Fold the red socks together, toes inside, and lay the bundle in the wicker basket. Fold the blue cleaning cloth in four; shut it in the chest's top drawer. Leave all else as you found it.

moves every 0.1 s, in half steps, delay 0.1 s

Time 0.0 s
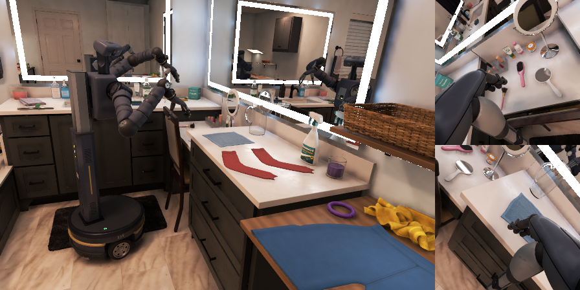C519 R447602654500600500577500564096t515488623i521606624m504606625r487607622l472604602e391606593 L420562762500600500423500436096t515512623i521394624m504394625r487393622l472396602e341532799

hold
B500500498
B500500493
B500500486
B500500479
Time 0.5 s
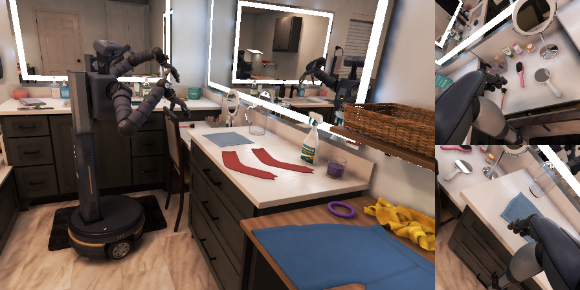C519 R447602653500600500578500563096t515488623i521606624m504606625r487607622l472604602e390606593 L420562761500600500422500437096t515512623i521394624m504394625r487393622l472396602e342532799

R500500497 B500500472
B500500465
R499500499 L500500497 B500500458
B500500452
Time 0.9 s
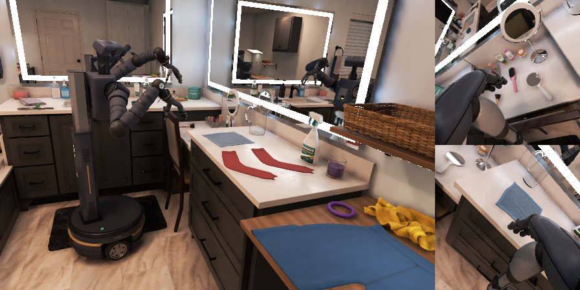C519 R443602641500600500583500556096t515488623i521606624m504606625r487607622l472604602e382606587 L426562751500600500417500444096t515512623i521394624m504394625r487393622l472396602e350532796

R499500499 B500500447
B500500442
B500500437
B500500432
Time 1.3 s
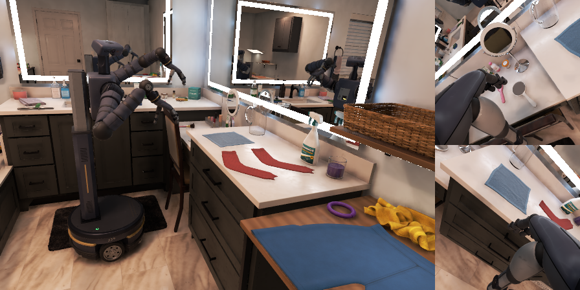C519 R430602617500600500592500539096t515488623i521606624m504606625r487607622l472604602e358606575 L434562728500600500408500461096t515512623i521394624m504394625r487393622l472396602e370532786

R499500499 B500500428
B500500424
B500500421
L499500499 B500500418
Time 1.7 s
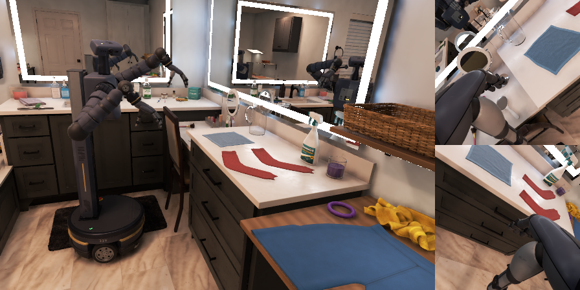C519 R410602592500600500598500518096t515488623i521606624m504606625r487607622l472604602e330606568 L439562700500600500402500482096t515512623i521394624m504394625r487393622l472396602e388532771

B500500416
B500500415
L500498500 B500500414
B500500413
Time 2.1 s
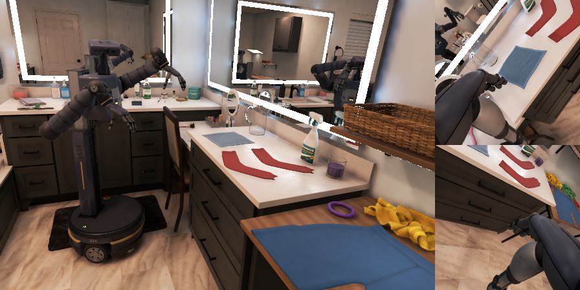C519 R385602574500600500600500496096t515488623i521606624m504606625r487607622l472604602e306606566 L437562672500600500400500504096t515512623i521394624m504394625r487393622l472396602e401532755

R499498501 B500500413
B500500414
B500500416
B500500418
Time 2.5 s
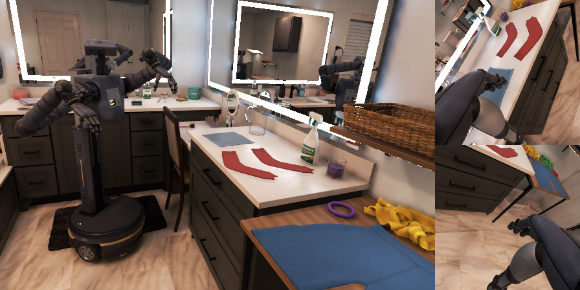C519 R352602559500600500596500471096t515488623i521606624m504606625r487607622l472604602e274606572 L427562641500600500404500529096t515512623i521394624m504394625r487393622l472396602e413532730

B500500420
B500500423
B500500427
B500500432
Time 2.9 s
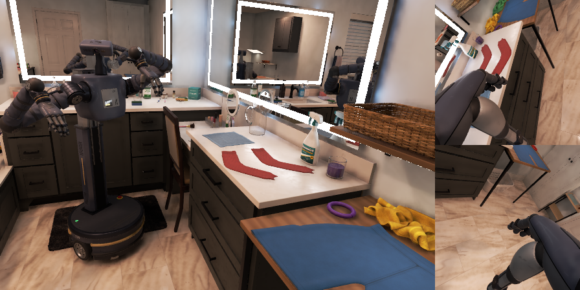C519 R319602553500600500586500449096t515488623i521606624m504606625r487607622l472604602e246606584 L411562615500600500414500551096t515512623i521394624m504394625r487393622l472396602e419532705

B500500436
R501500501 B500500441
L501500501 B500500446
B500500452
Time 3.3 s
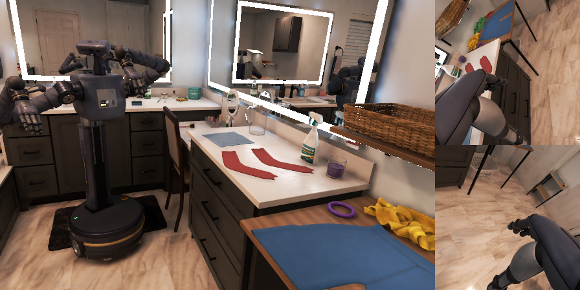C519 R292602554500600500575500434096t515488623i521606624m504606625r487607622l472604602e226606599 L394562598500600500425500566096t515512623i521394624m504394625r487393622l472396602e419532684

L503500503 B500500458
R503500500 B500500465
B500500472
B500500478
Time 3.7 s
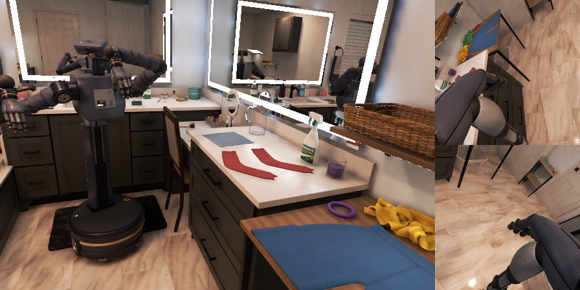C519 R275602558500600500566500425096t515488623i521606624m504606625r487607622l472604602e212606613 L382562589500600500434500575096t515512623i521394624m504394625r487393622l472396602e416532669

B500500485
R503498500 L501500501 B500500492
B501500498
B505500500
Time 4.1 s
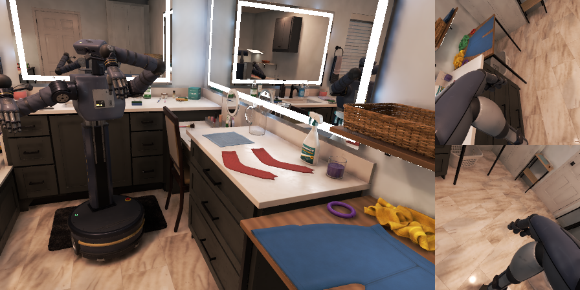C519 R271602559500600500564500423096t515488623i521606624m504606625r487607622l472604602e210606615 L378562587500600500436500577096t515512623i521394624m504394625r487393622l472396602e415532666

L503500500 B512500501
B519500501
B524500501
B530500500
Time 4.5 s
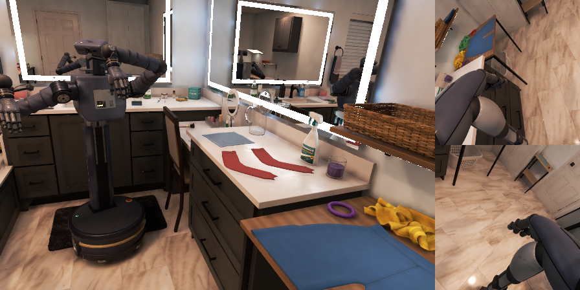C519 R276601554500600500564500423096t515488623i521606624m504606625r487607622l472604602e215606610 L383562582500600500436500577096t515512623i521394624m504394625r487393622l472396602e420532660

B536500500
B542500501
B546500501
B551500501
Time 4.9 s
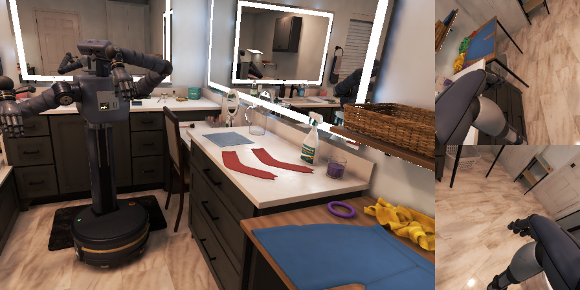C519 R285601543500600500564500423096t515488623i521606624m504606625r487607622l472604602e223606600 L393562571500600500436500577096t515512623i521394624m504394625r487393622l472396602e428532651

B556500501
B560500501
B563500500
B566500500
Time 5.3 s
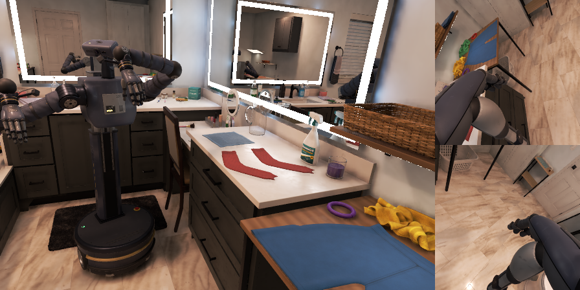C519 R301601524500600500564500424096t515488623i521606624m504606625r487607622l472604602e238606582 L409562552500600500436500577096t515512623i521394624m504394625r487393622l472396602e443532633

B569500501
B572500501
B574500501
B575500501
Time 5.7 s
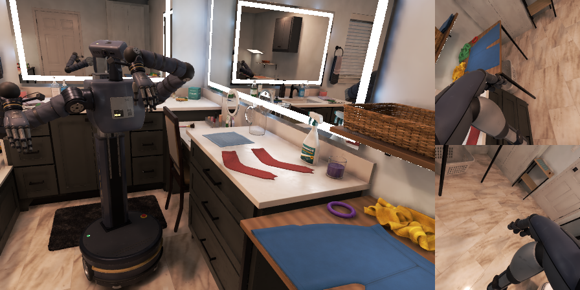C519 R321601501500600500565500424096t515488623i521606624m504606625r487607622l472604602e257606560 L428562529500600500436500576096t515512623i521394624m504394625r487393622l472396602e462532611

B575500501
B575500501
B574500501
B573500501
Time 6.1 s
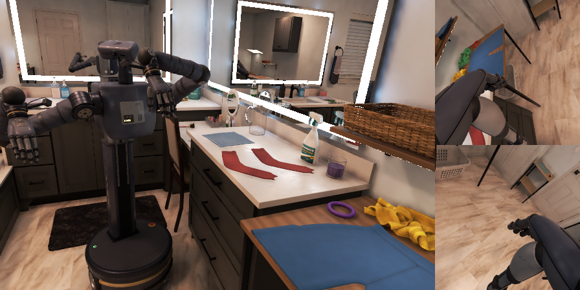C519 R345602473500600500565500424096t515488623i521606624m504606625r487607622l472604602e283606529 L452562502500600500435500576096t515512623i521394624m504394625r487393622l472396602e488532581

B572500501
B571500501
B568500501
B565500501
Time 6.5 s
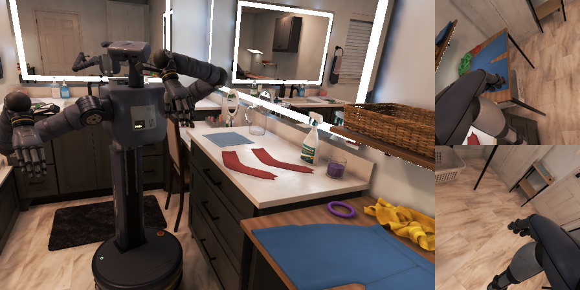C519 R362602453500600500565500424096t515488623i521606624m504606625r487607622l472604602e298606511 L469562482500600500435500576096t515512623i521394624m504394625r487393622l472396602e503532564

B561500501
B558500500
B553500500
B549500501
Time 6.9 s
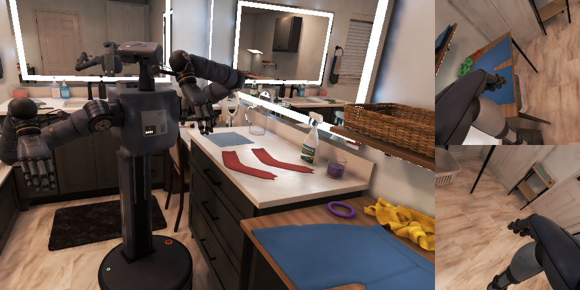C519 R379602433500600500565500424096t515488623i521606624m504606625r487607622l472604602e315606491 L486562462500600500435500576096t515512623i521394624m504394625r487393622l472396602e520532544

B543500501
B538500500
B532500500
B527500500
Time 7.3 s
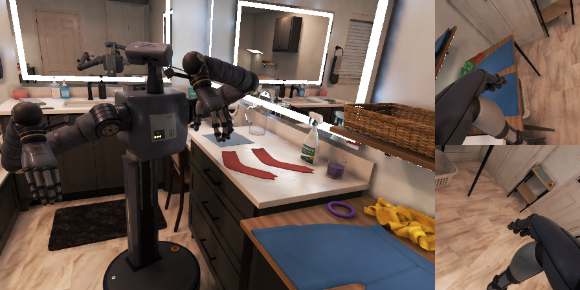C519 R391602419500600500565500424096t515488623i521606624m504606625r487607622l472604602e328606476 L498562449500600500435500576096t515512623i521394624m504394625r487393622l472396602e532532529

B521500500
B515500500
B508500500
B503500501
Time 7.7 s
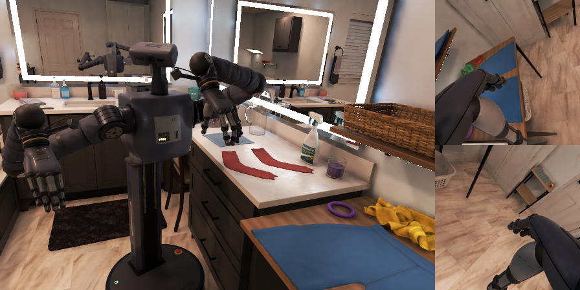C519 R397602413500600500565500424096t515488623i521606624m504606625r487607622l472604602e334606469 L504562442500600500435500576096t515512623i521394624m504394625r487393622l472396602e539532522

B500500506
B500500514
B500500523
R504500499 B500500532
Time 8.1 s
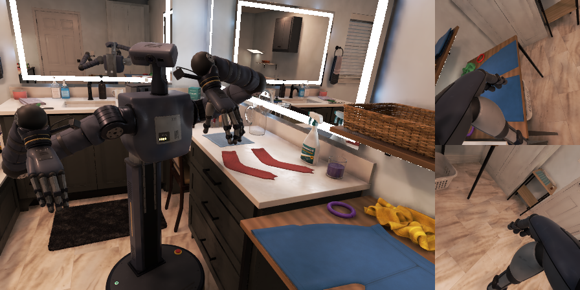C519 R400601412500600500567500426096t515488623i521606624m504606625r487607622l472604602e336606467 L506562444500600500433500574096t515512623i521394624m504394625r487393622l472396602e540532523

L504502502 B500500540
B500500547
R501498501 B500500553
L501498501 B500500560
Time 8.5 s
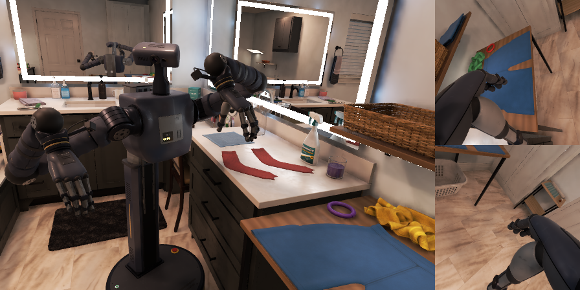C519 R417602409500600500576500435096t515488623i521606624m504606625r487607622l472604602e346606456 L519562454500600500424500565096t515512623i521394624m504394625r487393622l472396602e542532536

R503500500 B500500566
B500500571
B500500575
L500500503 B500500579
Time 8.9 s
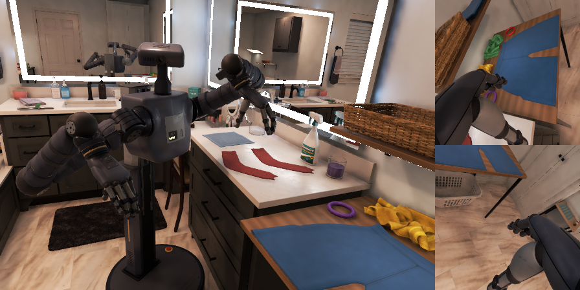C519 R446602408500600500587500451096t515488623i521606624m504606625r487607622l472604602e365606441 L536562473500600500413500549096t515512623i521394624m504394625r487393622l472396602e543532556

B500500581
B500500583
B500500584
B500500585
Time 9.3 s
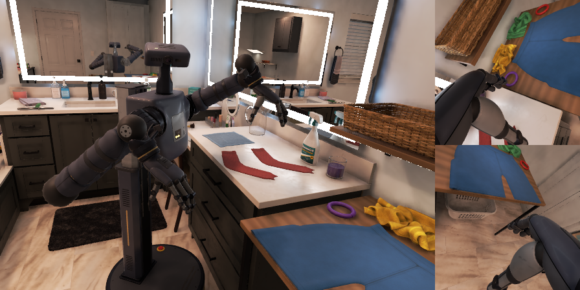C519 R480602415500600500596500474096t515488623i521606624m504606625r487607622l472604602e393606427 L552562500500600500404500527096t515512623i521394624m504394625r487393622l472396602e538532582

B500500584
B500500582
B500500580
B500500576
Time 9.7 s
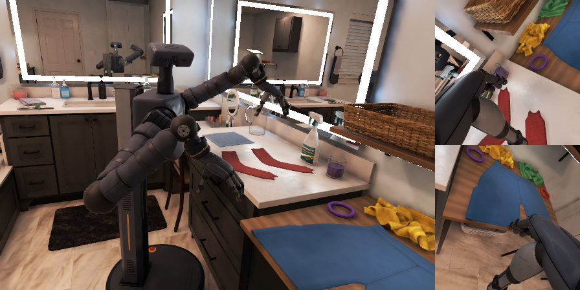C519 R511602430500600500600500498096t515488623i521606624m504606625r487607622l472604602e425606421 L560562530500600500400500502096t515512623i521394624m504394625r487393622l472396602e527532606

B500500572
B500500567
B500500561
B500500555
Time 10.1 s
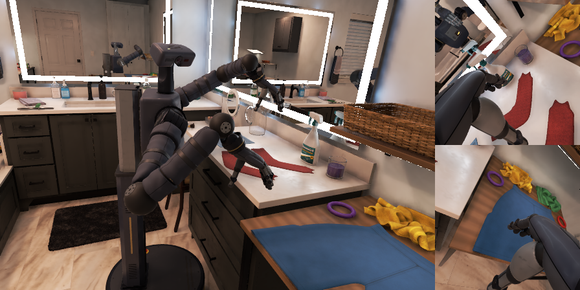C519 R535602449500600500598500519096t515488623i521606624m504606625r487607622l472604602e453606422 L562562557500600500402500481096t515512623i521394624m504394625r487393622l472396602e512532625

B500500548
B500500541
R499500499 B500500533
L500500497 B500500525
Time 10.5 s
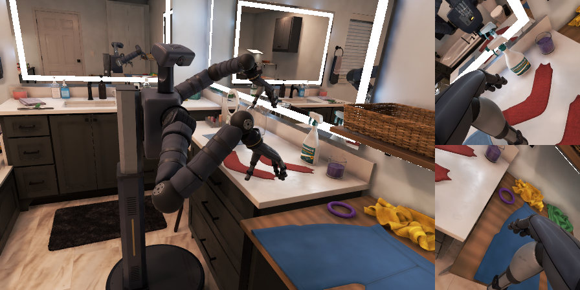C519 R548602465500600500594500533096t515488623i521606624m504606625r487607622l472604602e474606426 L559562575500600500406500467096t515512623i521394624m504394625r487393622l472396602e498532637

B500500516
R497500497 L500500497 B500500508
hold
hold
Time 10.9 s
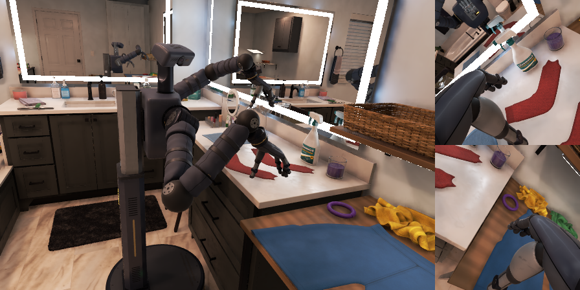C519 R551602468500600500593500536096t515488623i521606624m504606625r487607622l472604602e478606428 L559562579500600500407500464096t515512623i521394624m504394625r487393622l472396602e496532639

hold
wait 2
R501500501
R501500504
R504502510503500500500
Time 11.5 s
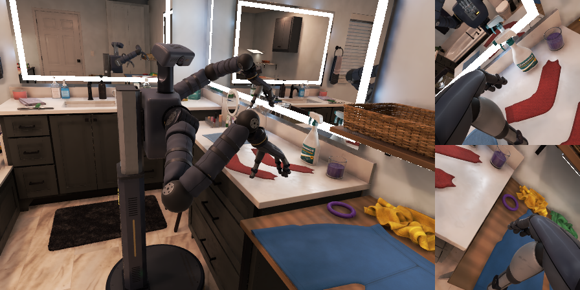C519 R551602468500600500593500536096t515488623i521606624m504606625r487607622l472604602e478606428 L559562579500600500407500464096t515512623i521394624m504394625r487393622l472396602e496532639

R505504514e513508505
R509504519504498502500e520510506
R510504523507498502500e520508506
R513504526507498502500e520510506
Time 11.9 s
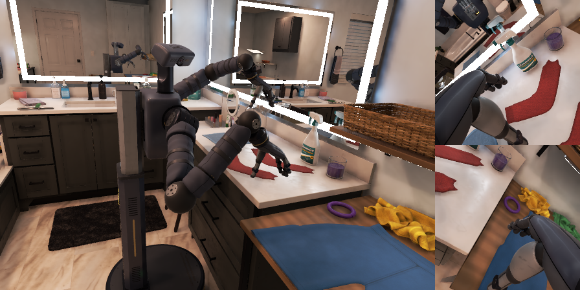C519 R552602471499600503593500537096t515488623i521606624m504606625r487607622l472604602e480607429 L559562579500600500407500464096t515512623i521394624m504394625r487393622l472396602e496532638

R513506532507498502500e525510509
R514504536507498502500e528508510
R515504540507498502500e531508510
R518504543507498502500e535508511
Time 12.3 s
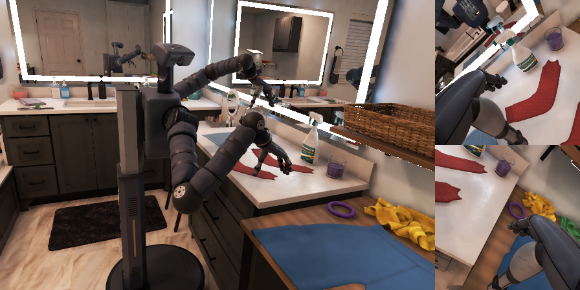C519 R555603478498600508592499538096t515488623i521606624m504606625r487607622l472604602e485609430 L559562579500600500407500464096t515512623i521394624m504394625r487393622l472396602e496532639

R518502549507498502500e539508513
R518500552507496502500e541506514
R518500554507496502500e541504514
R516498556507498502500e543500514
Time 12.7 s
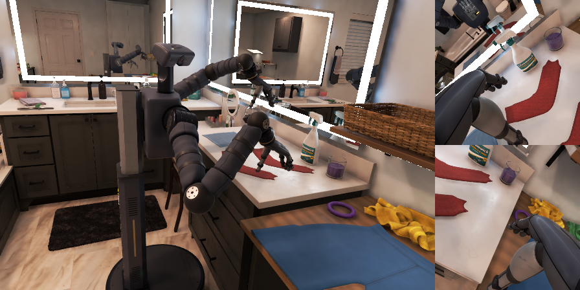C519 R559604489496599513592499540096t515488623i521606624m504606625r487607622l472604602e493610433 L559562579500600500407500464096t515512623i521394624m504394625r487393622l472396602e496532639

R515496557506498500500e545498516
R515494557504496502500e546494517
R513494559e547490519
R512494560503498500500e546488517
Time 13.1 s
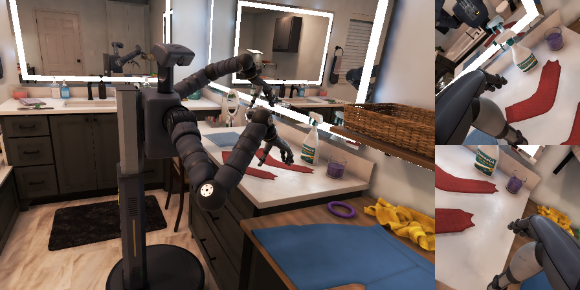C519 R562603501494599516591499542096t515488623i521606624m504606625r487607622l472604602e503609436 L559562579500600500407500464096t515512623i521394624m504394625r487393622l472396602e496532638

R511492558e545484516
R509490554500500500500e545478516
R509490551
R507492548497502500500e541472514
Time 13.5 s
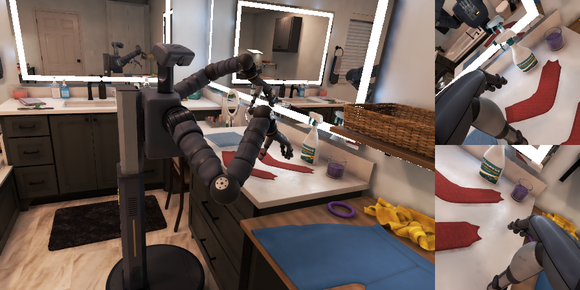C519 R565601513494599516590499543096t515488623i521606624m504606625r487607622l472604602e513604439 L559562579500600500407500464096t515512623i521394624m504394625r487393622l472396602e496532638

R505494544497502500500e536468513
R507494540496504498500e532464508
R507494534494506497500e531462510
R506494530494508497500e528460510
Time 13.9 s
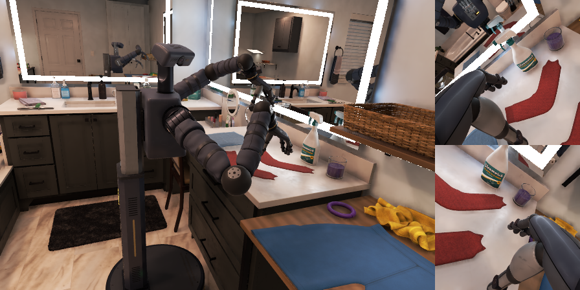C519 R566600522495599513591500540096t515488623i521606624m504606625r487607622l472604602e521598442 L559562579500600500407500464096t515512623i521394624m504394625r487393622l472396602e496532638

R506496524494508497500e522458506
R509496519496510496500e517456503
R509496513495512494500e514456501
R510498507493512495500e513456502
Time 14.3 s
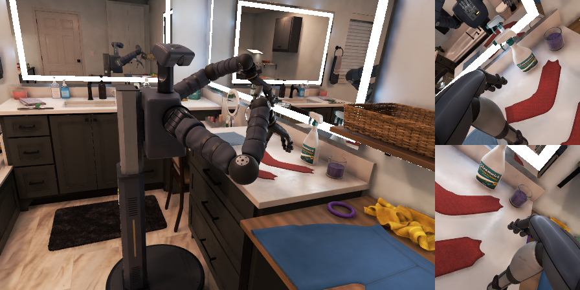C519 R568599527498600509594498534096t515488623i521606624m504606625r487607622l472604602e527589444 L559562579500600500407500464096t515512623i521394624m504394625r487393622l472396602e496532638

R510498502494512497500e507458499
R511498498496514496500e503460497
R513500493495516494500e502460496
R513500491495516494500e500464494
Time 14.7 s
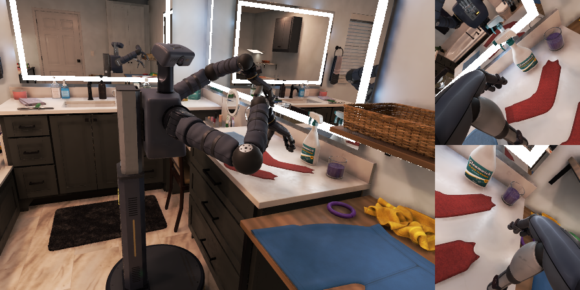C519 R571599527502600504597497525096t515488623i521606624m504606625r487607622l472604602e529580444 L559562579500600500407500464096t515512623i521394624m504394625r487393622l472396602e496532638

R513498488497514494500e496466493
R513498485497514494500e493468493 Le501500499
R513498482497516494500e492468494
R512500481499516496500e492474494
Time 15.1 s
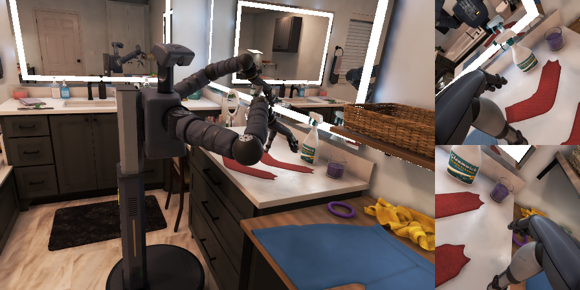C519 R574599524507600501599493514096t515488623i521606624m504606625r487607622l472604602e528572443 L559562579500600500407500464096t515512623i521394624m504394625r487393622l472396602e496532638

R511500479499514496500e490474495
R509500481499514496500e490478493
R509498481499514496500e492480494
R509498481499512496500e492486494
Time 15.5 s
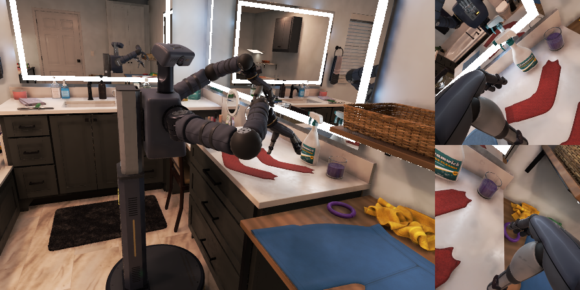C519 R576599520510599500599490503096t515488623i521606624m504606625r487607622l472604602e526567442 L559562579500600500407500464096t515512623i521394624m504394625r487393622l472396602e496532639

R509498483500510497500e492488494
R508500485500510497500e493488495
R506500486500510497500e493486495
R505500487500508497500e493490495
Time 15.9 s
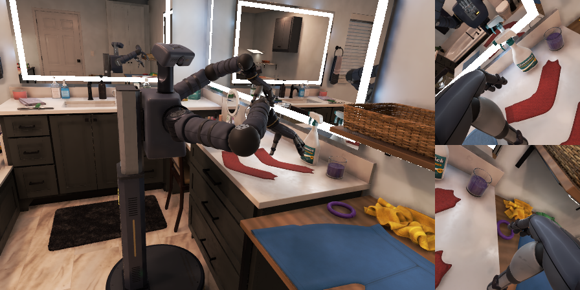C519 R578599516512599499599488495096t515488623i521606624m504606625r487607622l472604602e524564440 L559562579500600500407500464096t515512623i521394624m504394625r487393622l472396602e496532639

R503500489500506497500e493494495
R503500492501504499500e494496497
R502500493500504500500
hold
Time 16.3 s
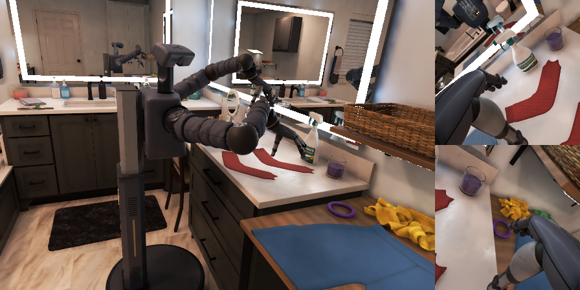C519 R579599513514599499599486490096t515488623i521606624m504606625r487607622l472604602e523562439 L559562579500600500407500464096t515512623i521394624m504394625r487393622l472396602e496532639

hold
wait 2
R497506508501504501500t500502501i500498501m500498500r500498500l500498501 L494510505500508500500t500498501i500502501m500502500r500503500l500502501
R494512517503508503500t500510501i500490501m500489500r500489500l500492504 L488520511500520500500t500490501i500510501m500511500r500511500l500508504
R493518525501510504500t500511501i500489501m500488500r500488500l500492504 L478534520499532499500t500489501i500511501m500512500r500512500l500508504
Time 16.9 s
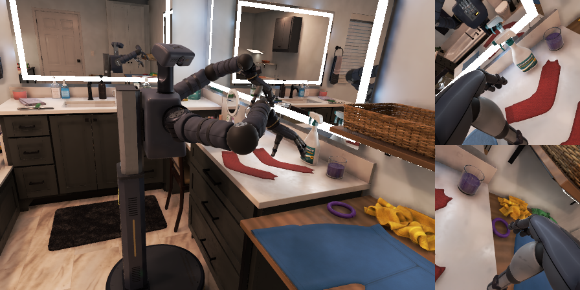C519 R579599514513599499598487489096t515488623i521605624m504606625r487606622l472604603e523562440 L558563579500600500406500466096t515512623i521395624m504394625r487394622l472396602e496533640

R493520528500512506500t500514500i500488500m500488500r500489500 L472546529499542499500t500487500i500512500m500512500r500512500
R492520527500512506500t500512500i500489500m500488500r500488500l501495503 L469554531499550499500t500488500i500511500m500512500r500512500l501505503
R492520524503512506500t500513500i500488500m500488500r500488500l501488503 L468554530499552499500t500487500i500512500m500512500r500512500l501512503e469554578
R492520524503512506500t500514500i500488500m500488500r500488500l500486503 L466556528499552499500t500486500i500512500m500512500r500512500l500514503
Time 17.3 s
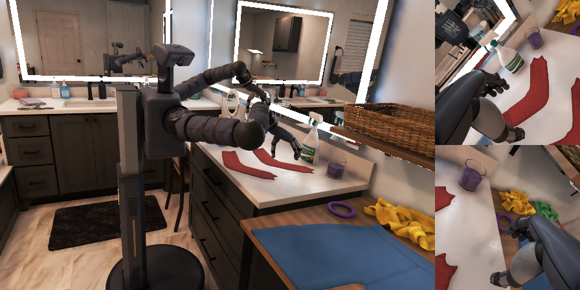C519 R577603519509600499598491480072t515504624i521590625m504591625r488592622l472596607e529560445 L553572584501600500400501495072t515497624i521410625m504409625r488409622l472404607e492542654

R491520522503512506500t500513500i500489500m500488500r500488500l500488501 L466556528499550499500t500494500i500507500r500507500l500509501
R492520524501512504500t500510500i500489500m500488500r500489500l500494499 L468556530499550499500t500490500m500502500r500505500l500505499
R493520525501512504500t500507499i500495499m500498499r500494500l500495499 L469554531499552499500t500499500i500503500m500503500r500503500l500498499
R493520525501510507500t500499500i500497500m500498500r500497500l500499500e522490529 L468556530497552500500t500497500i500504500m500504500r500503500l500503500
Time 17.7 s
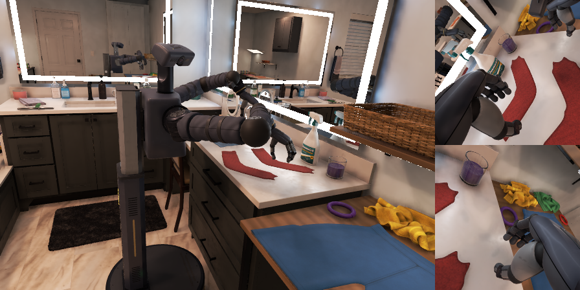C519 R576608524506600500596495472042t515519624i521575626m504575625r488576622l473580610e534559451 L546584590502600498405502532049t515485624i521421626m504420625r488421622l473418610e484554668

R492520524503510506500t500501500i500498500m500499500r500498500l500495500 L468556530499552499500t500491498i500507499m500505499l500503500
R492518524501512504500t501515497i500490499m500493499 L468554530499552499500t502476494i500514497m500507498l500504500
R491520525503512506500t500502500i500499500m500497500l500499500 L468554530499552499500t500496500i500503500m500502500r500501500
R492520524503512506500t501510498i500495499m500497499l500499500 L468556530499552499500t499508502i500496501m500499501
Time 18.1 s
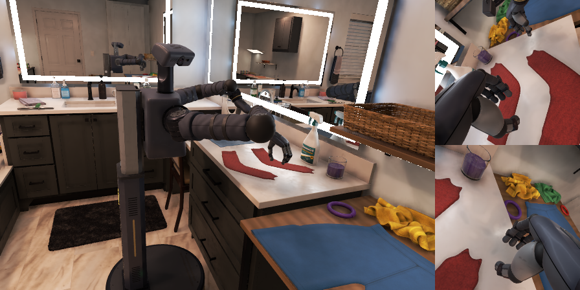C519 R574612529501600501593499464033t515524624i521570625m504572625r488572622l473575609e539558458 L539596596502600496424504565031t516473623i521429624m504426624r488423622l473421609e475567678

R492522524503512506500t499493502i500504501m500501501 L468556530499552499500t499515503e464540520
R492520524500512506500 L468556530500552500500
R492520524500512506500 L469556529501552499500t500503500
R494518522501510504500t500497500 L471556530500550497500
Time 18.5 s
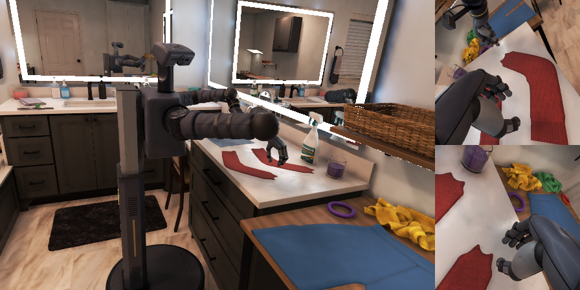C519 R572617535497600502589504455032t515524625i521570626m504571625r488572622l473574609e544559467 L531609603501600495458505591041t515481624i521425625m504425625r488424622l473422609e467579682

R494516520501508504500 L472552529499548499500
R494510511503506503500 L478540520499538499500
L484526512500526500500
R500498497500500500500 L491512505500514500500
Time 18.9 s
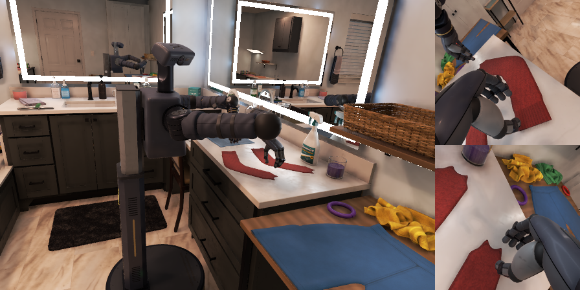C519 R571620539494600503586507450034t515522624i521571626m504571626r488572622l473574609e546560470 L526618608501600493486507599042t515482624i521425625m504425625r488424622l473422609e464584683

hold
R500500500
hold
hold
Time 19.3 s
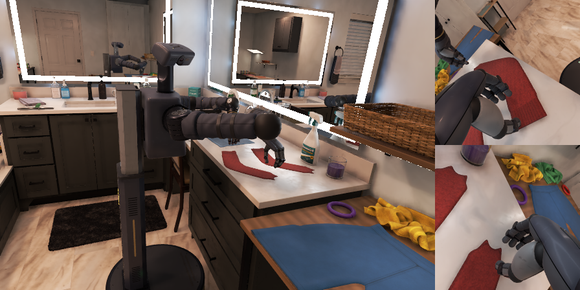C519 R571620538494600503586507450034t515522624i521571626m504571626r488572622l473574609e546560470 L525620609501600493492507599042t515482624i521425625m504425625r488424622l473422609e464585683

hold
R501514499 L500516503
R504532499 L500532506501502499500
R504544499500498500500 L501544507500504500500
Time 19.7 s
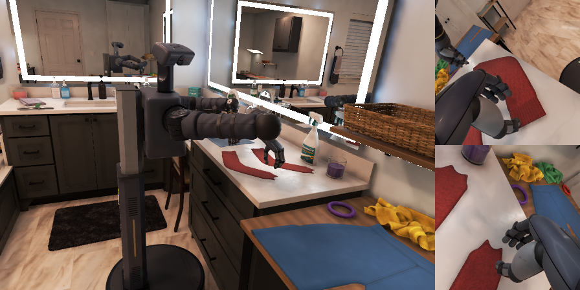C519 R571623538494600503586507450034t515522624i521571626m504571626r488572622l473574609e546561470 L525623609501600494493506600042t515482624i521425625m504425625r488424622l473422609e464587683

R504548502 L503546506500504500500
R501544499 L500542503
R501534499e503510506 L499534501
R500526500 L499528501e500502500
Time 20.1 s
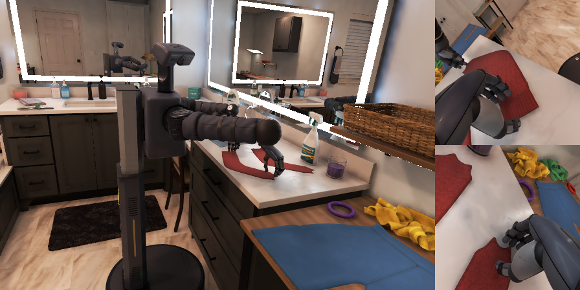C519 R572631538494600503587507451034t515522624i521571626m504571626r488572622l473574609e547565470 L526631610500600494494506600042t515482624i521425625m504425625r488424622l473422609e463590682

R499522501 L500526500e500502500
R500514500 L500514500500500500500e500502500
Le501502499
Ri500501500 L500506500
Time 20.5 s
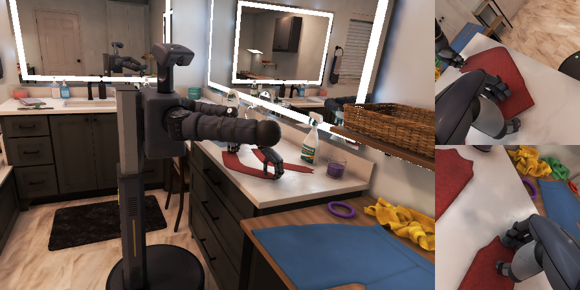C519 R572634538495600503587506451034t515522624i521570625m504571625r488572622l473574609e547566471 L525635610501600494494506600042t515482624i521425625m504425625r488424622l473422609e463591682

hold
Ri500502500
Rm500501500
Rt500504500i500497500m500496500r500495500l500496500 L500504500t500496500i500504500m500504500r500504500l500503500
R497504500t500505500i500496500m500495500 L500504497i500505500m500505500r500505500l500504500
R496504501r500495500l500496500 L500504494497500500500t500495500i500505500m500505500r500505500l500504500
R494504503t500504500i500495500m500495500r500495500l500495500 L502504493i500505500m500505500r500505500l500504500
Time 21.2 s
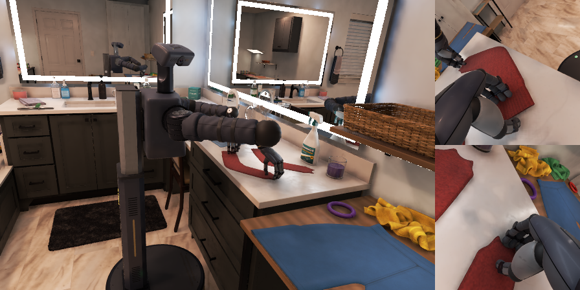C519 R572634538495600503587506451029t515525624i521569625m504568625r488568622l473571609e547566471 L525635610500600494494506600039t515481624i521428625m504428625r488427622l473424609e463591682

R494504503t500504500i500495500m500495500r500495500l500495500 L502504493496500501500t500495500i500505500m500505500r500505500l500504500
R494504503t500504500i500495500m500495500r500495500l500494500 L500504492t500495500i500505500m500505500r500505500l500505500
Rt500504500i500495500m500495500r500495500l500494500 L500506492t500495500i500505500m500505500r500505500l500505500
R494504503t500504500i500495500m500495500r500495500l500494500 L500506492496502498500t500494500i500505500m500505500r500505500l500505500
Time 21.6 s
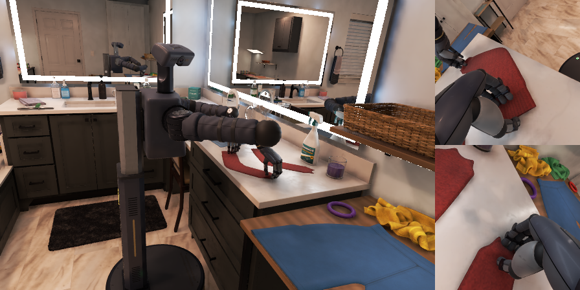C519 R571634539495600503587506450019t515530624i521565625m504562625r488562622l472565610e547566471 L526634609500600493494507600031t515479625i521434625m504434625r488433622l472429609e463591682

R494504503t500504500i500494500m500495500r500496500 L500506492t500493500i500505500m500505500r500505500l500505500
R494504503t500504500i500494500m500497500 L500506492496500501500t500493500i500506500m500505500r500505500l500506500
R494502503i500497500m500499500r500498500l500498500 L500506492496500501500t500492500i500505500m500505500r500505500l500506500
R494502503t501514495i500492497m500496498r500494500l500494500 L500506492t500492500l500505500
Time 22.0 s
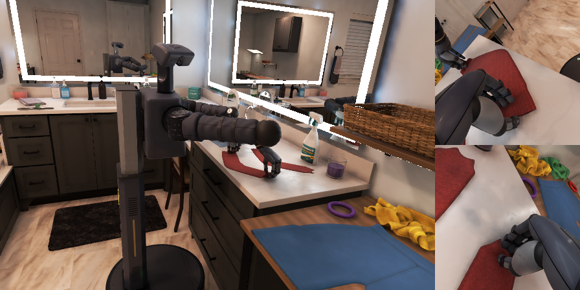C519 R570635539495600503587506450009t515534624i521559626m504557626r488557622l472559610e547567472 L526634608501600492495508600022t515477625i521440626m504440626r488439622l472436609e464591682

R496502504t503525489i499486494m500491496r500494500l500494500 L500508492497500500500t500491499
R497502503t503525489i499487494 L500508492496500501500t500491499
R499502501t502518492i499489496m500495498 L499508493t500491499
R499500501t502516494i500490497 L500506494497500500500t501496499i500501499r500503500l500503500
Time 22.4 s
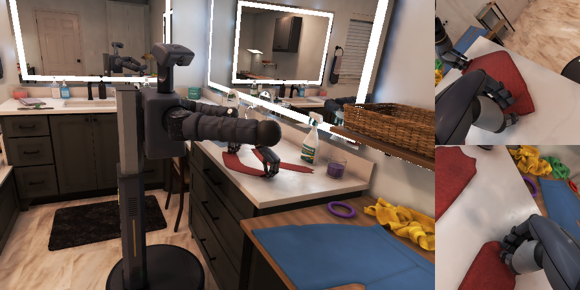C519 R569635540495600503587506451000t515541622i521555625m504553624r488551622l472554610e548567472 L526634606501600490495510599012t514470625i521443626m504443626r488443622l472441609e464592681

Rt503519492i499488495m501495498r500499500l500499500 L499506496t502484495i500509497m500505498r500507500l500507500
Rt504529484i499481491m501491496 Lt504472488i499516494m500509496r500507500l500507500
R499498499t505531483i498480491m501490496r500498500l500498500 L499500499t505465482i499520491m500511495
R496486496 L494486497i498519491
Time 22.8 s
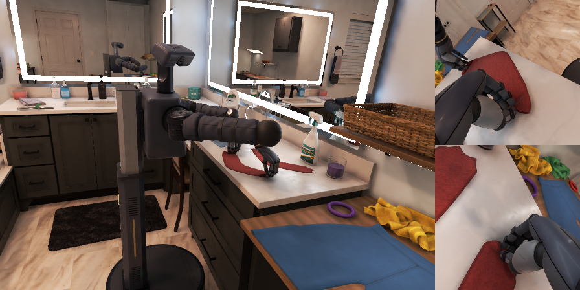C519 R569635540494600503587506451000t514542622i518556625m504552624r488550622l472552610e548567472 L526635606501599489495511599000t515460623i521447625m504448623r488449622l472447610e464593681

R490468493 L489468494t505468483i499520491m501507497r500502500l501502500
R485448492t503532482i496479490m501491495r500499500l501499500 L483448491i499521491m501508497r500502500
R483436491m501491496r500499500l500498500e489464485 L483436491t506469483i498522490r500502500l500502500
R493436495 L492434491m501509496r500502500
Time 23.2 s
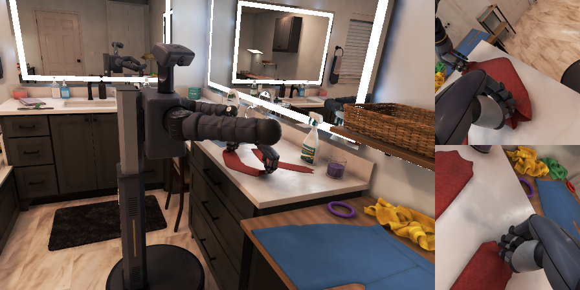C519 R567628539494600503587506451000t518543623i524556625m504550624r488549622l472551610e547564471 L524629605501599489495511599000t514458622i522447625m504448624r488451622l473449610e464590682

R507440502i498477490r500499500 L506440495t506469483i497522490m501510496
R526446511500498500500 L524444497503498500500l500501500
R542450516499496499500t504532482 L538450500507496502500i498523489
R553454522499496499500r500499500 L549454503507496502500t507467482i498523489m502510495e543462482
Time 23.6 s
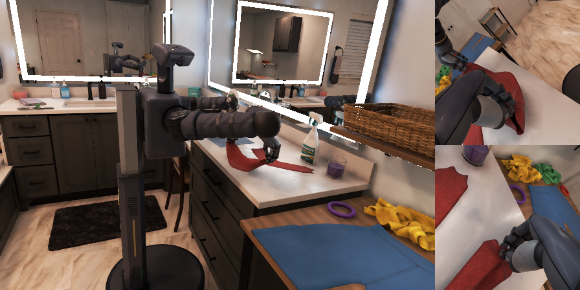C519 R568615539495600504587506451000t516543622i520557626m504550624r488548622l472549610e545558470 L525616603501599490494510599000t513458622i521448626m503449624r488453622l472451610e467585682

R557456526499496499500i500476489 L552458506506496500500e543464479
R549466523m501490495 L545466507506496500500m503511495
R535476517500498497500 L532476505
R518488508 L515486502
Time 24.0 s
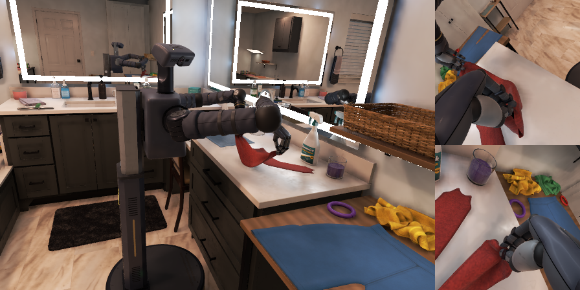C519 R580606544495600502588505453000t517544623i520557626m503550625r488547622l472549610e547554475 L536606605500600495491505599000t513456622i522450625m504448625r488453622l472451610e476578677

L506496500501500499500
L500500500
hold
R500500500
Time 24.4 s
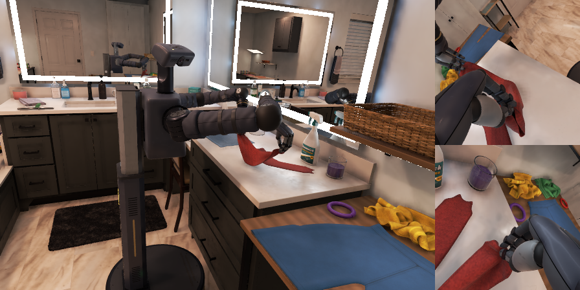C519 R581605545496600503589505454000t516544623i520557626m503550625r488547622l472549610e547554476 L537605605500600496491504599000t513456622i522450625m505448626r488453622l472451610e477578677

hold
hold
hold
hold
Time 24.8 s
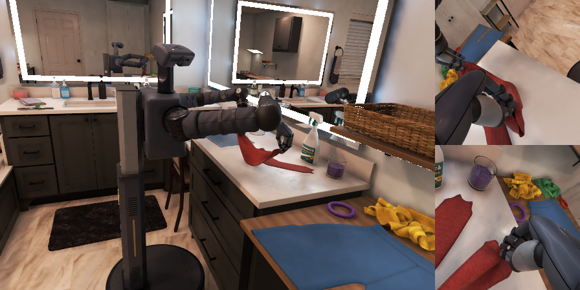C519 R581605545496600502589504454000t516544623i520557626m503550625r488547622l472549610e547554476 L537605605500600496491504599000t513456622i522450625m505448626r488453622l472451610e477578677

hold
hold
hold
hold
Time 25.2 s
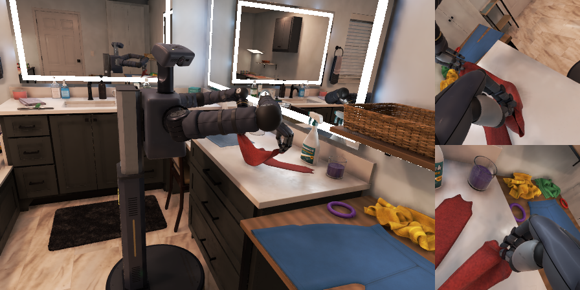C519 R581605545496600503589504454000t516544623i520557626m503550625r488547622l472549610e547554476 L537605605500600496491504599000t513456622i522450625m505448626r488453622l472451610e477578677

hold
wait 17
R517502506500498500500 L514504503500498500500
R536506516 L529506508501496501500
R560512523499496499500e512500533 L549512515503496500500
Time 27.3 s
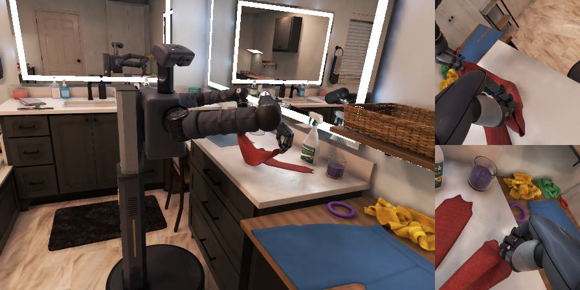C519 R582605545496600503589504454000t516544623i520557626m503550625r488547622l472549610e547554476 L538605605501600496490504599000t513456622i522450625m505448626r488453622l472451610e477578676

R574516530497494497500 L562516519503494500500
R575520534499494496500 L566522521503494500500
R568528535499494496500 L561526522503494500500
R560536535499494496500t504532481 L556536522501494499500
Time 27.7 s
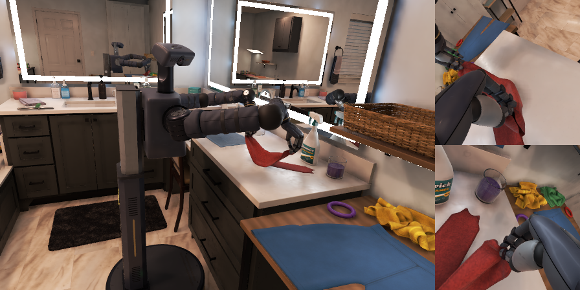C519 R597608551497600501590503457000t516544623i520557626m503550625r488547622l472549610e550555484 L550609609500600497486503599000t513456622i522450625m505448626r488453622l472451610e483578672

R550546536 L551544523503494497500
R541552538500496497500e510524546 L549552526504496499500
R534554537500496497500e508522547 L544554524503496500500
R531550531500496497500 L539550524
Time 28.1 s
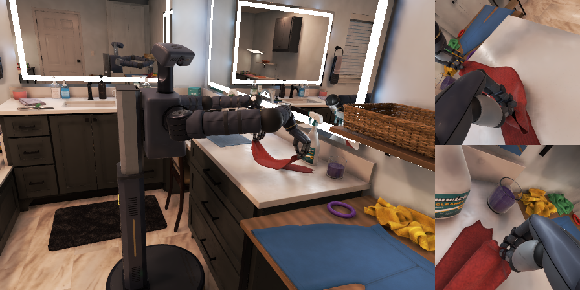C519 R609619560499600500592501461000t517544623i520557626m503550625r488547622l472549610e553562497 L562619615500600499483500598000t513456622i522450625m505448626r488453622l472451610e489583666

R529542528500498497500 L535544523501498499500
R529538525 L530538521e513506482
R527534524 L528534521
R525530521 L526528522
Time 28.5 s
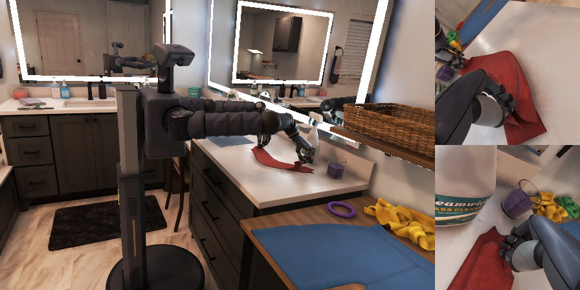C519 R614627565500600500593500462000t517544623i520557626m503550625r488547622l472549610e554566504 L569628619500600500481500598000t513455622i522450625m505448626r488453622l472451610e492585662

R521526519t504532482i499476489m502491495 L522526518500500500500
R512514510t502520489i500485493m501498497r499507501l499506501 L512514510t505481490i498511494m499504496r499493501l499495501
Rt499496499i500503498m501512500r499516501l498515501 Lt502505500i499492500m499490499r499484501l498483501
R500498500t498479501i500516499m501522501r499524500l500521500 Lt502522502i500479500m499484500r499477500l499475500
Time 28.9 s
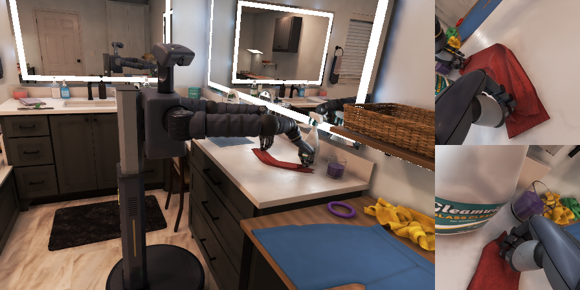C519 R619633569500600500593500462000t517544623i521557626m503550625r487548622l472550610e554570510 L574633623500600500481500598000t513455622i522450625m505448626r487452622l472450610e495586658

Rt498474503i499517500m501519501r500517499l501520499 L499500499t502527503i499479500m500486499r500483500l501479499
Rt499478502i500514500m501514500r501508499l502513499 Lt501523502i500483499m500486500r501492499
Rt500491501i500505500m500505500r501506499l501507499 Lt500509501i500493500m500492500r501494499
Ri501500500 Li500498500m500496501
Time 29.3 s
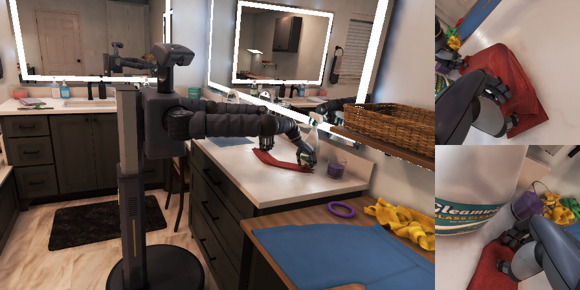C519 R619632569500600500593500462036t515522624i521573625m504571625r487570622l472573610e554570510 L573633623500600500481500598034t515478624i521428625m504431624r487430622l472426610e495586658

Rt500501500i500499500 Lt500499500l501499500
Li500501500
R499496499 L500496500
R500484500 L500482500
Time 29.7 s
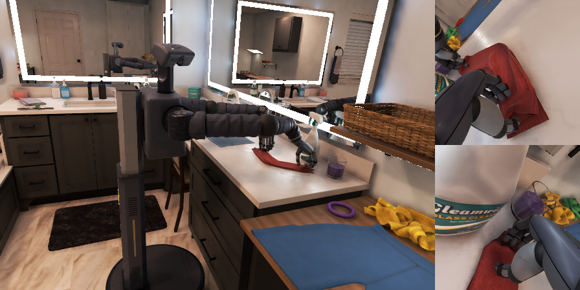C519 R619632569500600500593500462039t515520624i521573625m504573625r487574621l472576609e554570510 L573633623500600500481500598039t515480624i521426625m504427625r488426621l472424610e495586658

R500466500 L500466500
R499450499 L500450500
R499442496t500496500i500504500m500505500r500504500l500504500 L496442501t500505500i500495500m500495500r500495500l500496500
R502448490503500506500t500488500i500512500m500512500r500512500l501510500 L490448507493500498500t500509500i500491500m500491500r500491500l500493500
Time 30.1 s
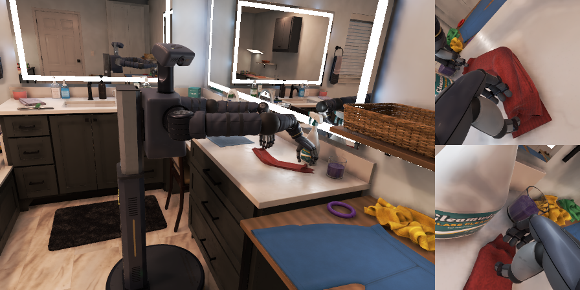C519 R619626569500600500593500462038t515520624i521573625m504573625r487574621l472576609e554567509 L574627623500600500481500598038t515480624i521427625m504427625r488426621l473424610e495583659

R503462483504500510500 L483462513487500498500l500493500
R505478479505500512500l501505500 L478478520485500498500l500495500
R505490482505500512500l500502500e499490487 L479488519486500497500e475504529
R502496487503500509500l500502500 L487496512
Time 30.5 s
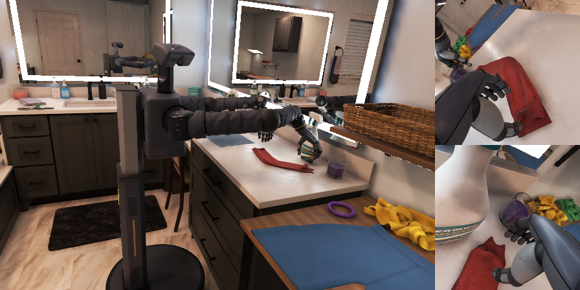C519 R619618566495600503592506462061t515509624i521585625m504585625r487585621l473586609e553564506 L571618625502600493481507598055t515488624i521418625m504418625r487418621l473416610e492582663

L496500504497500500500
R501500499l500501500
hold
hold
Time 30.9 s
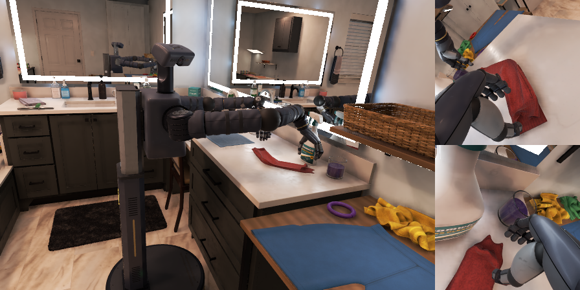C519 R619617564491600504592510462062t515508624i521585625m504585625r487586621l473588609e553563506 L569618626502599489481511598056t515489624i521418625m504418625r487417621l472415610e490582665

R501516499 L500516500t500502500i500498500m500498500r500498500l500498500
R504534499 L501534501
R507552499 L503550503
R508558500 L504556504
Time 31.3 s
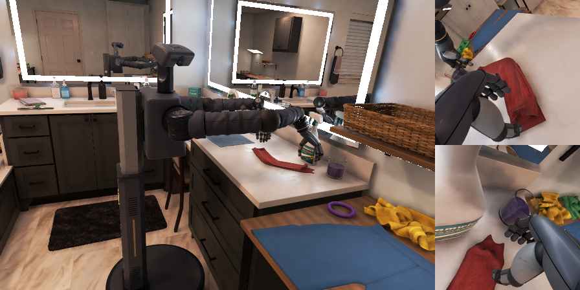C519 R620622564491600504592510462062t515508624i521585625m504585625r487586621l473588609e554566506 L569622627502599489481511598059t515490624i521416625m504416625r487416621l472413610e490585665

R506550500 L503550503
R503538500 L501538501
R497530500 L500530500
R497524500t500505500i500495500m500496500r500495500l500496500 L500526500t500495500i500505500m500504500r500504500l500503500
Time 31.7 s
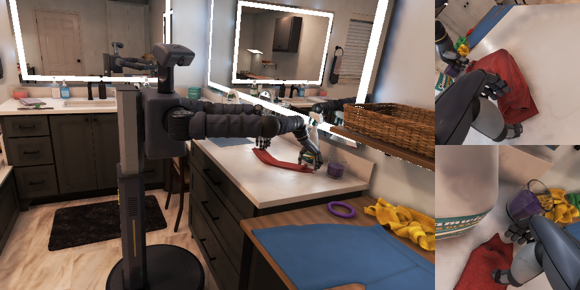C519 R621631564491600504592510462062t515508624i521585625m504585625r487586621l473588609e554570507 L570632627502599489481511598059t515490624i521416625m504416625r487416621l472413610e490589664

R497514500i500494500m500495500l500495500 L500516497t500494500m500505500r500505500l500504500
R497506503t500505500m500495500r500495500l500495500 Li500505500m500505500r500505500
R496504504t500505500i500495500m500495500r500495500l500496500 L502508493497500500500i500505500m500505500r500505500l500503499
R496504504i500495500m500495500r500495500l500495500 L502508493t500495500i500505500m500505500r500505500l500503499
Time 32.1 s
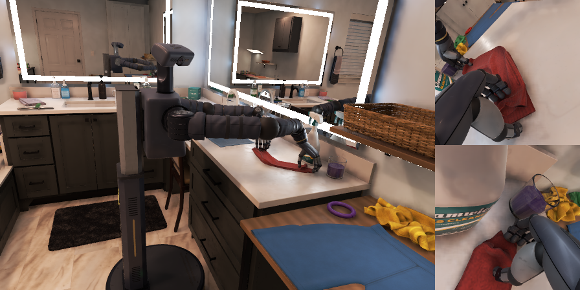C519 R621634564491600504592509462054t515512624i521580625m504581625r487581621l473583609e554572507 L570634627502599490481511598054t515489624i521421625m504420626r487420621l472417610e490590663

R494504503t500504500m500495500r500495500 L502508493t500495500i500505500m500505500r500505500l500504500
R494504503t500504500i500495500m500495500r500495500l500496500 L502508493t500499500i500505500m500505500r500505500l500506500
R494504503t500504500i500495500m500495500r500495500l500496500 L502508493496500501500i500505500m500505500r500505500l500506500
R494504503t500504500m500495500r500496500l500495500 L502508493i500504500m500505500r500505500l500505500
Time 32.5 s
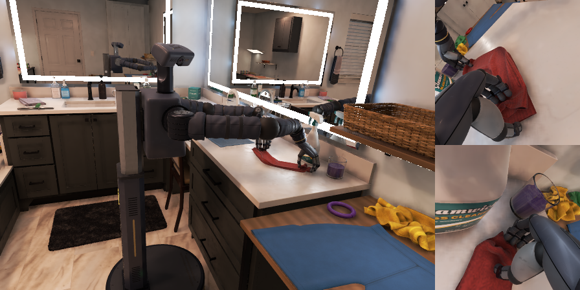C519 R620634565492600504592509462043t515518624i521576625m504574625r487574621l473577609e554572507 L570634626503599489481511598047t515489624i521428625m504427626r487427621l472423609e490591663

R494504503t500504500i500496500m500495500r500496500l500496500 L502508493i500504500m500506500r500505500l500505500
R494504503t500504500i500495500m500495500r500496500l500495500 L502510493496500498500i500504500m500506500r500505500l500505500
R494504503t500504500m500495500r500496500l500495500 L502510493i500504500m500506500r500505500l500505500
Rt500504500i500495500m500495500r500496500l500495500e500492500 L502510493i500505500m500506499r500505500l500505500e499508499
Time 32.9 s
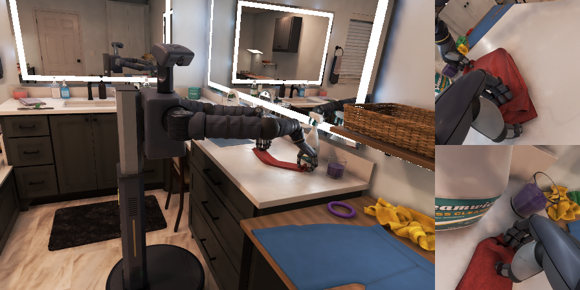C519 R618634565492600504592509462034t515522624i521573625m504569625r488570621l473572609e554572507 L570634625503599488481513597043t515491624i521432625m504433626r488432621l472429609e490591663

R497504503t500504500i500496500m500495500r500496500l500495500 L502510493i500505500m500506499r500505500l500505500e500500500
R496504504t499504500i500495500m500495500r500496500l500495500 L502510493496502501500i500505500m500505500r500505500l500505500
R494504503t500505500i500495500m500495500r500496500l500495500 L502510493t500497500i500505500m500504500r500505500l500505500
R494504503t500505500i500495500m500495500r500496500l500495500 L502510493494500500500i500505500m500503500r500505500l500505500
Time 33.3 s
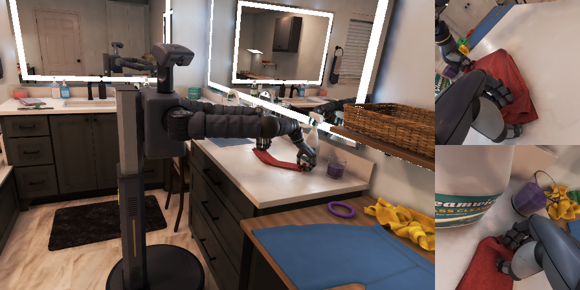C519 R617634566491600504592509462023t515527624i521567625m504562625r488564621l472565609e554571506 L570634623503599487482513597036t515491624i521438625m504441625r488439622l472436609e491590662

Rt500505500i500495500m500495500r500496500l500495500 L500510492t500494500i500501500m500501500r500505500l500506500
R497502503t500504500i500495500r500496500 L500510492t501483499i500504498m500502499r500505500l500506500
R497502503t500505500i500495500r500496500 L503510492t502469496i499511496m500506498r500504500l501505500
R496502501t500505500i500495500 L503510492t504458489i499518493m501510496r500503500l501504500
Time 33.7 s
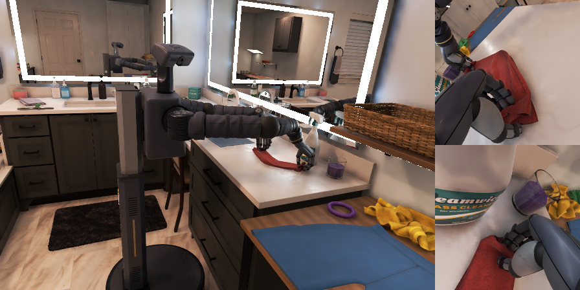C519 R616634566491600504592510462012t515532624i521561625m504557626r488559621l472560609e554571506 L570634622503599486481514597026t515484624i521443624m504443625r487445622l472443609e491591662

R496502501t501506498i500497499m500498499r500495500l500496500 L502508493t504464487i499518493m501511496r500504500l500504500
R496502501t502520492i499489496m500493497r500494500l500494500 L500502494497500500500t503474489i499516494m501511497r500506500l500506500
Rt504530486i499484493m500489496 L500502497497500500500i499517493m500511497
R500502503t503526488i499486494m500491496 Lt504472488i499519492m500512496
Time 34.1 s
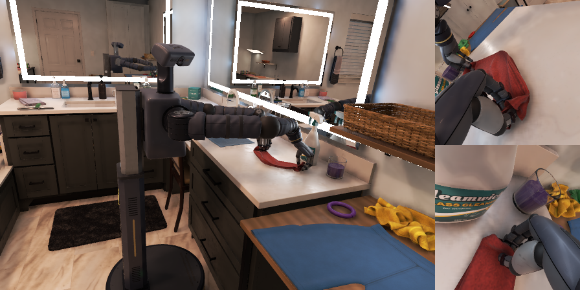C519 R615634567491600504592510462004t515538623i521557625m504555625r487554621l472556609e554570506 L571635621503599485482516597002t515466621i520449623m505449623r487450622l472447609e491592662

Rt503522490i499488495m501493497 Li499520492m500512496
Rt504526488i499486494m501492496r500499500 Lt504470487i499521491m502512495l500501500
R501502499t505532483i499482492m501489495l500499500 Lt504467485i497522489
R500500500t505533483i500481492 L500504500t503465484i497522489m499511494
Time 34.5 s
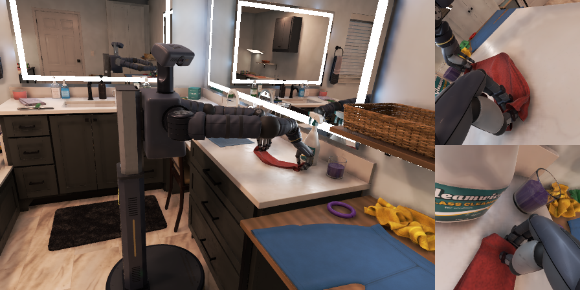C519 R615635567491600504592510462002t515540623i520557625m504555625r488551621l472553609e554570506 L571634620503599484482517597001t516468623i521452625m506453625r487453622l472451609e491592662

R496488501500504500500t505533482i501480492r500499500 L500494497503498500500m500511494
R490474507499508499500t506533482m502488495l500499500 L503480494508494500500t504464483
R484454512499512496500m502487494r500498500l500498500 L505462487513490499500t504463483
R480440516497514494500t504533482m502487494r500498500 L506448483516490499500
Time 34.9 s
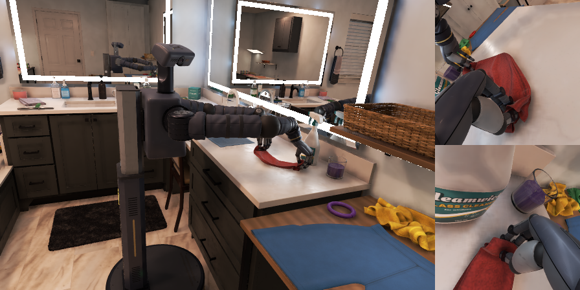C519 R613631568492600504591509459000t516541623i529553624m503554626r487550621l472552609e554568507 L572632620503599488479513597001t516469623i521453624m504453625r487453622l472451609e491589663

R480446513497514494500i491484493r500498500 L503452486513490499500
R485462511497510497500m501487494 L503464489510492499500
R494482505i492482492r500499500l500499500 L502482496
Ri494480490m501486493r500499500 L501494499t504462482
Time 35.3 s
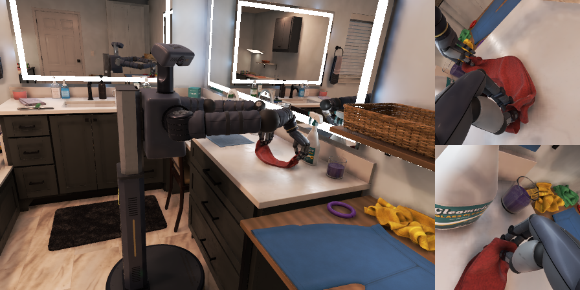C519 R610622570495600503587505451000t516543622i526556626m504554626r487548621l472551609e553564509 L572623618505600496473505596001t516469624i521453625m504453625r487453622l472451609e492584663

Rt505532482i497477489m502486493
hold
hold
hold
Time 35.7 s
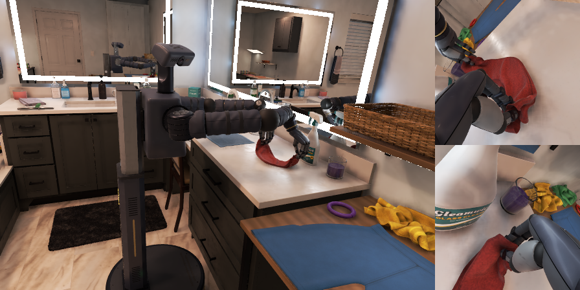C519 R610621570495600502587505451000t516544622i521558626m503554626r487548621l472550609e553564510 L572623617505600497473504596001t516468624i521453625m504453625r487453622l472451609e492584663

hold
R487492509500504500500l501499500 L499504501494500497500
R474486519500508500500e497486514 L498506504487500495500
R456478532500512500500e495482524 L498506507483502494500
R445476540499516499500e493482534 L497506508483502494500
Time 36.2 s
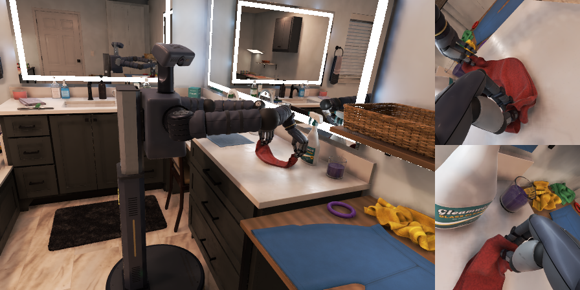C519 R608620572495600503586505449000t516544622i521558626m503554626r487548621l472549609e553563511 L573623617506600493473509596001t516468624i521453625m504452625r487453622l472451609e490586664

R440482544499518499500 L497508506483500494500
R442494543499520499500 L497508506483500494500
R442510543499520499500 L497508506483500494500e484520509
R445524540497518497500 L497508506483502494500e487518507
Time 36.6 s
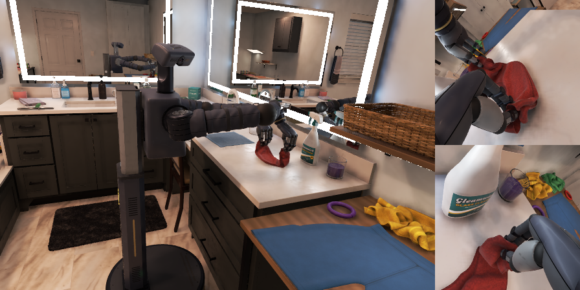C519 R596616581497600503578504438000t515544622i521558626m503554626r487548621l473549609e552560519 L572625618511597480475522594001t516468624i521452625m504452625r487453622l472451609e487591666

R456530532497516497500 L497508506483502494500e487522504
R468532524499514499500 L497508506483500494500e490522504
R475538517499514499500 L497508506485500495500
R481540515499512499500 L498506504486500494500
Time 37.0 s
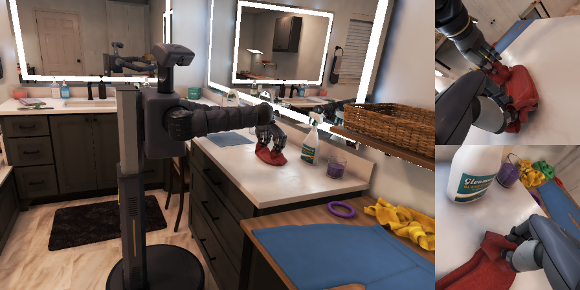C519 R586622588499600501570502429000t515544622i521558626m503554626r487548621l473549609e550564528 L572626619515594468477535591000t516468624i521452625m504452626r487453622l472451609e485595667

R485538511499512499500 L500504503490500495500
R487532509499510499500i498477489l500501500
R491518505t503520490i499485493m501493495r499505501l498506501 L499500499
Rt501497499i499500498m501506498r500511501l498517501
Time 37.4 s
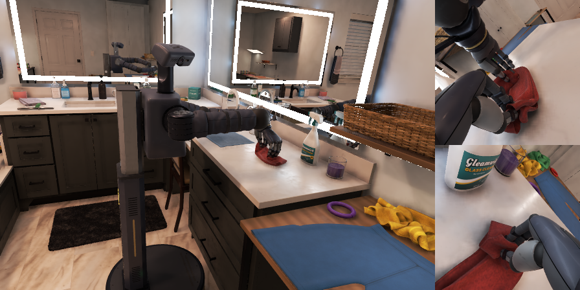C519 R583630591501600500564500423000t515544622i522557626m503554626r487548621l473549609e548569533 L572627620518591462478542588000t516468624i521452625m504452626r487453622l472451609e483598667

Rt499481502i499511499m501512499r499521501l500522500
Rt499477502i499513499m501514499r500517500
Rt499479502i499513500m500513500r501510499l501508499
Rt500492501i500505500m500506500r501505499l501503499
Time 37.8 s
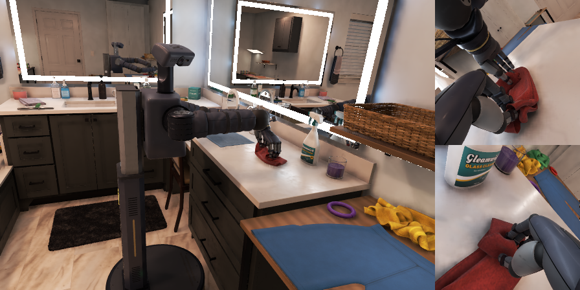C519 R582630591501600500563500423020t515530624i521566625m504564625r487566622l472570610e548570534 L571627620518591462478542588000t516468624i521452625m504452626r487453622l472451609e483598667

hold
R499498501t500502500
R491488505i500499500r500501500l500501500
R481474512t500501500
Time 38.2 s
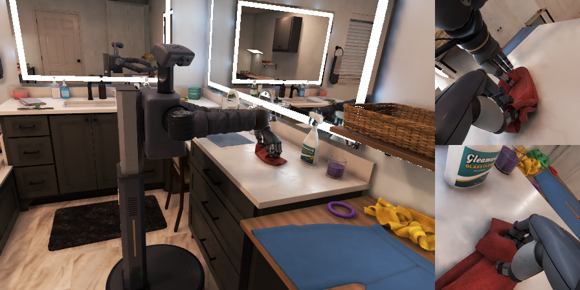C519 R582630591501600500563500423034t515522624i521571625m504570625r488570621l473572609e548570534 L571627620518591462478542588000t516468624i521452625m504452626r487453622l472451609e483598667

R481456512e494466508
R486444505500498500500t500495500i500505500m500505500r500505500l500505500e494448505
R497450491499486499500t500487500i500513500m500513500r500513500l500514500e499444479
R508464476499472496500t500479500i500521501m500519501r500516501l500517500e510460455
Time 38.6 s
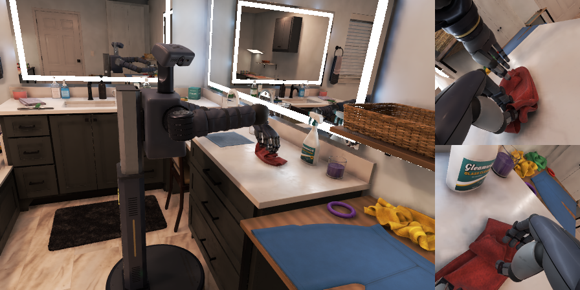C519 R579622593501600500564500423034t515522624i521571625m504571625r488572621l473574609e547563535 L571627620518591462478542588000t516468624i521452625m504452626r487453622l472451609e483598667

R514478465499462493500t500475500i500525500m500522501r500521500l500519497e517472436
R517486460499458493500t500476499i500523499m500524500r500525500l500516494e517478427 L501500499
R517490457499454493500l500512494e514480418
R517488457499452493500l500508496e510478414
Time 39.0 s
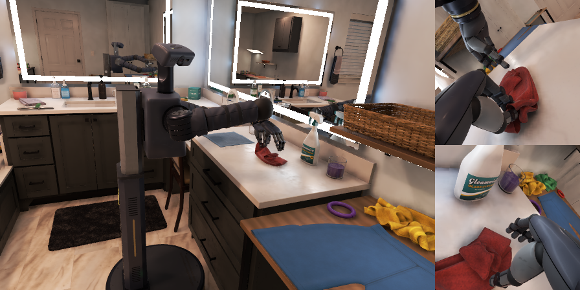C519 R582616586506600500583495445095t515492624i521603625m504601626r488601622l472599605e551555518 L572627620518591462478542588000t516468624i521452625m504452626r487453622l472451609e483598667

R519488458500452492500l500503498
R520488457500454492500
R519490455500454492500l500501500
R519490455500454492500l500499501
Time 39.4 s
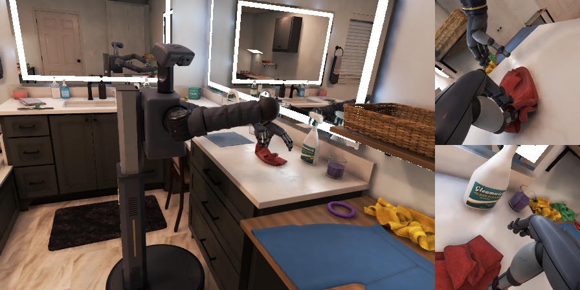C519 R586614578511599503596490473096t515488623i521606624m504606625r488607622l472603603e551553504 L571627620518591462478542588000t516468624i521452625m504452626r487453622l472451609e483598667

R519490455497454491500l500499501
R519488455497454491500l500501500e482500407
R520488457500452492500e477502407
R520490457500452492500
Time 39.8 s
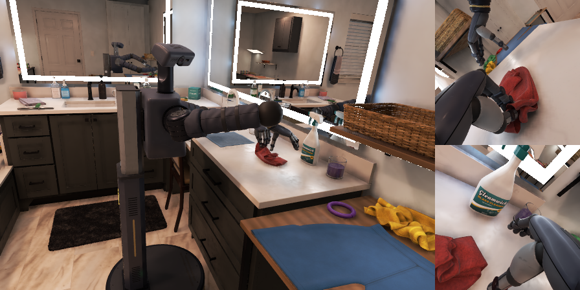C519 R590612569516599506598484507096t515488623i521606624m504606625r488607622l472603603e549553485 L572627620518591462478542588000t516468624i521452625m504452626r487453622l472451609e483598667

R519490455500454492500
R519490455500454492500
R520490457499454493500
R520490457499454493500
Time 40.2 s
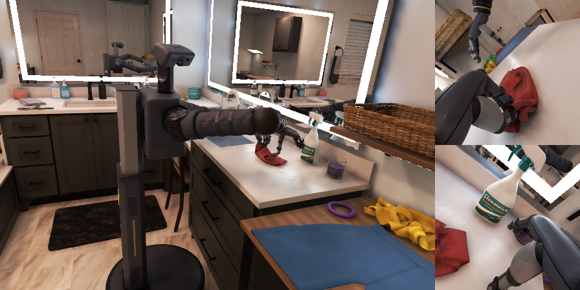C519 R594609560519597512589478541096t515488623i521606624m504606625r488607622l472603603e543555466 L572627620518591462478542588000t516468623i521452625m504452626r487453622l472451609e483598667

R517492465500462494500
R514492474500472494500e479498468
R506494486500484497500
R502498496
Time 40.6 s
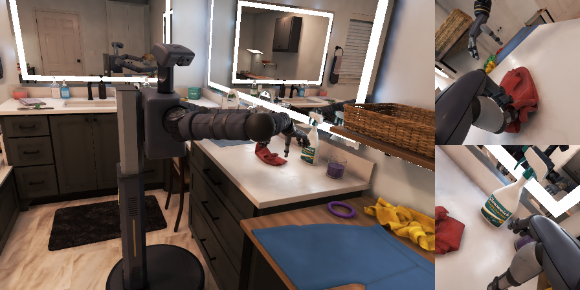C519 R598608552519597517573474563096t515488623i521606624m504606625r488607622l472603603e537557456 L572627619518591462478541588000t516468623i521452625m504452626r487453622l472451609e483598667

hold
hold
hold
hold
hold
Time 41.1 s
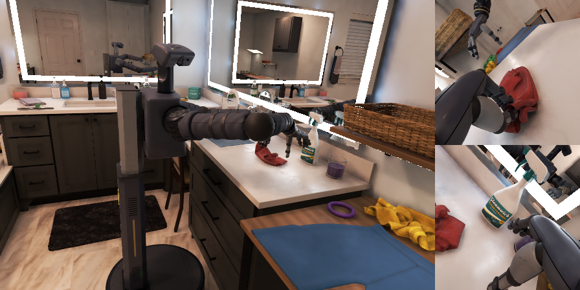C519 R598607552519597518571474565096t515488623i521606624m504606625r488607622l472604603e537557455 L572627620518591462478541588000t516468623i521452625m504452626r487453622l472451609e483598667

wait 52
L505490490508498503500
L509478478517494506500
L516462464529492508500
L520454454539488513500
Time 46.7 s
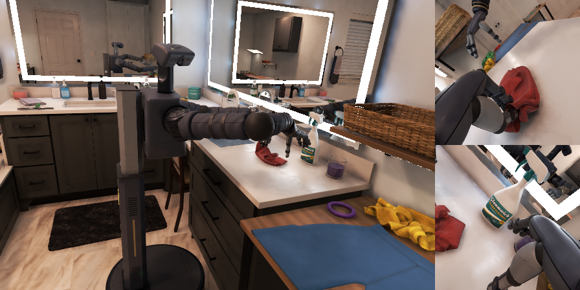C519 R598607552519597517571474565096t515488623i521606624m504606625r488607622l472604603e537557455 L573625618516593467475536590000t516467623i521452625m504452626r487453622l472451609e485595667

L526448446545486513500
L526454443545486513500
L528462439535484508500e552428447
L531472436525482504500e543446446
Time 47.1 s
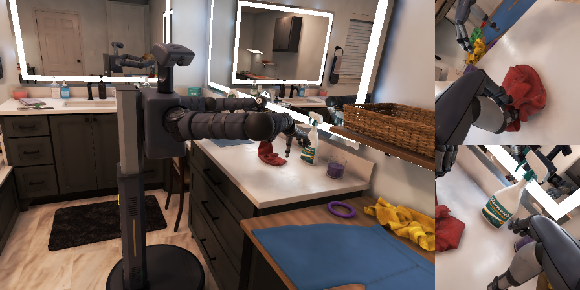C519 R598607552519597518571474565096t515488623i521606624m504606625r488607622l472604603e537557456 L578615607508600502463501593000t516468624i521452625m504452626r487453622l472451609e497576657

L532486435517482501500e537460443
L532498432513482499500
L532514432511482498500
L532528435511482498500
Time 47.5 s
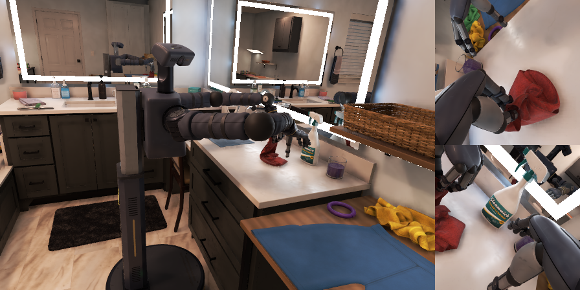C519 R598607552519597518571474565096t515488623i521606624m504606625r488607622l472604603e537556456 L584612595506599514453490588000t516468624i521452625m504452626r487453622l472451609e503570648

L528534444510484499500
L521538458509484497500
L514542471509486497500
L509542478507486499500
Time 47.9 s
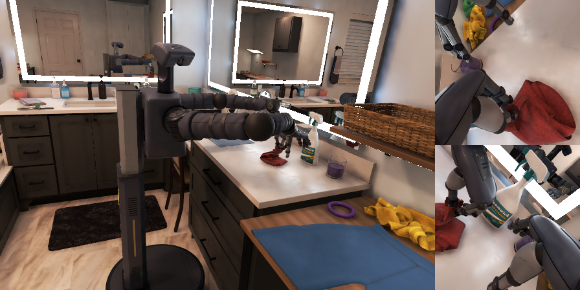C519 R598608552519597518571474565096t515488623i521606624m504606625r488607622l472604603e537557456 L590619583504597522442484580000t516468624i521452625m504452626r487453622l472451609e509571635

L506538483506488500500
L508532488506490500500t504464484i497521489
L505520493t503473489i498511494m500504496r499494501l499494501
Lt500493498i500493500m499488501r499484501l498486501
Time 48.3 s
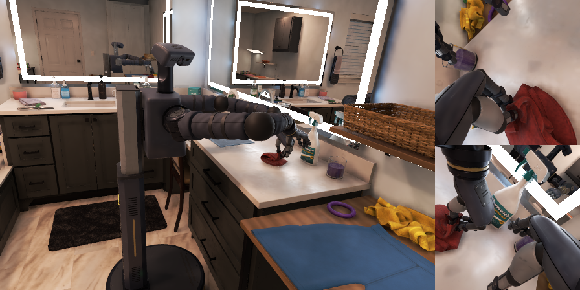C519 R598607552519597518571474565096t515488623i521606624m504606625r488607622l472604603e537557456 L592627580502596527435480574000t516468624i521452625m504452626r487453622l472451609e511573629

Lt500508501i501480501m500481500r499480500l500479500
Lt500511501i502481501r500486500l501484500
Lt500514501i502482499m501486499r501491499l501492499
Lt500506500i501493499m500493499r501495500l501495499
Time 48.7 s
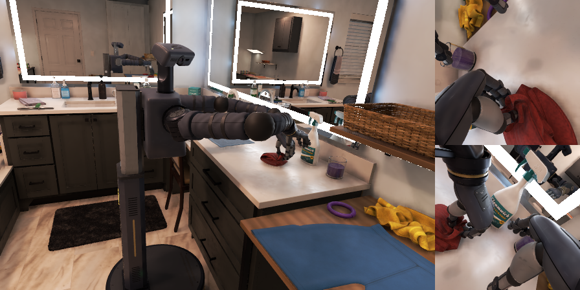C519 R598607552519597518571474565096t515488623i521606624m504606625r488607622l472604603e537557456 L592628579502596528435480573025t515474624i520433626m504434626r487433622l472431610e511574629

Li501498500m500497500
L500496497t500499500r500498500
L503486489i500501500
L508470479
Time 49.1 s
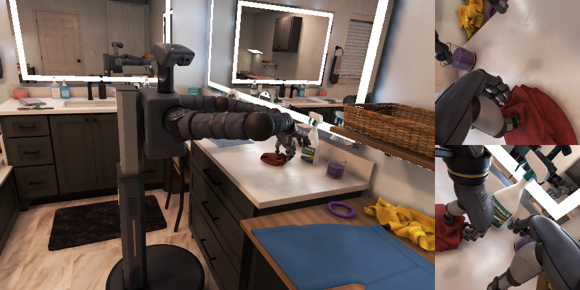C519 R598607552519597518571474565096t515488623i521606624m504606625r488607622l472604603e537557455 L592628579502596528435480573033t515477624i521429626m504429625r487429622l472428609e511574629

L508450482e504468477
L503438497499496499500
L489446532495486494500
L473462568489474488500
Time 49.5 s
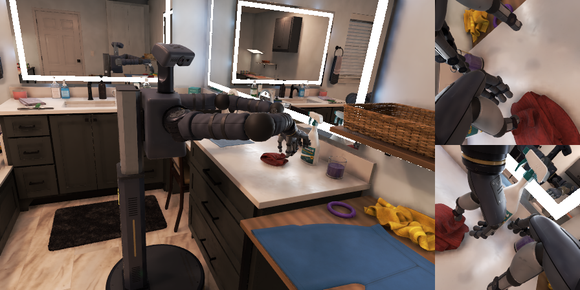C519 R598608551519597518571474565096t515488623i521606624m504606625r488607622l472604603e537557455 L593619576502596528434481573032t515477624i521429625m504430625r487429622l473427609e512568625

L461474593485466487500
R497500506 L457478603482464487500e439484625
R494500514499500501500 L455480604482462484500e431484616
R488502531496502504500 L454480603484462485500
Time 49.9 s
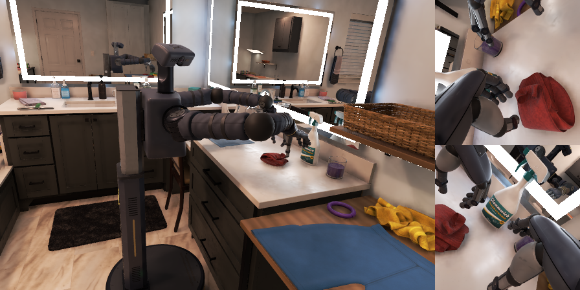C519 R598608552519597518571474565096t515488623i521606624m504606625r488607622l472604603e537557456 L586612593506598519418494557032t515477624i521429625m504430625r487429622l473427609e502564649

R478502556491504508500 L454480603482462487500
R470504580488504511500e537472575 L455480604482462487500
R465506595488504514500e539468592 L456482606484462485500
R464506596487504515500e535470599 L455480604484464485500
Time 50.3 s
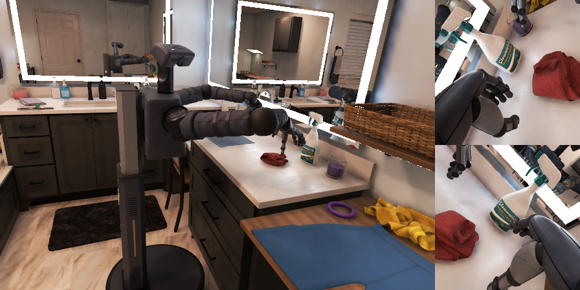C519 R594608563514598512574482565096t515488623i521606624m504606625r488607622l472604603e542553466 L577608615514599509406510532032t515477624i521429625m504430625r487429622l473427609e485564670

R463506592487504515500e529478602 L457482597485464487500
R464504585490504512500e520482596 L460484589486468488500
R473504566493502510500e511486574 L471488568489476491500
R483504543495502507500 L481490545492484494500
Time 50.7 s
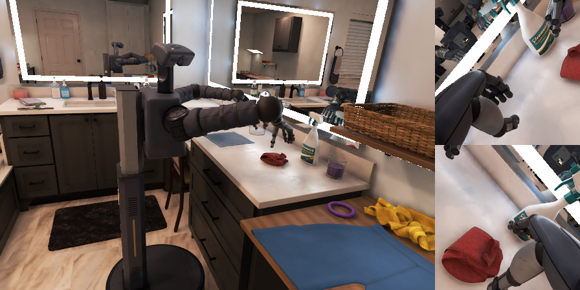C519 R586610582504600503577495564096t515488623i521606624m504606625r488607622l472604603e548548487 L568604636523597503403523505032t515477624i521429625m504430625r487429622l473427609e467566682

R494502520 L491494519497490497500
R498500504499500501500 L498498504
hold
hold
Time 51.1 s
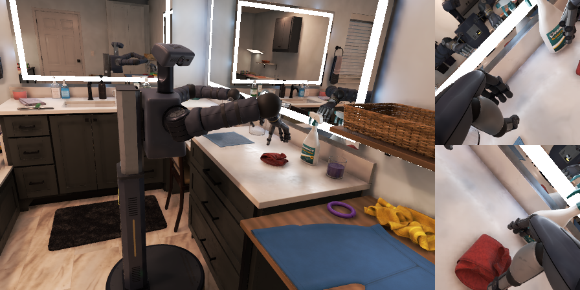C519 R583610588500600500578500563096t515488623i521606624m504606625r488607622l472604603e549547494 L566603642526597501404526496032t515477624i521429625m504430625r487429622l473427609e462567685

hold
hold
hold
hold
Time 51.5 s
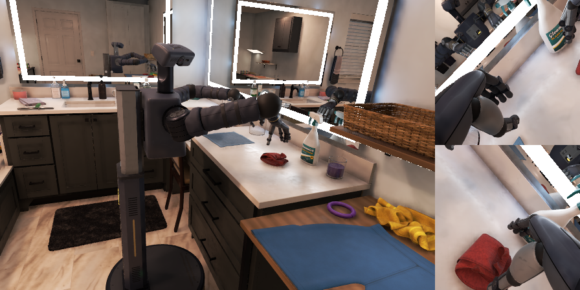C519 R583610588500600500577500563096t515488623i521606624m504606625r488607622l472604603e549547494 L566603642526597501403526496032t515477624i521429625m504430625r487429622l473427609e462567685

hold
hold
hold
hold
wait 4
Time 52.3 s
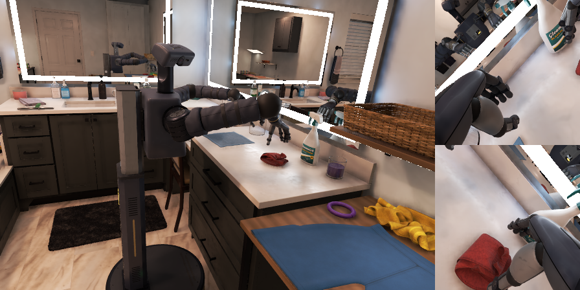C519 R583610588500600500577500563096t515488623i521606624m504606625r488607622l472604603e549547494 L566603642526597502403526496032t515477624i521429625m504430625r487429622l473427609e462567685

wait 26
Rt500498500i500503499m500501500
Rt500491496i500511495m500507497r500504498l499502499
Rt500483491i500517490m500512493r500511493l499506496
Rt503480486i500518488m500519487r500515490l498514489
Rt500484488i500516487m500514489r500516488l498517486
Rt501491491m500510491r500510492l499513488
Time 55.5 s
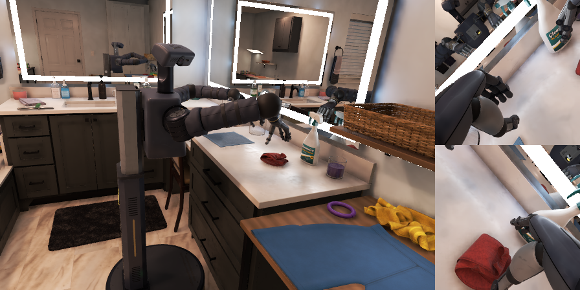C519 R583610588500600500577500563096t515472615i521619618m504618619r488616616l471609599e549547494 L566603642526597502403526496032t515477624i521429625m504430625r487429622l473427609e462567685

Rt497497496i500506492m500507494r500508493
Ri500502496r500506495l500504495
Rt499500499l499504495
R502516496
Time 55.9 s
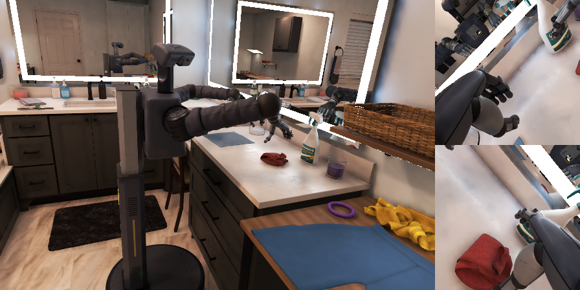C519 R583610588500600500577500563096t514464607i521630607m504630608r487630605l471621588e549547494 L566603642526597502403526496032t515477624i521429625m504430625r487429622l473427609e462567685

R505536493
R506554492t501500500l499503496
R505560493
R503556494
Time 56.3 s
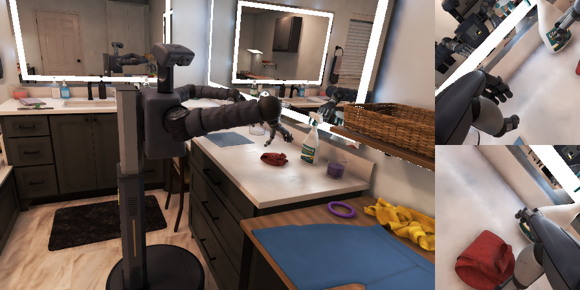C519 R584617587500600500578500563096t515464606i521630607m504631608r487631604l470623586e550550494 L566603642526597502403526496032t515477624i521429625m504430625r487429622l473427609e462567685

R501546499e504516502
R501542499
R500540500
R500540500
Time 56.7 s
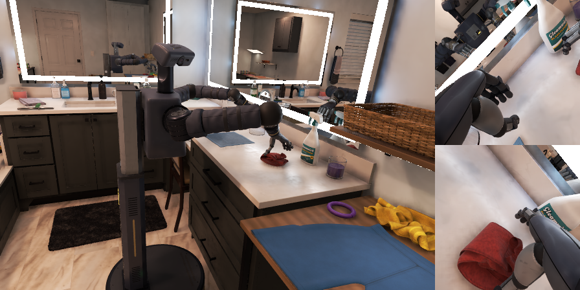C519 R585627586500600500577500563096t515464606i521630607m504631608r487631604l470623586e552555494 L566603642526597502403526496032t515477624i521429625m504430625r487429622l473427609e462567685

R500536500t500502503i500497503m500497503r500497502l501497504
R499524499t500509508i500489509m500489509r500489509l502489511
Rt500512510i500488510m500487510r500488510l502488511
Rt500511508i500488509m500487509r500489509l501488509
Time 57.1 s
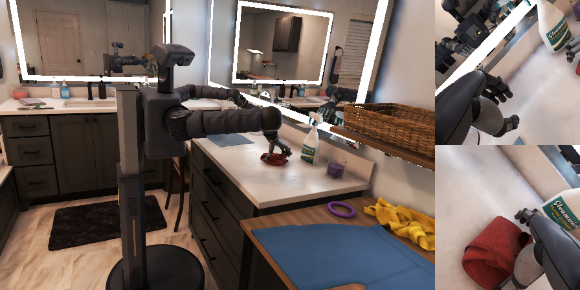C519 R585635586500600500577500563096t515466609i521626610m504627611r487627607l471619591e553560495 L566603642526597502403526496032t515477624i521429625m504430625r487429622l473427609e462567685

Rt500508505i500488508m500487508r500488508l500489508
Ri500488508m500488507r500488507l500490507
Rt500504502i500488506m500488505r500488505l500491506
Rt500504502i500488504m500488502r500488503l500492504
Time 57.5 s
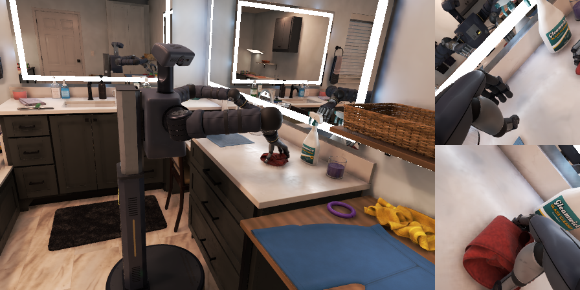C519 R584635586500600500578500563096t515479618i521609623m504609624r487610620l472602603e553560495 L566603642526597502403526496032t515477624i521429625m504430625r487429622l473427609e462567685

Rt500507504i500489502m500489501r500490501l500492504
Rt500508504i500490501m500488500r500487500l500489503
Rt500510504i500488500m500488500r500488500l500488502
R500500500t500511503i500488500m500488500r500488500l500488501
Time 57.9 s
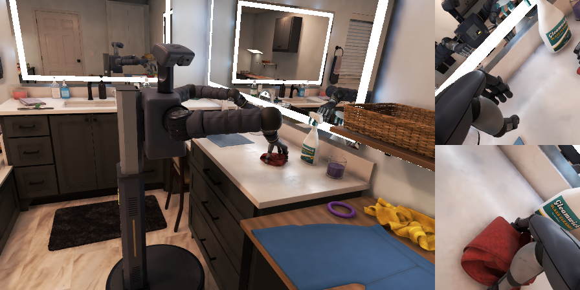C519 R584635586500600500578500563096t515485622i521596625m504596625r488597621l472592608e553560495 L566603642526597502403526496032t515477624i521429625m504430625r487429622l473427609e462567685

Rt500509502i500489500m500488500r500487500l500487500
Rt500512501i500488500m500488500r500488500l500488500
Rt500512500i500488500m500488500r500488500l500488500
Rt500511500i500488500m500488500r500488500l500495500
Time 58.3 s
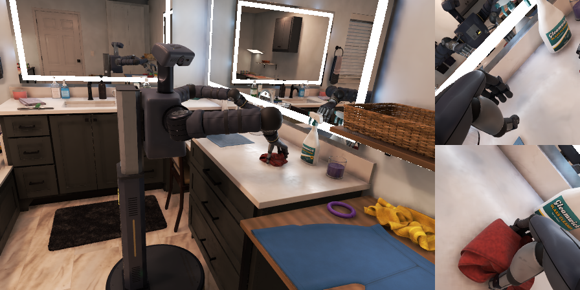C519 R584635586500600500578500563070t515497625i521582626m504581625r488581621l472575609e553560495 L566603642526597502403526496032t515477624i521429625m504430625r487429622l473427609e462567685

Rt500510500i500488500m500488500r500488500l500496500
Rt500511500i500494500m500495500r500495500
Rt500512500i500494500m500495500r500495500
Rt500512500i500496500
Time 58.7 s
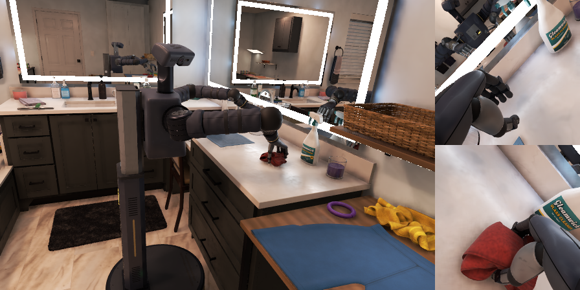C519 R584635586500600500578500563044t515510625i521569626m504567625r488568622l472568609e553560495 L566603642526597502403526496032t515477624i521429625m504430625r487429622l473427609e462567685

Rt500513500
Rt500506499i500496499m500498499r500497500l501497500
Rt501519496i500487497m500493498r500492500l501492500
Rt503531489i499480493m500488496r500491500l500491500
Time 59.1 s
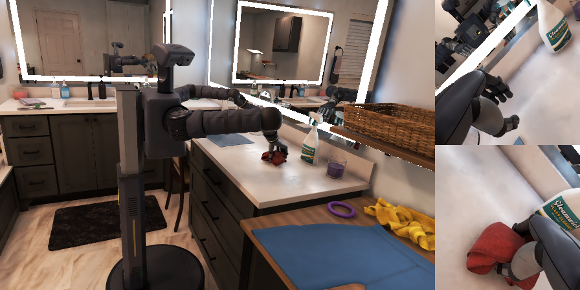C519 R584635586500600500578500563028t516522625i521566626m504565625r488565622l472567609e553560495 L566603642526597502403526496032t515477624i521429625m504430625r487429622l473427609e462567685

Rt503534486i499480492m500488496
Rt503529487i499483493m500490497r500495500l500495500
R500498500i499482493r500496500
R500486500m501491497r500495500l500496500
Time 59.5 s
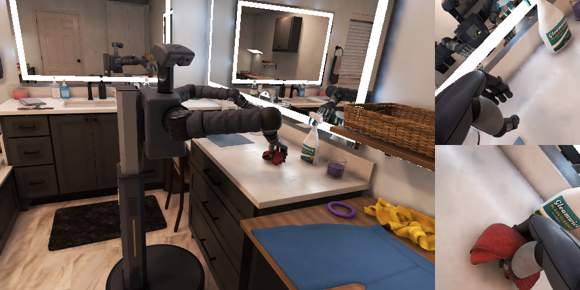C519 R584635586500600500578500563008t516534622i521557624m504557624r487556622l472557609e553560495 L566603642526597502403526496032t515477624i521429625m504430625r487429622l473427609e462567685

R500468500t502525490i500482494m501491497r500495499l500496500
R500450500t502521492i501484495m501492498r500495499l500496500e493470493
R499442499t501515496i501488497m500494499l501497500e492466494
R499438496t499511497i499490497r500495499l501497500e490466490
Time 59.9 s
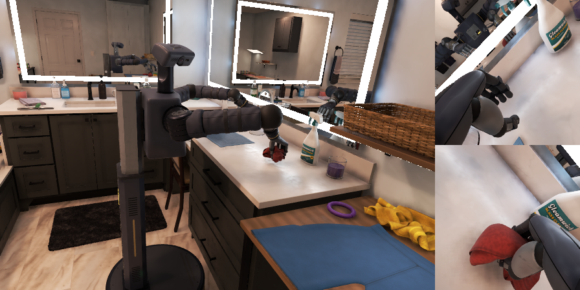C519 R585629586500600500578500563009t517532623i522556625m504555624r487553622l472553610e552556494 L566603642526597502403526496032t515477624i521429625m504430625r487429622l473427609e462567685

R500440492t499509498i500492498m500495499l500497500e491470484
R503442483502506496500t499507499i499493499r501496500 L500500500
R505446473503514492500t499506499i499495499m500497500
R507446458505524487500t499506499
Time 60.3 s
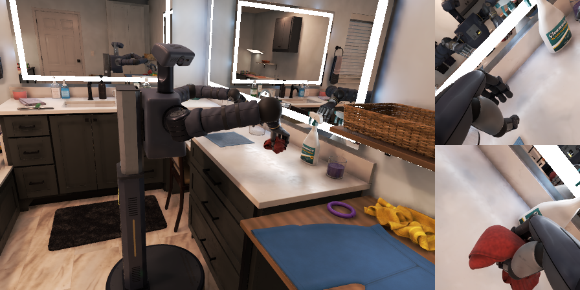C519 R585616584501600500579499562010t516529624i522555626m504553625r487549622l472550610e550550491 L566603642526597501403526496032t515477624i521429625m504430625r487429622l473427609e462567685

R508442441506532483500r500498499l501499500
R510440431508536482500t499506499i500496499e476472448
R511440427506536480500e475474450
R511440427506536480500t500506499e475478452
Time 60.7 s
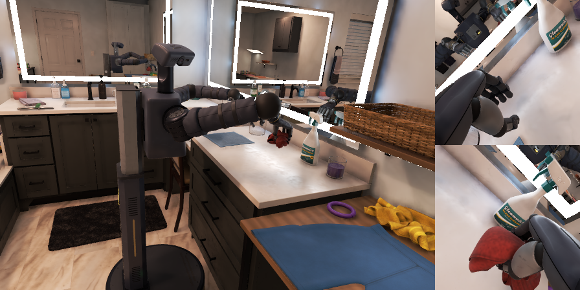C519 R587604573513599504589487543011t515527625i521554626m504553626r487548622l472549610e546544481 L566603642526597501403526496032t515477624i521429625m504430625r487429622l473427609e462567685

R511442427508536479500e475482455
R511444432506534480500e477484461
R509448437506532483500t500506499e480488470
R509460451505526487500e484490477
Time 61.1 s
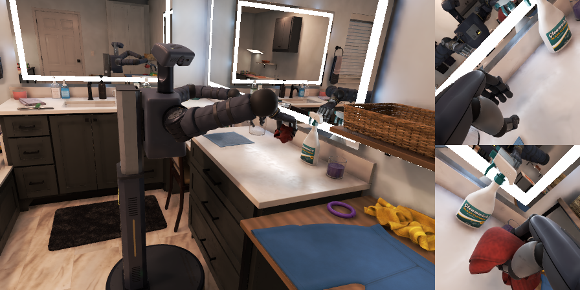C519 R590591557529596504594471518012t515527625i521554626m504552626r487548622l473549610e540541471 L566603642526597501403526496032t515477624i521429625m504430625r487429622l473427609e462567685

R507474466502518490500
R503486483
hold
R500500500500502500500
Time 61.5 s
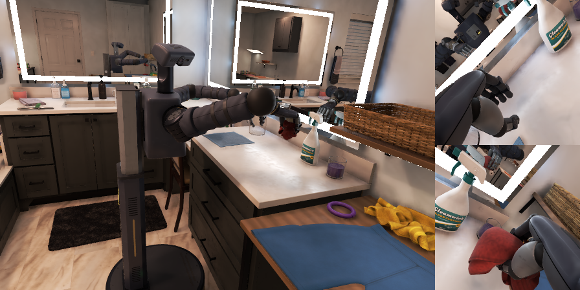C519 R592585549536593502593464504012t515527625i521554626m504552626r487548622l473549610e538539468 L566603642526597502403526496032t515477624i521429625m504430625r487429622l473427609e462567685

hold
hold
hold
Ri500497499
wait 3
R500496500 L500496500
R499484499e499484499 L500484500e499484501
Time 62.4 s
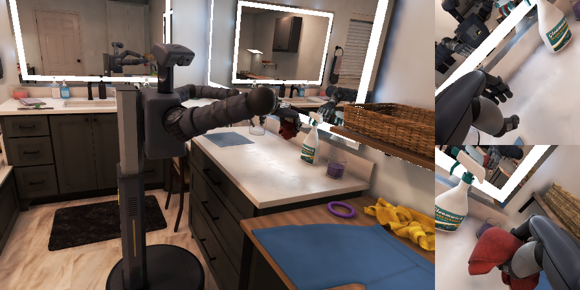C519 R592585549536593501593464504012t515527625i522554626m504552626r487548622l473549610e538539468 L566603642526597502403526496032t515477624i521429625m504430625r487429622l473427609e462567685

R499466499e499466499 L500468500e499466501
R497452500e499456499 L499452499e499454501
R497448500e499456499 L497448500e500454500
R500450500e499456499 L500450500e500456500
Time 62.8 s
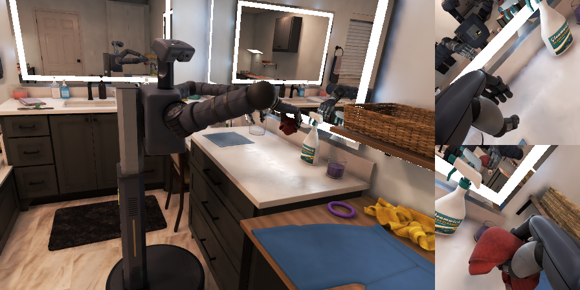C519 R592579549536593501593464504012t515527625i522554626m504552626r487548622l473549610e538533468 L566597642526597501403526496032t515477624i521429625m504430625r487429622l473427609e462561685

R501456501e500458500 L501456501e500458500
R501462501e500460500 L500462500e499460501
R500466500e500462500 L500466500e499462501
R499474499e501466499 L500474500e499468501
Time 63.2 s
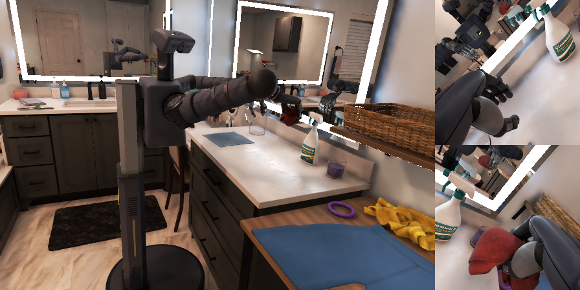C519 R592569549536593501593464504012t515527625i522554626m504552626r487548622l473549610e538524468 L566587642526597502403526496032t515477624i521429625m504430625r487429622l473427609e462552684

Re503480500 Le499482501
hold
L500502500
R501498501
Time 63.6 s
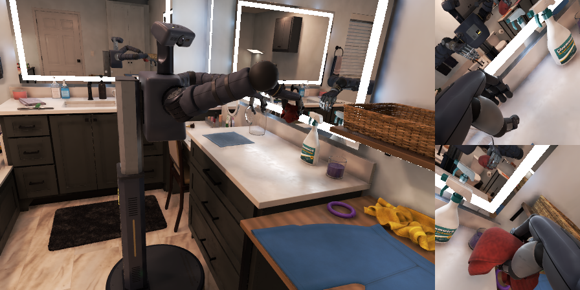C519 R592566549536593501593464504012t515527625i522554626m504552626r487548622l473549610e538520468 L566584642526597502403526496032t515477624i521429625m504430625r487429622l473427609e462547685

hold
hold
hold
B500500501
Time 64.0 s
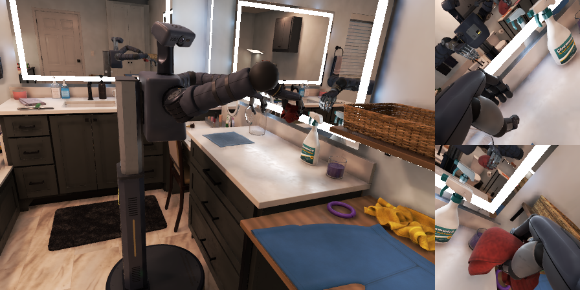C519 R592566549536593501593464504012t515527625i522554626m504552626r487548622l473549610e538520468 L566584642526597502403526496032t515477624i521429625m504430625r487429622l473427609e462547685

B500500502
B500500505
B500500507
B500500510
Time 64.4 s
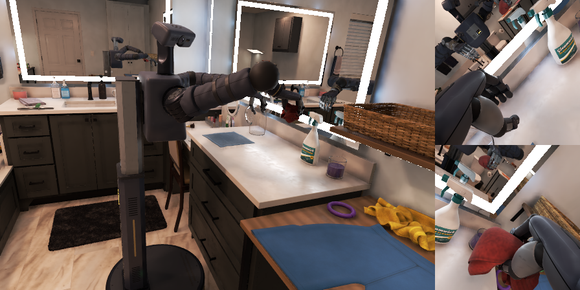C519 R592566550536593502593464504012t515527625i522554626m504552626r487548622l473549610e539520469 L566584643526597502403526495032t515477624i521429625m504430625r487429622l473427609e461547685

B500500512
B500500514
B500500516
B500500517
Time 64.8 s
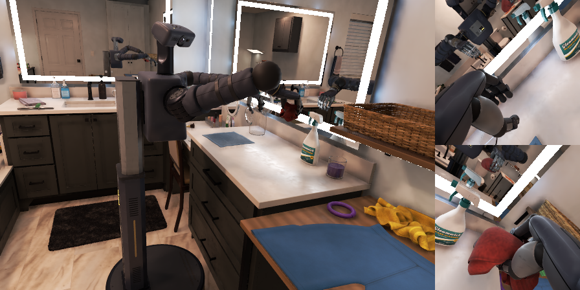C519 R592566557536593503593464508012t515527625i522554626m504552626r487548622l473549610e542520473 L562584648526597503404526492032t515477624i521429625m504430625r487429622l473427609e455547686

B500500517
B500500516
B500500516
B500500516
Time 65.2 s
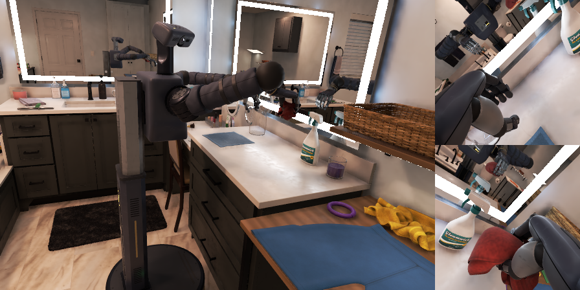C519 R591566563536593505593464512012t515527625i522554626m504552626r487548622l473549610e545520478 L557584653525597504404526487032t515477624i521429625m504430625r487429622l473427609e450547686

B500500515
B500500513
B500500511
B500500509
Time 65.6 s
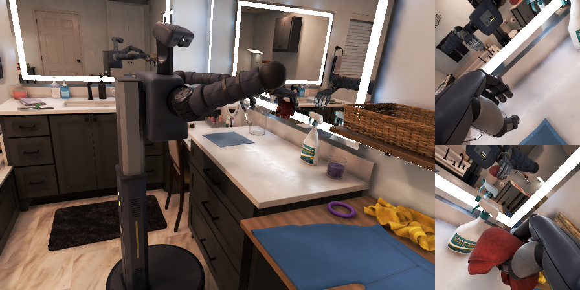C519 R590566570536593506592464516012t515527625i522554626m504552626r487548622l473549610e548520482 L553584659525597505405526483032t515477624i521429625m504430625r487429622l473427609e444547687

B500500506
B500500504
B500500505
B500500516
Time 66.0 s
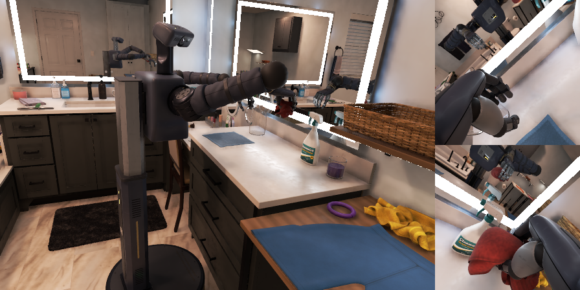C519 R590566574535593507592464518012t515527625i522554626m504552626r487548622l473549610e550520485 L550584661525597505405526481032t515477624i521429625m504430625r487429622l473427609e441547687

B500500533
L496500504 B500500550
R495498507 B500500560
R495498507 L494500505 B500500564
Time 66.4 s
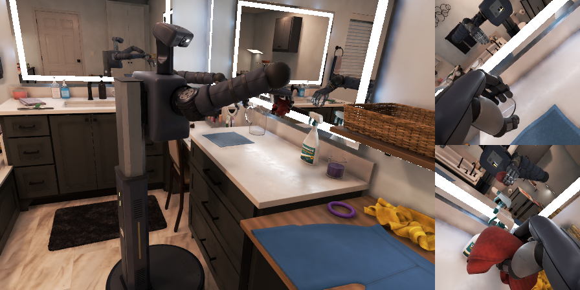C519 R587566590534593511589464528012t515527625i522554626m504552626r487548622l473549610e557520501 L537584673524597508408526471032t515477624i521429625m504430625r487429622l473427609e422547687

B500500560
R500500497500498500500 B500500549
L503498494 B500500533
R503500494 L504498496500500500500 B500500515
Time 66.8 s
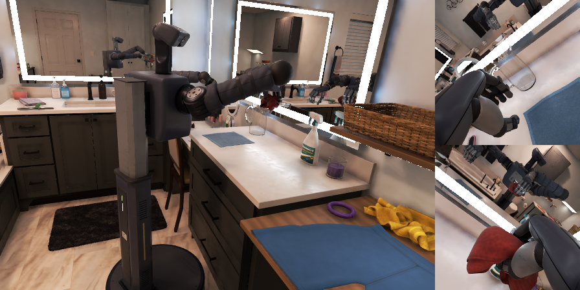C519 R578566614532593516584464541011t516527625i522554626m504552626r487548622l473549610e562520517 L517584688523597512413526457032t515477624i521429625m504430625r487429622l473427609e405547684

R505500493 L506500495
L504500496
R501500499
hold
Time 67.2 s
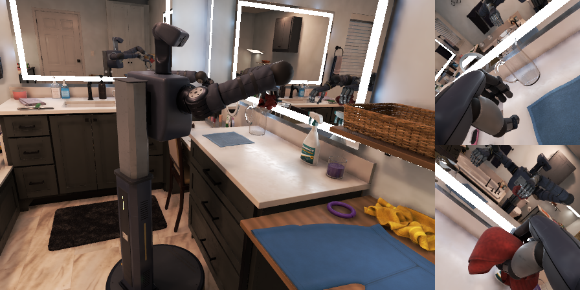C519 R577566616532593517582464544011t516527625i522554626m504552626r487548622l473549610e563520520 L514584689523597512415526455032t515477624i521429625m504430625r487429622l473427609e401547683

hold
hold
hold
hold
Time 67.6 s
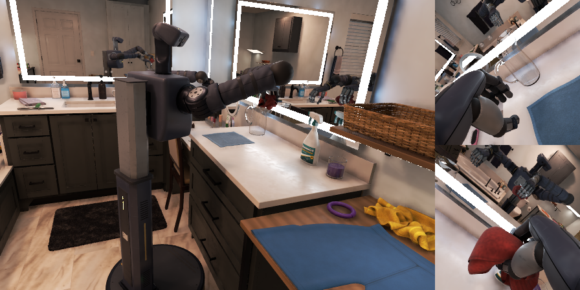C519 R577566617532593517582464544011t516527625i522554626m504552626r487548622l473549610e563520520 L514583689523597512415526455032t515477624i521429625m504430625r487429622l473427609e402547683

R501488486500504500500
R501472472500510500500
R503452448500518500500
R504434428500524500500
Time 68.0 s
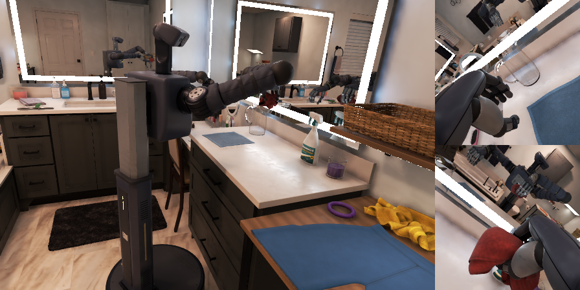C519 R577563614532593516584464541011t516527625i522554626m504552626r487548622l473549610e563519518 L514584689523597512415526455032t515477624i521429625m504430625r487429622l473427609e402547683

R505420414500528500500e481476447
R506416407499532499500e478476447
R506414404499534499500e478480450
R506414404499532499500e479484454
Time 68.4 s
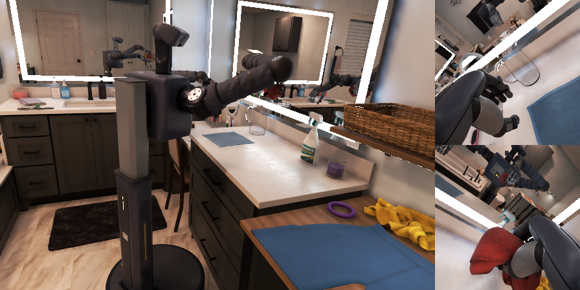C519 R579546594536593508591463521011t515527625i522554626m504552626r487548622l473549610e558515505 L514583689523597512415526455032t515477624i521429625m504430625r487429622l473427609e402548683

R511414406499532499500e479486457
R516420406499534499500e480490461
R525432406500534500500e483496464
R535444408500530500500e487504463
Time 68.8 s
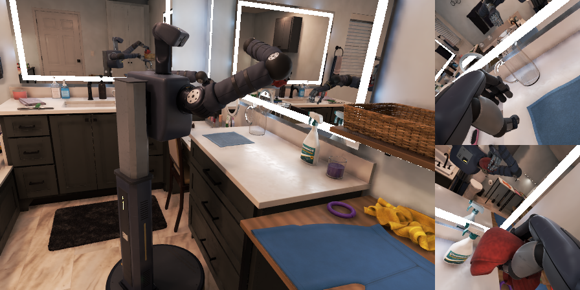C519 R581530576537593501593463502011t515527625i522554626m504552626r487548622l473549610e555513498 L514584689523597512415526455032t515477624i521429625m504430625r487429622l473427609e402548683

R549456408499520499500e492522453
R560468406e495542445
R571480406e496554443
R581490408500500500500
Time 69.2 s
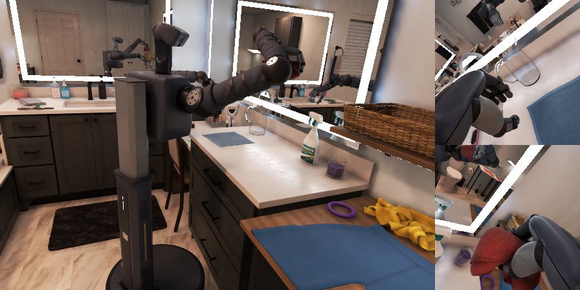C519 R590520556537593495592463488011t514527625i522554626m504552626r487548622l473549610e553518487 L514584689523597512415526455032t515477624i521429625m504430625r487429622l473427609e402547683

R587496411
R590500411
R591502410e504562475
R591504410
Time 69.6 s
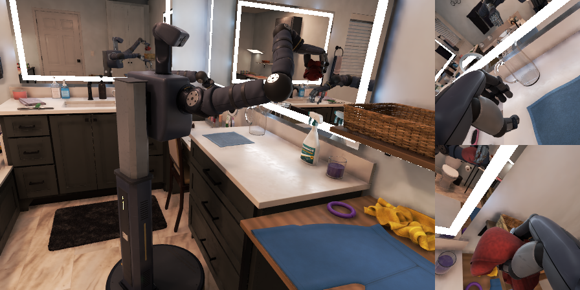C519 R608519537537593496592463488011t514527625i522554626m504552626r487548622l473549610e553530478 L514583689523597512415526455032t515477624i521429625m504430625r487429622l473427609e402547683

R593504409
R592502411
R592502411
R592500411
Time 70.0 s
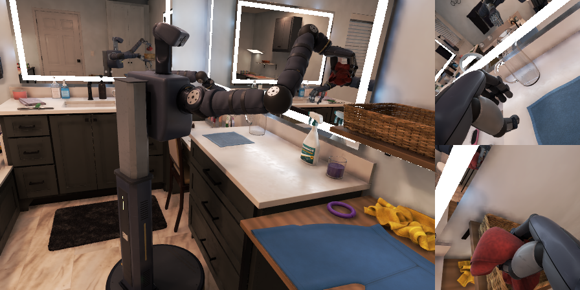C519 R628520517536593496592463488011t514527625i522554626m504552626r487548622l473549610e553539475 L514583689523597512415526455032t515477624i521429625m504430625r487429622l473427609e402547683

R592502411
R591502413
R587504417
R578508425
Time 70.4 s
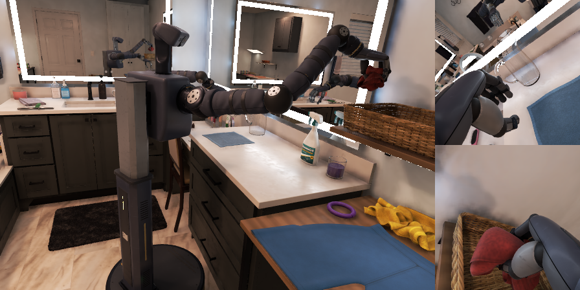C519 R650521495536593496592464488011t514527625i522554626m504552626r487548622l473549610e554536478 L514583689523597512415526455032t515477624i521429625m504430625r487429622l473427609e402547683

R559518446
R539526466
R523534481
R513540491
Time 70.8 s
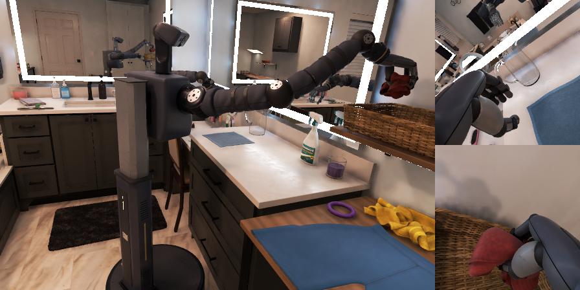C519 R661525485536593496592463488011t514527625i522554626m504552626r487548622l473549610e556535480 L514583689523597512415526455032t515477624i521429625m504430625r487429622l473427609e402547683

R506548495
R501554499
R500558500
R500558500
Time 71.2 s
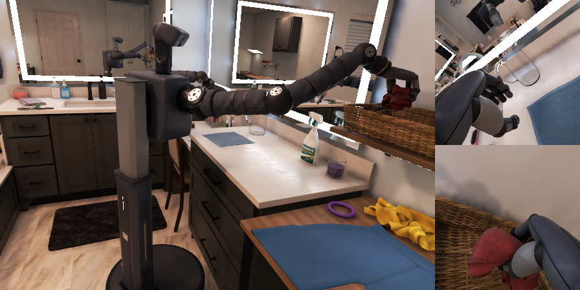C519 R663536483537593495592463488011t514527625i522554626m504552626r487548622l473549610e555541477 L514583689523597512415526455032t515477624i521429625m504430625r487429622l473427609e402547683

R500558500
R499558501
R499552501
R500544500t501505499
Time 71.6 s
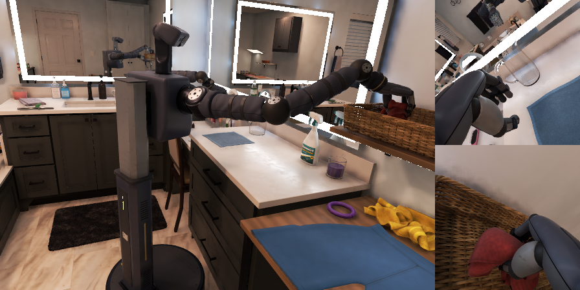C519 R663550483537593495592462488011t514527625i522554626m504552626r487548622l473549610e552549471 L514583689523597512415526455032t515477624i521429625m504430625r487429622l473427609e402547683

R500526500t501499500i500506501m500507501r499509502l497508502
Rt501488500i500522501m500519501r498524502l497521503
Rt501482499i499532499m500531500r498532501l498533501
Rt500482499i499524498m500523499r500529499l502530498
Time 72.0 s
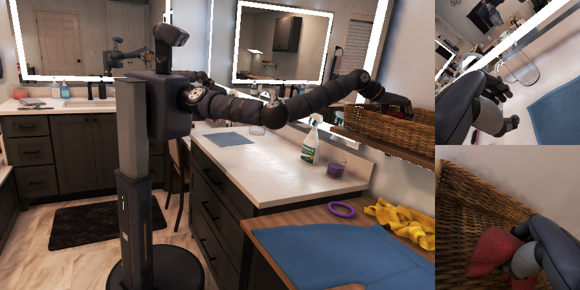C519 R663554483537593495592463488022t515524625i522561627m504560626r486557624l470557612e551550470 L514583689523597512415526455032t515477624i521429625m504430625r487429622l473427609e402547683

Rt500489499i499514498m500515499r502517498l503519497
Rm500507499r502509498l503509497
Rt500499500
Rl500503499
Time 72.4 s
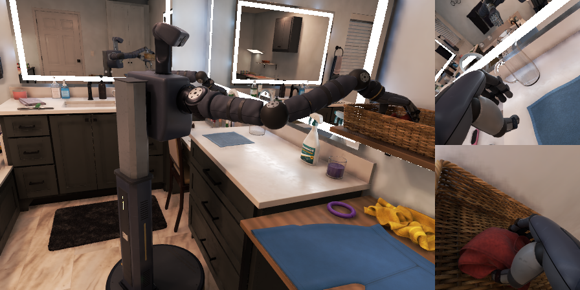C519 R663554483537593495592463488064t515507624i521586625m504584626r487586622l472586610e551550470 L514583689523597512415526455032t515477624i521429625m504430625r487429622l473427609e402547683

Rl499504499
hold
Rl499502499
hold
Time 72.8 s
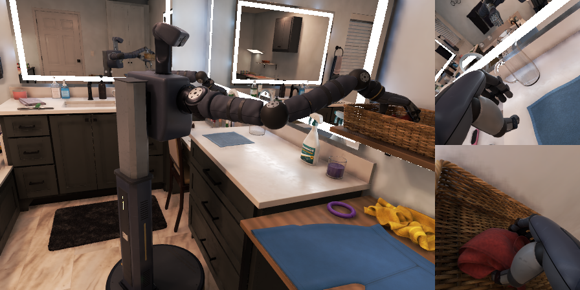C519 R663554483537593495592463488065t515506624i521586625m504587625r487587622l473589609e551550470 L514583689523597512415526455032t515477624i521429625m504430625r487429622l473427609e402547683

hold
hold
hold
hold
R500478500
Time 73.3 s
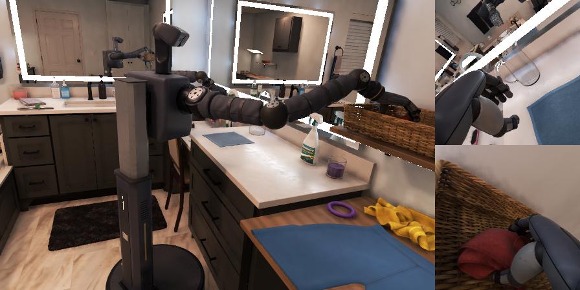C519 R663554483537593495592463488065t515506624i521586625m504587625r487587622l472589609e551550470 L514583689523597512415526455032t515477624i521429625m504430625r487429622l473427609e402547683

R500454500
R499432501
R496422501e513458523
R490420504
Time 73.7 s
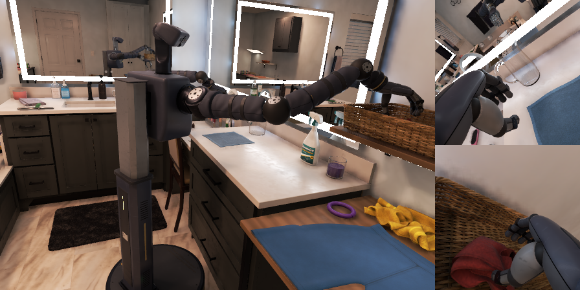C519 R663544483537593496592463488065t515506624i521586625m504587625r487587622l472589609e553547473 L514583689523597512415526455032t515477624i521429625m504430625r487429622l473427609e402547683

R480422505
R460430510
R437434515
R420438520
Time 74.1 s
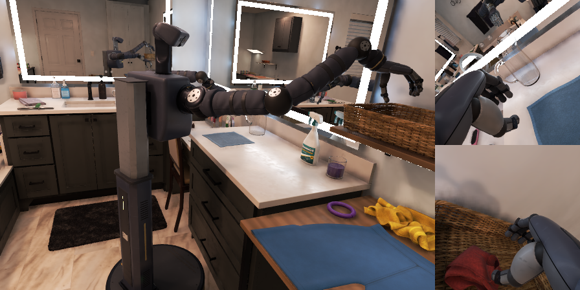C519 R657528485537593496592463488065t515506624i521586625m504587625r487587622l472589609e554540476 L514584689523597512415526455032t515477624i521429625m504430625r487429622l473427609e402547683

R413444521
R427456519
R449468512
R474486508
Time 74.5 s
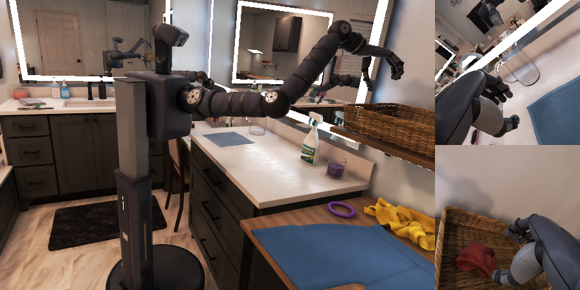C519 R641517489538592495592462488065t515506624i521586625m504587625r487587622l472589609e552542473 L514583689523597512415526455032t515477624i521429625m504430625r487429622l473427609e402547683

hold
R501502499
hold
hold
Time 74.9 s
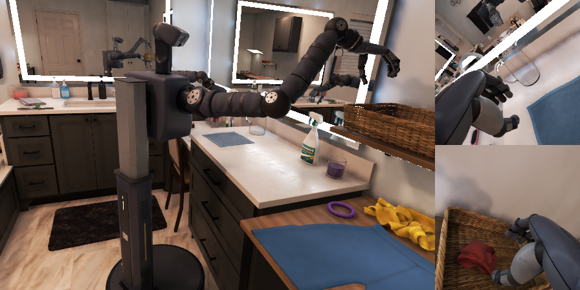C519 R639516489537593495592463488065t515506624i521586625m504587625r487587622l472589609e552542473 L514583689523597512415526455032t515477624i521429625m504430625r487429622l473427609e402547683

hold
R488504514499498501500t500505500i500495500m500496500r500496500l500494500
R473508530499496501500t500513500i500487500m500488500r500488500l500487500
R453514552498492504500i500487500m500488500r500488500l500487500
R435520571500488506500t500511500i500488500m500488500r500488500l500489500
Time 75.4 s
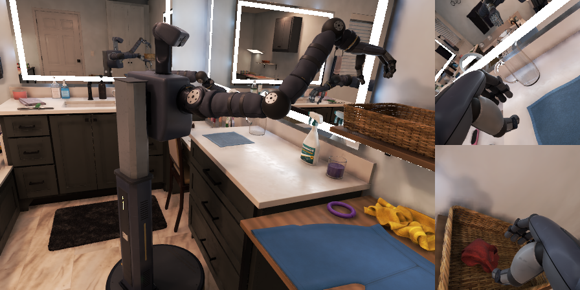C519 R636517492537593495592463490056t515511624i521581625m504582625r487583622l472582609e551543472 L514583689523597512415526455032t515477624i521429625m504430625r487429622l473427609e402547683

R422526586498486507500t500508500i500496500m500495500r500495500
R416530595498484507500t500502500i500496500m500495500r500495500
R417534599498484507500t500503500
R421538600498484510500t500503499m500498500
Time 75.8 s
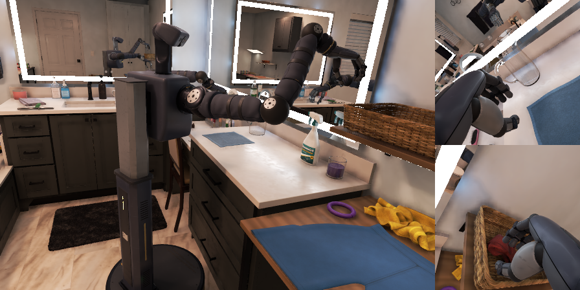C519 R619523512533594498594467500033t515522624i521570625m504571625r487571622l472572609e550547470 L514583689523597512415526455032t515477624i521429625m504430625r487429622l473427609e402547683

R427544601498482510500t501513497i500493499m500497499
R434548602500482508500t500503500i500499500m500499500
R441554601498484507500t500498501i500502500m500501500
R447558601497484508500m500501501
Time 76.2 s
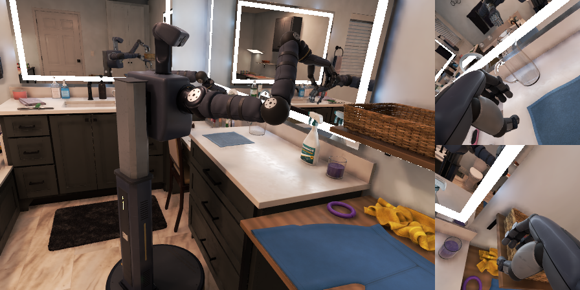C519 R605531531529596500595471511022t516530623i521565625m504568625r487570622l472571609e551546471 L514583689523597512415526455032t515477624i521429625m504430625r487429622l473427609e402547683

R454562603498484510500e513478520
R458566605500484508500e515474525
R459568603498482507500e517470533
R461570605498482507500
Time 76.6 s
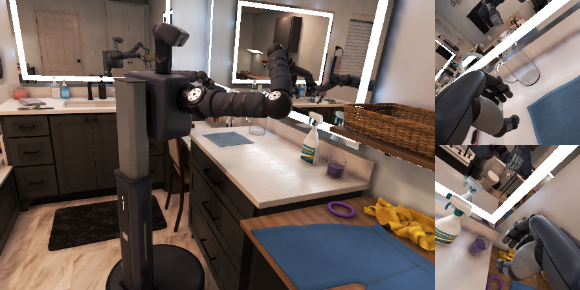C519 R595544553524597501595477522030t515525624i521570625m504569626r487570622l472571609e554542476 L514583689523597512415526455032t515477624i521429625m504430625r487429622l473427609e402547683

R461570605500484508500
R461570605500484508500
R461570605498484507500e527470570
R461570605498484507500e525470577
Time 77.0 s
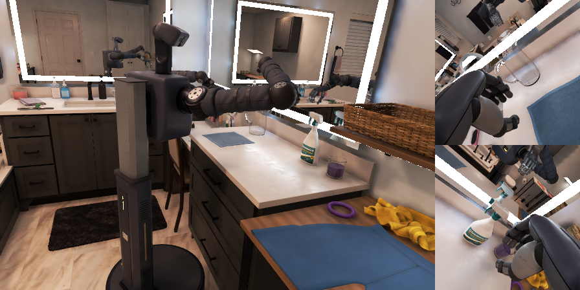C519 R585562578517598502592483535030t515525624i521570625m504569626r487570622l472571609e561534491 L514583689523597512415526455032t515477624i521429625m504430625r487429622l473427609e402547683

R461570605498484507500e525478589
R462570606498484507500e523486593
R464570605498484507500e519490597
R464568602500484506500 L501502501i500499500r500501500l500501500
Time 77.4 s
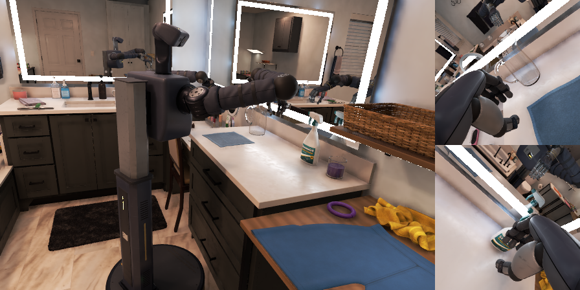C519 R578575598513599501589488545030t515525624i521570625m504569626r487570622l472571609e565530506 L514583689523597512415526455032t515477624i521429625m504430625r487429622l473427609e402547683

R465566601500484506500 L504510507500504503500t500495500i499502500m500502500
R469566599498484507500 L511524515498506507500t500499500i500502500m500501500
R474564598500486506500e499518596 L522542529495512513500t500494499i500503500m500502499
R478564597500486506500e494522593 L531558542492516515500t500502500i500500501m499500500
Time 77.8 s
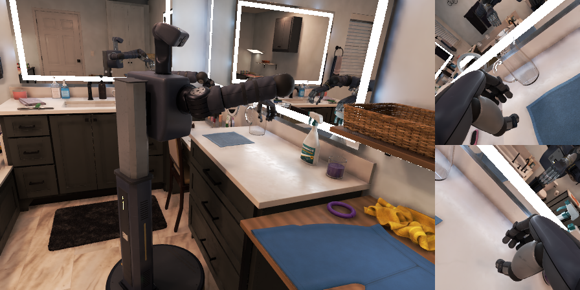C519 R570590619507600501583493555030t515525624i521570625m504569626r487570622l472571609e567532527 L515586691521597511413524457028t515474624i521431625m504431625r487430622l472428609e403548683

R481564597501488504500e490528592 L538570550491520519500
R484564594501490504500e485536590 L543576550492522521500i500499500m500499500
R488560590500492503500e480536587 L549576547494518517500
R494558588500492503500e476538580 L554576543495512513500
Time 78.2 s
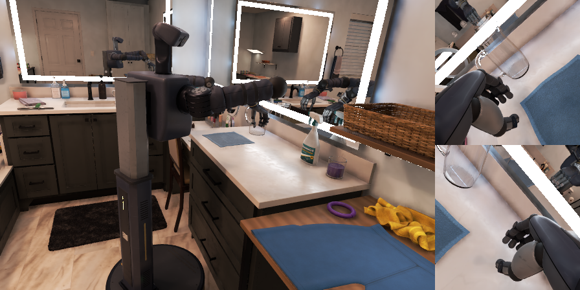C519 R565604640503600501578497562030t515525624i521570625m504569626r487570622l472571609e565538547 L522600700508600503405509469030t515475624i521431626m503431625r487430622l472428609e415551683

R494556585500490503500 L557572535500508508500
R494554579500490503500 L557566529500506506500
R496540564501494501500 L546550520500504503500
R498526542501496501500 L529532514501502501500
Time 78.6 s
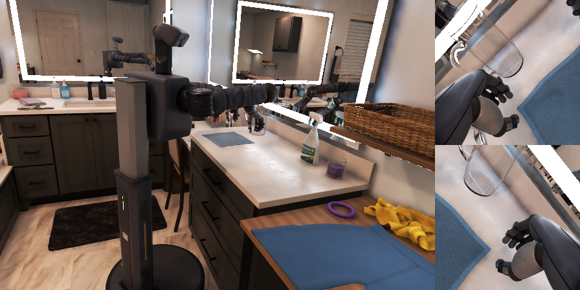C519 R562617658500600500574500568030t515525624i521570625m504569626r487570622l472571609e559547564 L534616707501600500403500476030t515476624i521430625m504430625r487430622l472428609e434560678

R501510521 L512514508
R501500504501500499500
hold
R501498499
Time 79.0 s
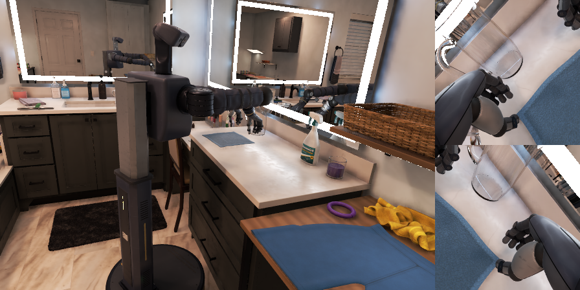C519 R562620664499600500573500569030t515525624i521570625m504569626r487570622l472571609e556550569 L538620709500600500403500477030t515476624i521430625m504430625r487430622l472428609e441563675

hold
hold
R500514500 L500514500
R500530497 L500530497
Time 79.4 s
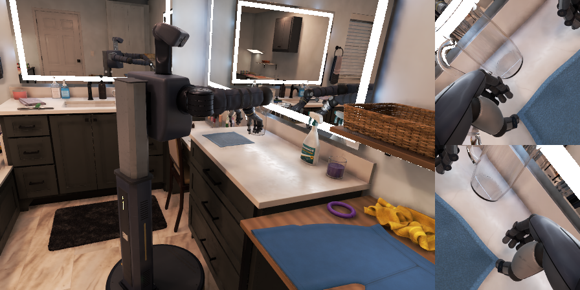C519 R562620664500600500573500569030t515525624i521570625m504569626r487570622l472571609e556550569 L538620709500600500403500477030t515476624i521430625m504430625r487430622l472428609e441563675

R500544497 L500544497
R503546497e497520503 L500546500
R500542497e495516507 L499542499
R499532499 L499532499
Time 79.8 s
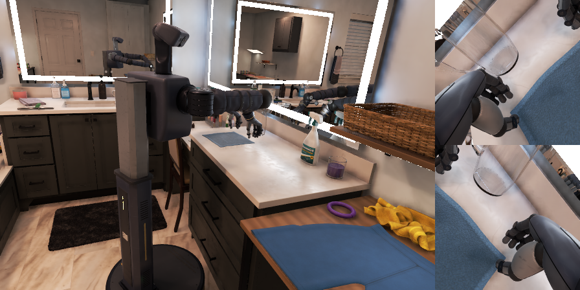C519 R562628663500600500573500569030t515525624i521570625m504569626r487570622l472571609e556555570 L538628709500600500403500477030t515476624i521430625m504430625r487430622l472428609e442567674

R499528499 L499528499
R501522499 L500522500
R500514500 L500514500
L500504500
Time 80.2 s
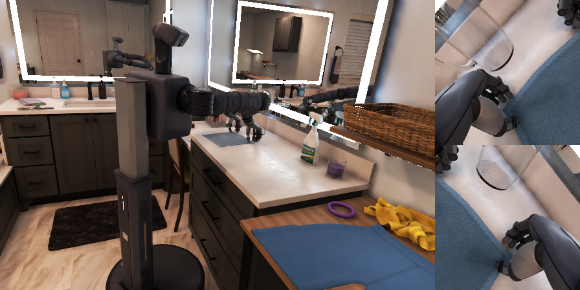C519 R562634663500600500573500569030t515525624i521570625m504569626r487570622l472571609e555558571 L538634709500600500403500477030t515476624i521430625m504430625r487430622l472428609e443571673

hold
Rt500504500i500497500m500495499r500496500l500495500 Lt500497500i500504500m500503500r500505500l500504500
Rt500505500i500496500m500494499r500495500 Lt501496500i500505500m500504500l500505500
Rt500505500r500495500l500495500 Lm500504500r500505500l500505500
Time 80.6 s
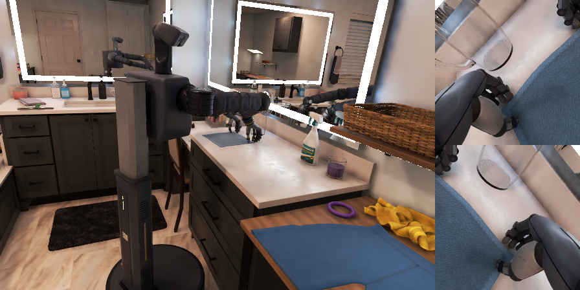C519 R562634663500600500573500569027t515525624i521568625m504567625r487568622l472569609e555558571 L537635709500600500403500477028t514475624i521432625m504432625r487432622l472430609e443571673

Rt500505500i500496500m500496500r500495500l501495500 Lt501496500i500505500m500504500r500505500l500505500
Rt500505500i500496501m500496501r500495500l501495500 Li500505500m500504500r500505500l500505500
Rt500505500m500496501r500495500l500495500 Lt500497500i500505500m500504500r500506500l500505500
Rt500506500i500495500m500495500r500495500l500495500 Lt500496500i500505500m500504500r500506500l500505500
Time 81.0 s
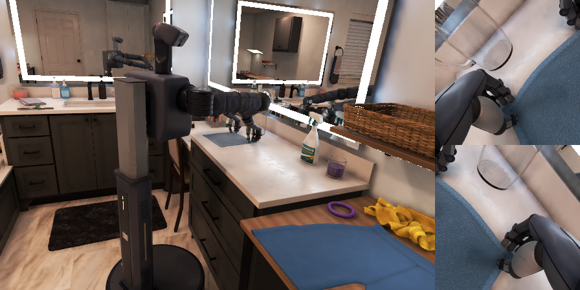C519 R562634663500600500573500569018t515529625i521564626m504561626r487562622l473563609e555558571 L537635709500600500403500477019t515472624i521438625m504437625r487439622l472437609e443571673

Rt501507500i500493500m500494500r500495500l500495500 Lt500496500i500505500m500504500r500506500l500505500
Rt501507499i500493499m500494499r500494500l500495500 Lt500496500i500505500m500504500r500506500l500505500
Rt501508499i500493499m500494499r500494500l500495500 Lt500495500i500506500m500504500r500506500l500505500
Rt500507499i500493499m500494499r500494500l500495500 Lt500495500i500506500m500505500r500506500l500505500
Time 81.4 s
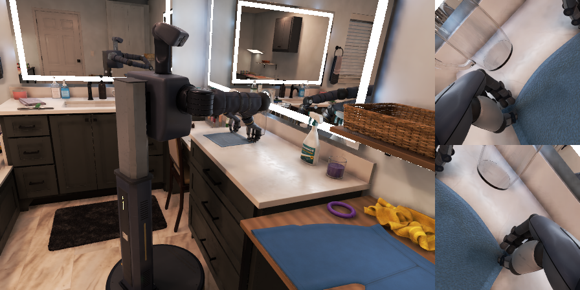C519 R562634663500600500573500569005t515535625i521556625m504554625r487554622l472556609e555558571 L537635709500600500403500477010t515468624i521444626m504442625r487447622l472443609e443571673

Rm500495500r500494500l500495500 Lt500495500i500506499m500505500r500506500l501505500
Rt500501500i500494500m500495500r500494500l500495500 Lt500494500i500507498m500505500l501505500
Rt500501499i500493499m500494499 Li500507498m500505500l500505500
Ri500493498m500495499 Lt500497499m500506499l500503500
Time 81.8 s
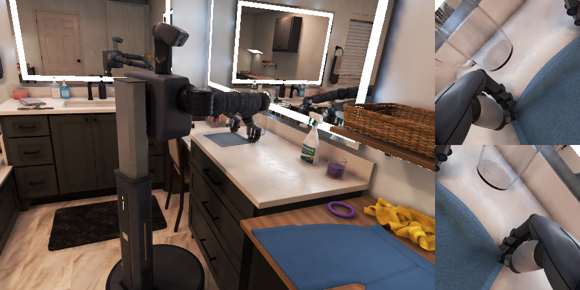C519 R562634663500600501573500569002t515536625i521553626m504551626r487548622l472551609e555558571 L538634709500600500403500477005t515467625i522448626m504446626r487452622l473449609e443571673

Rt501518494i499491496m501495497 Lm500506500
Rt503533486i498485493m501493495 Lt501487496i498505498m500503498
R500506497t505544477i498480489m501490493 Lt503471490i498512495m501506496
Lt505459481i497518491m501510493
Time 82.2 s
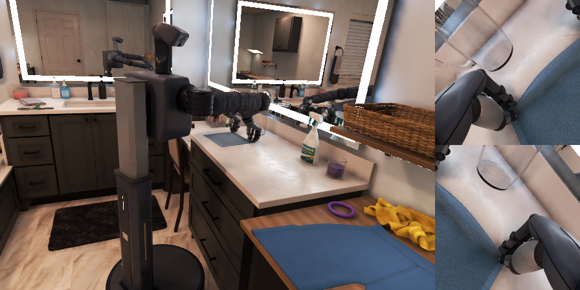C519 R562634663500600501573500569000t515536625i523549625m504549625r487547622l472549609e555558571 L538634709500600500403500477003t515467625i521450625m504448627r487453622l472451609e443571673

Rt505542478i496481490m501488494 Lt505458478i497521489m501512493
R501504499i497478489 L500502503m501510494
R496490496500500497500 L494488500500500497500
R490470493503500494500 L486470497502500493500i497524488
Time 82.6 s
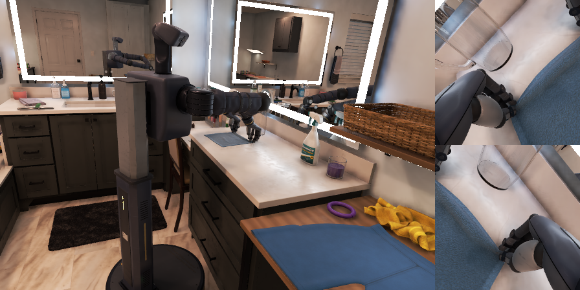C519 R562634663500600501573500569000t515540624i521552626m502550626r487546622l472549609e555558571 L537634708500600500403500477000t515461624i522447626m504449625r487453622l472451609e443571673

R481446488509500492500t506540478i497476488m503487493 L478446491503500489500e441466533
R474430483510500490500 L471432486503500486500
R474438483507500490500i497475488m503486493e509460483 L472434485502500487500
R482454489505500493500e503466492 L481452488500500492500
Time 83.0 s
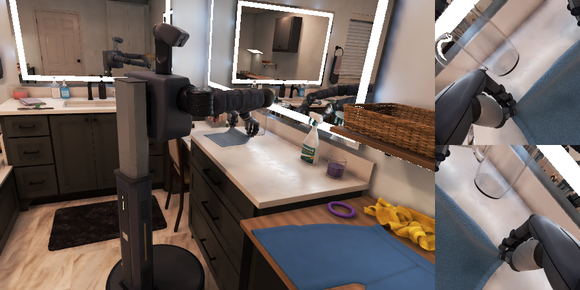C519 R558623661506600506572491569000t516540624i522553626m505551627r487546622l472549609e558552567 L533623707509600502403509477000t515461624i521447626m505449625r487453622l472451609e432565679

R492478497503500497500 L493478495500500497500
R500494500 L499494501
hold
hold
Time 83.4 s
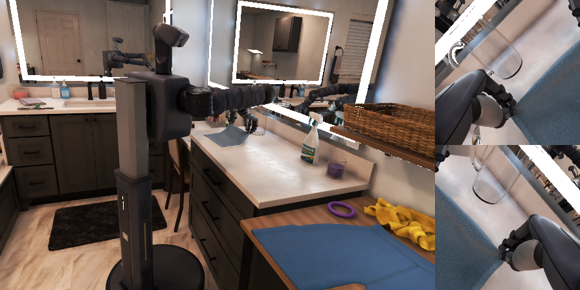C519 R556618660508599508572488568000t515540625i522552626m502550627r487546622l472549609e558548566 L532619706511599503403511477000t515461624i521447626m505449625r487453622l472451609e426563681

hold
R499500499
hold
R500502497
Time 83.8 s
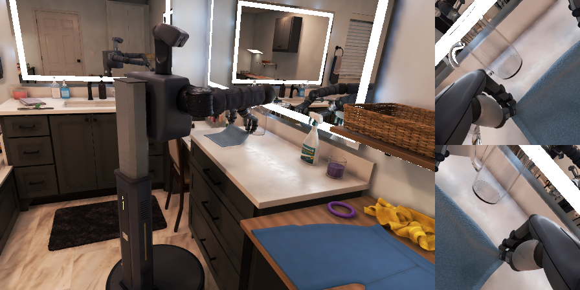C519 R556618660508599508572488568000t515540625i522552626m502550627r487546622l472549609e558548565 L531618706511599503403511477000t515461624i521447626m505449625r487453622l472451609e426563681

hold
R499500499
hold
L500500500
R493496495501500499500 L493496495500500497500
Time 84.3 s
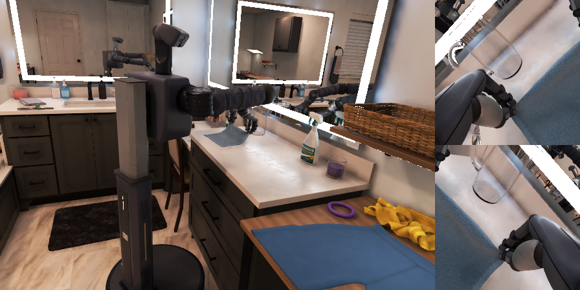C519 R556618660508599508572488568000t515540625i522552626m502550627r487546622l472549609e558548565 L531618705511599503403511477000t515461624i521447626m505449625r487453622l472451609e426563681

R478488488504500496500 L478490488503500494500
R460480477507500493500 L458480479503500492500
R442472470507500490500 L442472470502500487500
R432474465509500489500e500482497 L432474465503500486500
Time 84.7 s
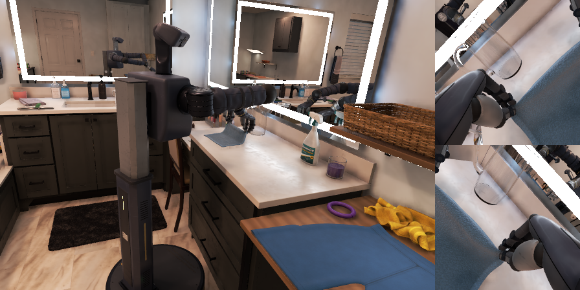C519 R551616657512599512572483568000t515540625i522552626m502550627r487546622l472549609e559547564 L526616702516599504404516477000t515461624i521447626m505449625r487453622l472451609e419562682

R429484462509500489500e494488508 L429484462503500486500
R429502462509500489500e494498511 L431500461502500485500
R432516462510500490500e486514524 L432516462502500485500
R439526467510500490500e485520528 L438526465503502486500
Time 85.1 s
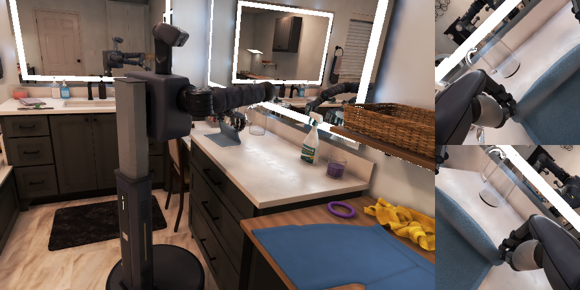C519 R536614649520596519570472566000t515540624i522553626m502550627r487546622l472549609e558545565 L511613694527596507407528477000t515461624i521447626m505449625r487453622l472451609e399561683

R447532473509500489500 L449532471503502486500
R458538479507500490500 L460538477502500487500
R468540483507500493500 L470540482502500490500
R476542486507500493500 L476542486502500490500
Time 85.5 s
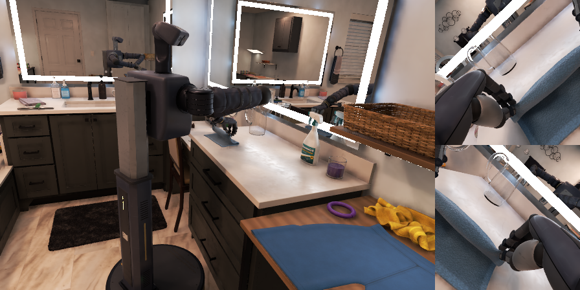C519 R526620644527593525568463564000t515541624i522553626m502550627r487546622l472549609e555550571 L501620689536593509410537478000t515460624i521447626m505449625r487453622l472451609e385567679

R481546488506500492500e491556511 L481544488502500490500
R482544489506500492500e490572504 L482544489502500490500
R483538491506500495500e493572495 L483538491502500493500
R489526494504500496500t505535481i497478490m503489493r500502500l500501500e496546496 L487526495502500496500t504467482i498521490m500508495r500498500l500498500
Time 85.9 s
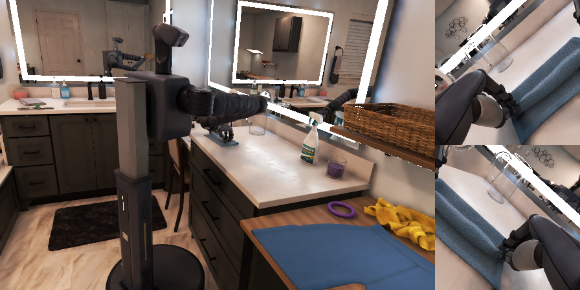C519 R521629641532590530565456562000t515541624i522553626m502550627r487546622l472549609e553562573 L497629686542590510413544479000t515460624i521447626m505449625r487453622l472451609e379575676

R496514496t502516492i499496498m502501497r500511501l499507501e497524497 L494514497500500497500t502485493i499507496m499498498r500490501l499493501
Rt500492499i499510499m501515500r498522502l499518501 L499504499t500507500i500490499m499488500r500485500l499481501
Rt499483500i499515500m500516499r499520500l500520500 Lt500516501i500485499m499487500r500484500l500482500
Rt500479501i499518499m500517499r501513499 Lt500519502i500484499m500484501r501490499l501488499
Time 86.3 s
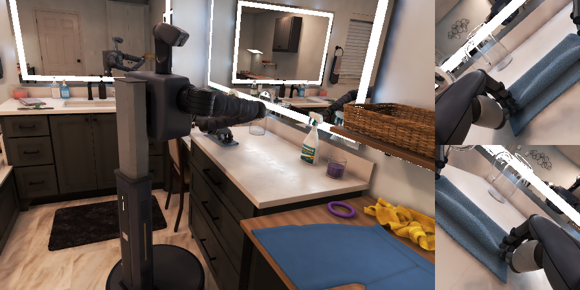C519 R520632641533589531565455561004t515540623i521558626m504559626r486561623l471561610e552568573 L496632686544589510413545479004t515461623i521442626m504441624r487442622l471439610e377578674

Rt500486501i500510499m500509499 Lt500513501i500490500m500490501r500491500l501493499
Rt500495500i500503499m500503499r501502499l501503499 Lt500504500i500497500m500496500r500494500
Rm500499500 Lt500501500i500501500
R499492499t500499501i500499500 L499492499m500501500
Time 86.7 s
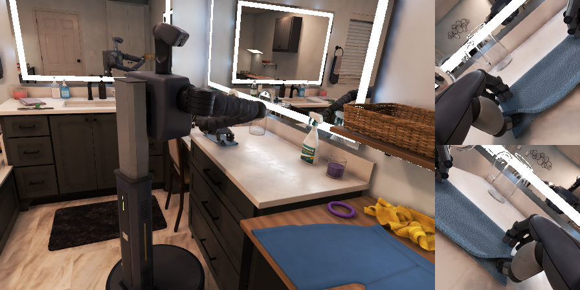C519 R520632641533589531565455561031t515524624i521570625m504570625r487570622l472571609e552568573 L496632686544589510413545479031t515476624i521430625m504430625r487431622l472429609e377578674

R494476497i500499500 L496474498
R493460495 L493458495
R493448495t500501500e504470502 L493448495
R506446486503502497500t500495500i500506500m500506500r500506500l500506500e512468492 L502452485501508504500t500503500i500497500m500497500r500497500l500496500
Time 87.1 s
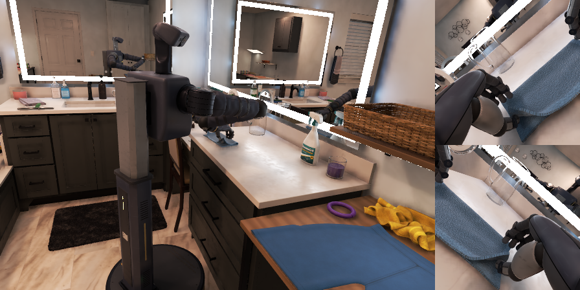C519 R519626640533589531565455561031t515523625i521569625m504569625r487570621l473572609e553566572 L495626685544589510413545479031t515476624i521431625m504430625r487430622l472429609e375575674

R528454471503508494500e519472479 L518466470504520510500
R553464457506512492500e528476463 L537480452505532517500m500497500
R570472446507514490500e533478450 L549492438506540524500
R579476441508516488500e535482443 L551498434508544526500
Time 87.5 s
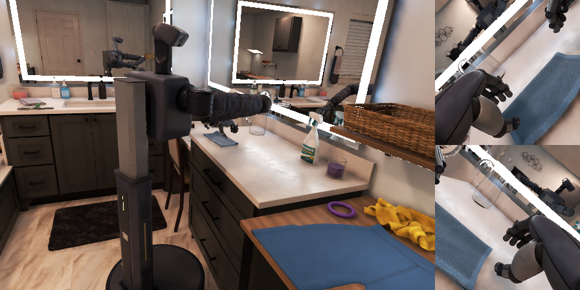C519 R529616632540586532566449555042t515519625i521575625m504575625r487576621l472578609e559559565 L501620676535594505406535499037t515479624i521428625m504427625r487427622l472425609e385563680

R577476439508516488500e532482440 L549500432509546527500e601434524
R576474441508516488500e531480436 L549498432509546527500
R576476441508518488500e529480435 L551498431508546526500
R577476439508518488500e524482434 L551500428508546526500
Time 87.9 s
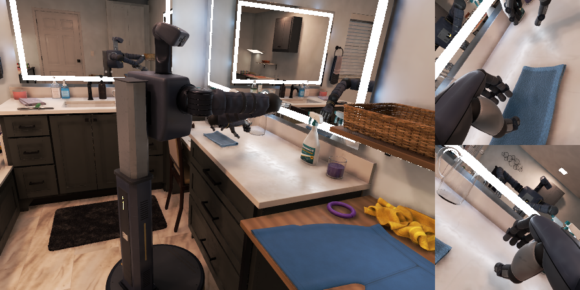C519 R544611621550581531567441545042t515519625i521575625m504575625r487576621l472578609e564556555 L510620663519598503406518529037t515479624i521428625m504427625r487427622l472425609e401553683

R576476441506516489500e521482429 L551500428508548526500
R574474442506516489500e518480426 L551498431506546524500
R573478443508516488500 L549500432506544524500
R561482451507514490500e511506427 L539502442506536521500
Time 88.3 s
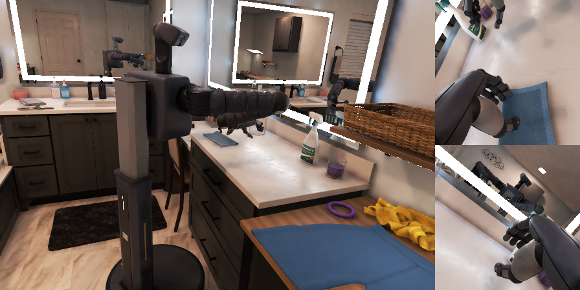C519 R562605606561574529566432532042t515519625i521575625m504575625r487576621l472578609e569551536 L521620647499600505422496563037t515479624i521428625m504427625r487427622l472425609e430552680

R542486466505510493500e508516441 L528498457504526516500
R525492480502506496500e504516463 L516500477503516509500
Re501510480 L506500492
hold
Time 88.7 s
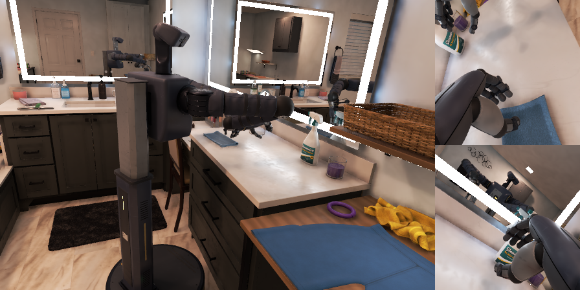C519 R569603601565571527566430527042t515519625i521575625m504575625r487576621l472578609e570554527 L525620641492599508432489572037t515479624i521428625m504427625r487427622l472425609e439552677

hold
R500500500
hold
hold
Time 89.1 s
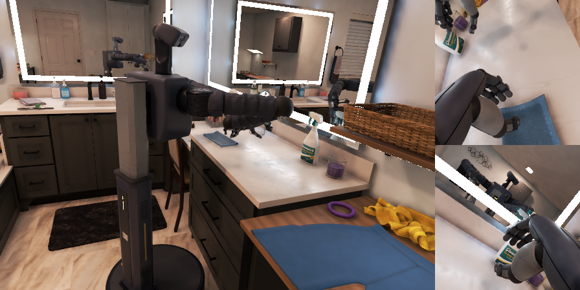C519 R569603601565571527566430527042t515519625i521575625m504575625r487576621l472578609e570554526 L525620641493599508432489572037t515479624i521428625m504427625r487427622l472425609e440552676

R501498501
R501498501
hold
hold
L501514501
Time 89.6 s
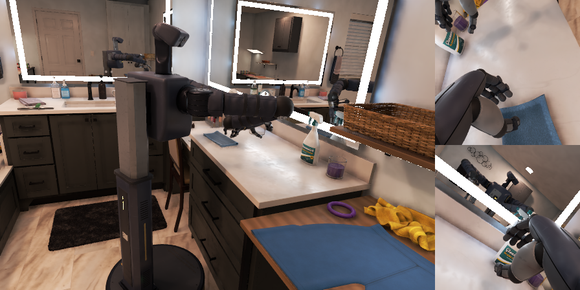C519 R569603602565571527566430527042t515519625i521575625m504575625r487576621l472578609e570554526 L525620641493599508432489572037t515479624i521428625m504427625r487427622l472425609e440552676

L503530503
L503544503
L504548502e509524495
L503542500e512518495
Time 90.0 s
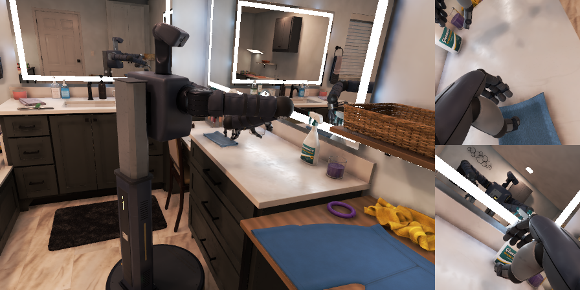C519 R569603601565571527566430527042t515519625i521575625m504575625r487576621l472578609e570554526 L525626641493599508432489572037t515479624i521428625m504427625r487427622l472425609e440556676

L500532500
L500526500
L501520501
L500516500
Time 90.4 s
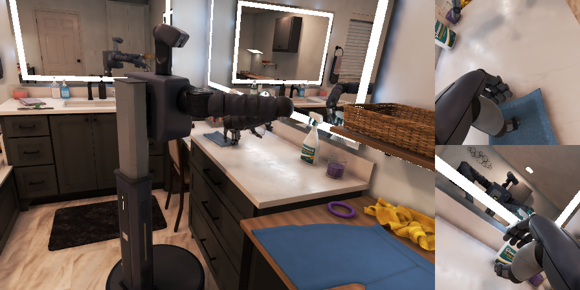C519 R569603601565571527566430527042t515519625i521575625m504575625r487576621l472578609e570554526 L526633642493599508432489572037t515479624i521428625m504427625r487427622l472425609e442559675

hold
hold
L499506501t500495500i500503500m500504500r500505500l500504500
Lt500494500m500505500r500506500l500505500
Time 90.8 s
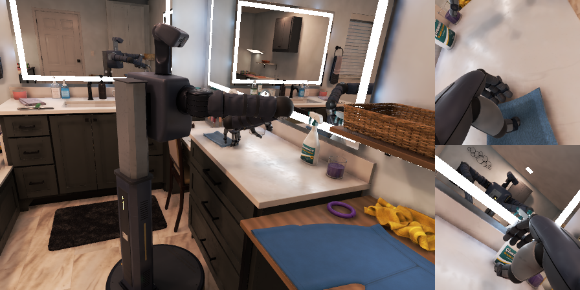C519 R569603601565571527566430527042t515519625i521575625m504575625r487576621l472578609e570554526 L526634641493599508432490572036t515479624i521429625m504428625r487428622l472426609e442561675

Li500504500r500506500l500505500
R500500500 Lt500494500m500505500r500506500l500505500
Lt500495500i500504500m500505500r500506500l500505500
Lt500494500i500504500m500505500r500506500l500505500
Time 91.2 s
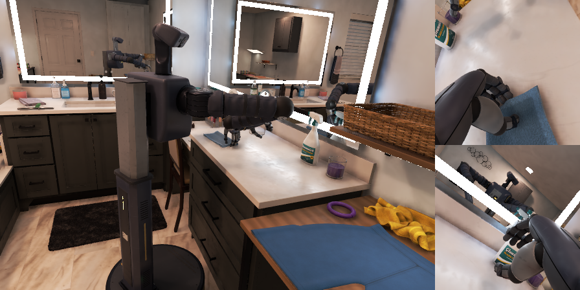C519 R569603601565571527566430527042t515519625i521575625m504575625r487576621l472578609e570554526 L526634641493599508432490572026t515474625i521432625m504435625r487436622l472432609e442561675

Lt500494499m500505500r500506500l500505500
Lt500493499i500504500m500505500r500506500l500505500
Li500504500m500505500r500506499l500505500
Lt500494500i500504500m500505500r500506499l501506500
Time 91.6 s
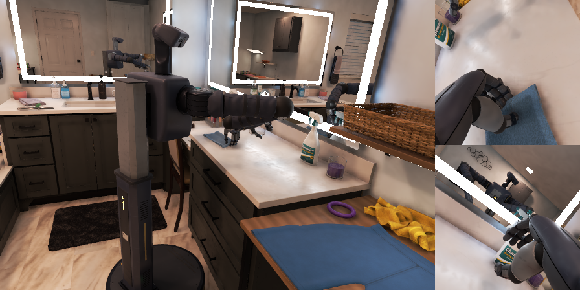C519 R569603601565571527566430527042t515519625i521575625m504575625r487576621l472578609e570554526 L526635642493599508432489572018t514470625i521435625m504440625r487442622l472438609e442560675

Li500504500m500505500r500506500l501506500
Lt501499500i500504500m500505500r500505500l500506500
Li500504500m500506499r500505500l500505500
Li500504500m500506499r500505500l500505500
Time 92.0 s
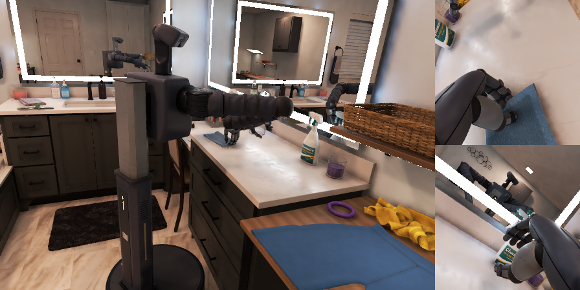C519 R569603601565571527566430527042t515519625i521575625m504575625r487576621l472578609e570554526 L526634642493599508432489572012t514469625i521440625m504445626r487449622l472445609e442560675

Li500505500m500506499l500505500
Li500505500m500505500
Li500505500m500505500
Li500505500
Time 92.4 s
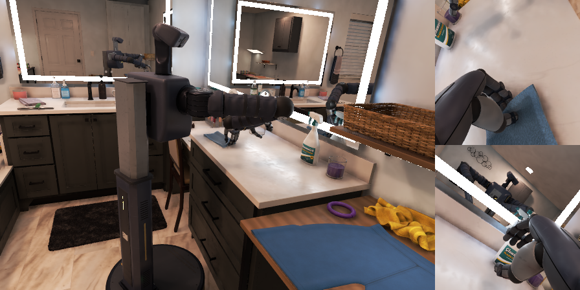C519 R569603601565571527566430527042t515519625i521575625m504575625r487576621l472578609e570554526 L526635642493599508432489572008t515470625i521445626m504450626r487453622l472450609e442560675

Li500506500
Li500506499
Lt501488497i499505498m501505498
Lt503472491i498511495m501508496
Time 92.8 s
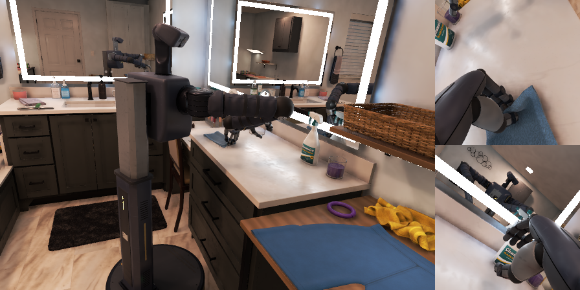C519 R569603601565571527566430527042t515519625i521575625m504575625r487576621l472578609e570554526 L526634641493599508432489572006t515471625i522450626m504451627r487453622l472451609e442560675

Lt505460482i498518491m501512493
Lt506457479i498520489m501513492
L499502501
L497488506496500498500
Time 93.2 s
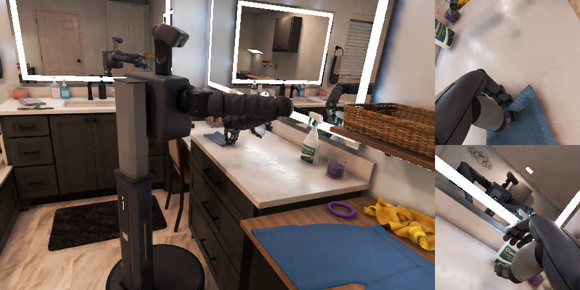C519 R569603601565571527566430527042t515519625i521575625m504575625r487576621l472578609e570554526 L526635642493599508432489572002t514468625i520450625m505451626r487453622l472451609e442560675

L492470512492500494500i498521489
L486448521488500490500
L482432528485500487500e448486521
L485436525488500487500
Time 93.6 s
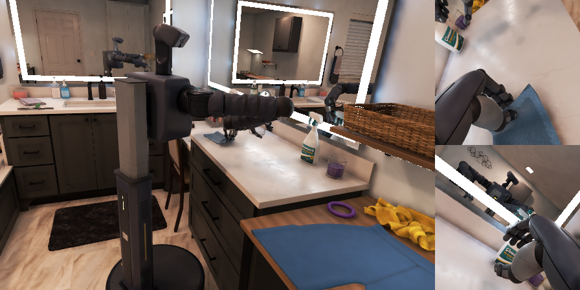C519 R569603601565571527566430527042t515519625i521575625m504575625r487576621l472578609e570554526 L524627645498600502431497573002t515467624i521449625m504451627r487453622l472451609e437560677

L491454517492500491500
L495478507
hold
hold
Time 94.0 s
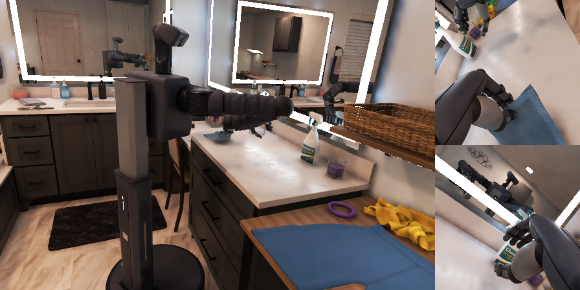C519 R569603601565571527566430527042t515519625i521575625m504575625r487576621l472578609e570554526 L523618648504600497432505573002t515466624i521449625m504450627r487453622l472451609e430558680

L500500500
hold
hold
hold
L494494514497500497500
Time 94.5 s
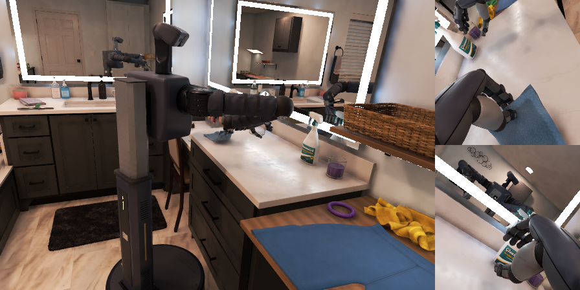C519 R569603601565571527566430527042t515519625i521575625m504575625r487576621l472578609e570554526 L523618648503600497431505573002t515466624i521449625m504450627r487453622l472451609e430558680

L485486528492500494500
L473476547488500490500
L467472561486500488500
L463478569485500487500e447518508
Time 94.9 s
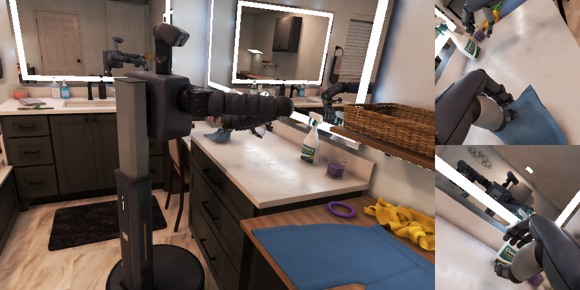C519 R569603601565571527566430527042t515519625i521575625m504575625r487576621l472578609e570554526 L520616653507599492432511572001t515466624i521449625m504450627r487453622l472451609e424560681

L465490568485500487500e453518505
L465506568486500485500
L466518567486500485500
L468528560485500487500
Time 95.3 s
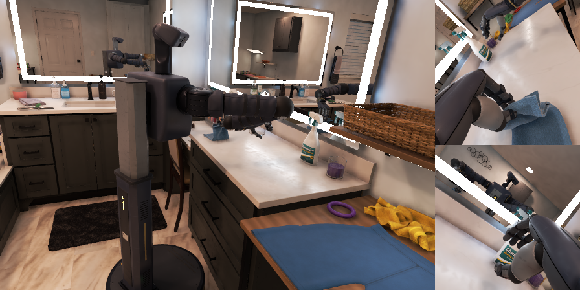C519 R569603601565571527566430527042t515519625i521575625m504575625r487576621l472578609e570554526 L513613667518597481434526570001t515466624i521449626m504450627r487453622l472451609e414565682

L473532547486500488500
L480536535488500490500
L486538526489500491500
L489542521489500491500
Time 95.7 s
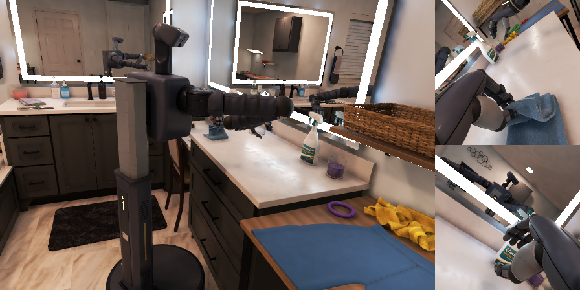C519 R569603601565571527566430527042t515519625i521575625m504575625r487576621l472578609e570554526 L507619677527592472437539567001t515465624i521448626m504449627r487453622l472451609e410573681

L489542521492500491500
L489540518492500491500
L491532514493500493500t505463482i497523489m501515491
L495520507t503474489i499513494m500506494r500493501l499494501
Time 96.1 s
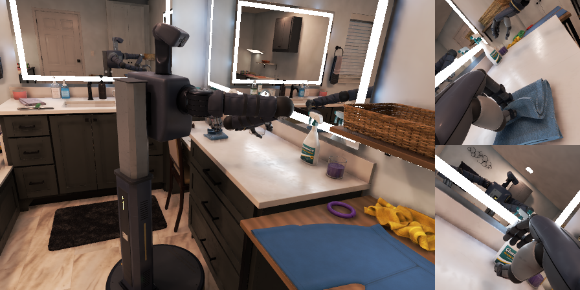C519 R569603601565571527566430527042t515519625i521575625m504575625r487576621l472578609e570554526 L505628682533588465440548564001t515465624i521448626m504449627r487453622l472451609e411580679

L500506503499500499500t501497498i499494499m500488500r499484501l498485501
L501502499t500513501i499483501m500481499r500477500l500478500
Lt499517501i499480499m501483499r500484499
Lt500519501i499482498m500486498r501492499l501491499
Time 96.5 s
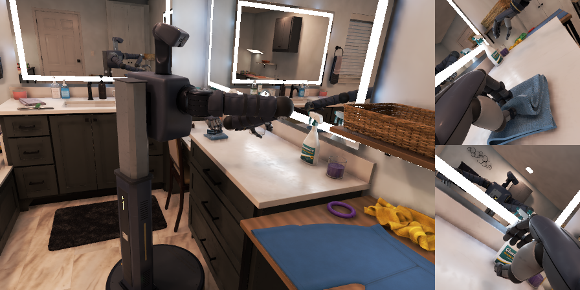C519 R569603601565571527566430527042t515519625i521575625m504575625r487576621l472578609e570554526 L505630683534586464441550563010t515465623i522441626m504439627r487439623l471437610e412582678

Li499493499m500494499r501494499l501494499
Lt500505500
L499496501
L498482504
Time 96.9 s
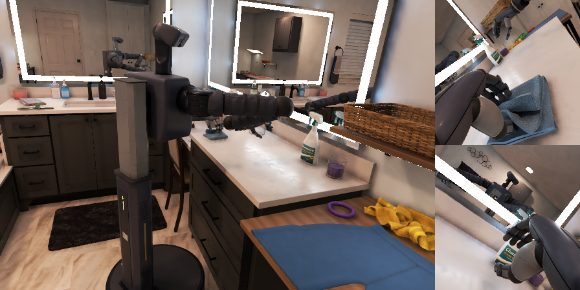C519 R569603601565571527566430527042t515519625i521575625m504575625r487576621l472578609e570554526 L505630682534587464441550563040t515481624i521426625m504427625r488428621l472426609e412582678

L495466507
L495452507t500499500i501501500
L498446504503500503500t500501500i501497500m500496500r500496500l500496500
L506456489511500512500
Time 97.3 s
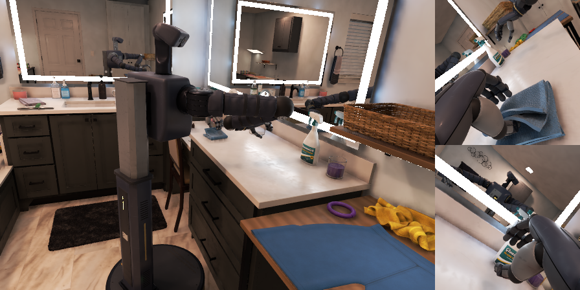C519 R569603601565571527566430527042t515519625i521575625m504575625r487576621l472578609e570554526 L504624684534587464441550563040t515482624i521427625m504427625r488427621l472425609e410580679

L514472471523500522500
L518486461533500530500
L521492458537500534500
L523496454538500538500e542438507
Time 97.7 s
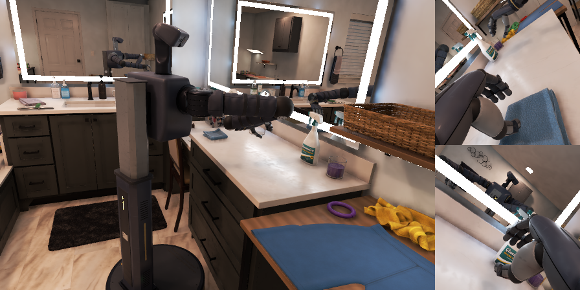C519 R569603601565571527566430527042t515519625i521575625m504575625r487576621l472578609e570554526 L506618679521595477435531569045t515483624i521424625m504423625r488423621l472421609e410572682

L521498456540500537500e552434503
L520498463533500530500
L514498471523500522500
L508498485514500512500
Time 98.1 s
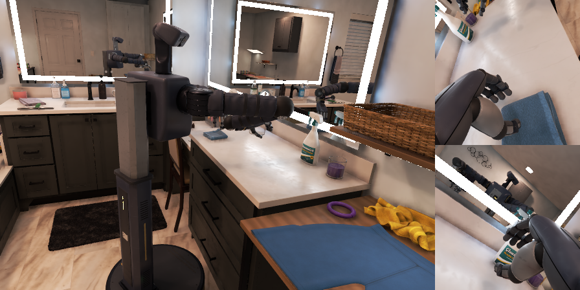C519 R569603601565571527566430527042t515519625i521575625m504575625r487576621l472578609e570554526 L510618671494600506432491573045t515483624i521424625m504423625r488423621l472421609e422558682

hold
hold
hold
L500516500
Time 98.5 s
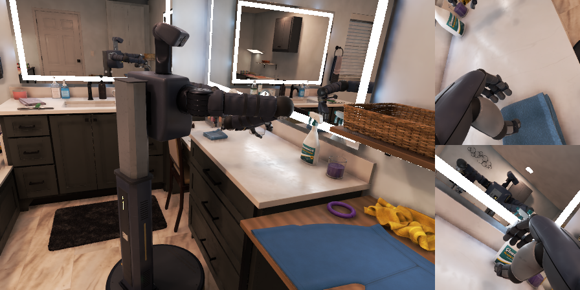C519 R569603601565571527566430527042t515519625i521575625m504575625r487576621l472578609e570554526 L510617670491599511432486572045t515483624i521424625m504423625r488423621l472421609e423557682

L501534499
L502548496
L503552497
L503548497
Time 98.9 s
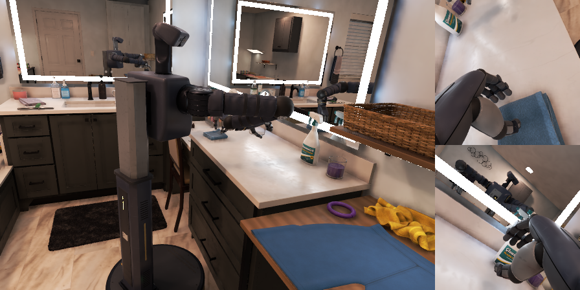C519 R569603601565571527566430527042t515519625i521575625m504575625r487576621l472578609e570554526 L511623670491599510432486572045t515483624i521424625m504423625r488423621l472421609e423560681

L501540499
L501532499
L500524500
L499514501
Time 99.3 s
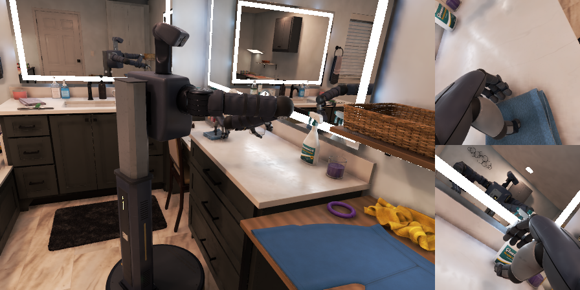C519 R569603601565571527566430527042t515519625i521575625m504575625r487576621l472578609e570554526 L511633669491599510432486572045t515483624i521424625m504423625r488423621l472421609e425565681

Le503496500
Lt501500500
Lt501494500i500505500m500504500r500505500l500506500
hold
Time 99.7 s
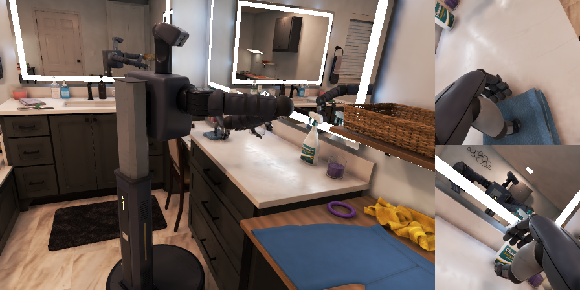C519 R569603601565571527566430527042t515519625i521575625m504575625r487576621l472578609e570554526 L511634669491599510432486572045t515483624i521424625m504423625r488423621l472421609e425565680

Lt500495500i500505500m500504500l500506500
Lt500495500i500505500m500504500r500504500l500505500
Li500505500m500504500r500504500l500505500
Lt500495500i500505500m500504500r500504500l500505500
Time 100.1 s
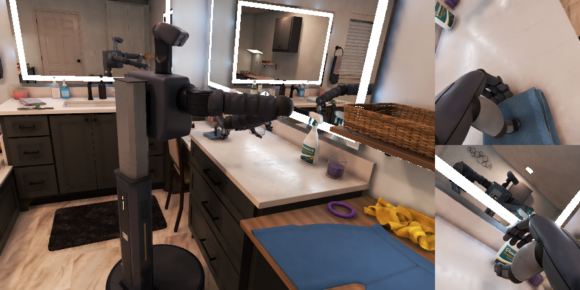C519 R569603601565571527566430527042t515519625i521575625m504575625r487576621l472578609e570554526 L511634670491599511432486572038t515481624i521430625m504428625r488428621l472428609e425565680

Lt500494500i500505500m500504500r500504500l500505500
Lt500497500i500505500m500504500r500504500l501505500
Lt500499500i500505500m500504501r500504500l501505500
L500504497i500505500m500504501r500504500l500505500
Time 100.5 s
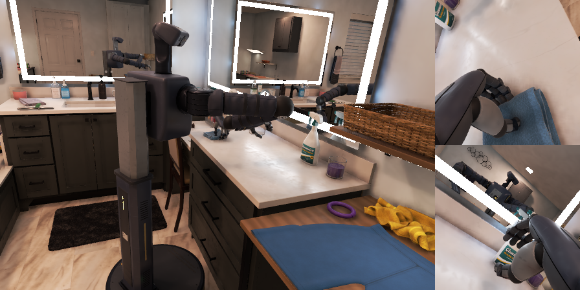C519 R569603601565571527566430527042t515519625i521575625m504575625r487576621l472578609e570554526 L511634670491599511432486572031t515481625i521436625m504433625r488433621l472434609e425565680

Li500505500m500505500r500504500l500505500
Li500506500m500506500r500504500l500505500
Li500506500m500506500r500504500l500505500
Li500506500m500506500r500504500l500505500
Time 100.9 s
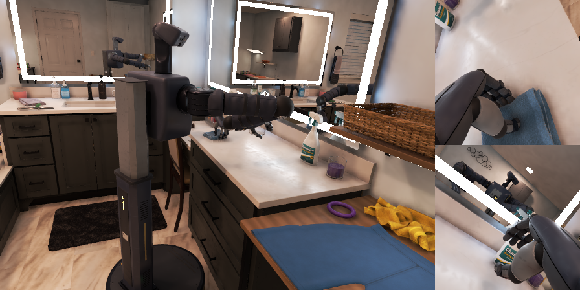C519 R569603601565571527566430527042t515519625i521575625m504575625r487576621l472578609e570554526 L511634669491599511432486572027t514482625i521442626m504438626r488438621l472440609e425565680

L499504501i500506499m500506499r500504500l500505500
Li500507499m500506499r500504500l500505500
Li500506499m500506500r500504500l500505500
Li499505499m500505500r500504500l500505500
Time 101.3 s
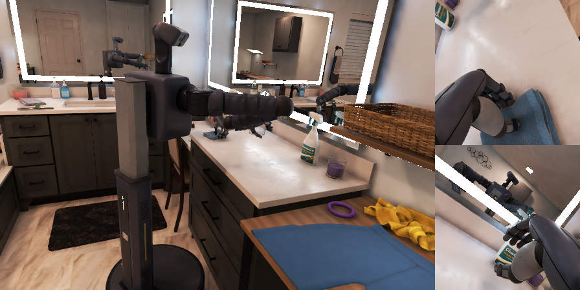C519 R569603601565571527566430527042t515519625i521575625m504575625r487576621l472578609e570554526 L511634669491599511432486572020t514482625i522448626m504445625r488443621l472447609e425565680

Lm500505500r500504500
Lt501486499i499504499m500502499r500507500
Lt503471493i499511495m501506497r500507500l501500500
Lt504457486i498518491m501509495
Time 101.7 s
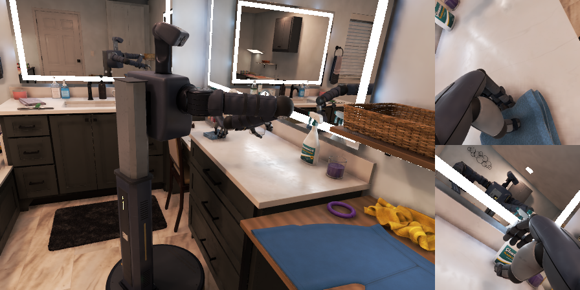C519 R569603601565571527566430527042t515519625i521575625m504575625r487576621l472578609e570554526 L511634669491599511432486572015t514482625i521452625m504450626r488448622l472451609e425565680

L500496500t505456481i497520489m501511494
L500480500t505458482
L500464500t505459482i497521489m501511495
L500450500t505459482m500512495
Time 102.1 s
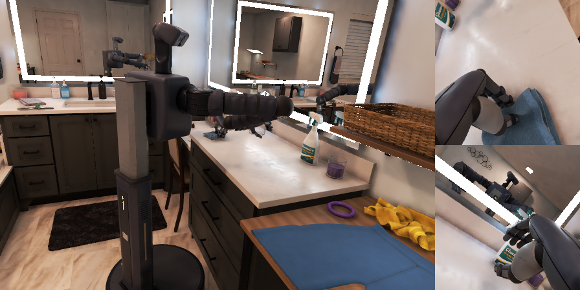C519 R569603601565571527566430527042t515519625i521575625m504575625r487576621l472578609e570554526 L511632669491599510432486572006t515473624i521452625m505452625r488453622l473451609e425564681

L499444499t505459481m501512494
L500444497t505457481
L499450496e500470503
L496456493
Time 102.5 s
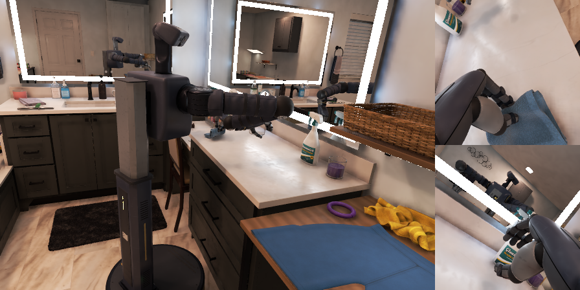C519 R569603601565571527566430527042t515519625i521575625m504575625r487576621l472578609e570554526 L511621669491599510432486572006t515473624i521452625m504452625r488453622l473451609e423560681

L492458483
L487456468
L484460463
L483472461
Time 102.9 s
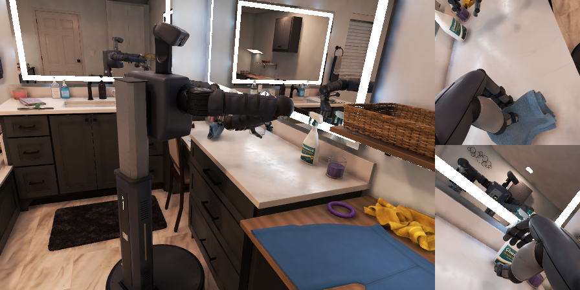C519 R569603601565571527566430527042t515519625i521575625m504575625r487576621l472578609e570554526 L510612665491599510432486572006t515473625i521452625m503452625r488453622l473451609e421554682

L488484470
L495492486499500501500
hold
L500500500
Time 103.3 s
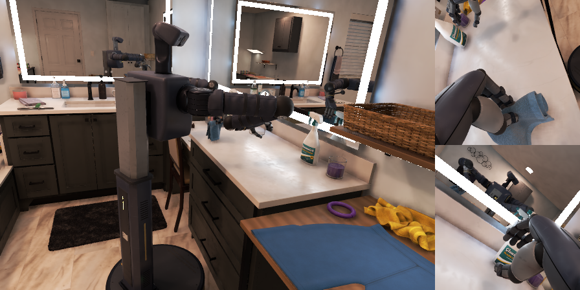C519 R569603601565571527566430527042t515519625i521575625m504575625r487576621l472578609e570554526 L507608659491599510432486572006t515473625i521452625m503452625r488453621l473451609e419552683

hold
hold
hold
hold
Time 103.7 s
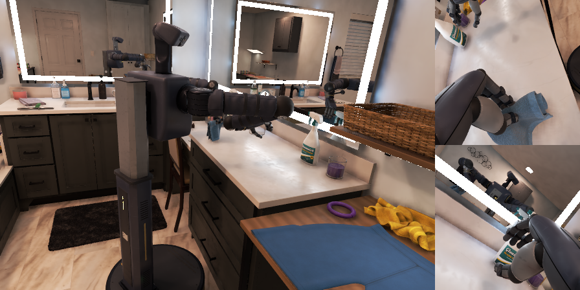C519 R569603601565571527566430527042t515519625i521575625m504575625r487576621l472578609e570554526 L507608659490599510432486572006t515473625i521452625m503452625r488453621l473451609e419552683

hold
hold
hold
hold
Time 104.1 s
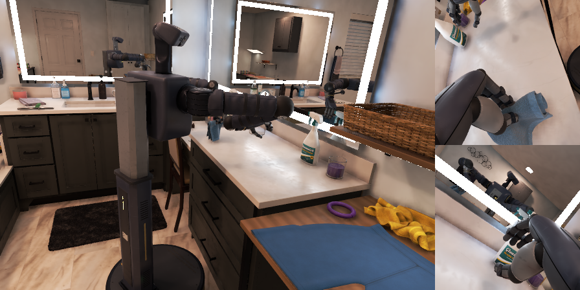C519 R569603601565571527566430527042t515519625i521575625m504575625r487576621l472578609e570554526 L507608659490599510432486572006t515473625i521452625m503452625r488453621l473451609e419552683

hold
hold
hold
hold
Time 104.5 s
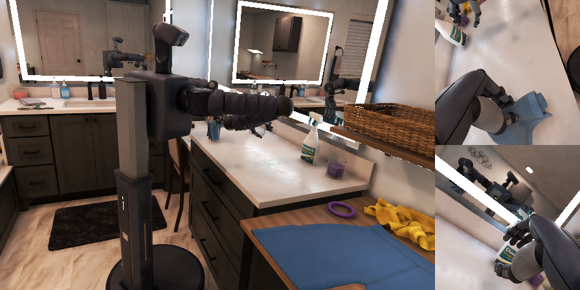C519 R569603601565571527566430527042t515519625i521575625m504575625r487576621l472578609e570554526 L507608659490599510432486572006t515473625i521452625m503452625r488453621l473451609e419552683

hold
hold
hold
B496500498
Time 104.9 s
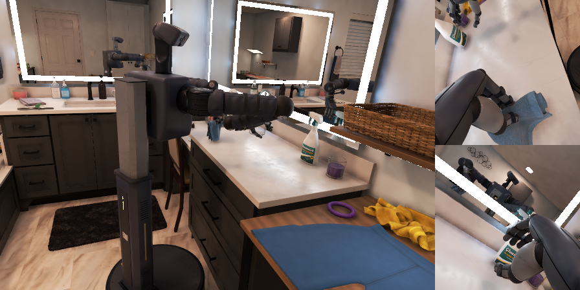C519 R569603601565571527566430527042t515519625i521575625m504575625r487576621l472578609e570554526 L507608659490599510432486572006t515473625i521452625m503452625r488453621l473451609e419552683

B485500492
B469500483
R493496493501500499500 B456501475
R491494487 B447502469
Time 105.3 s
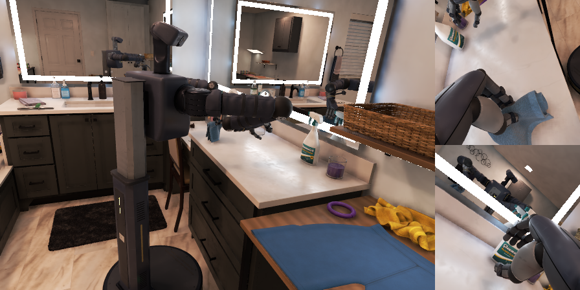C519 R567604596565572525567430526042t515519625i521575625m504575625r487576621l472578609e565554519 L506609655490599509434487574005t515473625i521452625m503452625r488453621l473451609e418552678

R492494486 L492492488 B441502467
B441502469
B446501472
R503502509 B455501476
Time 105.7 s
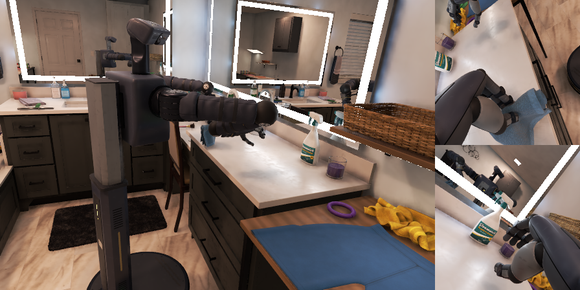C519 R552603564568571520568429519042t515519625i521575625m504575625r487576621l472578609e544554490 L497607629492599511441486580005t515472625i521452625m503452625r488453621l473451609e413552663

B466501482
L503502503 B481500490
hold
hold
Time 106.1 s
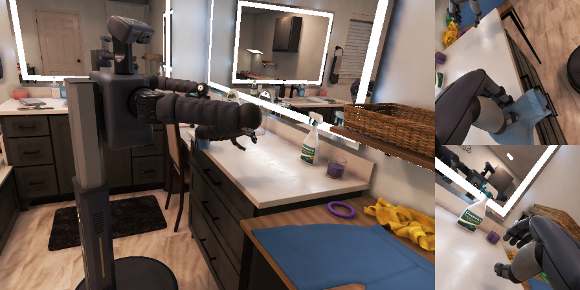C519 R542602547569570516569429515042t515519625i521575625m504575625r487576621l472578609e530554473 L490607615493599512446486583005t516472625i521452625m503452625r488453621l473451609e409552653

R505504509
hold
hold
hold
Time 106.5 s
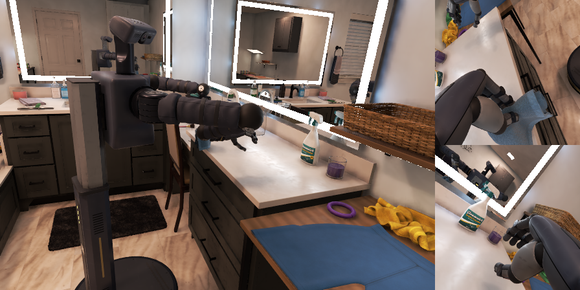C519 R543603549569571516569430516042t515519625i521575625m504575625r487576621l472578609e531554474 L491608616492599511445486583005t516472625i521452625m503452625r488453621l473451609e408552653

hold
hold
hold
hold
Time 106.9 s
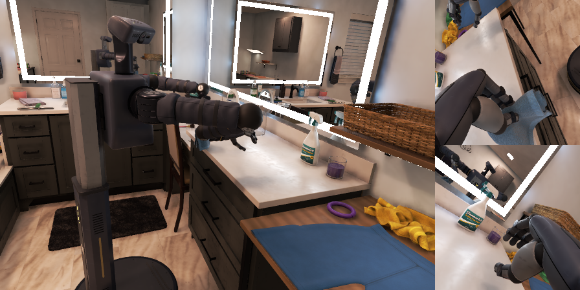C519 R542603548569571516569429516042t515519625i521575625m504575625r487576621l472578609e531554474 L491608616492599511445486583005t516472625i521452625m503452625r488453621l473451609e408552653

hold
hold
hold
hold
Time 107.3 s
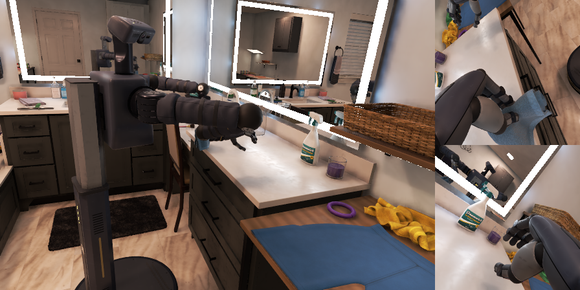C519 R542603548569571516569429516042t515519625i521575625m504575625r487576621l472578609e531554474 L491607616492599511445486583005t516472625i521452625m503452625r488453621l473451609e408552653

hold
hold
hold
hold
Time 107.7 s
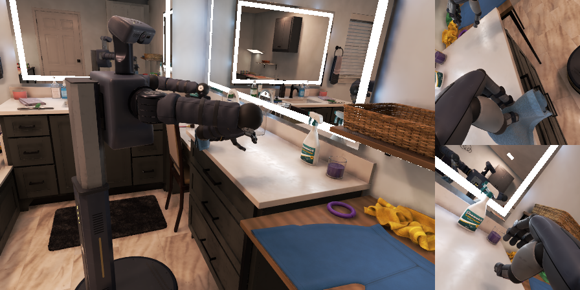C519 R542603548569571516569429516042t515519625i521575625m504575625r487576621l472578609e531554474 L491608616492599511446486583005t516472625i521451625m503452625r488453621l473451609e408552653

hold
hold
hold
R482504501501498499500e500518503
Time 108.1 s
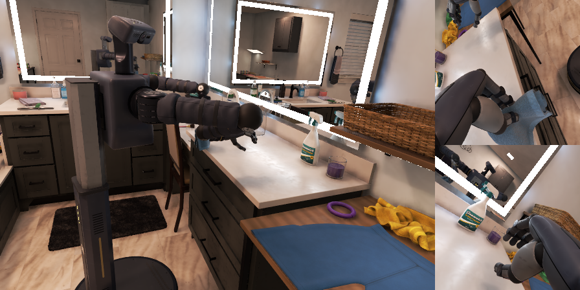C519 R542603548569571516569429516042t515519625i521575625m504575625r487576621l472578609e531554474 L491608616492599511446486583005t516472625i521451625m503452625r488453621l473451609e408552653

R463508501502496496500e501534507
R455512501502496496500e497552511
R452514504502494496500e490578495
R450514502502494496500e475612476
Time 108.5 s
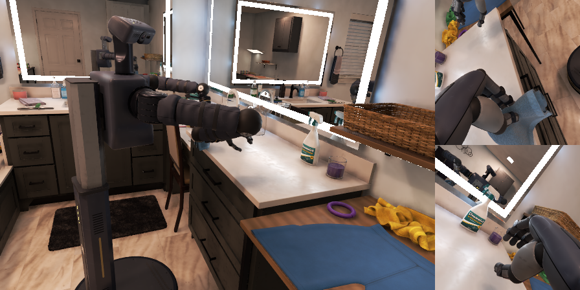C519 R536604548570569518567428516042t515519625i521575625m504575625r487576621l472578609e530560475 L491608616492599511446486583005t516472625i521451625m503452625r488453621l473451609e408552653

R452514501503494494500e464620470
R439516502503494492500e453626478
R423520506503492492500e442626491
R413526507503490492500e438614501
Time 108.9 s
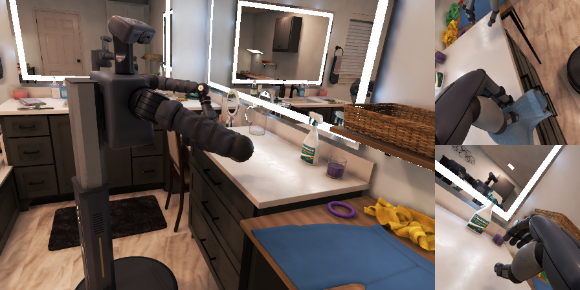C519 R523608549572566522563425518042t515519625i521575625m504575625r487576621l472578609e520591471 L491607616492599511445486583005t516472625i521451625m503452625r488453621l473451609e408552653

R408530509505488490500e435600503
R415540514506488489500e428592502
R431554523505490490500e422584496
R451568535503492492500e421572491
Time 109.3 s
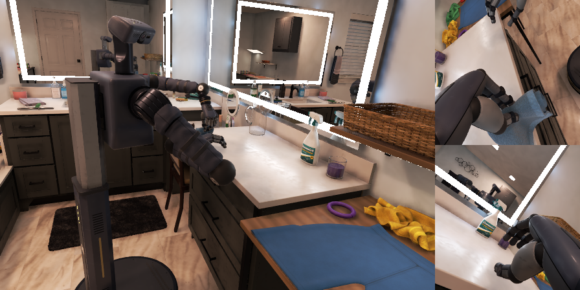C519 R507614551574561529557421520042t515519625i521575625m504575625r487576621l472578609e510607471 L491608616492599511445486583005t516472625i521451625m503452625r488453621l473451609e408552653

R466580545503492492500e421562491
R477588551503492492500e427552497
R482590555503492494500e444540513
R485590555503490494500e463528531
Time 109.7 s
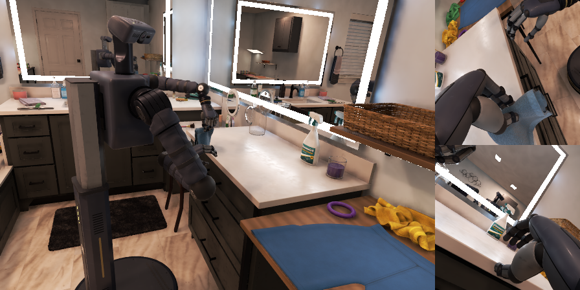C519 R499630560576555534551417522042t515519625i521575625m504575625r487576621l472578609e493621470 L491608616492599511446486583005t516472625i521451625m503452625r488453621l473451609e408552653

R485592555503490494500e474522543
R485592555503492494500e473522550
R484590556503492494500e467520555
R487584550502492493500e467516555
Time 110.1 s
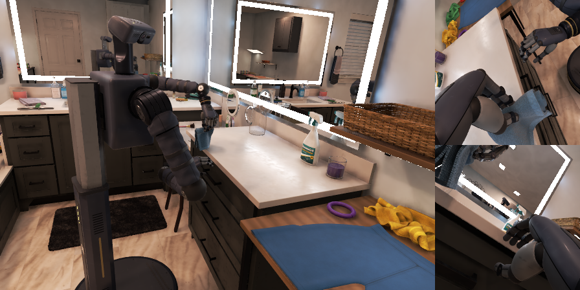C519 R496649572576551540545414523042t515519625i521575625m504575625r487576621l472578609e485627479 L491608616492599511446486583005t516472625i521451625m503452625r488453621l473451609e408552653

R494574544500494494500e471512551
R504558537500496497500
R512538527
R519526521500498500500
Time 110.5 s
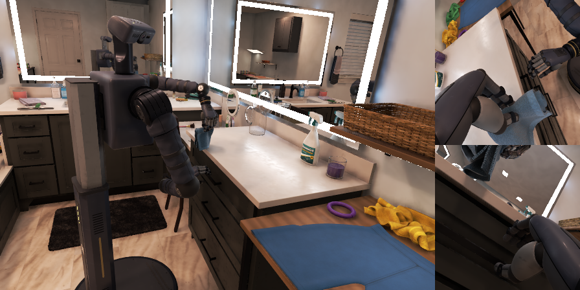C519 R494665582577547544540412523042t515519625i521575625m504575625r487576621l472578609e479630490 L491608616492599511446486583005t516472625i521451625m503452625r488453621l473451609e408552653

R523520516
R529518517
R530516518
R532514517
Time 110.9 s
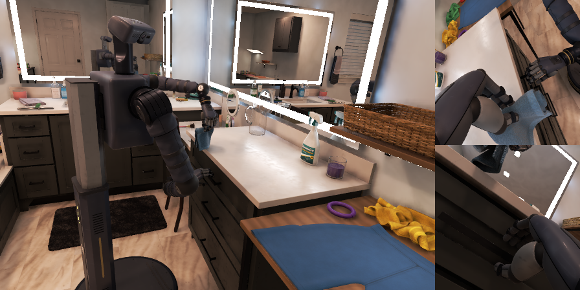C519 R499670587576546545540411524042t515519625i521575625m504575625r487576621l472578609e478630494 L491608616492599511446486583005t516472625i521451625m503452625r488453621l473451609e408552653

R531514515
R521510511
hold
Rt500507500i500496500m500497501r500495500l500494500
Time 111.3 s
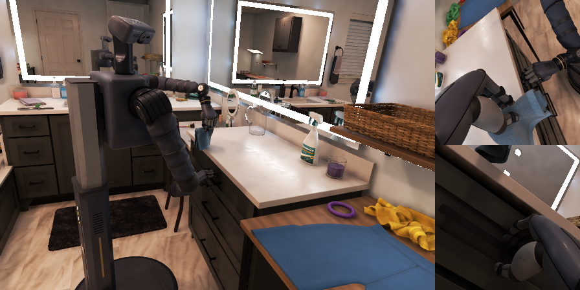C519 R504672590577546545540411523041t515519625i521575625m504574625r487576621l472578609e478629498 L491607616492599511445486583005t516472625i521451625m503452625r488453621l473451609e408552653

hold
R508504503t500507500i500496500m500496501r500495500l500494500
Rt500506499i500496500m500496500r500495500l500494500
Rt500505499i500496500m500496500r500495500l500495500
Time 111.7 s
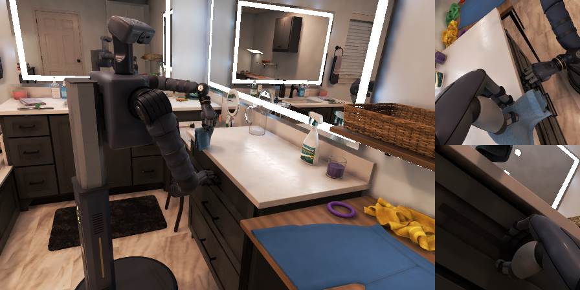C519 R505673590577546545540411523031t515525625i521572625m504569625r487571621l472572609e478629498 L491608616492599511445486583005t516472625i521451625m503452625r488453621l473451609e408552653

Rt500504500i500496500m500495500r500495500l500495500
Rt500503500i500496500r500495500l500495500
Rt500503500i500496500m500495500r500495500l500495500
Rt500504500i500496500m500495500r500495500l500495500
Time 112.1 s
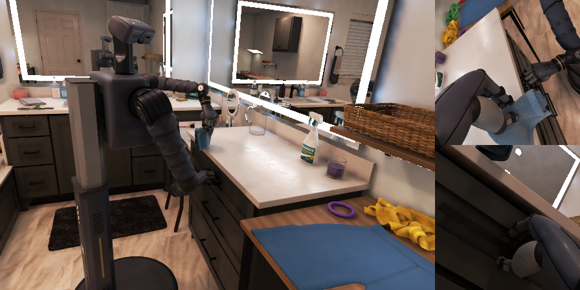C519 R505673590576547545540412524020t515530624i521566625m504563625r487564621l472565609e479629498 L491608616492599511445486583005t516472625i521451625m503452625r488453621l473451609e408552653

Ri500496500m500495500r500495500l500495500
Rt500503500i500496500m500495500r500495500l500495500
Rt500504500i500495500m500495500r500495500l500495500
Rt500504500i500495500m500495500r500495500l500501500
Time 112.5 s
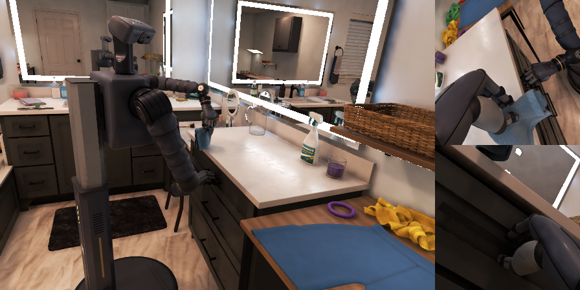C519 R505673590576547545540412524011t515534624i521562625m504558625r487559622l472560609e479629498 L491608616492599511445486583005t516472625i521451625m503452625r488453621l473451609e408552653

Rt500504500i500495500m500495500r500495500
Rt500504500i500495500m500495500r500495500
Rt500504500i500495500m500497500
R493500498t500504500i500499500
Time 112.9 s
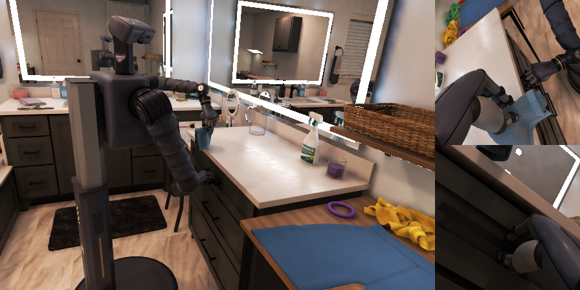C519 R505673590576547545540412524001t515538624i521557626m504552625r487553622l472561609e479629498 L491608616492599511445486583005t516472625i521451625m503452625r488453621l473451609e408552653

R479500492t500506498i500495498m500498499r500496500
R464500484t502520491i499486494m501495497l500499500
R446500480t504532482i498476489m501491495r501494497l501497499
R423500470t504534480i498473487m501490494r502490495
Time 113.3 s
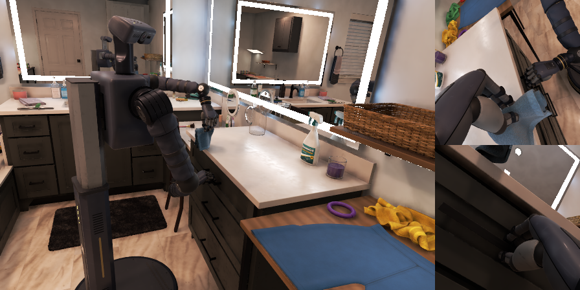C519 R503673589577547544540412524000t516541624i522559627m504550625r487552623l472562609e478629497 L491608616492599511446486583005t516472625i521451625m503452625r488453621l473451609e408552653

R411498466t504532482l501496499e472512482
R408498463i498476489r502493497
R411498466m500493496
R409498464m500493497
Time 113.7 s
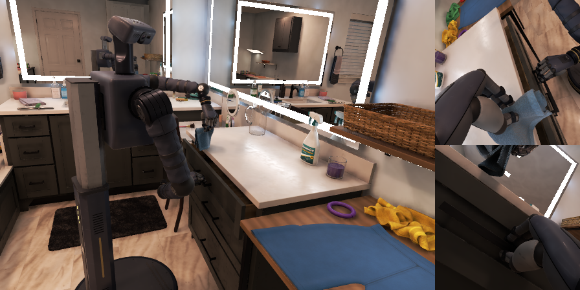C519 R489673583576547544540412524000t516543623i520556625m504548624r487549621l472561609e473632494 L491608616492599511445486583005t516472625i521451625m503452625r488453621l473451609e408552653

R408498463
R407498464
R408498463e440512477
R408498463e430510472
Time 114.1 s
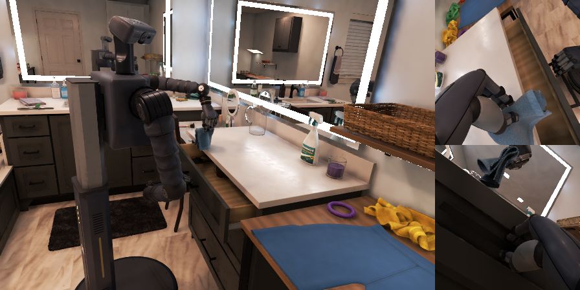C519 R473673577576547544540412524000t516543623i521556625m503548624r488549621l472561609e465634490 L491608616492599511446486583005t516472625i521451625m503452625r488453621l473451609e408552653

R408498463e426508470
R414498466e432504476
R426498470e439502478
R448498480e454500483
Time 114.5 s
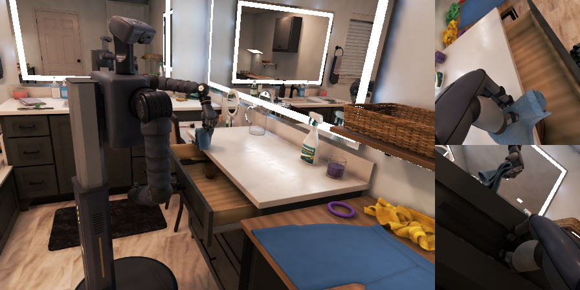C519 R456673570576547544540412524000t516543623i521556625m503548624r488549621l472561609e451636485 L491608616492599511446486583005t516472625i521451625m503452625r488453621l473451609e408552653

R471498489
hold
hold
hold
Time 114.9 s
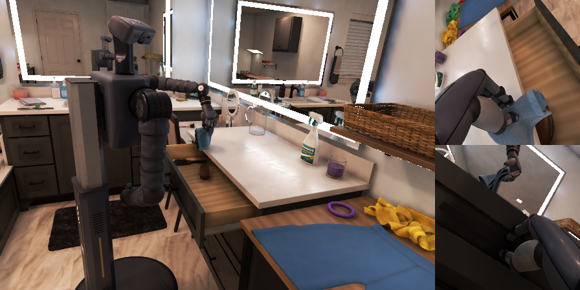C519 R451673568576547544540412524000t516543623i521556625m503548624r488549621l472561609e446636482 L491608616492599511446486583005t516472625i521451625m503452625r488453621l473451609e408552653

hold
Rt503531483m502494497
hold
hold
hold
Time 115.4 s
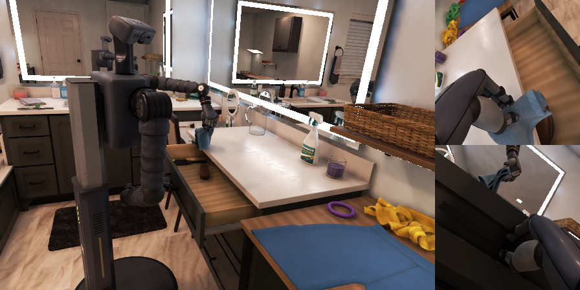C519 R451673568576547544540412524000t516543623i521556625m505548624r488549621l472561609e446636482 L491608616492599511446486583005t516472625i521451625m503452625r488453621l473451609e408552653

L489512488500502500500
L481528474500504500500
L470550459500506500500
L462566448501510499500
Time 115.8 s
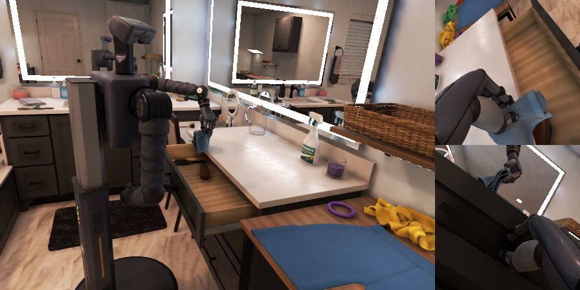C519 R451673568576547544540412524000t516543623i521556625m505548624r488549621l472561609e446636482 L489612612492599511447486584005t516472625i521451625m503452625r488453621l473451609e408554654

L458574443501510499500
L461576446500510500500e499528499
L468582456500508500500e506532495
L476588465500506500500e507536493
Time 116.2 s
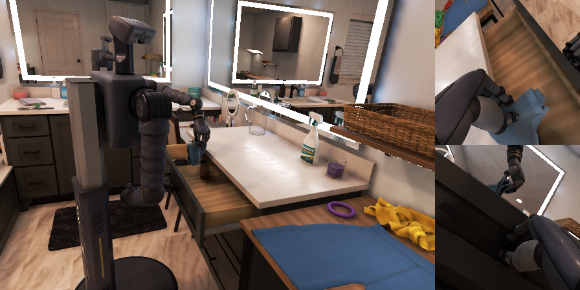C519 R451673568576547544540412524000t516543623i521556625m505548624r488549621l472561609e446636482 L480630600493599512454486588005t516472625i521451625m503452625r488453621l473451609e407562653

L487590477
L498590483
L506582480
L512572469
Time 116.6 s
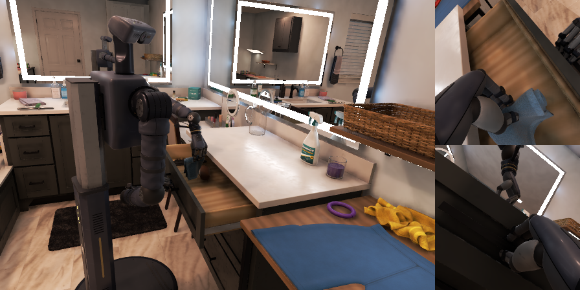C519 R451673568576547544540412524000t516543623i521556625m505548624r488549621l472561609e446635483 L479648596493599512455486588005t516472625i521451625m503452625r488453621l473451609e409569651

L516562458
L519554447
Rt502530484m500495497r501494497l501496499 L522542439e548526466
L525532433e552522462
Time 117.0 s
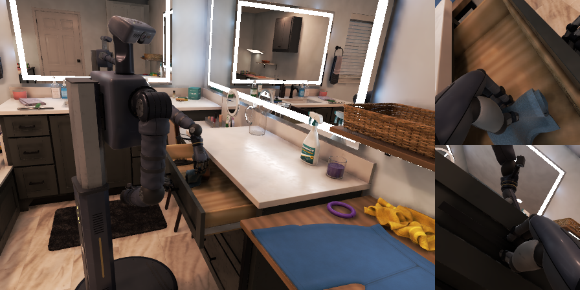C519 R451673568576547544540412524000t516543623i521556625m505548624r488549621l472561609e446635483 L483661587493599512455486588005t516472625i521451625m503452625r488453621l473451609e416578646

L528526430e552520460
L527526429
L524526434
L522526441
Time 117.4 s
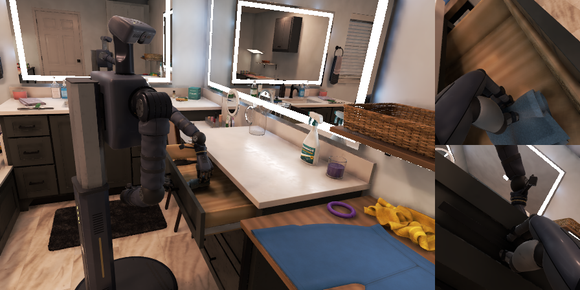C519 R451673568576547544540412524000t516543623i521556625m505548624r488549621l473560609e446636482 L490668570493599512455486588005t516472625i521451625m503452625r488453621l473451609e429585635

L519524453
L514524459
L513524467
L511526468
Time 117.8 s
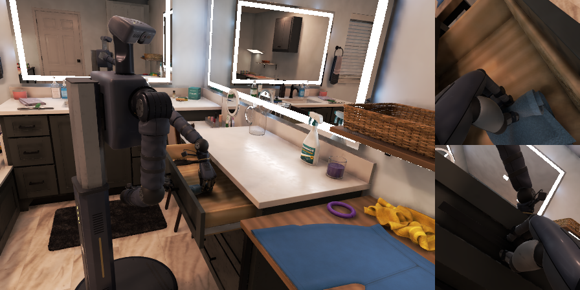C519 R451673568576547544540412524000t516543623i521556625m505548624r488549621l473560609e446636482 L494673562493599512455486588005t516472625i521451625m503452625r488453621l473451609e435589627

L510524469
L510522472t504459482r500499500
L505512485t502469488i499511495m501502497r499492501l498493501
L500504494t500492497i500490500m500488500r499480502l497483502
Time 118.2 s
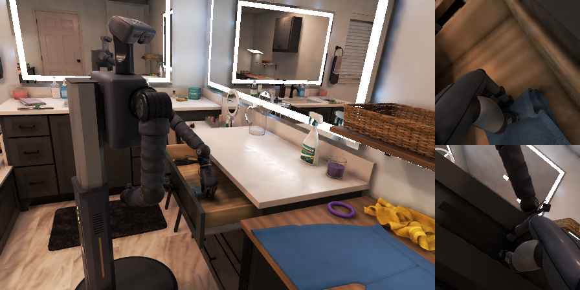C519 R451673568576547544540412524000t516543623i521556625m505548624r488549621l473560609e446636482 L496678556493599512455486588005t516472625i521451625m503452625r488453621l473451609e437593622

Lt498510500i500475500m500473500r499470502l499476501
Lt498515501i499476500m501475500r500478500l501477499
Lt498517500i498478498m501481499r501490498l502486498
Lt499513499i499492499m501493499r501497498l502493498
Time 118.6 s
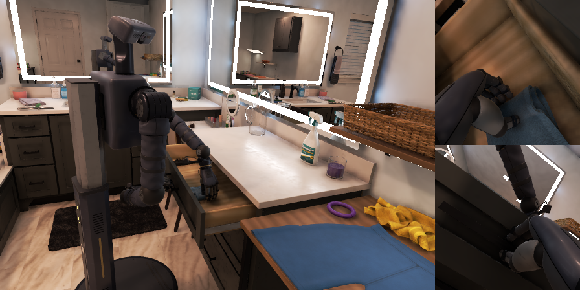C519 R451673568576547544540412524000t516543623i521556625m505548624r488549621l473560609e446636482 L496678556494599512455486588038t515480625i522427626m504426626r487425623l471425610e437593621

Li500498500
L499496499i501502501
L500482494t500502500m500501500r500499500
L503466489t500500501i500501500e513476505
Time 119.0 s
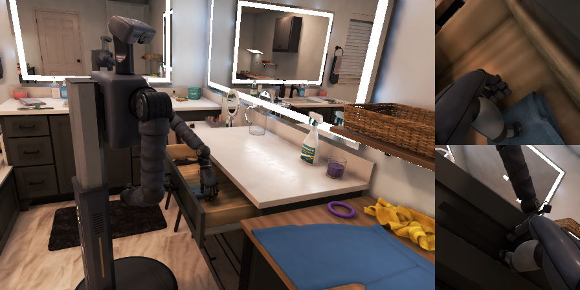C519 R451673568576547544540412524000t516543623i521556625m505548624r488549621l473560609e446636482 L496677556493599512455486588051t514489623i521422626m504422625r488423622l473421609e437593621

L506452486t501496501
L506442483t501495501
L505430485t501495501
Rm500496498l502496499 L503420489t500497500
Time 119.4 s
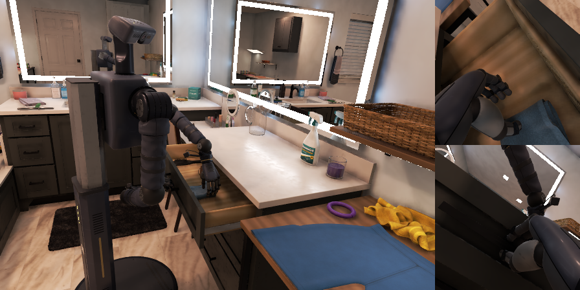C519 R451673568576547544540412524000t516543623i521556625m505548624r488549621l473560609e446636482 L497667553494599512455486588047t515485624i521423626m504423625r488423622l473421609e440588623

L500406494
L499392499e509438522
L497386500e509430522
L497386500
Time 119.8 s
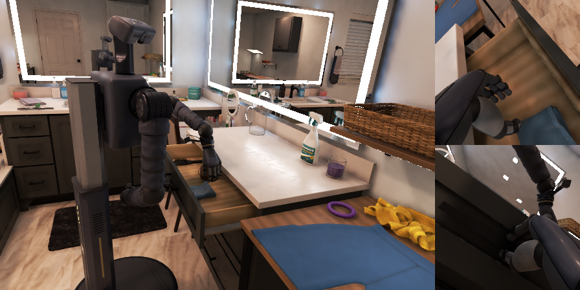C519 R451673568576547544540412524000t516543623i521556625m505548624r488549621l473560609e446636482 L497643552494599512455486588045t515483624i521423625m504423625r488423622l473421609e442573628

L499388499
L499394499
L499416499
L499444499
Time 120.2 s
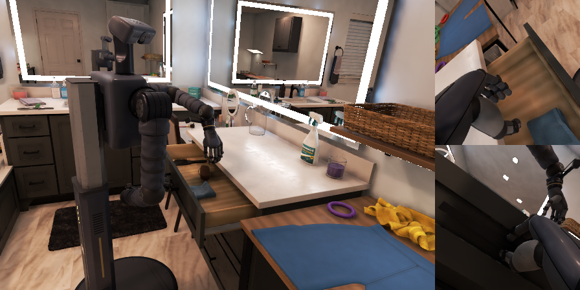C519 R451673568576547544540412524000t516543623i521556625m505548624r488549621l473560609e446636482 L497623552494599512455486588045t515483624i521423625m504423625r488423622l473421609e442564630

Rt502529485r501494497l501497499 L497472500
hold
hold
L499500499
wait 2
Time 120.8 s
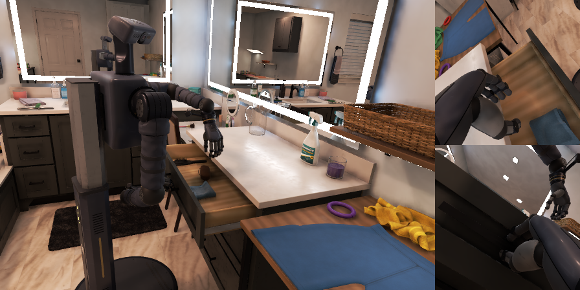C519 R451673568576547544540412524000t516543623i521556625m505548624r488549621l473560609e446636482 L497618552494599512455486588045t515483624i521423625m504423625r488423622l473421609e442561631

hold
L496498498
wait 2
L499500499
hold
L497510500
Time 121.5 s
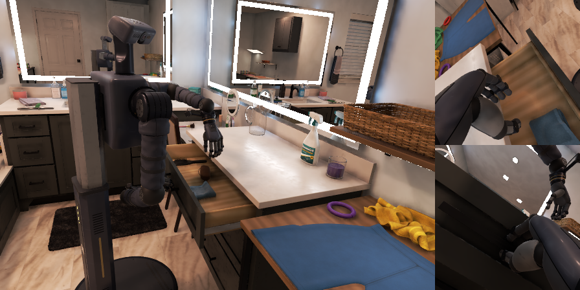C519 R451673568576547544540412524000t516543623i521556625m505548624r488549621l473560609e446636482 L497618552494599512455486588045t515483624i521423625m504423625r488423622l473421609e442560631

L497526503e497504503
L497544506e497518500
L497554508e496530498
L495562510e491534503
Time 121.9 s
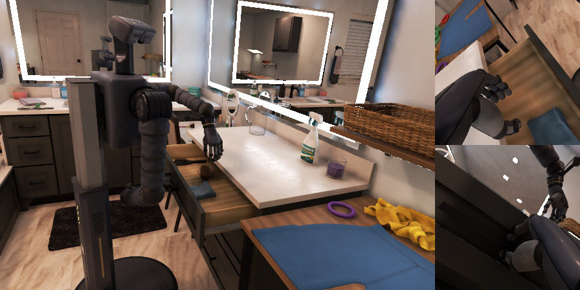C519 R451673568576547544540412524000t516543623i521556625m505548624r488549621l473560609e446636482 L497624553493599512455486588045t515483624i521423625m504423625r488423622l473421609e442562631

L495564510
L495566507
L497564508
L495564510
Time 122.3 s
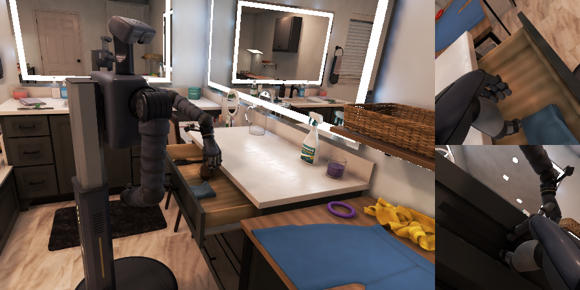C519 R451673568576547544540412524000t516543623i521556625m505548624r488549621l473560609e446636482 L497639555493599512455486588045t515483624i521423625m504423625r488423622l473421609e441570630

L495564510
L497566508
L497564508e495530491
L495564507
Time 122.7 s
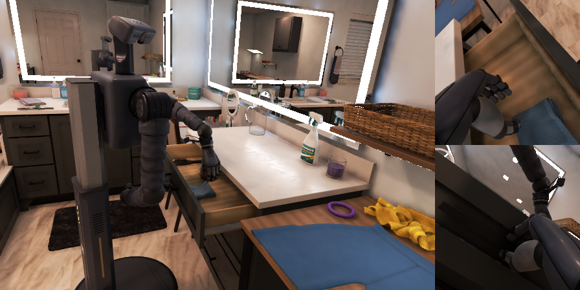C519 R451673568576547544540412524000t516543623i521556625m505548624r488549621l473560609e446636482 L496653557493599512455486588045t515483624i521423625m504423625r488423622l473421609e439578629

L497564508
L497564508
L497562508
L495558507
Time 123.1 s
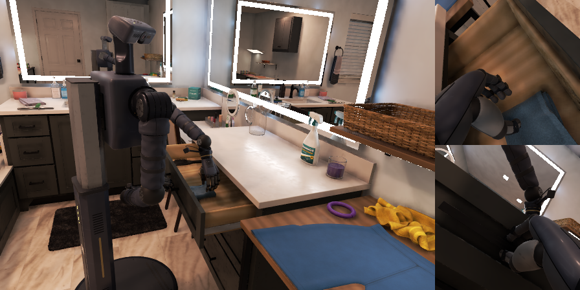C519 R451673568576547544540412524000t516543623i521556625m505548624r488549621l473560609e446636482 L496667559493599512455486588045t515483624i521423625m504423625r488423622l473421609e437586627

L496550504
L497540503
L499532501e500512489
L497522500
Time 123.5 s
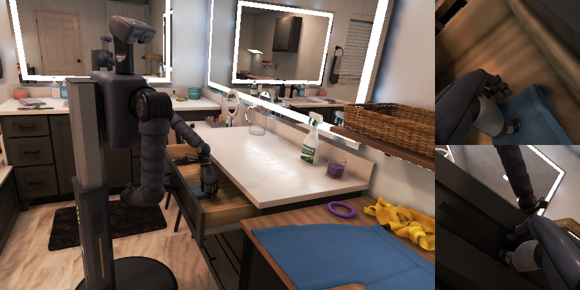C519 R451673568576547544540412524000t516543623i521556625m505548624r488549621l473560609e446636482 L495677560493599512455486588045t515483624i521423625m504423625r488423622l473421609e436592624

hold
hold
Rt502528486m500497499l500497499 L499502501
Lt500495500i500505500m500504501r500505500l500506500
hold
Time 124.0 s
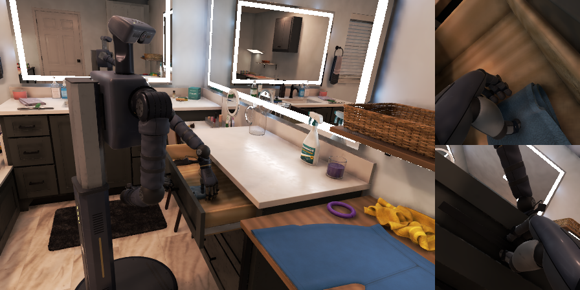C519 R451673568576547544540412524000t516543623i521556625m504548625r488549621l473560609e446635483 L495679560494599512455486588045t515483624i521423625m504423625r488423622l473421609e436593623

Li500505500m500504500r500505500l500506500
Lt500495500i500505500m499505500r500505500l500505500
Li500505500m499505500r500505500l500505500
Lt500495500i500505500m500505500r500505500l500505500
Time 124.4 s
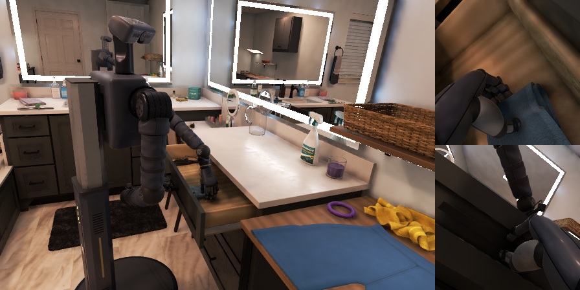C519 R451673568576547544540412524000t516543623i521556625m504548625r488549621l473560609e446635483 L495679560493599513455486588037t515482625i521430625m504429625r488430622l473429609e436593623

Lt500494500i500505500m500505500r500505500l500505500
Lt500497500i500505500m500505500r500505500l500505500
Lt500499500i500506500m500505500r500505500l500504500
Li500506500m500506500r500505500l500504500
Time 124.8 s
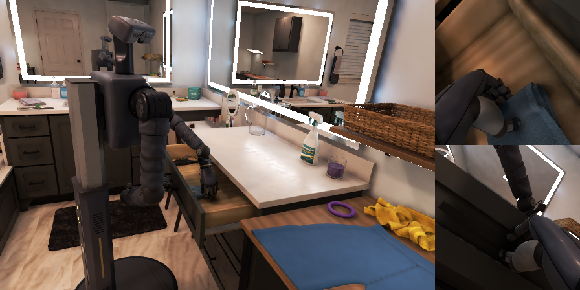C519 R451673568576547544540412524000t516543623i521556625m504548625r488549621l473560609e446635483 L495679560493599513455486588030t515481625i521436626m504435626r488436622l473435609e436593623

Li500506500m500506500r500505500l500504500
Li500506500m500506500r500505500l500504500
Li500506500m500506500r500505500l500504500
Li500507500m500506500r500505500l500504500
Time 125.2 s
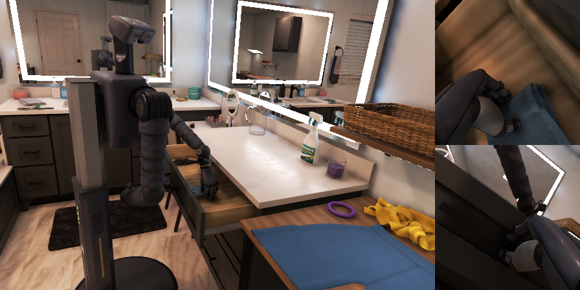C519 R451673568576547544540412524000t516543623i521556625m504548625r488549621l473560609e446635483 L495679560493599513455486588024t515482625i521443626m504442626r488442622l472440609e436593623

Li500507499m500506499r500505500l500504500
Li500508498m500506499r500505500l500504500
Lm500506499r500506500l500505500
Lm500505500r500506500l500505500
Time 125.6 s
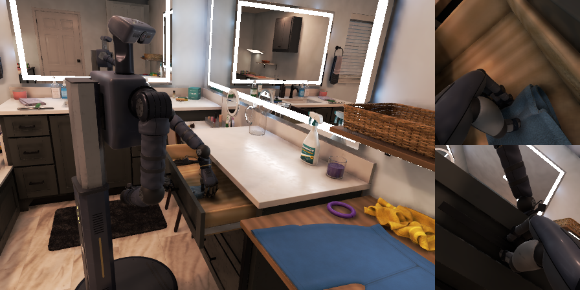C519 R451673568576547544540412524000t516543623i521556625m504548625r488549621l473560609e446635483 L495679560494599513455486588017t515482625i521451625m504449625r487448622l472445609e436593623

Lt500485498i499504499m500501499l500506500
Lt502469492i498511495m501504497
Rm500496498r501495497l501496499 Lt504456485i497519491m501508495
Lt505455482i498520490m501511495
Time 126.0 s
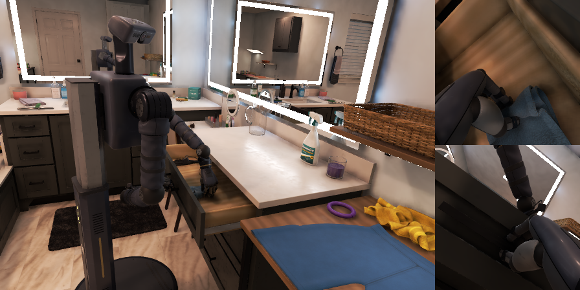C519 R451673568576547544540412524000t516543623i521556625m504548625r488549621l473560609e446635483 L495679560493599513455486588009t515477625i520454624m504452624r487453622l472451609e436593623

L500494494
L502480490t505456481m501511495
Rt502527486r500496498 L503466483t505456481i497520489
R492498497 L506456480
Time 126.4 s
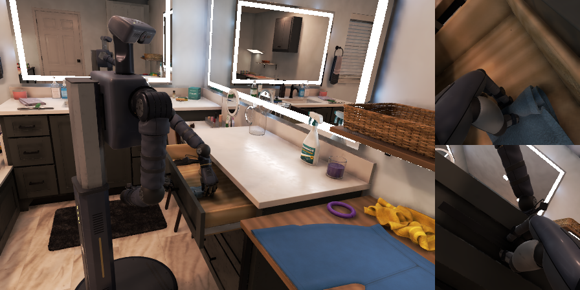C519 R451673568576547544540412524000t516543623i521556625m504548625r488549620l473560609e446635483 L496676559493599513455486588007t515474625i521453625m505453625r487453622l472452609e436592623

L509458475t505456481
L511466468t505456480
L514480457
L518494445
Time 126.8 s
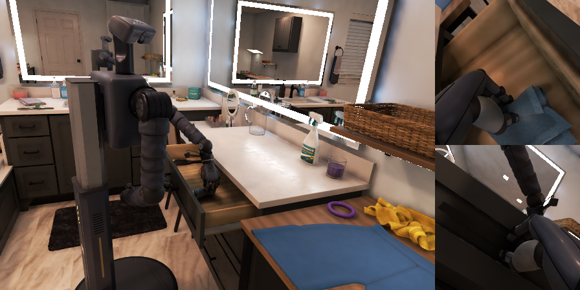C519 R451673568576547544540412524000t516543623i521556625m504548625r488549620l473560609e446635482 L498668553494599512455486588006t516473625i522452625m504452626r487453622l472452609e439589622

L519506441
L521510440
L519512444e512532445
L516516450e501544448
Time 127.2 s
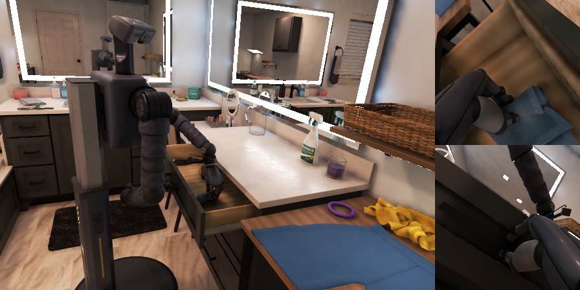C519 R451673568576547544540412524000t516543623i521556625m504548625r488549620l473560609e446635483 L503670541493599512455486588006t516473625i522452625m504452626r487453622l472452609e445591612

L511520459e496542452
L513524467e495538453
L511526471e493536454
L507524475e492532459
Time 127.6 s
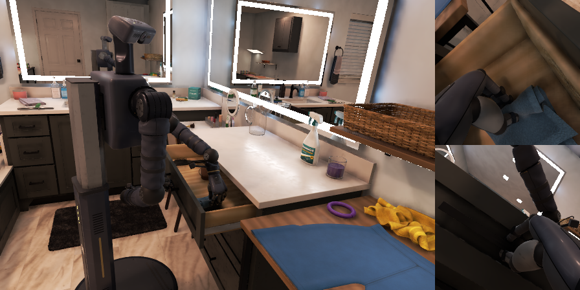C519 R451673568576547544540412524000t516543623i521556625m504548625r488549620l473560609e446635482 L506675532493599512455486588006t516473625i522452625m504452626r487453622l472452609e445599601

L505516482e493522469
hold
Rr501497499 L500502497
hold
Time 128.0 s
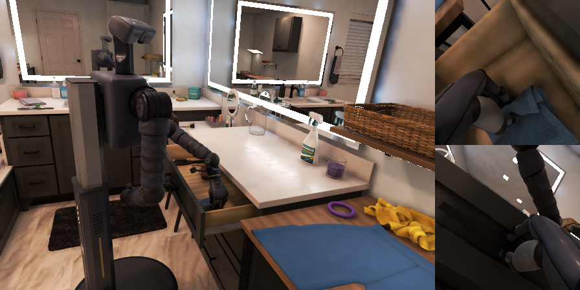C519 R451673568576547544540412524000t516543623i521556625m504548625r488549620l473560609e446635483 L507677529494599512455486588006t516473625i522452625m504452626r487453622l472452609e443604595

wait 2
Lt504461483i497518491m501508495r500498500l499497501
Lt501479493i499500498m500493499r499489501l498487502
Lt500502499i500480501m500480500r499477502l499475501
Lt499511500i500476501m500477501r499471501l501474499
Lt499516501i499479499m500482499r501481499
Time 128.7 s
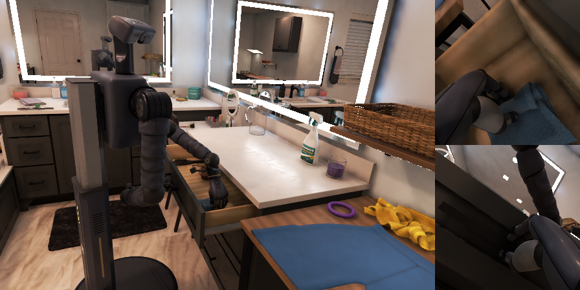C519 R451673568576547544540412524000t516543623i521556625m504548625r488549621l473560609e446635482 L507678529494599512455486588017t516471624i522440626m504439626r486437624l470434611e443604595

Lt499515500i499485498m500487499r501491498l502491499
Lt500510499i500494499m500494499
Li500499500
hold
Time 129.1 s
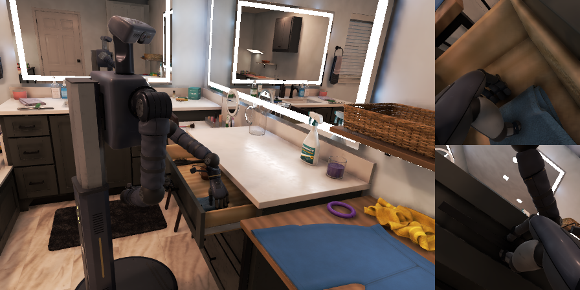C519 R451673568576547544540412524000t516543623i521556625m504548625r488549621l473560609e446635483 L507678529494599512455486588050t515487624i521422625m504423625r487423622l473421609e443604595

Lt500501500
L499490499t500499501
L500474494t501498501
Rt502527487m501495497l500496499 L502456490t501497501
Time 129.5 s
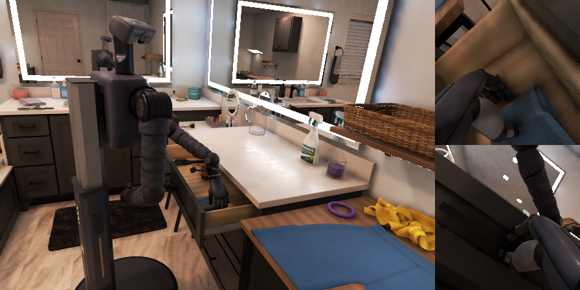C519 R451673568576547544540412524000t516543623i521556625m504548625r488549621l473560609e446635483 L507676529493599512455486588050t515488624i521423625m504423625r487423622l473420610e443604595

L502444487t500496500
L502434493
L500424497
L497410506
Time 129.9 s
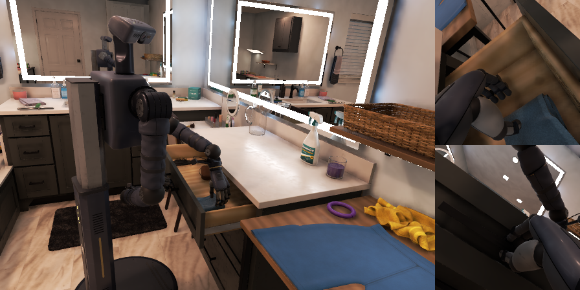C519 R451673568576547544540412524000t516543623i521555625m505548624r488549621l473560609e446635482 L508664528494599512455486588046t515484624i521423625m504423625r487423622l473420610e446600598

L494398511t500499500
L491390517e514452539
L490386515e517442539
L491388517e520424539
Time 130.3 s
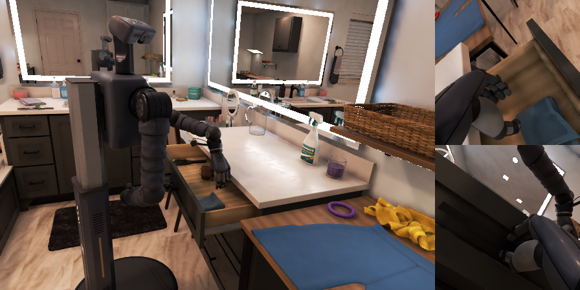C519 R451673568576547544540412524000t516543623i521555625m505548624r488549621l473560609e446635482 L507642530494599512455486588045t515484624i521423625m504423625r487423622l473420610e448592605

L492390515e521408538
L494406514e516412532
L493432510
L494460505
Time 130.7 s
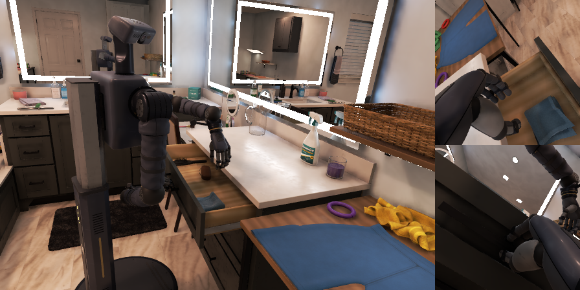C519 R451673568576547544540412524000t516543623i521555625m505548624r488549620l473560609e446636482 L505621534494599512455486588045t515483624i521423625m504423625r487423622l473420610e452575613

L496484501
hold
hold
R510498505 L492498515t500509500i500491500m500491500r500491500l500491500
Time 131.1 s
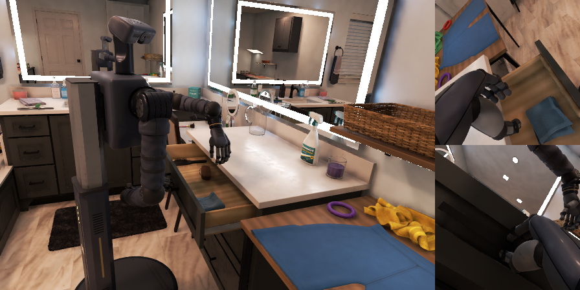C519 R451673568576547544540412524000t516543623i521555625m505548624r488549620l473560609e446636482 L505618534494599512455486588045t515483624i521423625m504423625r487423622l473420610e452571614

R529498514 L486496532t500517500i500482500m500483500r500484500l500487498
R557498523t502528486i498480491m499497499r500499499l500496499 L480494549t500521501i500476500m500476501r500478500l500483495
R584498534i498483492m500494496l498497500 L478496556t500521499i500482500m500479500r500482500l500485493
R598496540 L481498559
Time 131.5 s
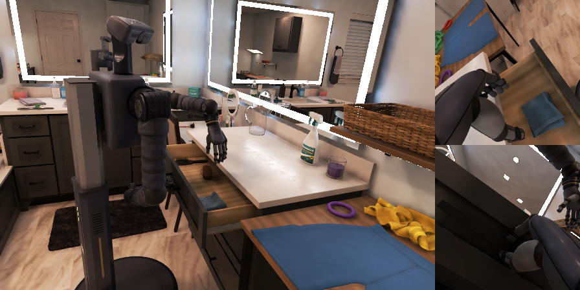C519 R457673570576547544540412525000t515542623i522550624m504546624r488546619l475556607e449636483 L501616541494599512455486588085t515502625i521402626m504403626r487404622l473407608e449572619

R598494538t505534481l498502502 L481498559i500496499r500492499
R599494539i496488494l498501501 L479496557i500497499l499494497
R595494538 L477496557i500497499m500499500e463492542
R593492539 L477496557
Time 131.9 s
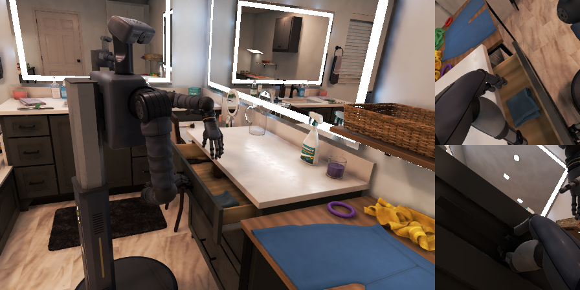C519 R475674578577546545539411524000t515544623i524548623m505545622r488547619l475556608e458635486 L497616554494599512455486588096t515512623i521395624m504394625r487394621l473398603e441572629

R595492538i496487493 L478496559
R591492536 L479496557
R585492533 L478496556
R571492527 L478494556
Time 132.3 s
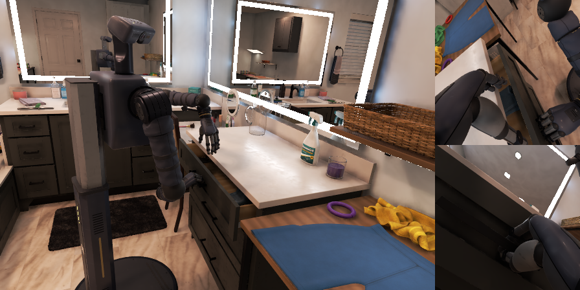C519 R491674585576546545539411524000t515543623i523548623m505545622r488547619l475556608e466634490 L492615566494599512455486588096t515512623i521394624m504394625r487393621l472395602e432571638

R559492522 L477494557
R547492519 L477496557
R543492517 L477496557
R542492516 L477496557
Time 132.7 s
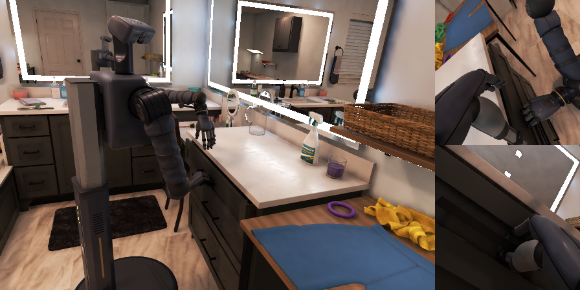C519 R501674588576546545539411524000t515543623i523548623m505545622r488547619l475556608e470632493 L486613578494599512455486588096t515512623i521394624m504394625r487393621l472395602e422570645

R538492514 L479496557e457486524
R528492510t503520490i497494497m500504500r499506502l497504501 L478496556e455486522
R515490505t501495499i498512501m499514502r499517503l497510502 L478494556
R499484496t500476502i499522502m499525503r497528503l498519501e510498493 L477494557
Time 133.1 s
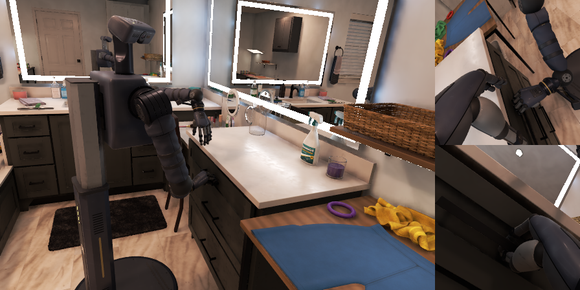C519 R505674590576546545540411524000t515543623i522550624m505546622r488549620l474558609e472631495 L482612591494599512455486588096t515512623i521394624m504394625r487393621l472395602e412569650

R483478488t500473502m499525504r499526503l499517500 L477494557
R471476481t500476501i500519501m499521502r499521501l500512499 L477496557
R461470476t500499500i500501500m499513502r501509500l500497499 L477496557
R453470473t500499500i499505500m500516500r501508499l500502500 L477494557
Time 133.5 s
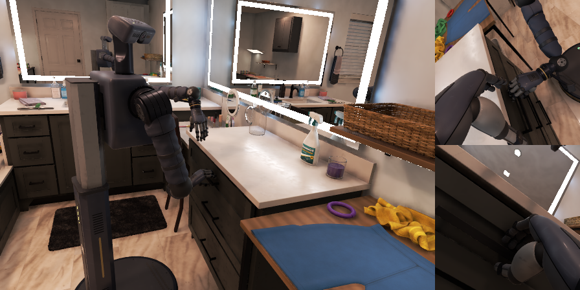C519 R501670587577546544540411523040t515517624i521573625m504571625r487575622l473577609e472632492 L476611603494599512455486588096t515512623i521394624m504394625r487393621l472395602e402568654

R449474471t500492500i500511500m500514500r501510500l500511500 L477494557
R447474473t500481500i500521500m500518500r500517500l500518499 L478494550
R449474471t500482500i500519500m500513500r500515500l500515498 L483496540
R457476474i500511500r500510500 L491498522
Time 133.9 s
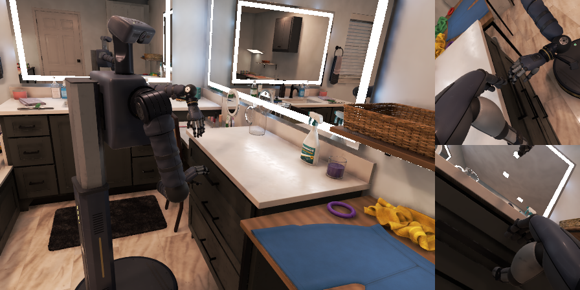C519 R489664581576547544540412524066t515507624i521587626m504589625r488588622l473589609e469633485 L472610614494599512455486588096t515512623i521394624m504394625r487393621l472395602e393567656

R468484480t500495500l500505498
R483492491
hold
R500500500
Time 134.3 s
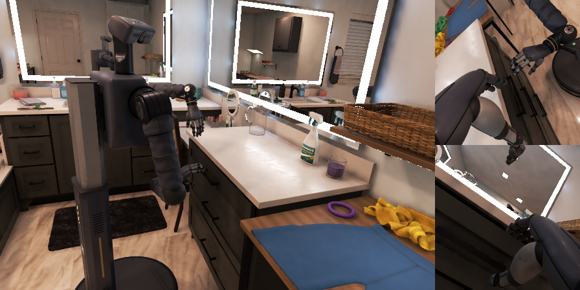C519 R484661578576547545540412524080t515499624i521594625m504594625r488595621l473594607e467633481 L471610616494599512455486588096t515512623i521394624m504394625r487393621l472395602e391567656

R500500500
L500498500
hold
L503498500
R499500501
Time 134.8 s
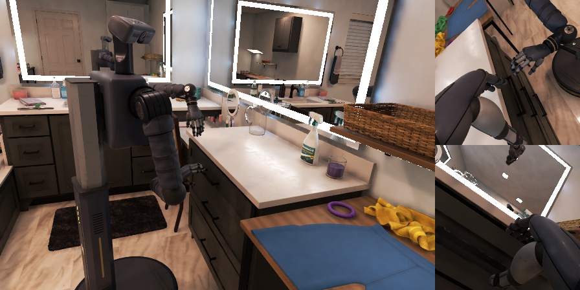C519 R484661578576547545540412524080t515499624i521594625m504594625r488595621l473594608e467633481 L471610616494599512455486588096t515512623i521394624m504394625r487393621l472395602e391567656

hold
hold
hold
R512506489t500508500i500492500m500491500r500491500l499491502
R525512480t500512500i500488500m500488500r500488500l499487502
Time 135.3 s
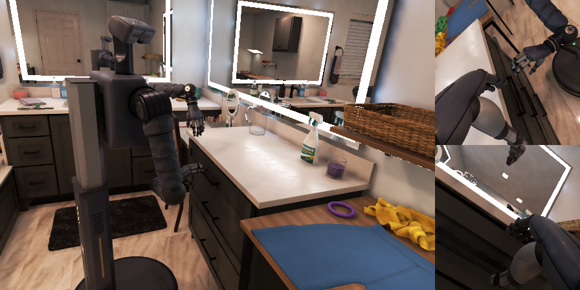C519 R484661578576547545540412524080t515499624i521594625m504594625r488595621l473594608e467633481 L471610616494599512455486588096t515512623i521394624m504394625r487393621l472395602e392567656

R534518474t500511500i500489500m500488500r500488500l499488501
R535518473t500511500i500489500m500488500r500488500l500494499
R535520470t500510500i500488500m500488500r500488500l500493499e525492480
R535518470t500510500i500488500m500489500r500489500l500497500
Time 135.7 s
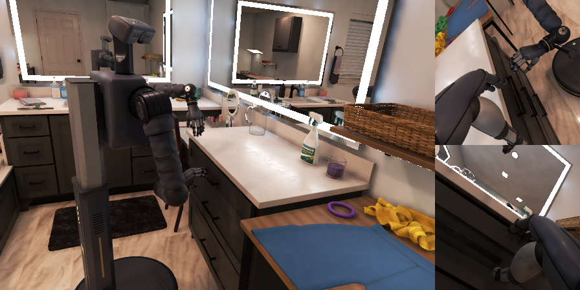C519 R490664573576547545540412524054t515512625i521581626m504580625r488581622l472579610e470632477 L471610616494599512455486588096t515512623i521394624m504394625r487393621l472395602e392567656

R536518472t500509500i500494500m500495500r500495500l500496500
R536520472t500503500i500497500m500497500r500497500l500496500
R535520470t500503500i500499500
R535520470t500505499i500495499m500498500
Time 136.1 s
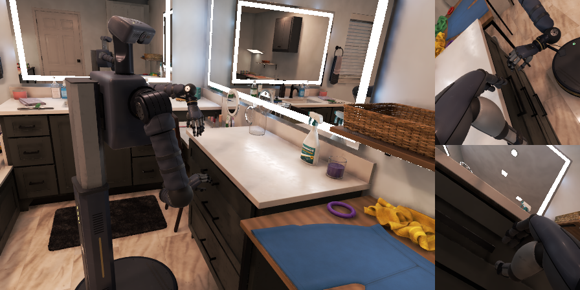C519 R497669567576547545540412524033t515522625i521570626m504570625r488571622l473574609e475630473 L471610616494599512455486588096t515512623i521394624m504394625r487393621l472395602e392567656

R536520472t500502500i500499500m500499500
R536518474
R532514481m500501500
R527510488
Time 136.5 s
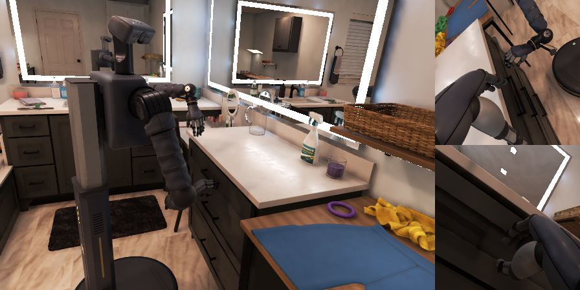C519 R505673561576547545540412524029t515525624i521568625m504569625r488570622l473572609e478629469 L471610616494599512455486588096t515512623i521394624m504394625r487393621l472395602e392567656

R523504498
R521502502
R520502504
R520502506
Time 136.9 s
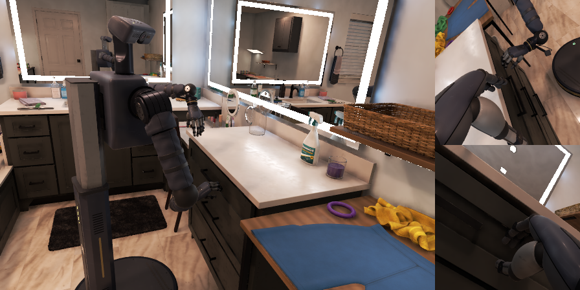C519 R511674560576547545540412524030t515524625i521569626m504570625r488570622l473572609e480628469 L471610616494599512455486588096t515512623i521394624m504394625r487393621l472395602e392567656

R521500508
R519498509
R519498509
R524500508
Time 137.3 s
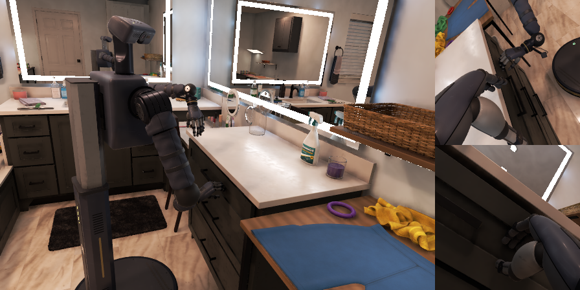C519 R514674561576547545540412524029t515524625i521569626m504568624r488570621l473572609e481628470 L471610616494599512455486588096t515512623i521394624m504394625r487393621l472395602e392567656

R529500511i500501500
R531500512i500502500m500504502
R524500508m500505502r499502501
Rm500506502r499503501
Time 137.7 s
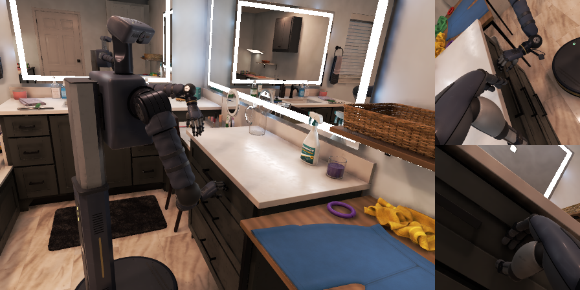C519 R518674563577546545540411523028t515524625i521568625m504566624r488568621l473572609e482627471 L471610616494599512455486588096t515512623i521394624m504394625r487393621l472395602e392567656

hold
Ri500503501m500508503
R511500503r499504501
R497500497i500504501m500509503r499505502
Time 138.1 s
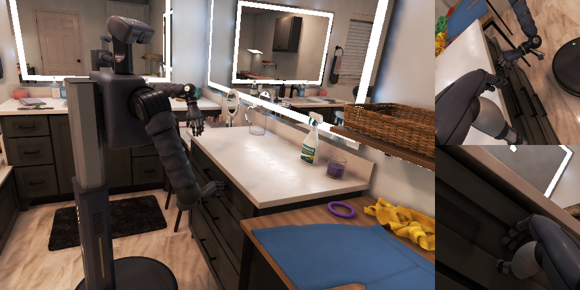C519 R518674563577546545540411523028t515524625i521568625m504566624r487568621l473572609e482627471 L471610616494599512455486588096t515512623i521394624m504394625r487393621l472395602e392567656

R481500491m500510503e499498493
R461500484i500501500r500503501 L501500501
R448498480t500497500i500502500m500503500r501502499l500504500
R450494475t500488499i500510499m500507498r501509499l500510500
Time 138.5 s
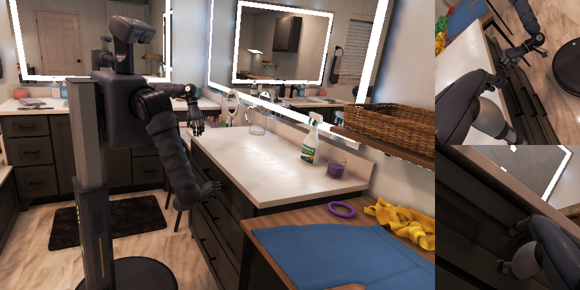C519 R511674560576547544540412524035t515524625i521571626m504576627r487573623l473572609e480628469 L471610617494599512455486588096t515512623i521394624m504394625r487393621l472395602e392567656

R457490477t500480500i500518500m500514498r501516499l500519499
R463486480t500475500i500524500m500521499r500518501l500522496
R465482480t500480500i500517500m500518500r500518499l500516495
R467480479i500510499r500512499l500509496
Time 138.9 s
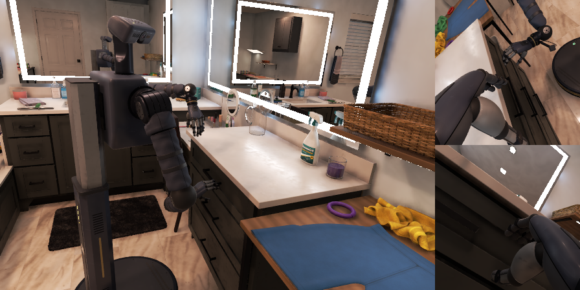C519 R502671555576547545540412524082t515498625i521595626m504595626r488593622l473596607e478627464 L471610617494599512455486588096t515512623i521394624m504394625r487393621l472395602e392567656

R467480479r500507499
R465480480i500502500
R468480480
R468482480
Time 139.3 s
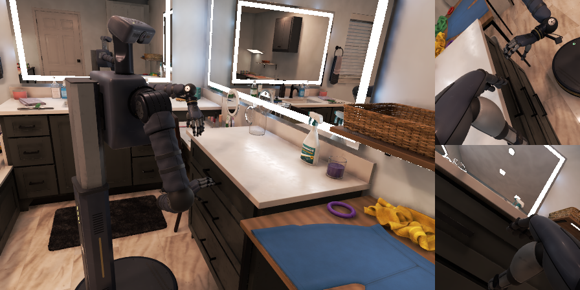C519 R495667551576547544540412524091t515494624i521599625m504599626r488600621l473600605e476627459 L471610616494599512455486588096t515512623i521394624m504394625r487393621l472395602e392567656

R468482480e496496484
R468482480e498496486
R474484483
R485490490
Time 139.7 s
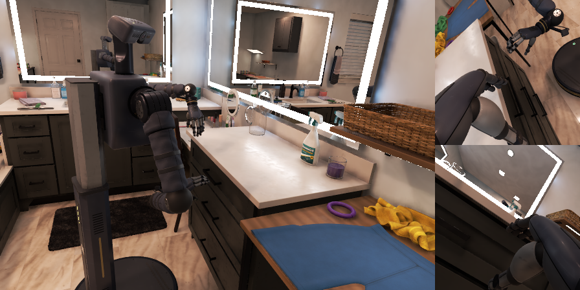C519 R489663547576547545540412524091t515494624i521599626m504599626r488600621l473600605e475626456 L471610616494599512455486588096t515512623i521394624m504394625r487393621l472395602e392567656

hold
hold
hold
hold
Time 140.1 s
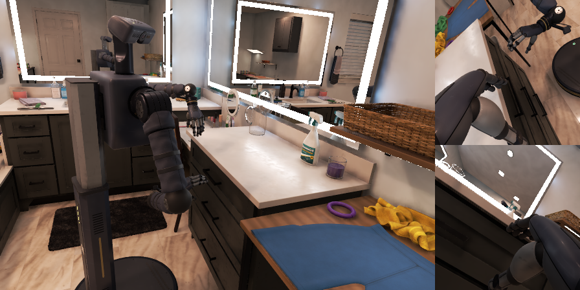C519 R488663546576547545540412524091t515494624i521599626m504599626r488600621l473600605e474626455 L471610617494599512455486588096t515512623i521394624m504394625r487393621l472395602e392567656

hold
hold
hold
hold
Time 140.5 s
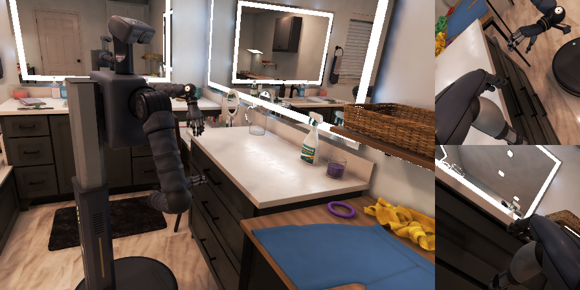C519 R488663547576547545540412524091t515494624i521599626m504599626r488600621l473600605e474626455 L471610616494599512455486588096t515512623i521394624m504394625r487393621l472395602e392567656

done
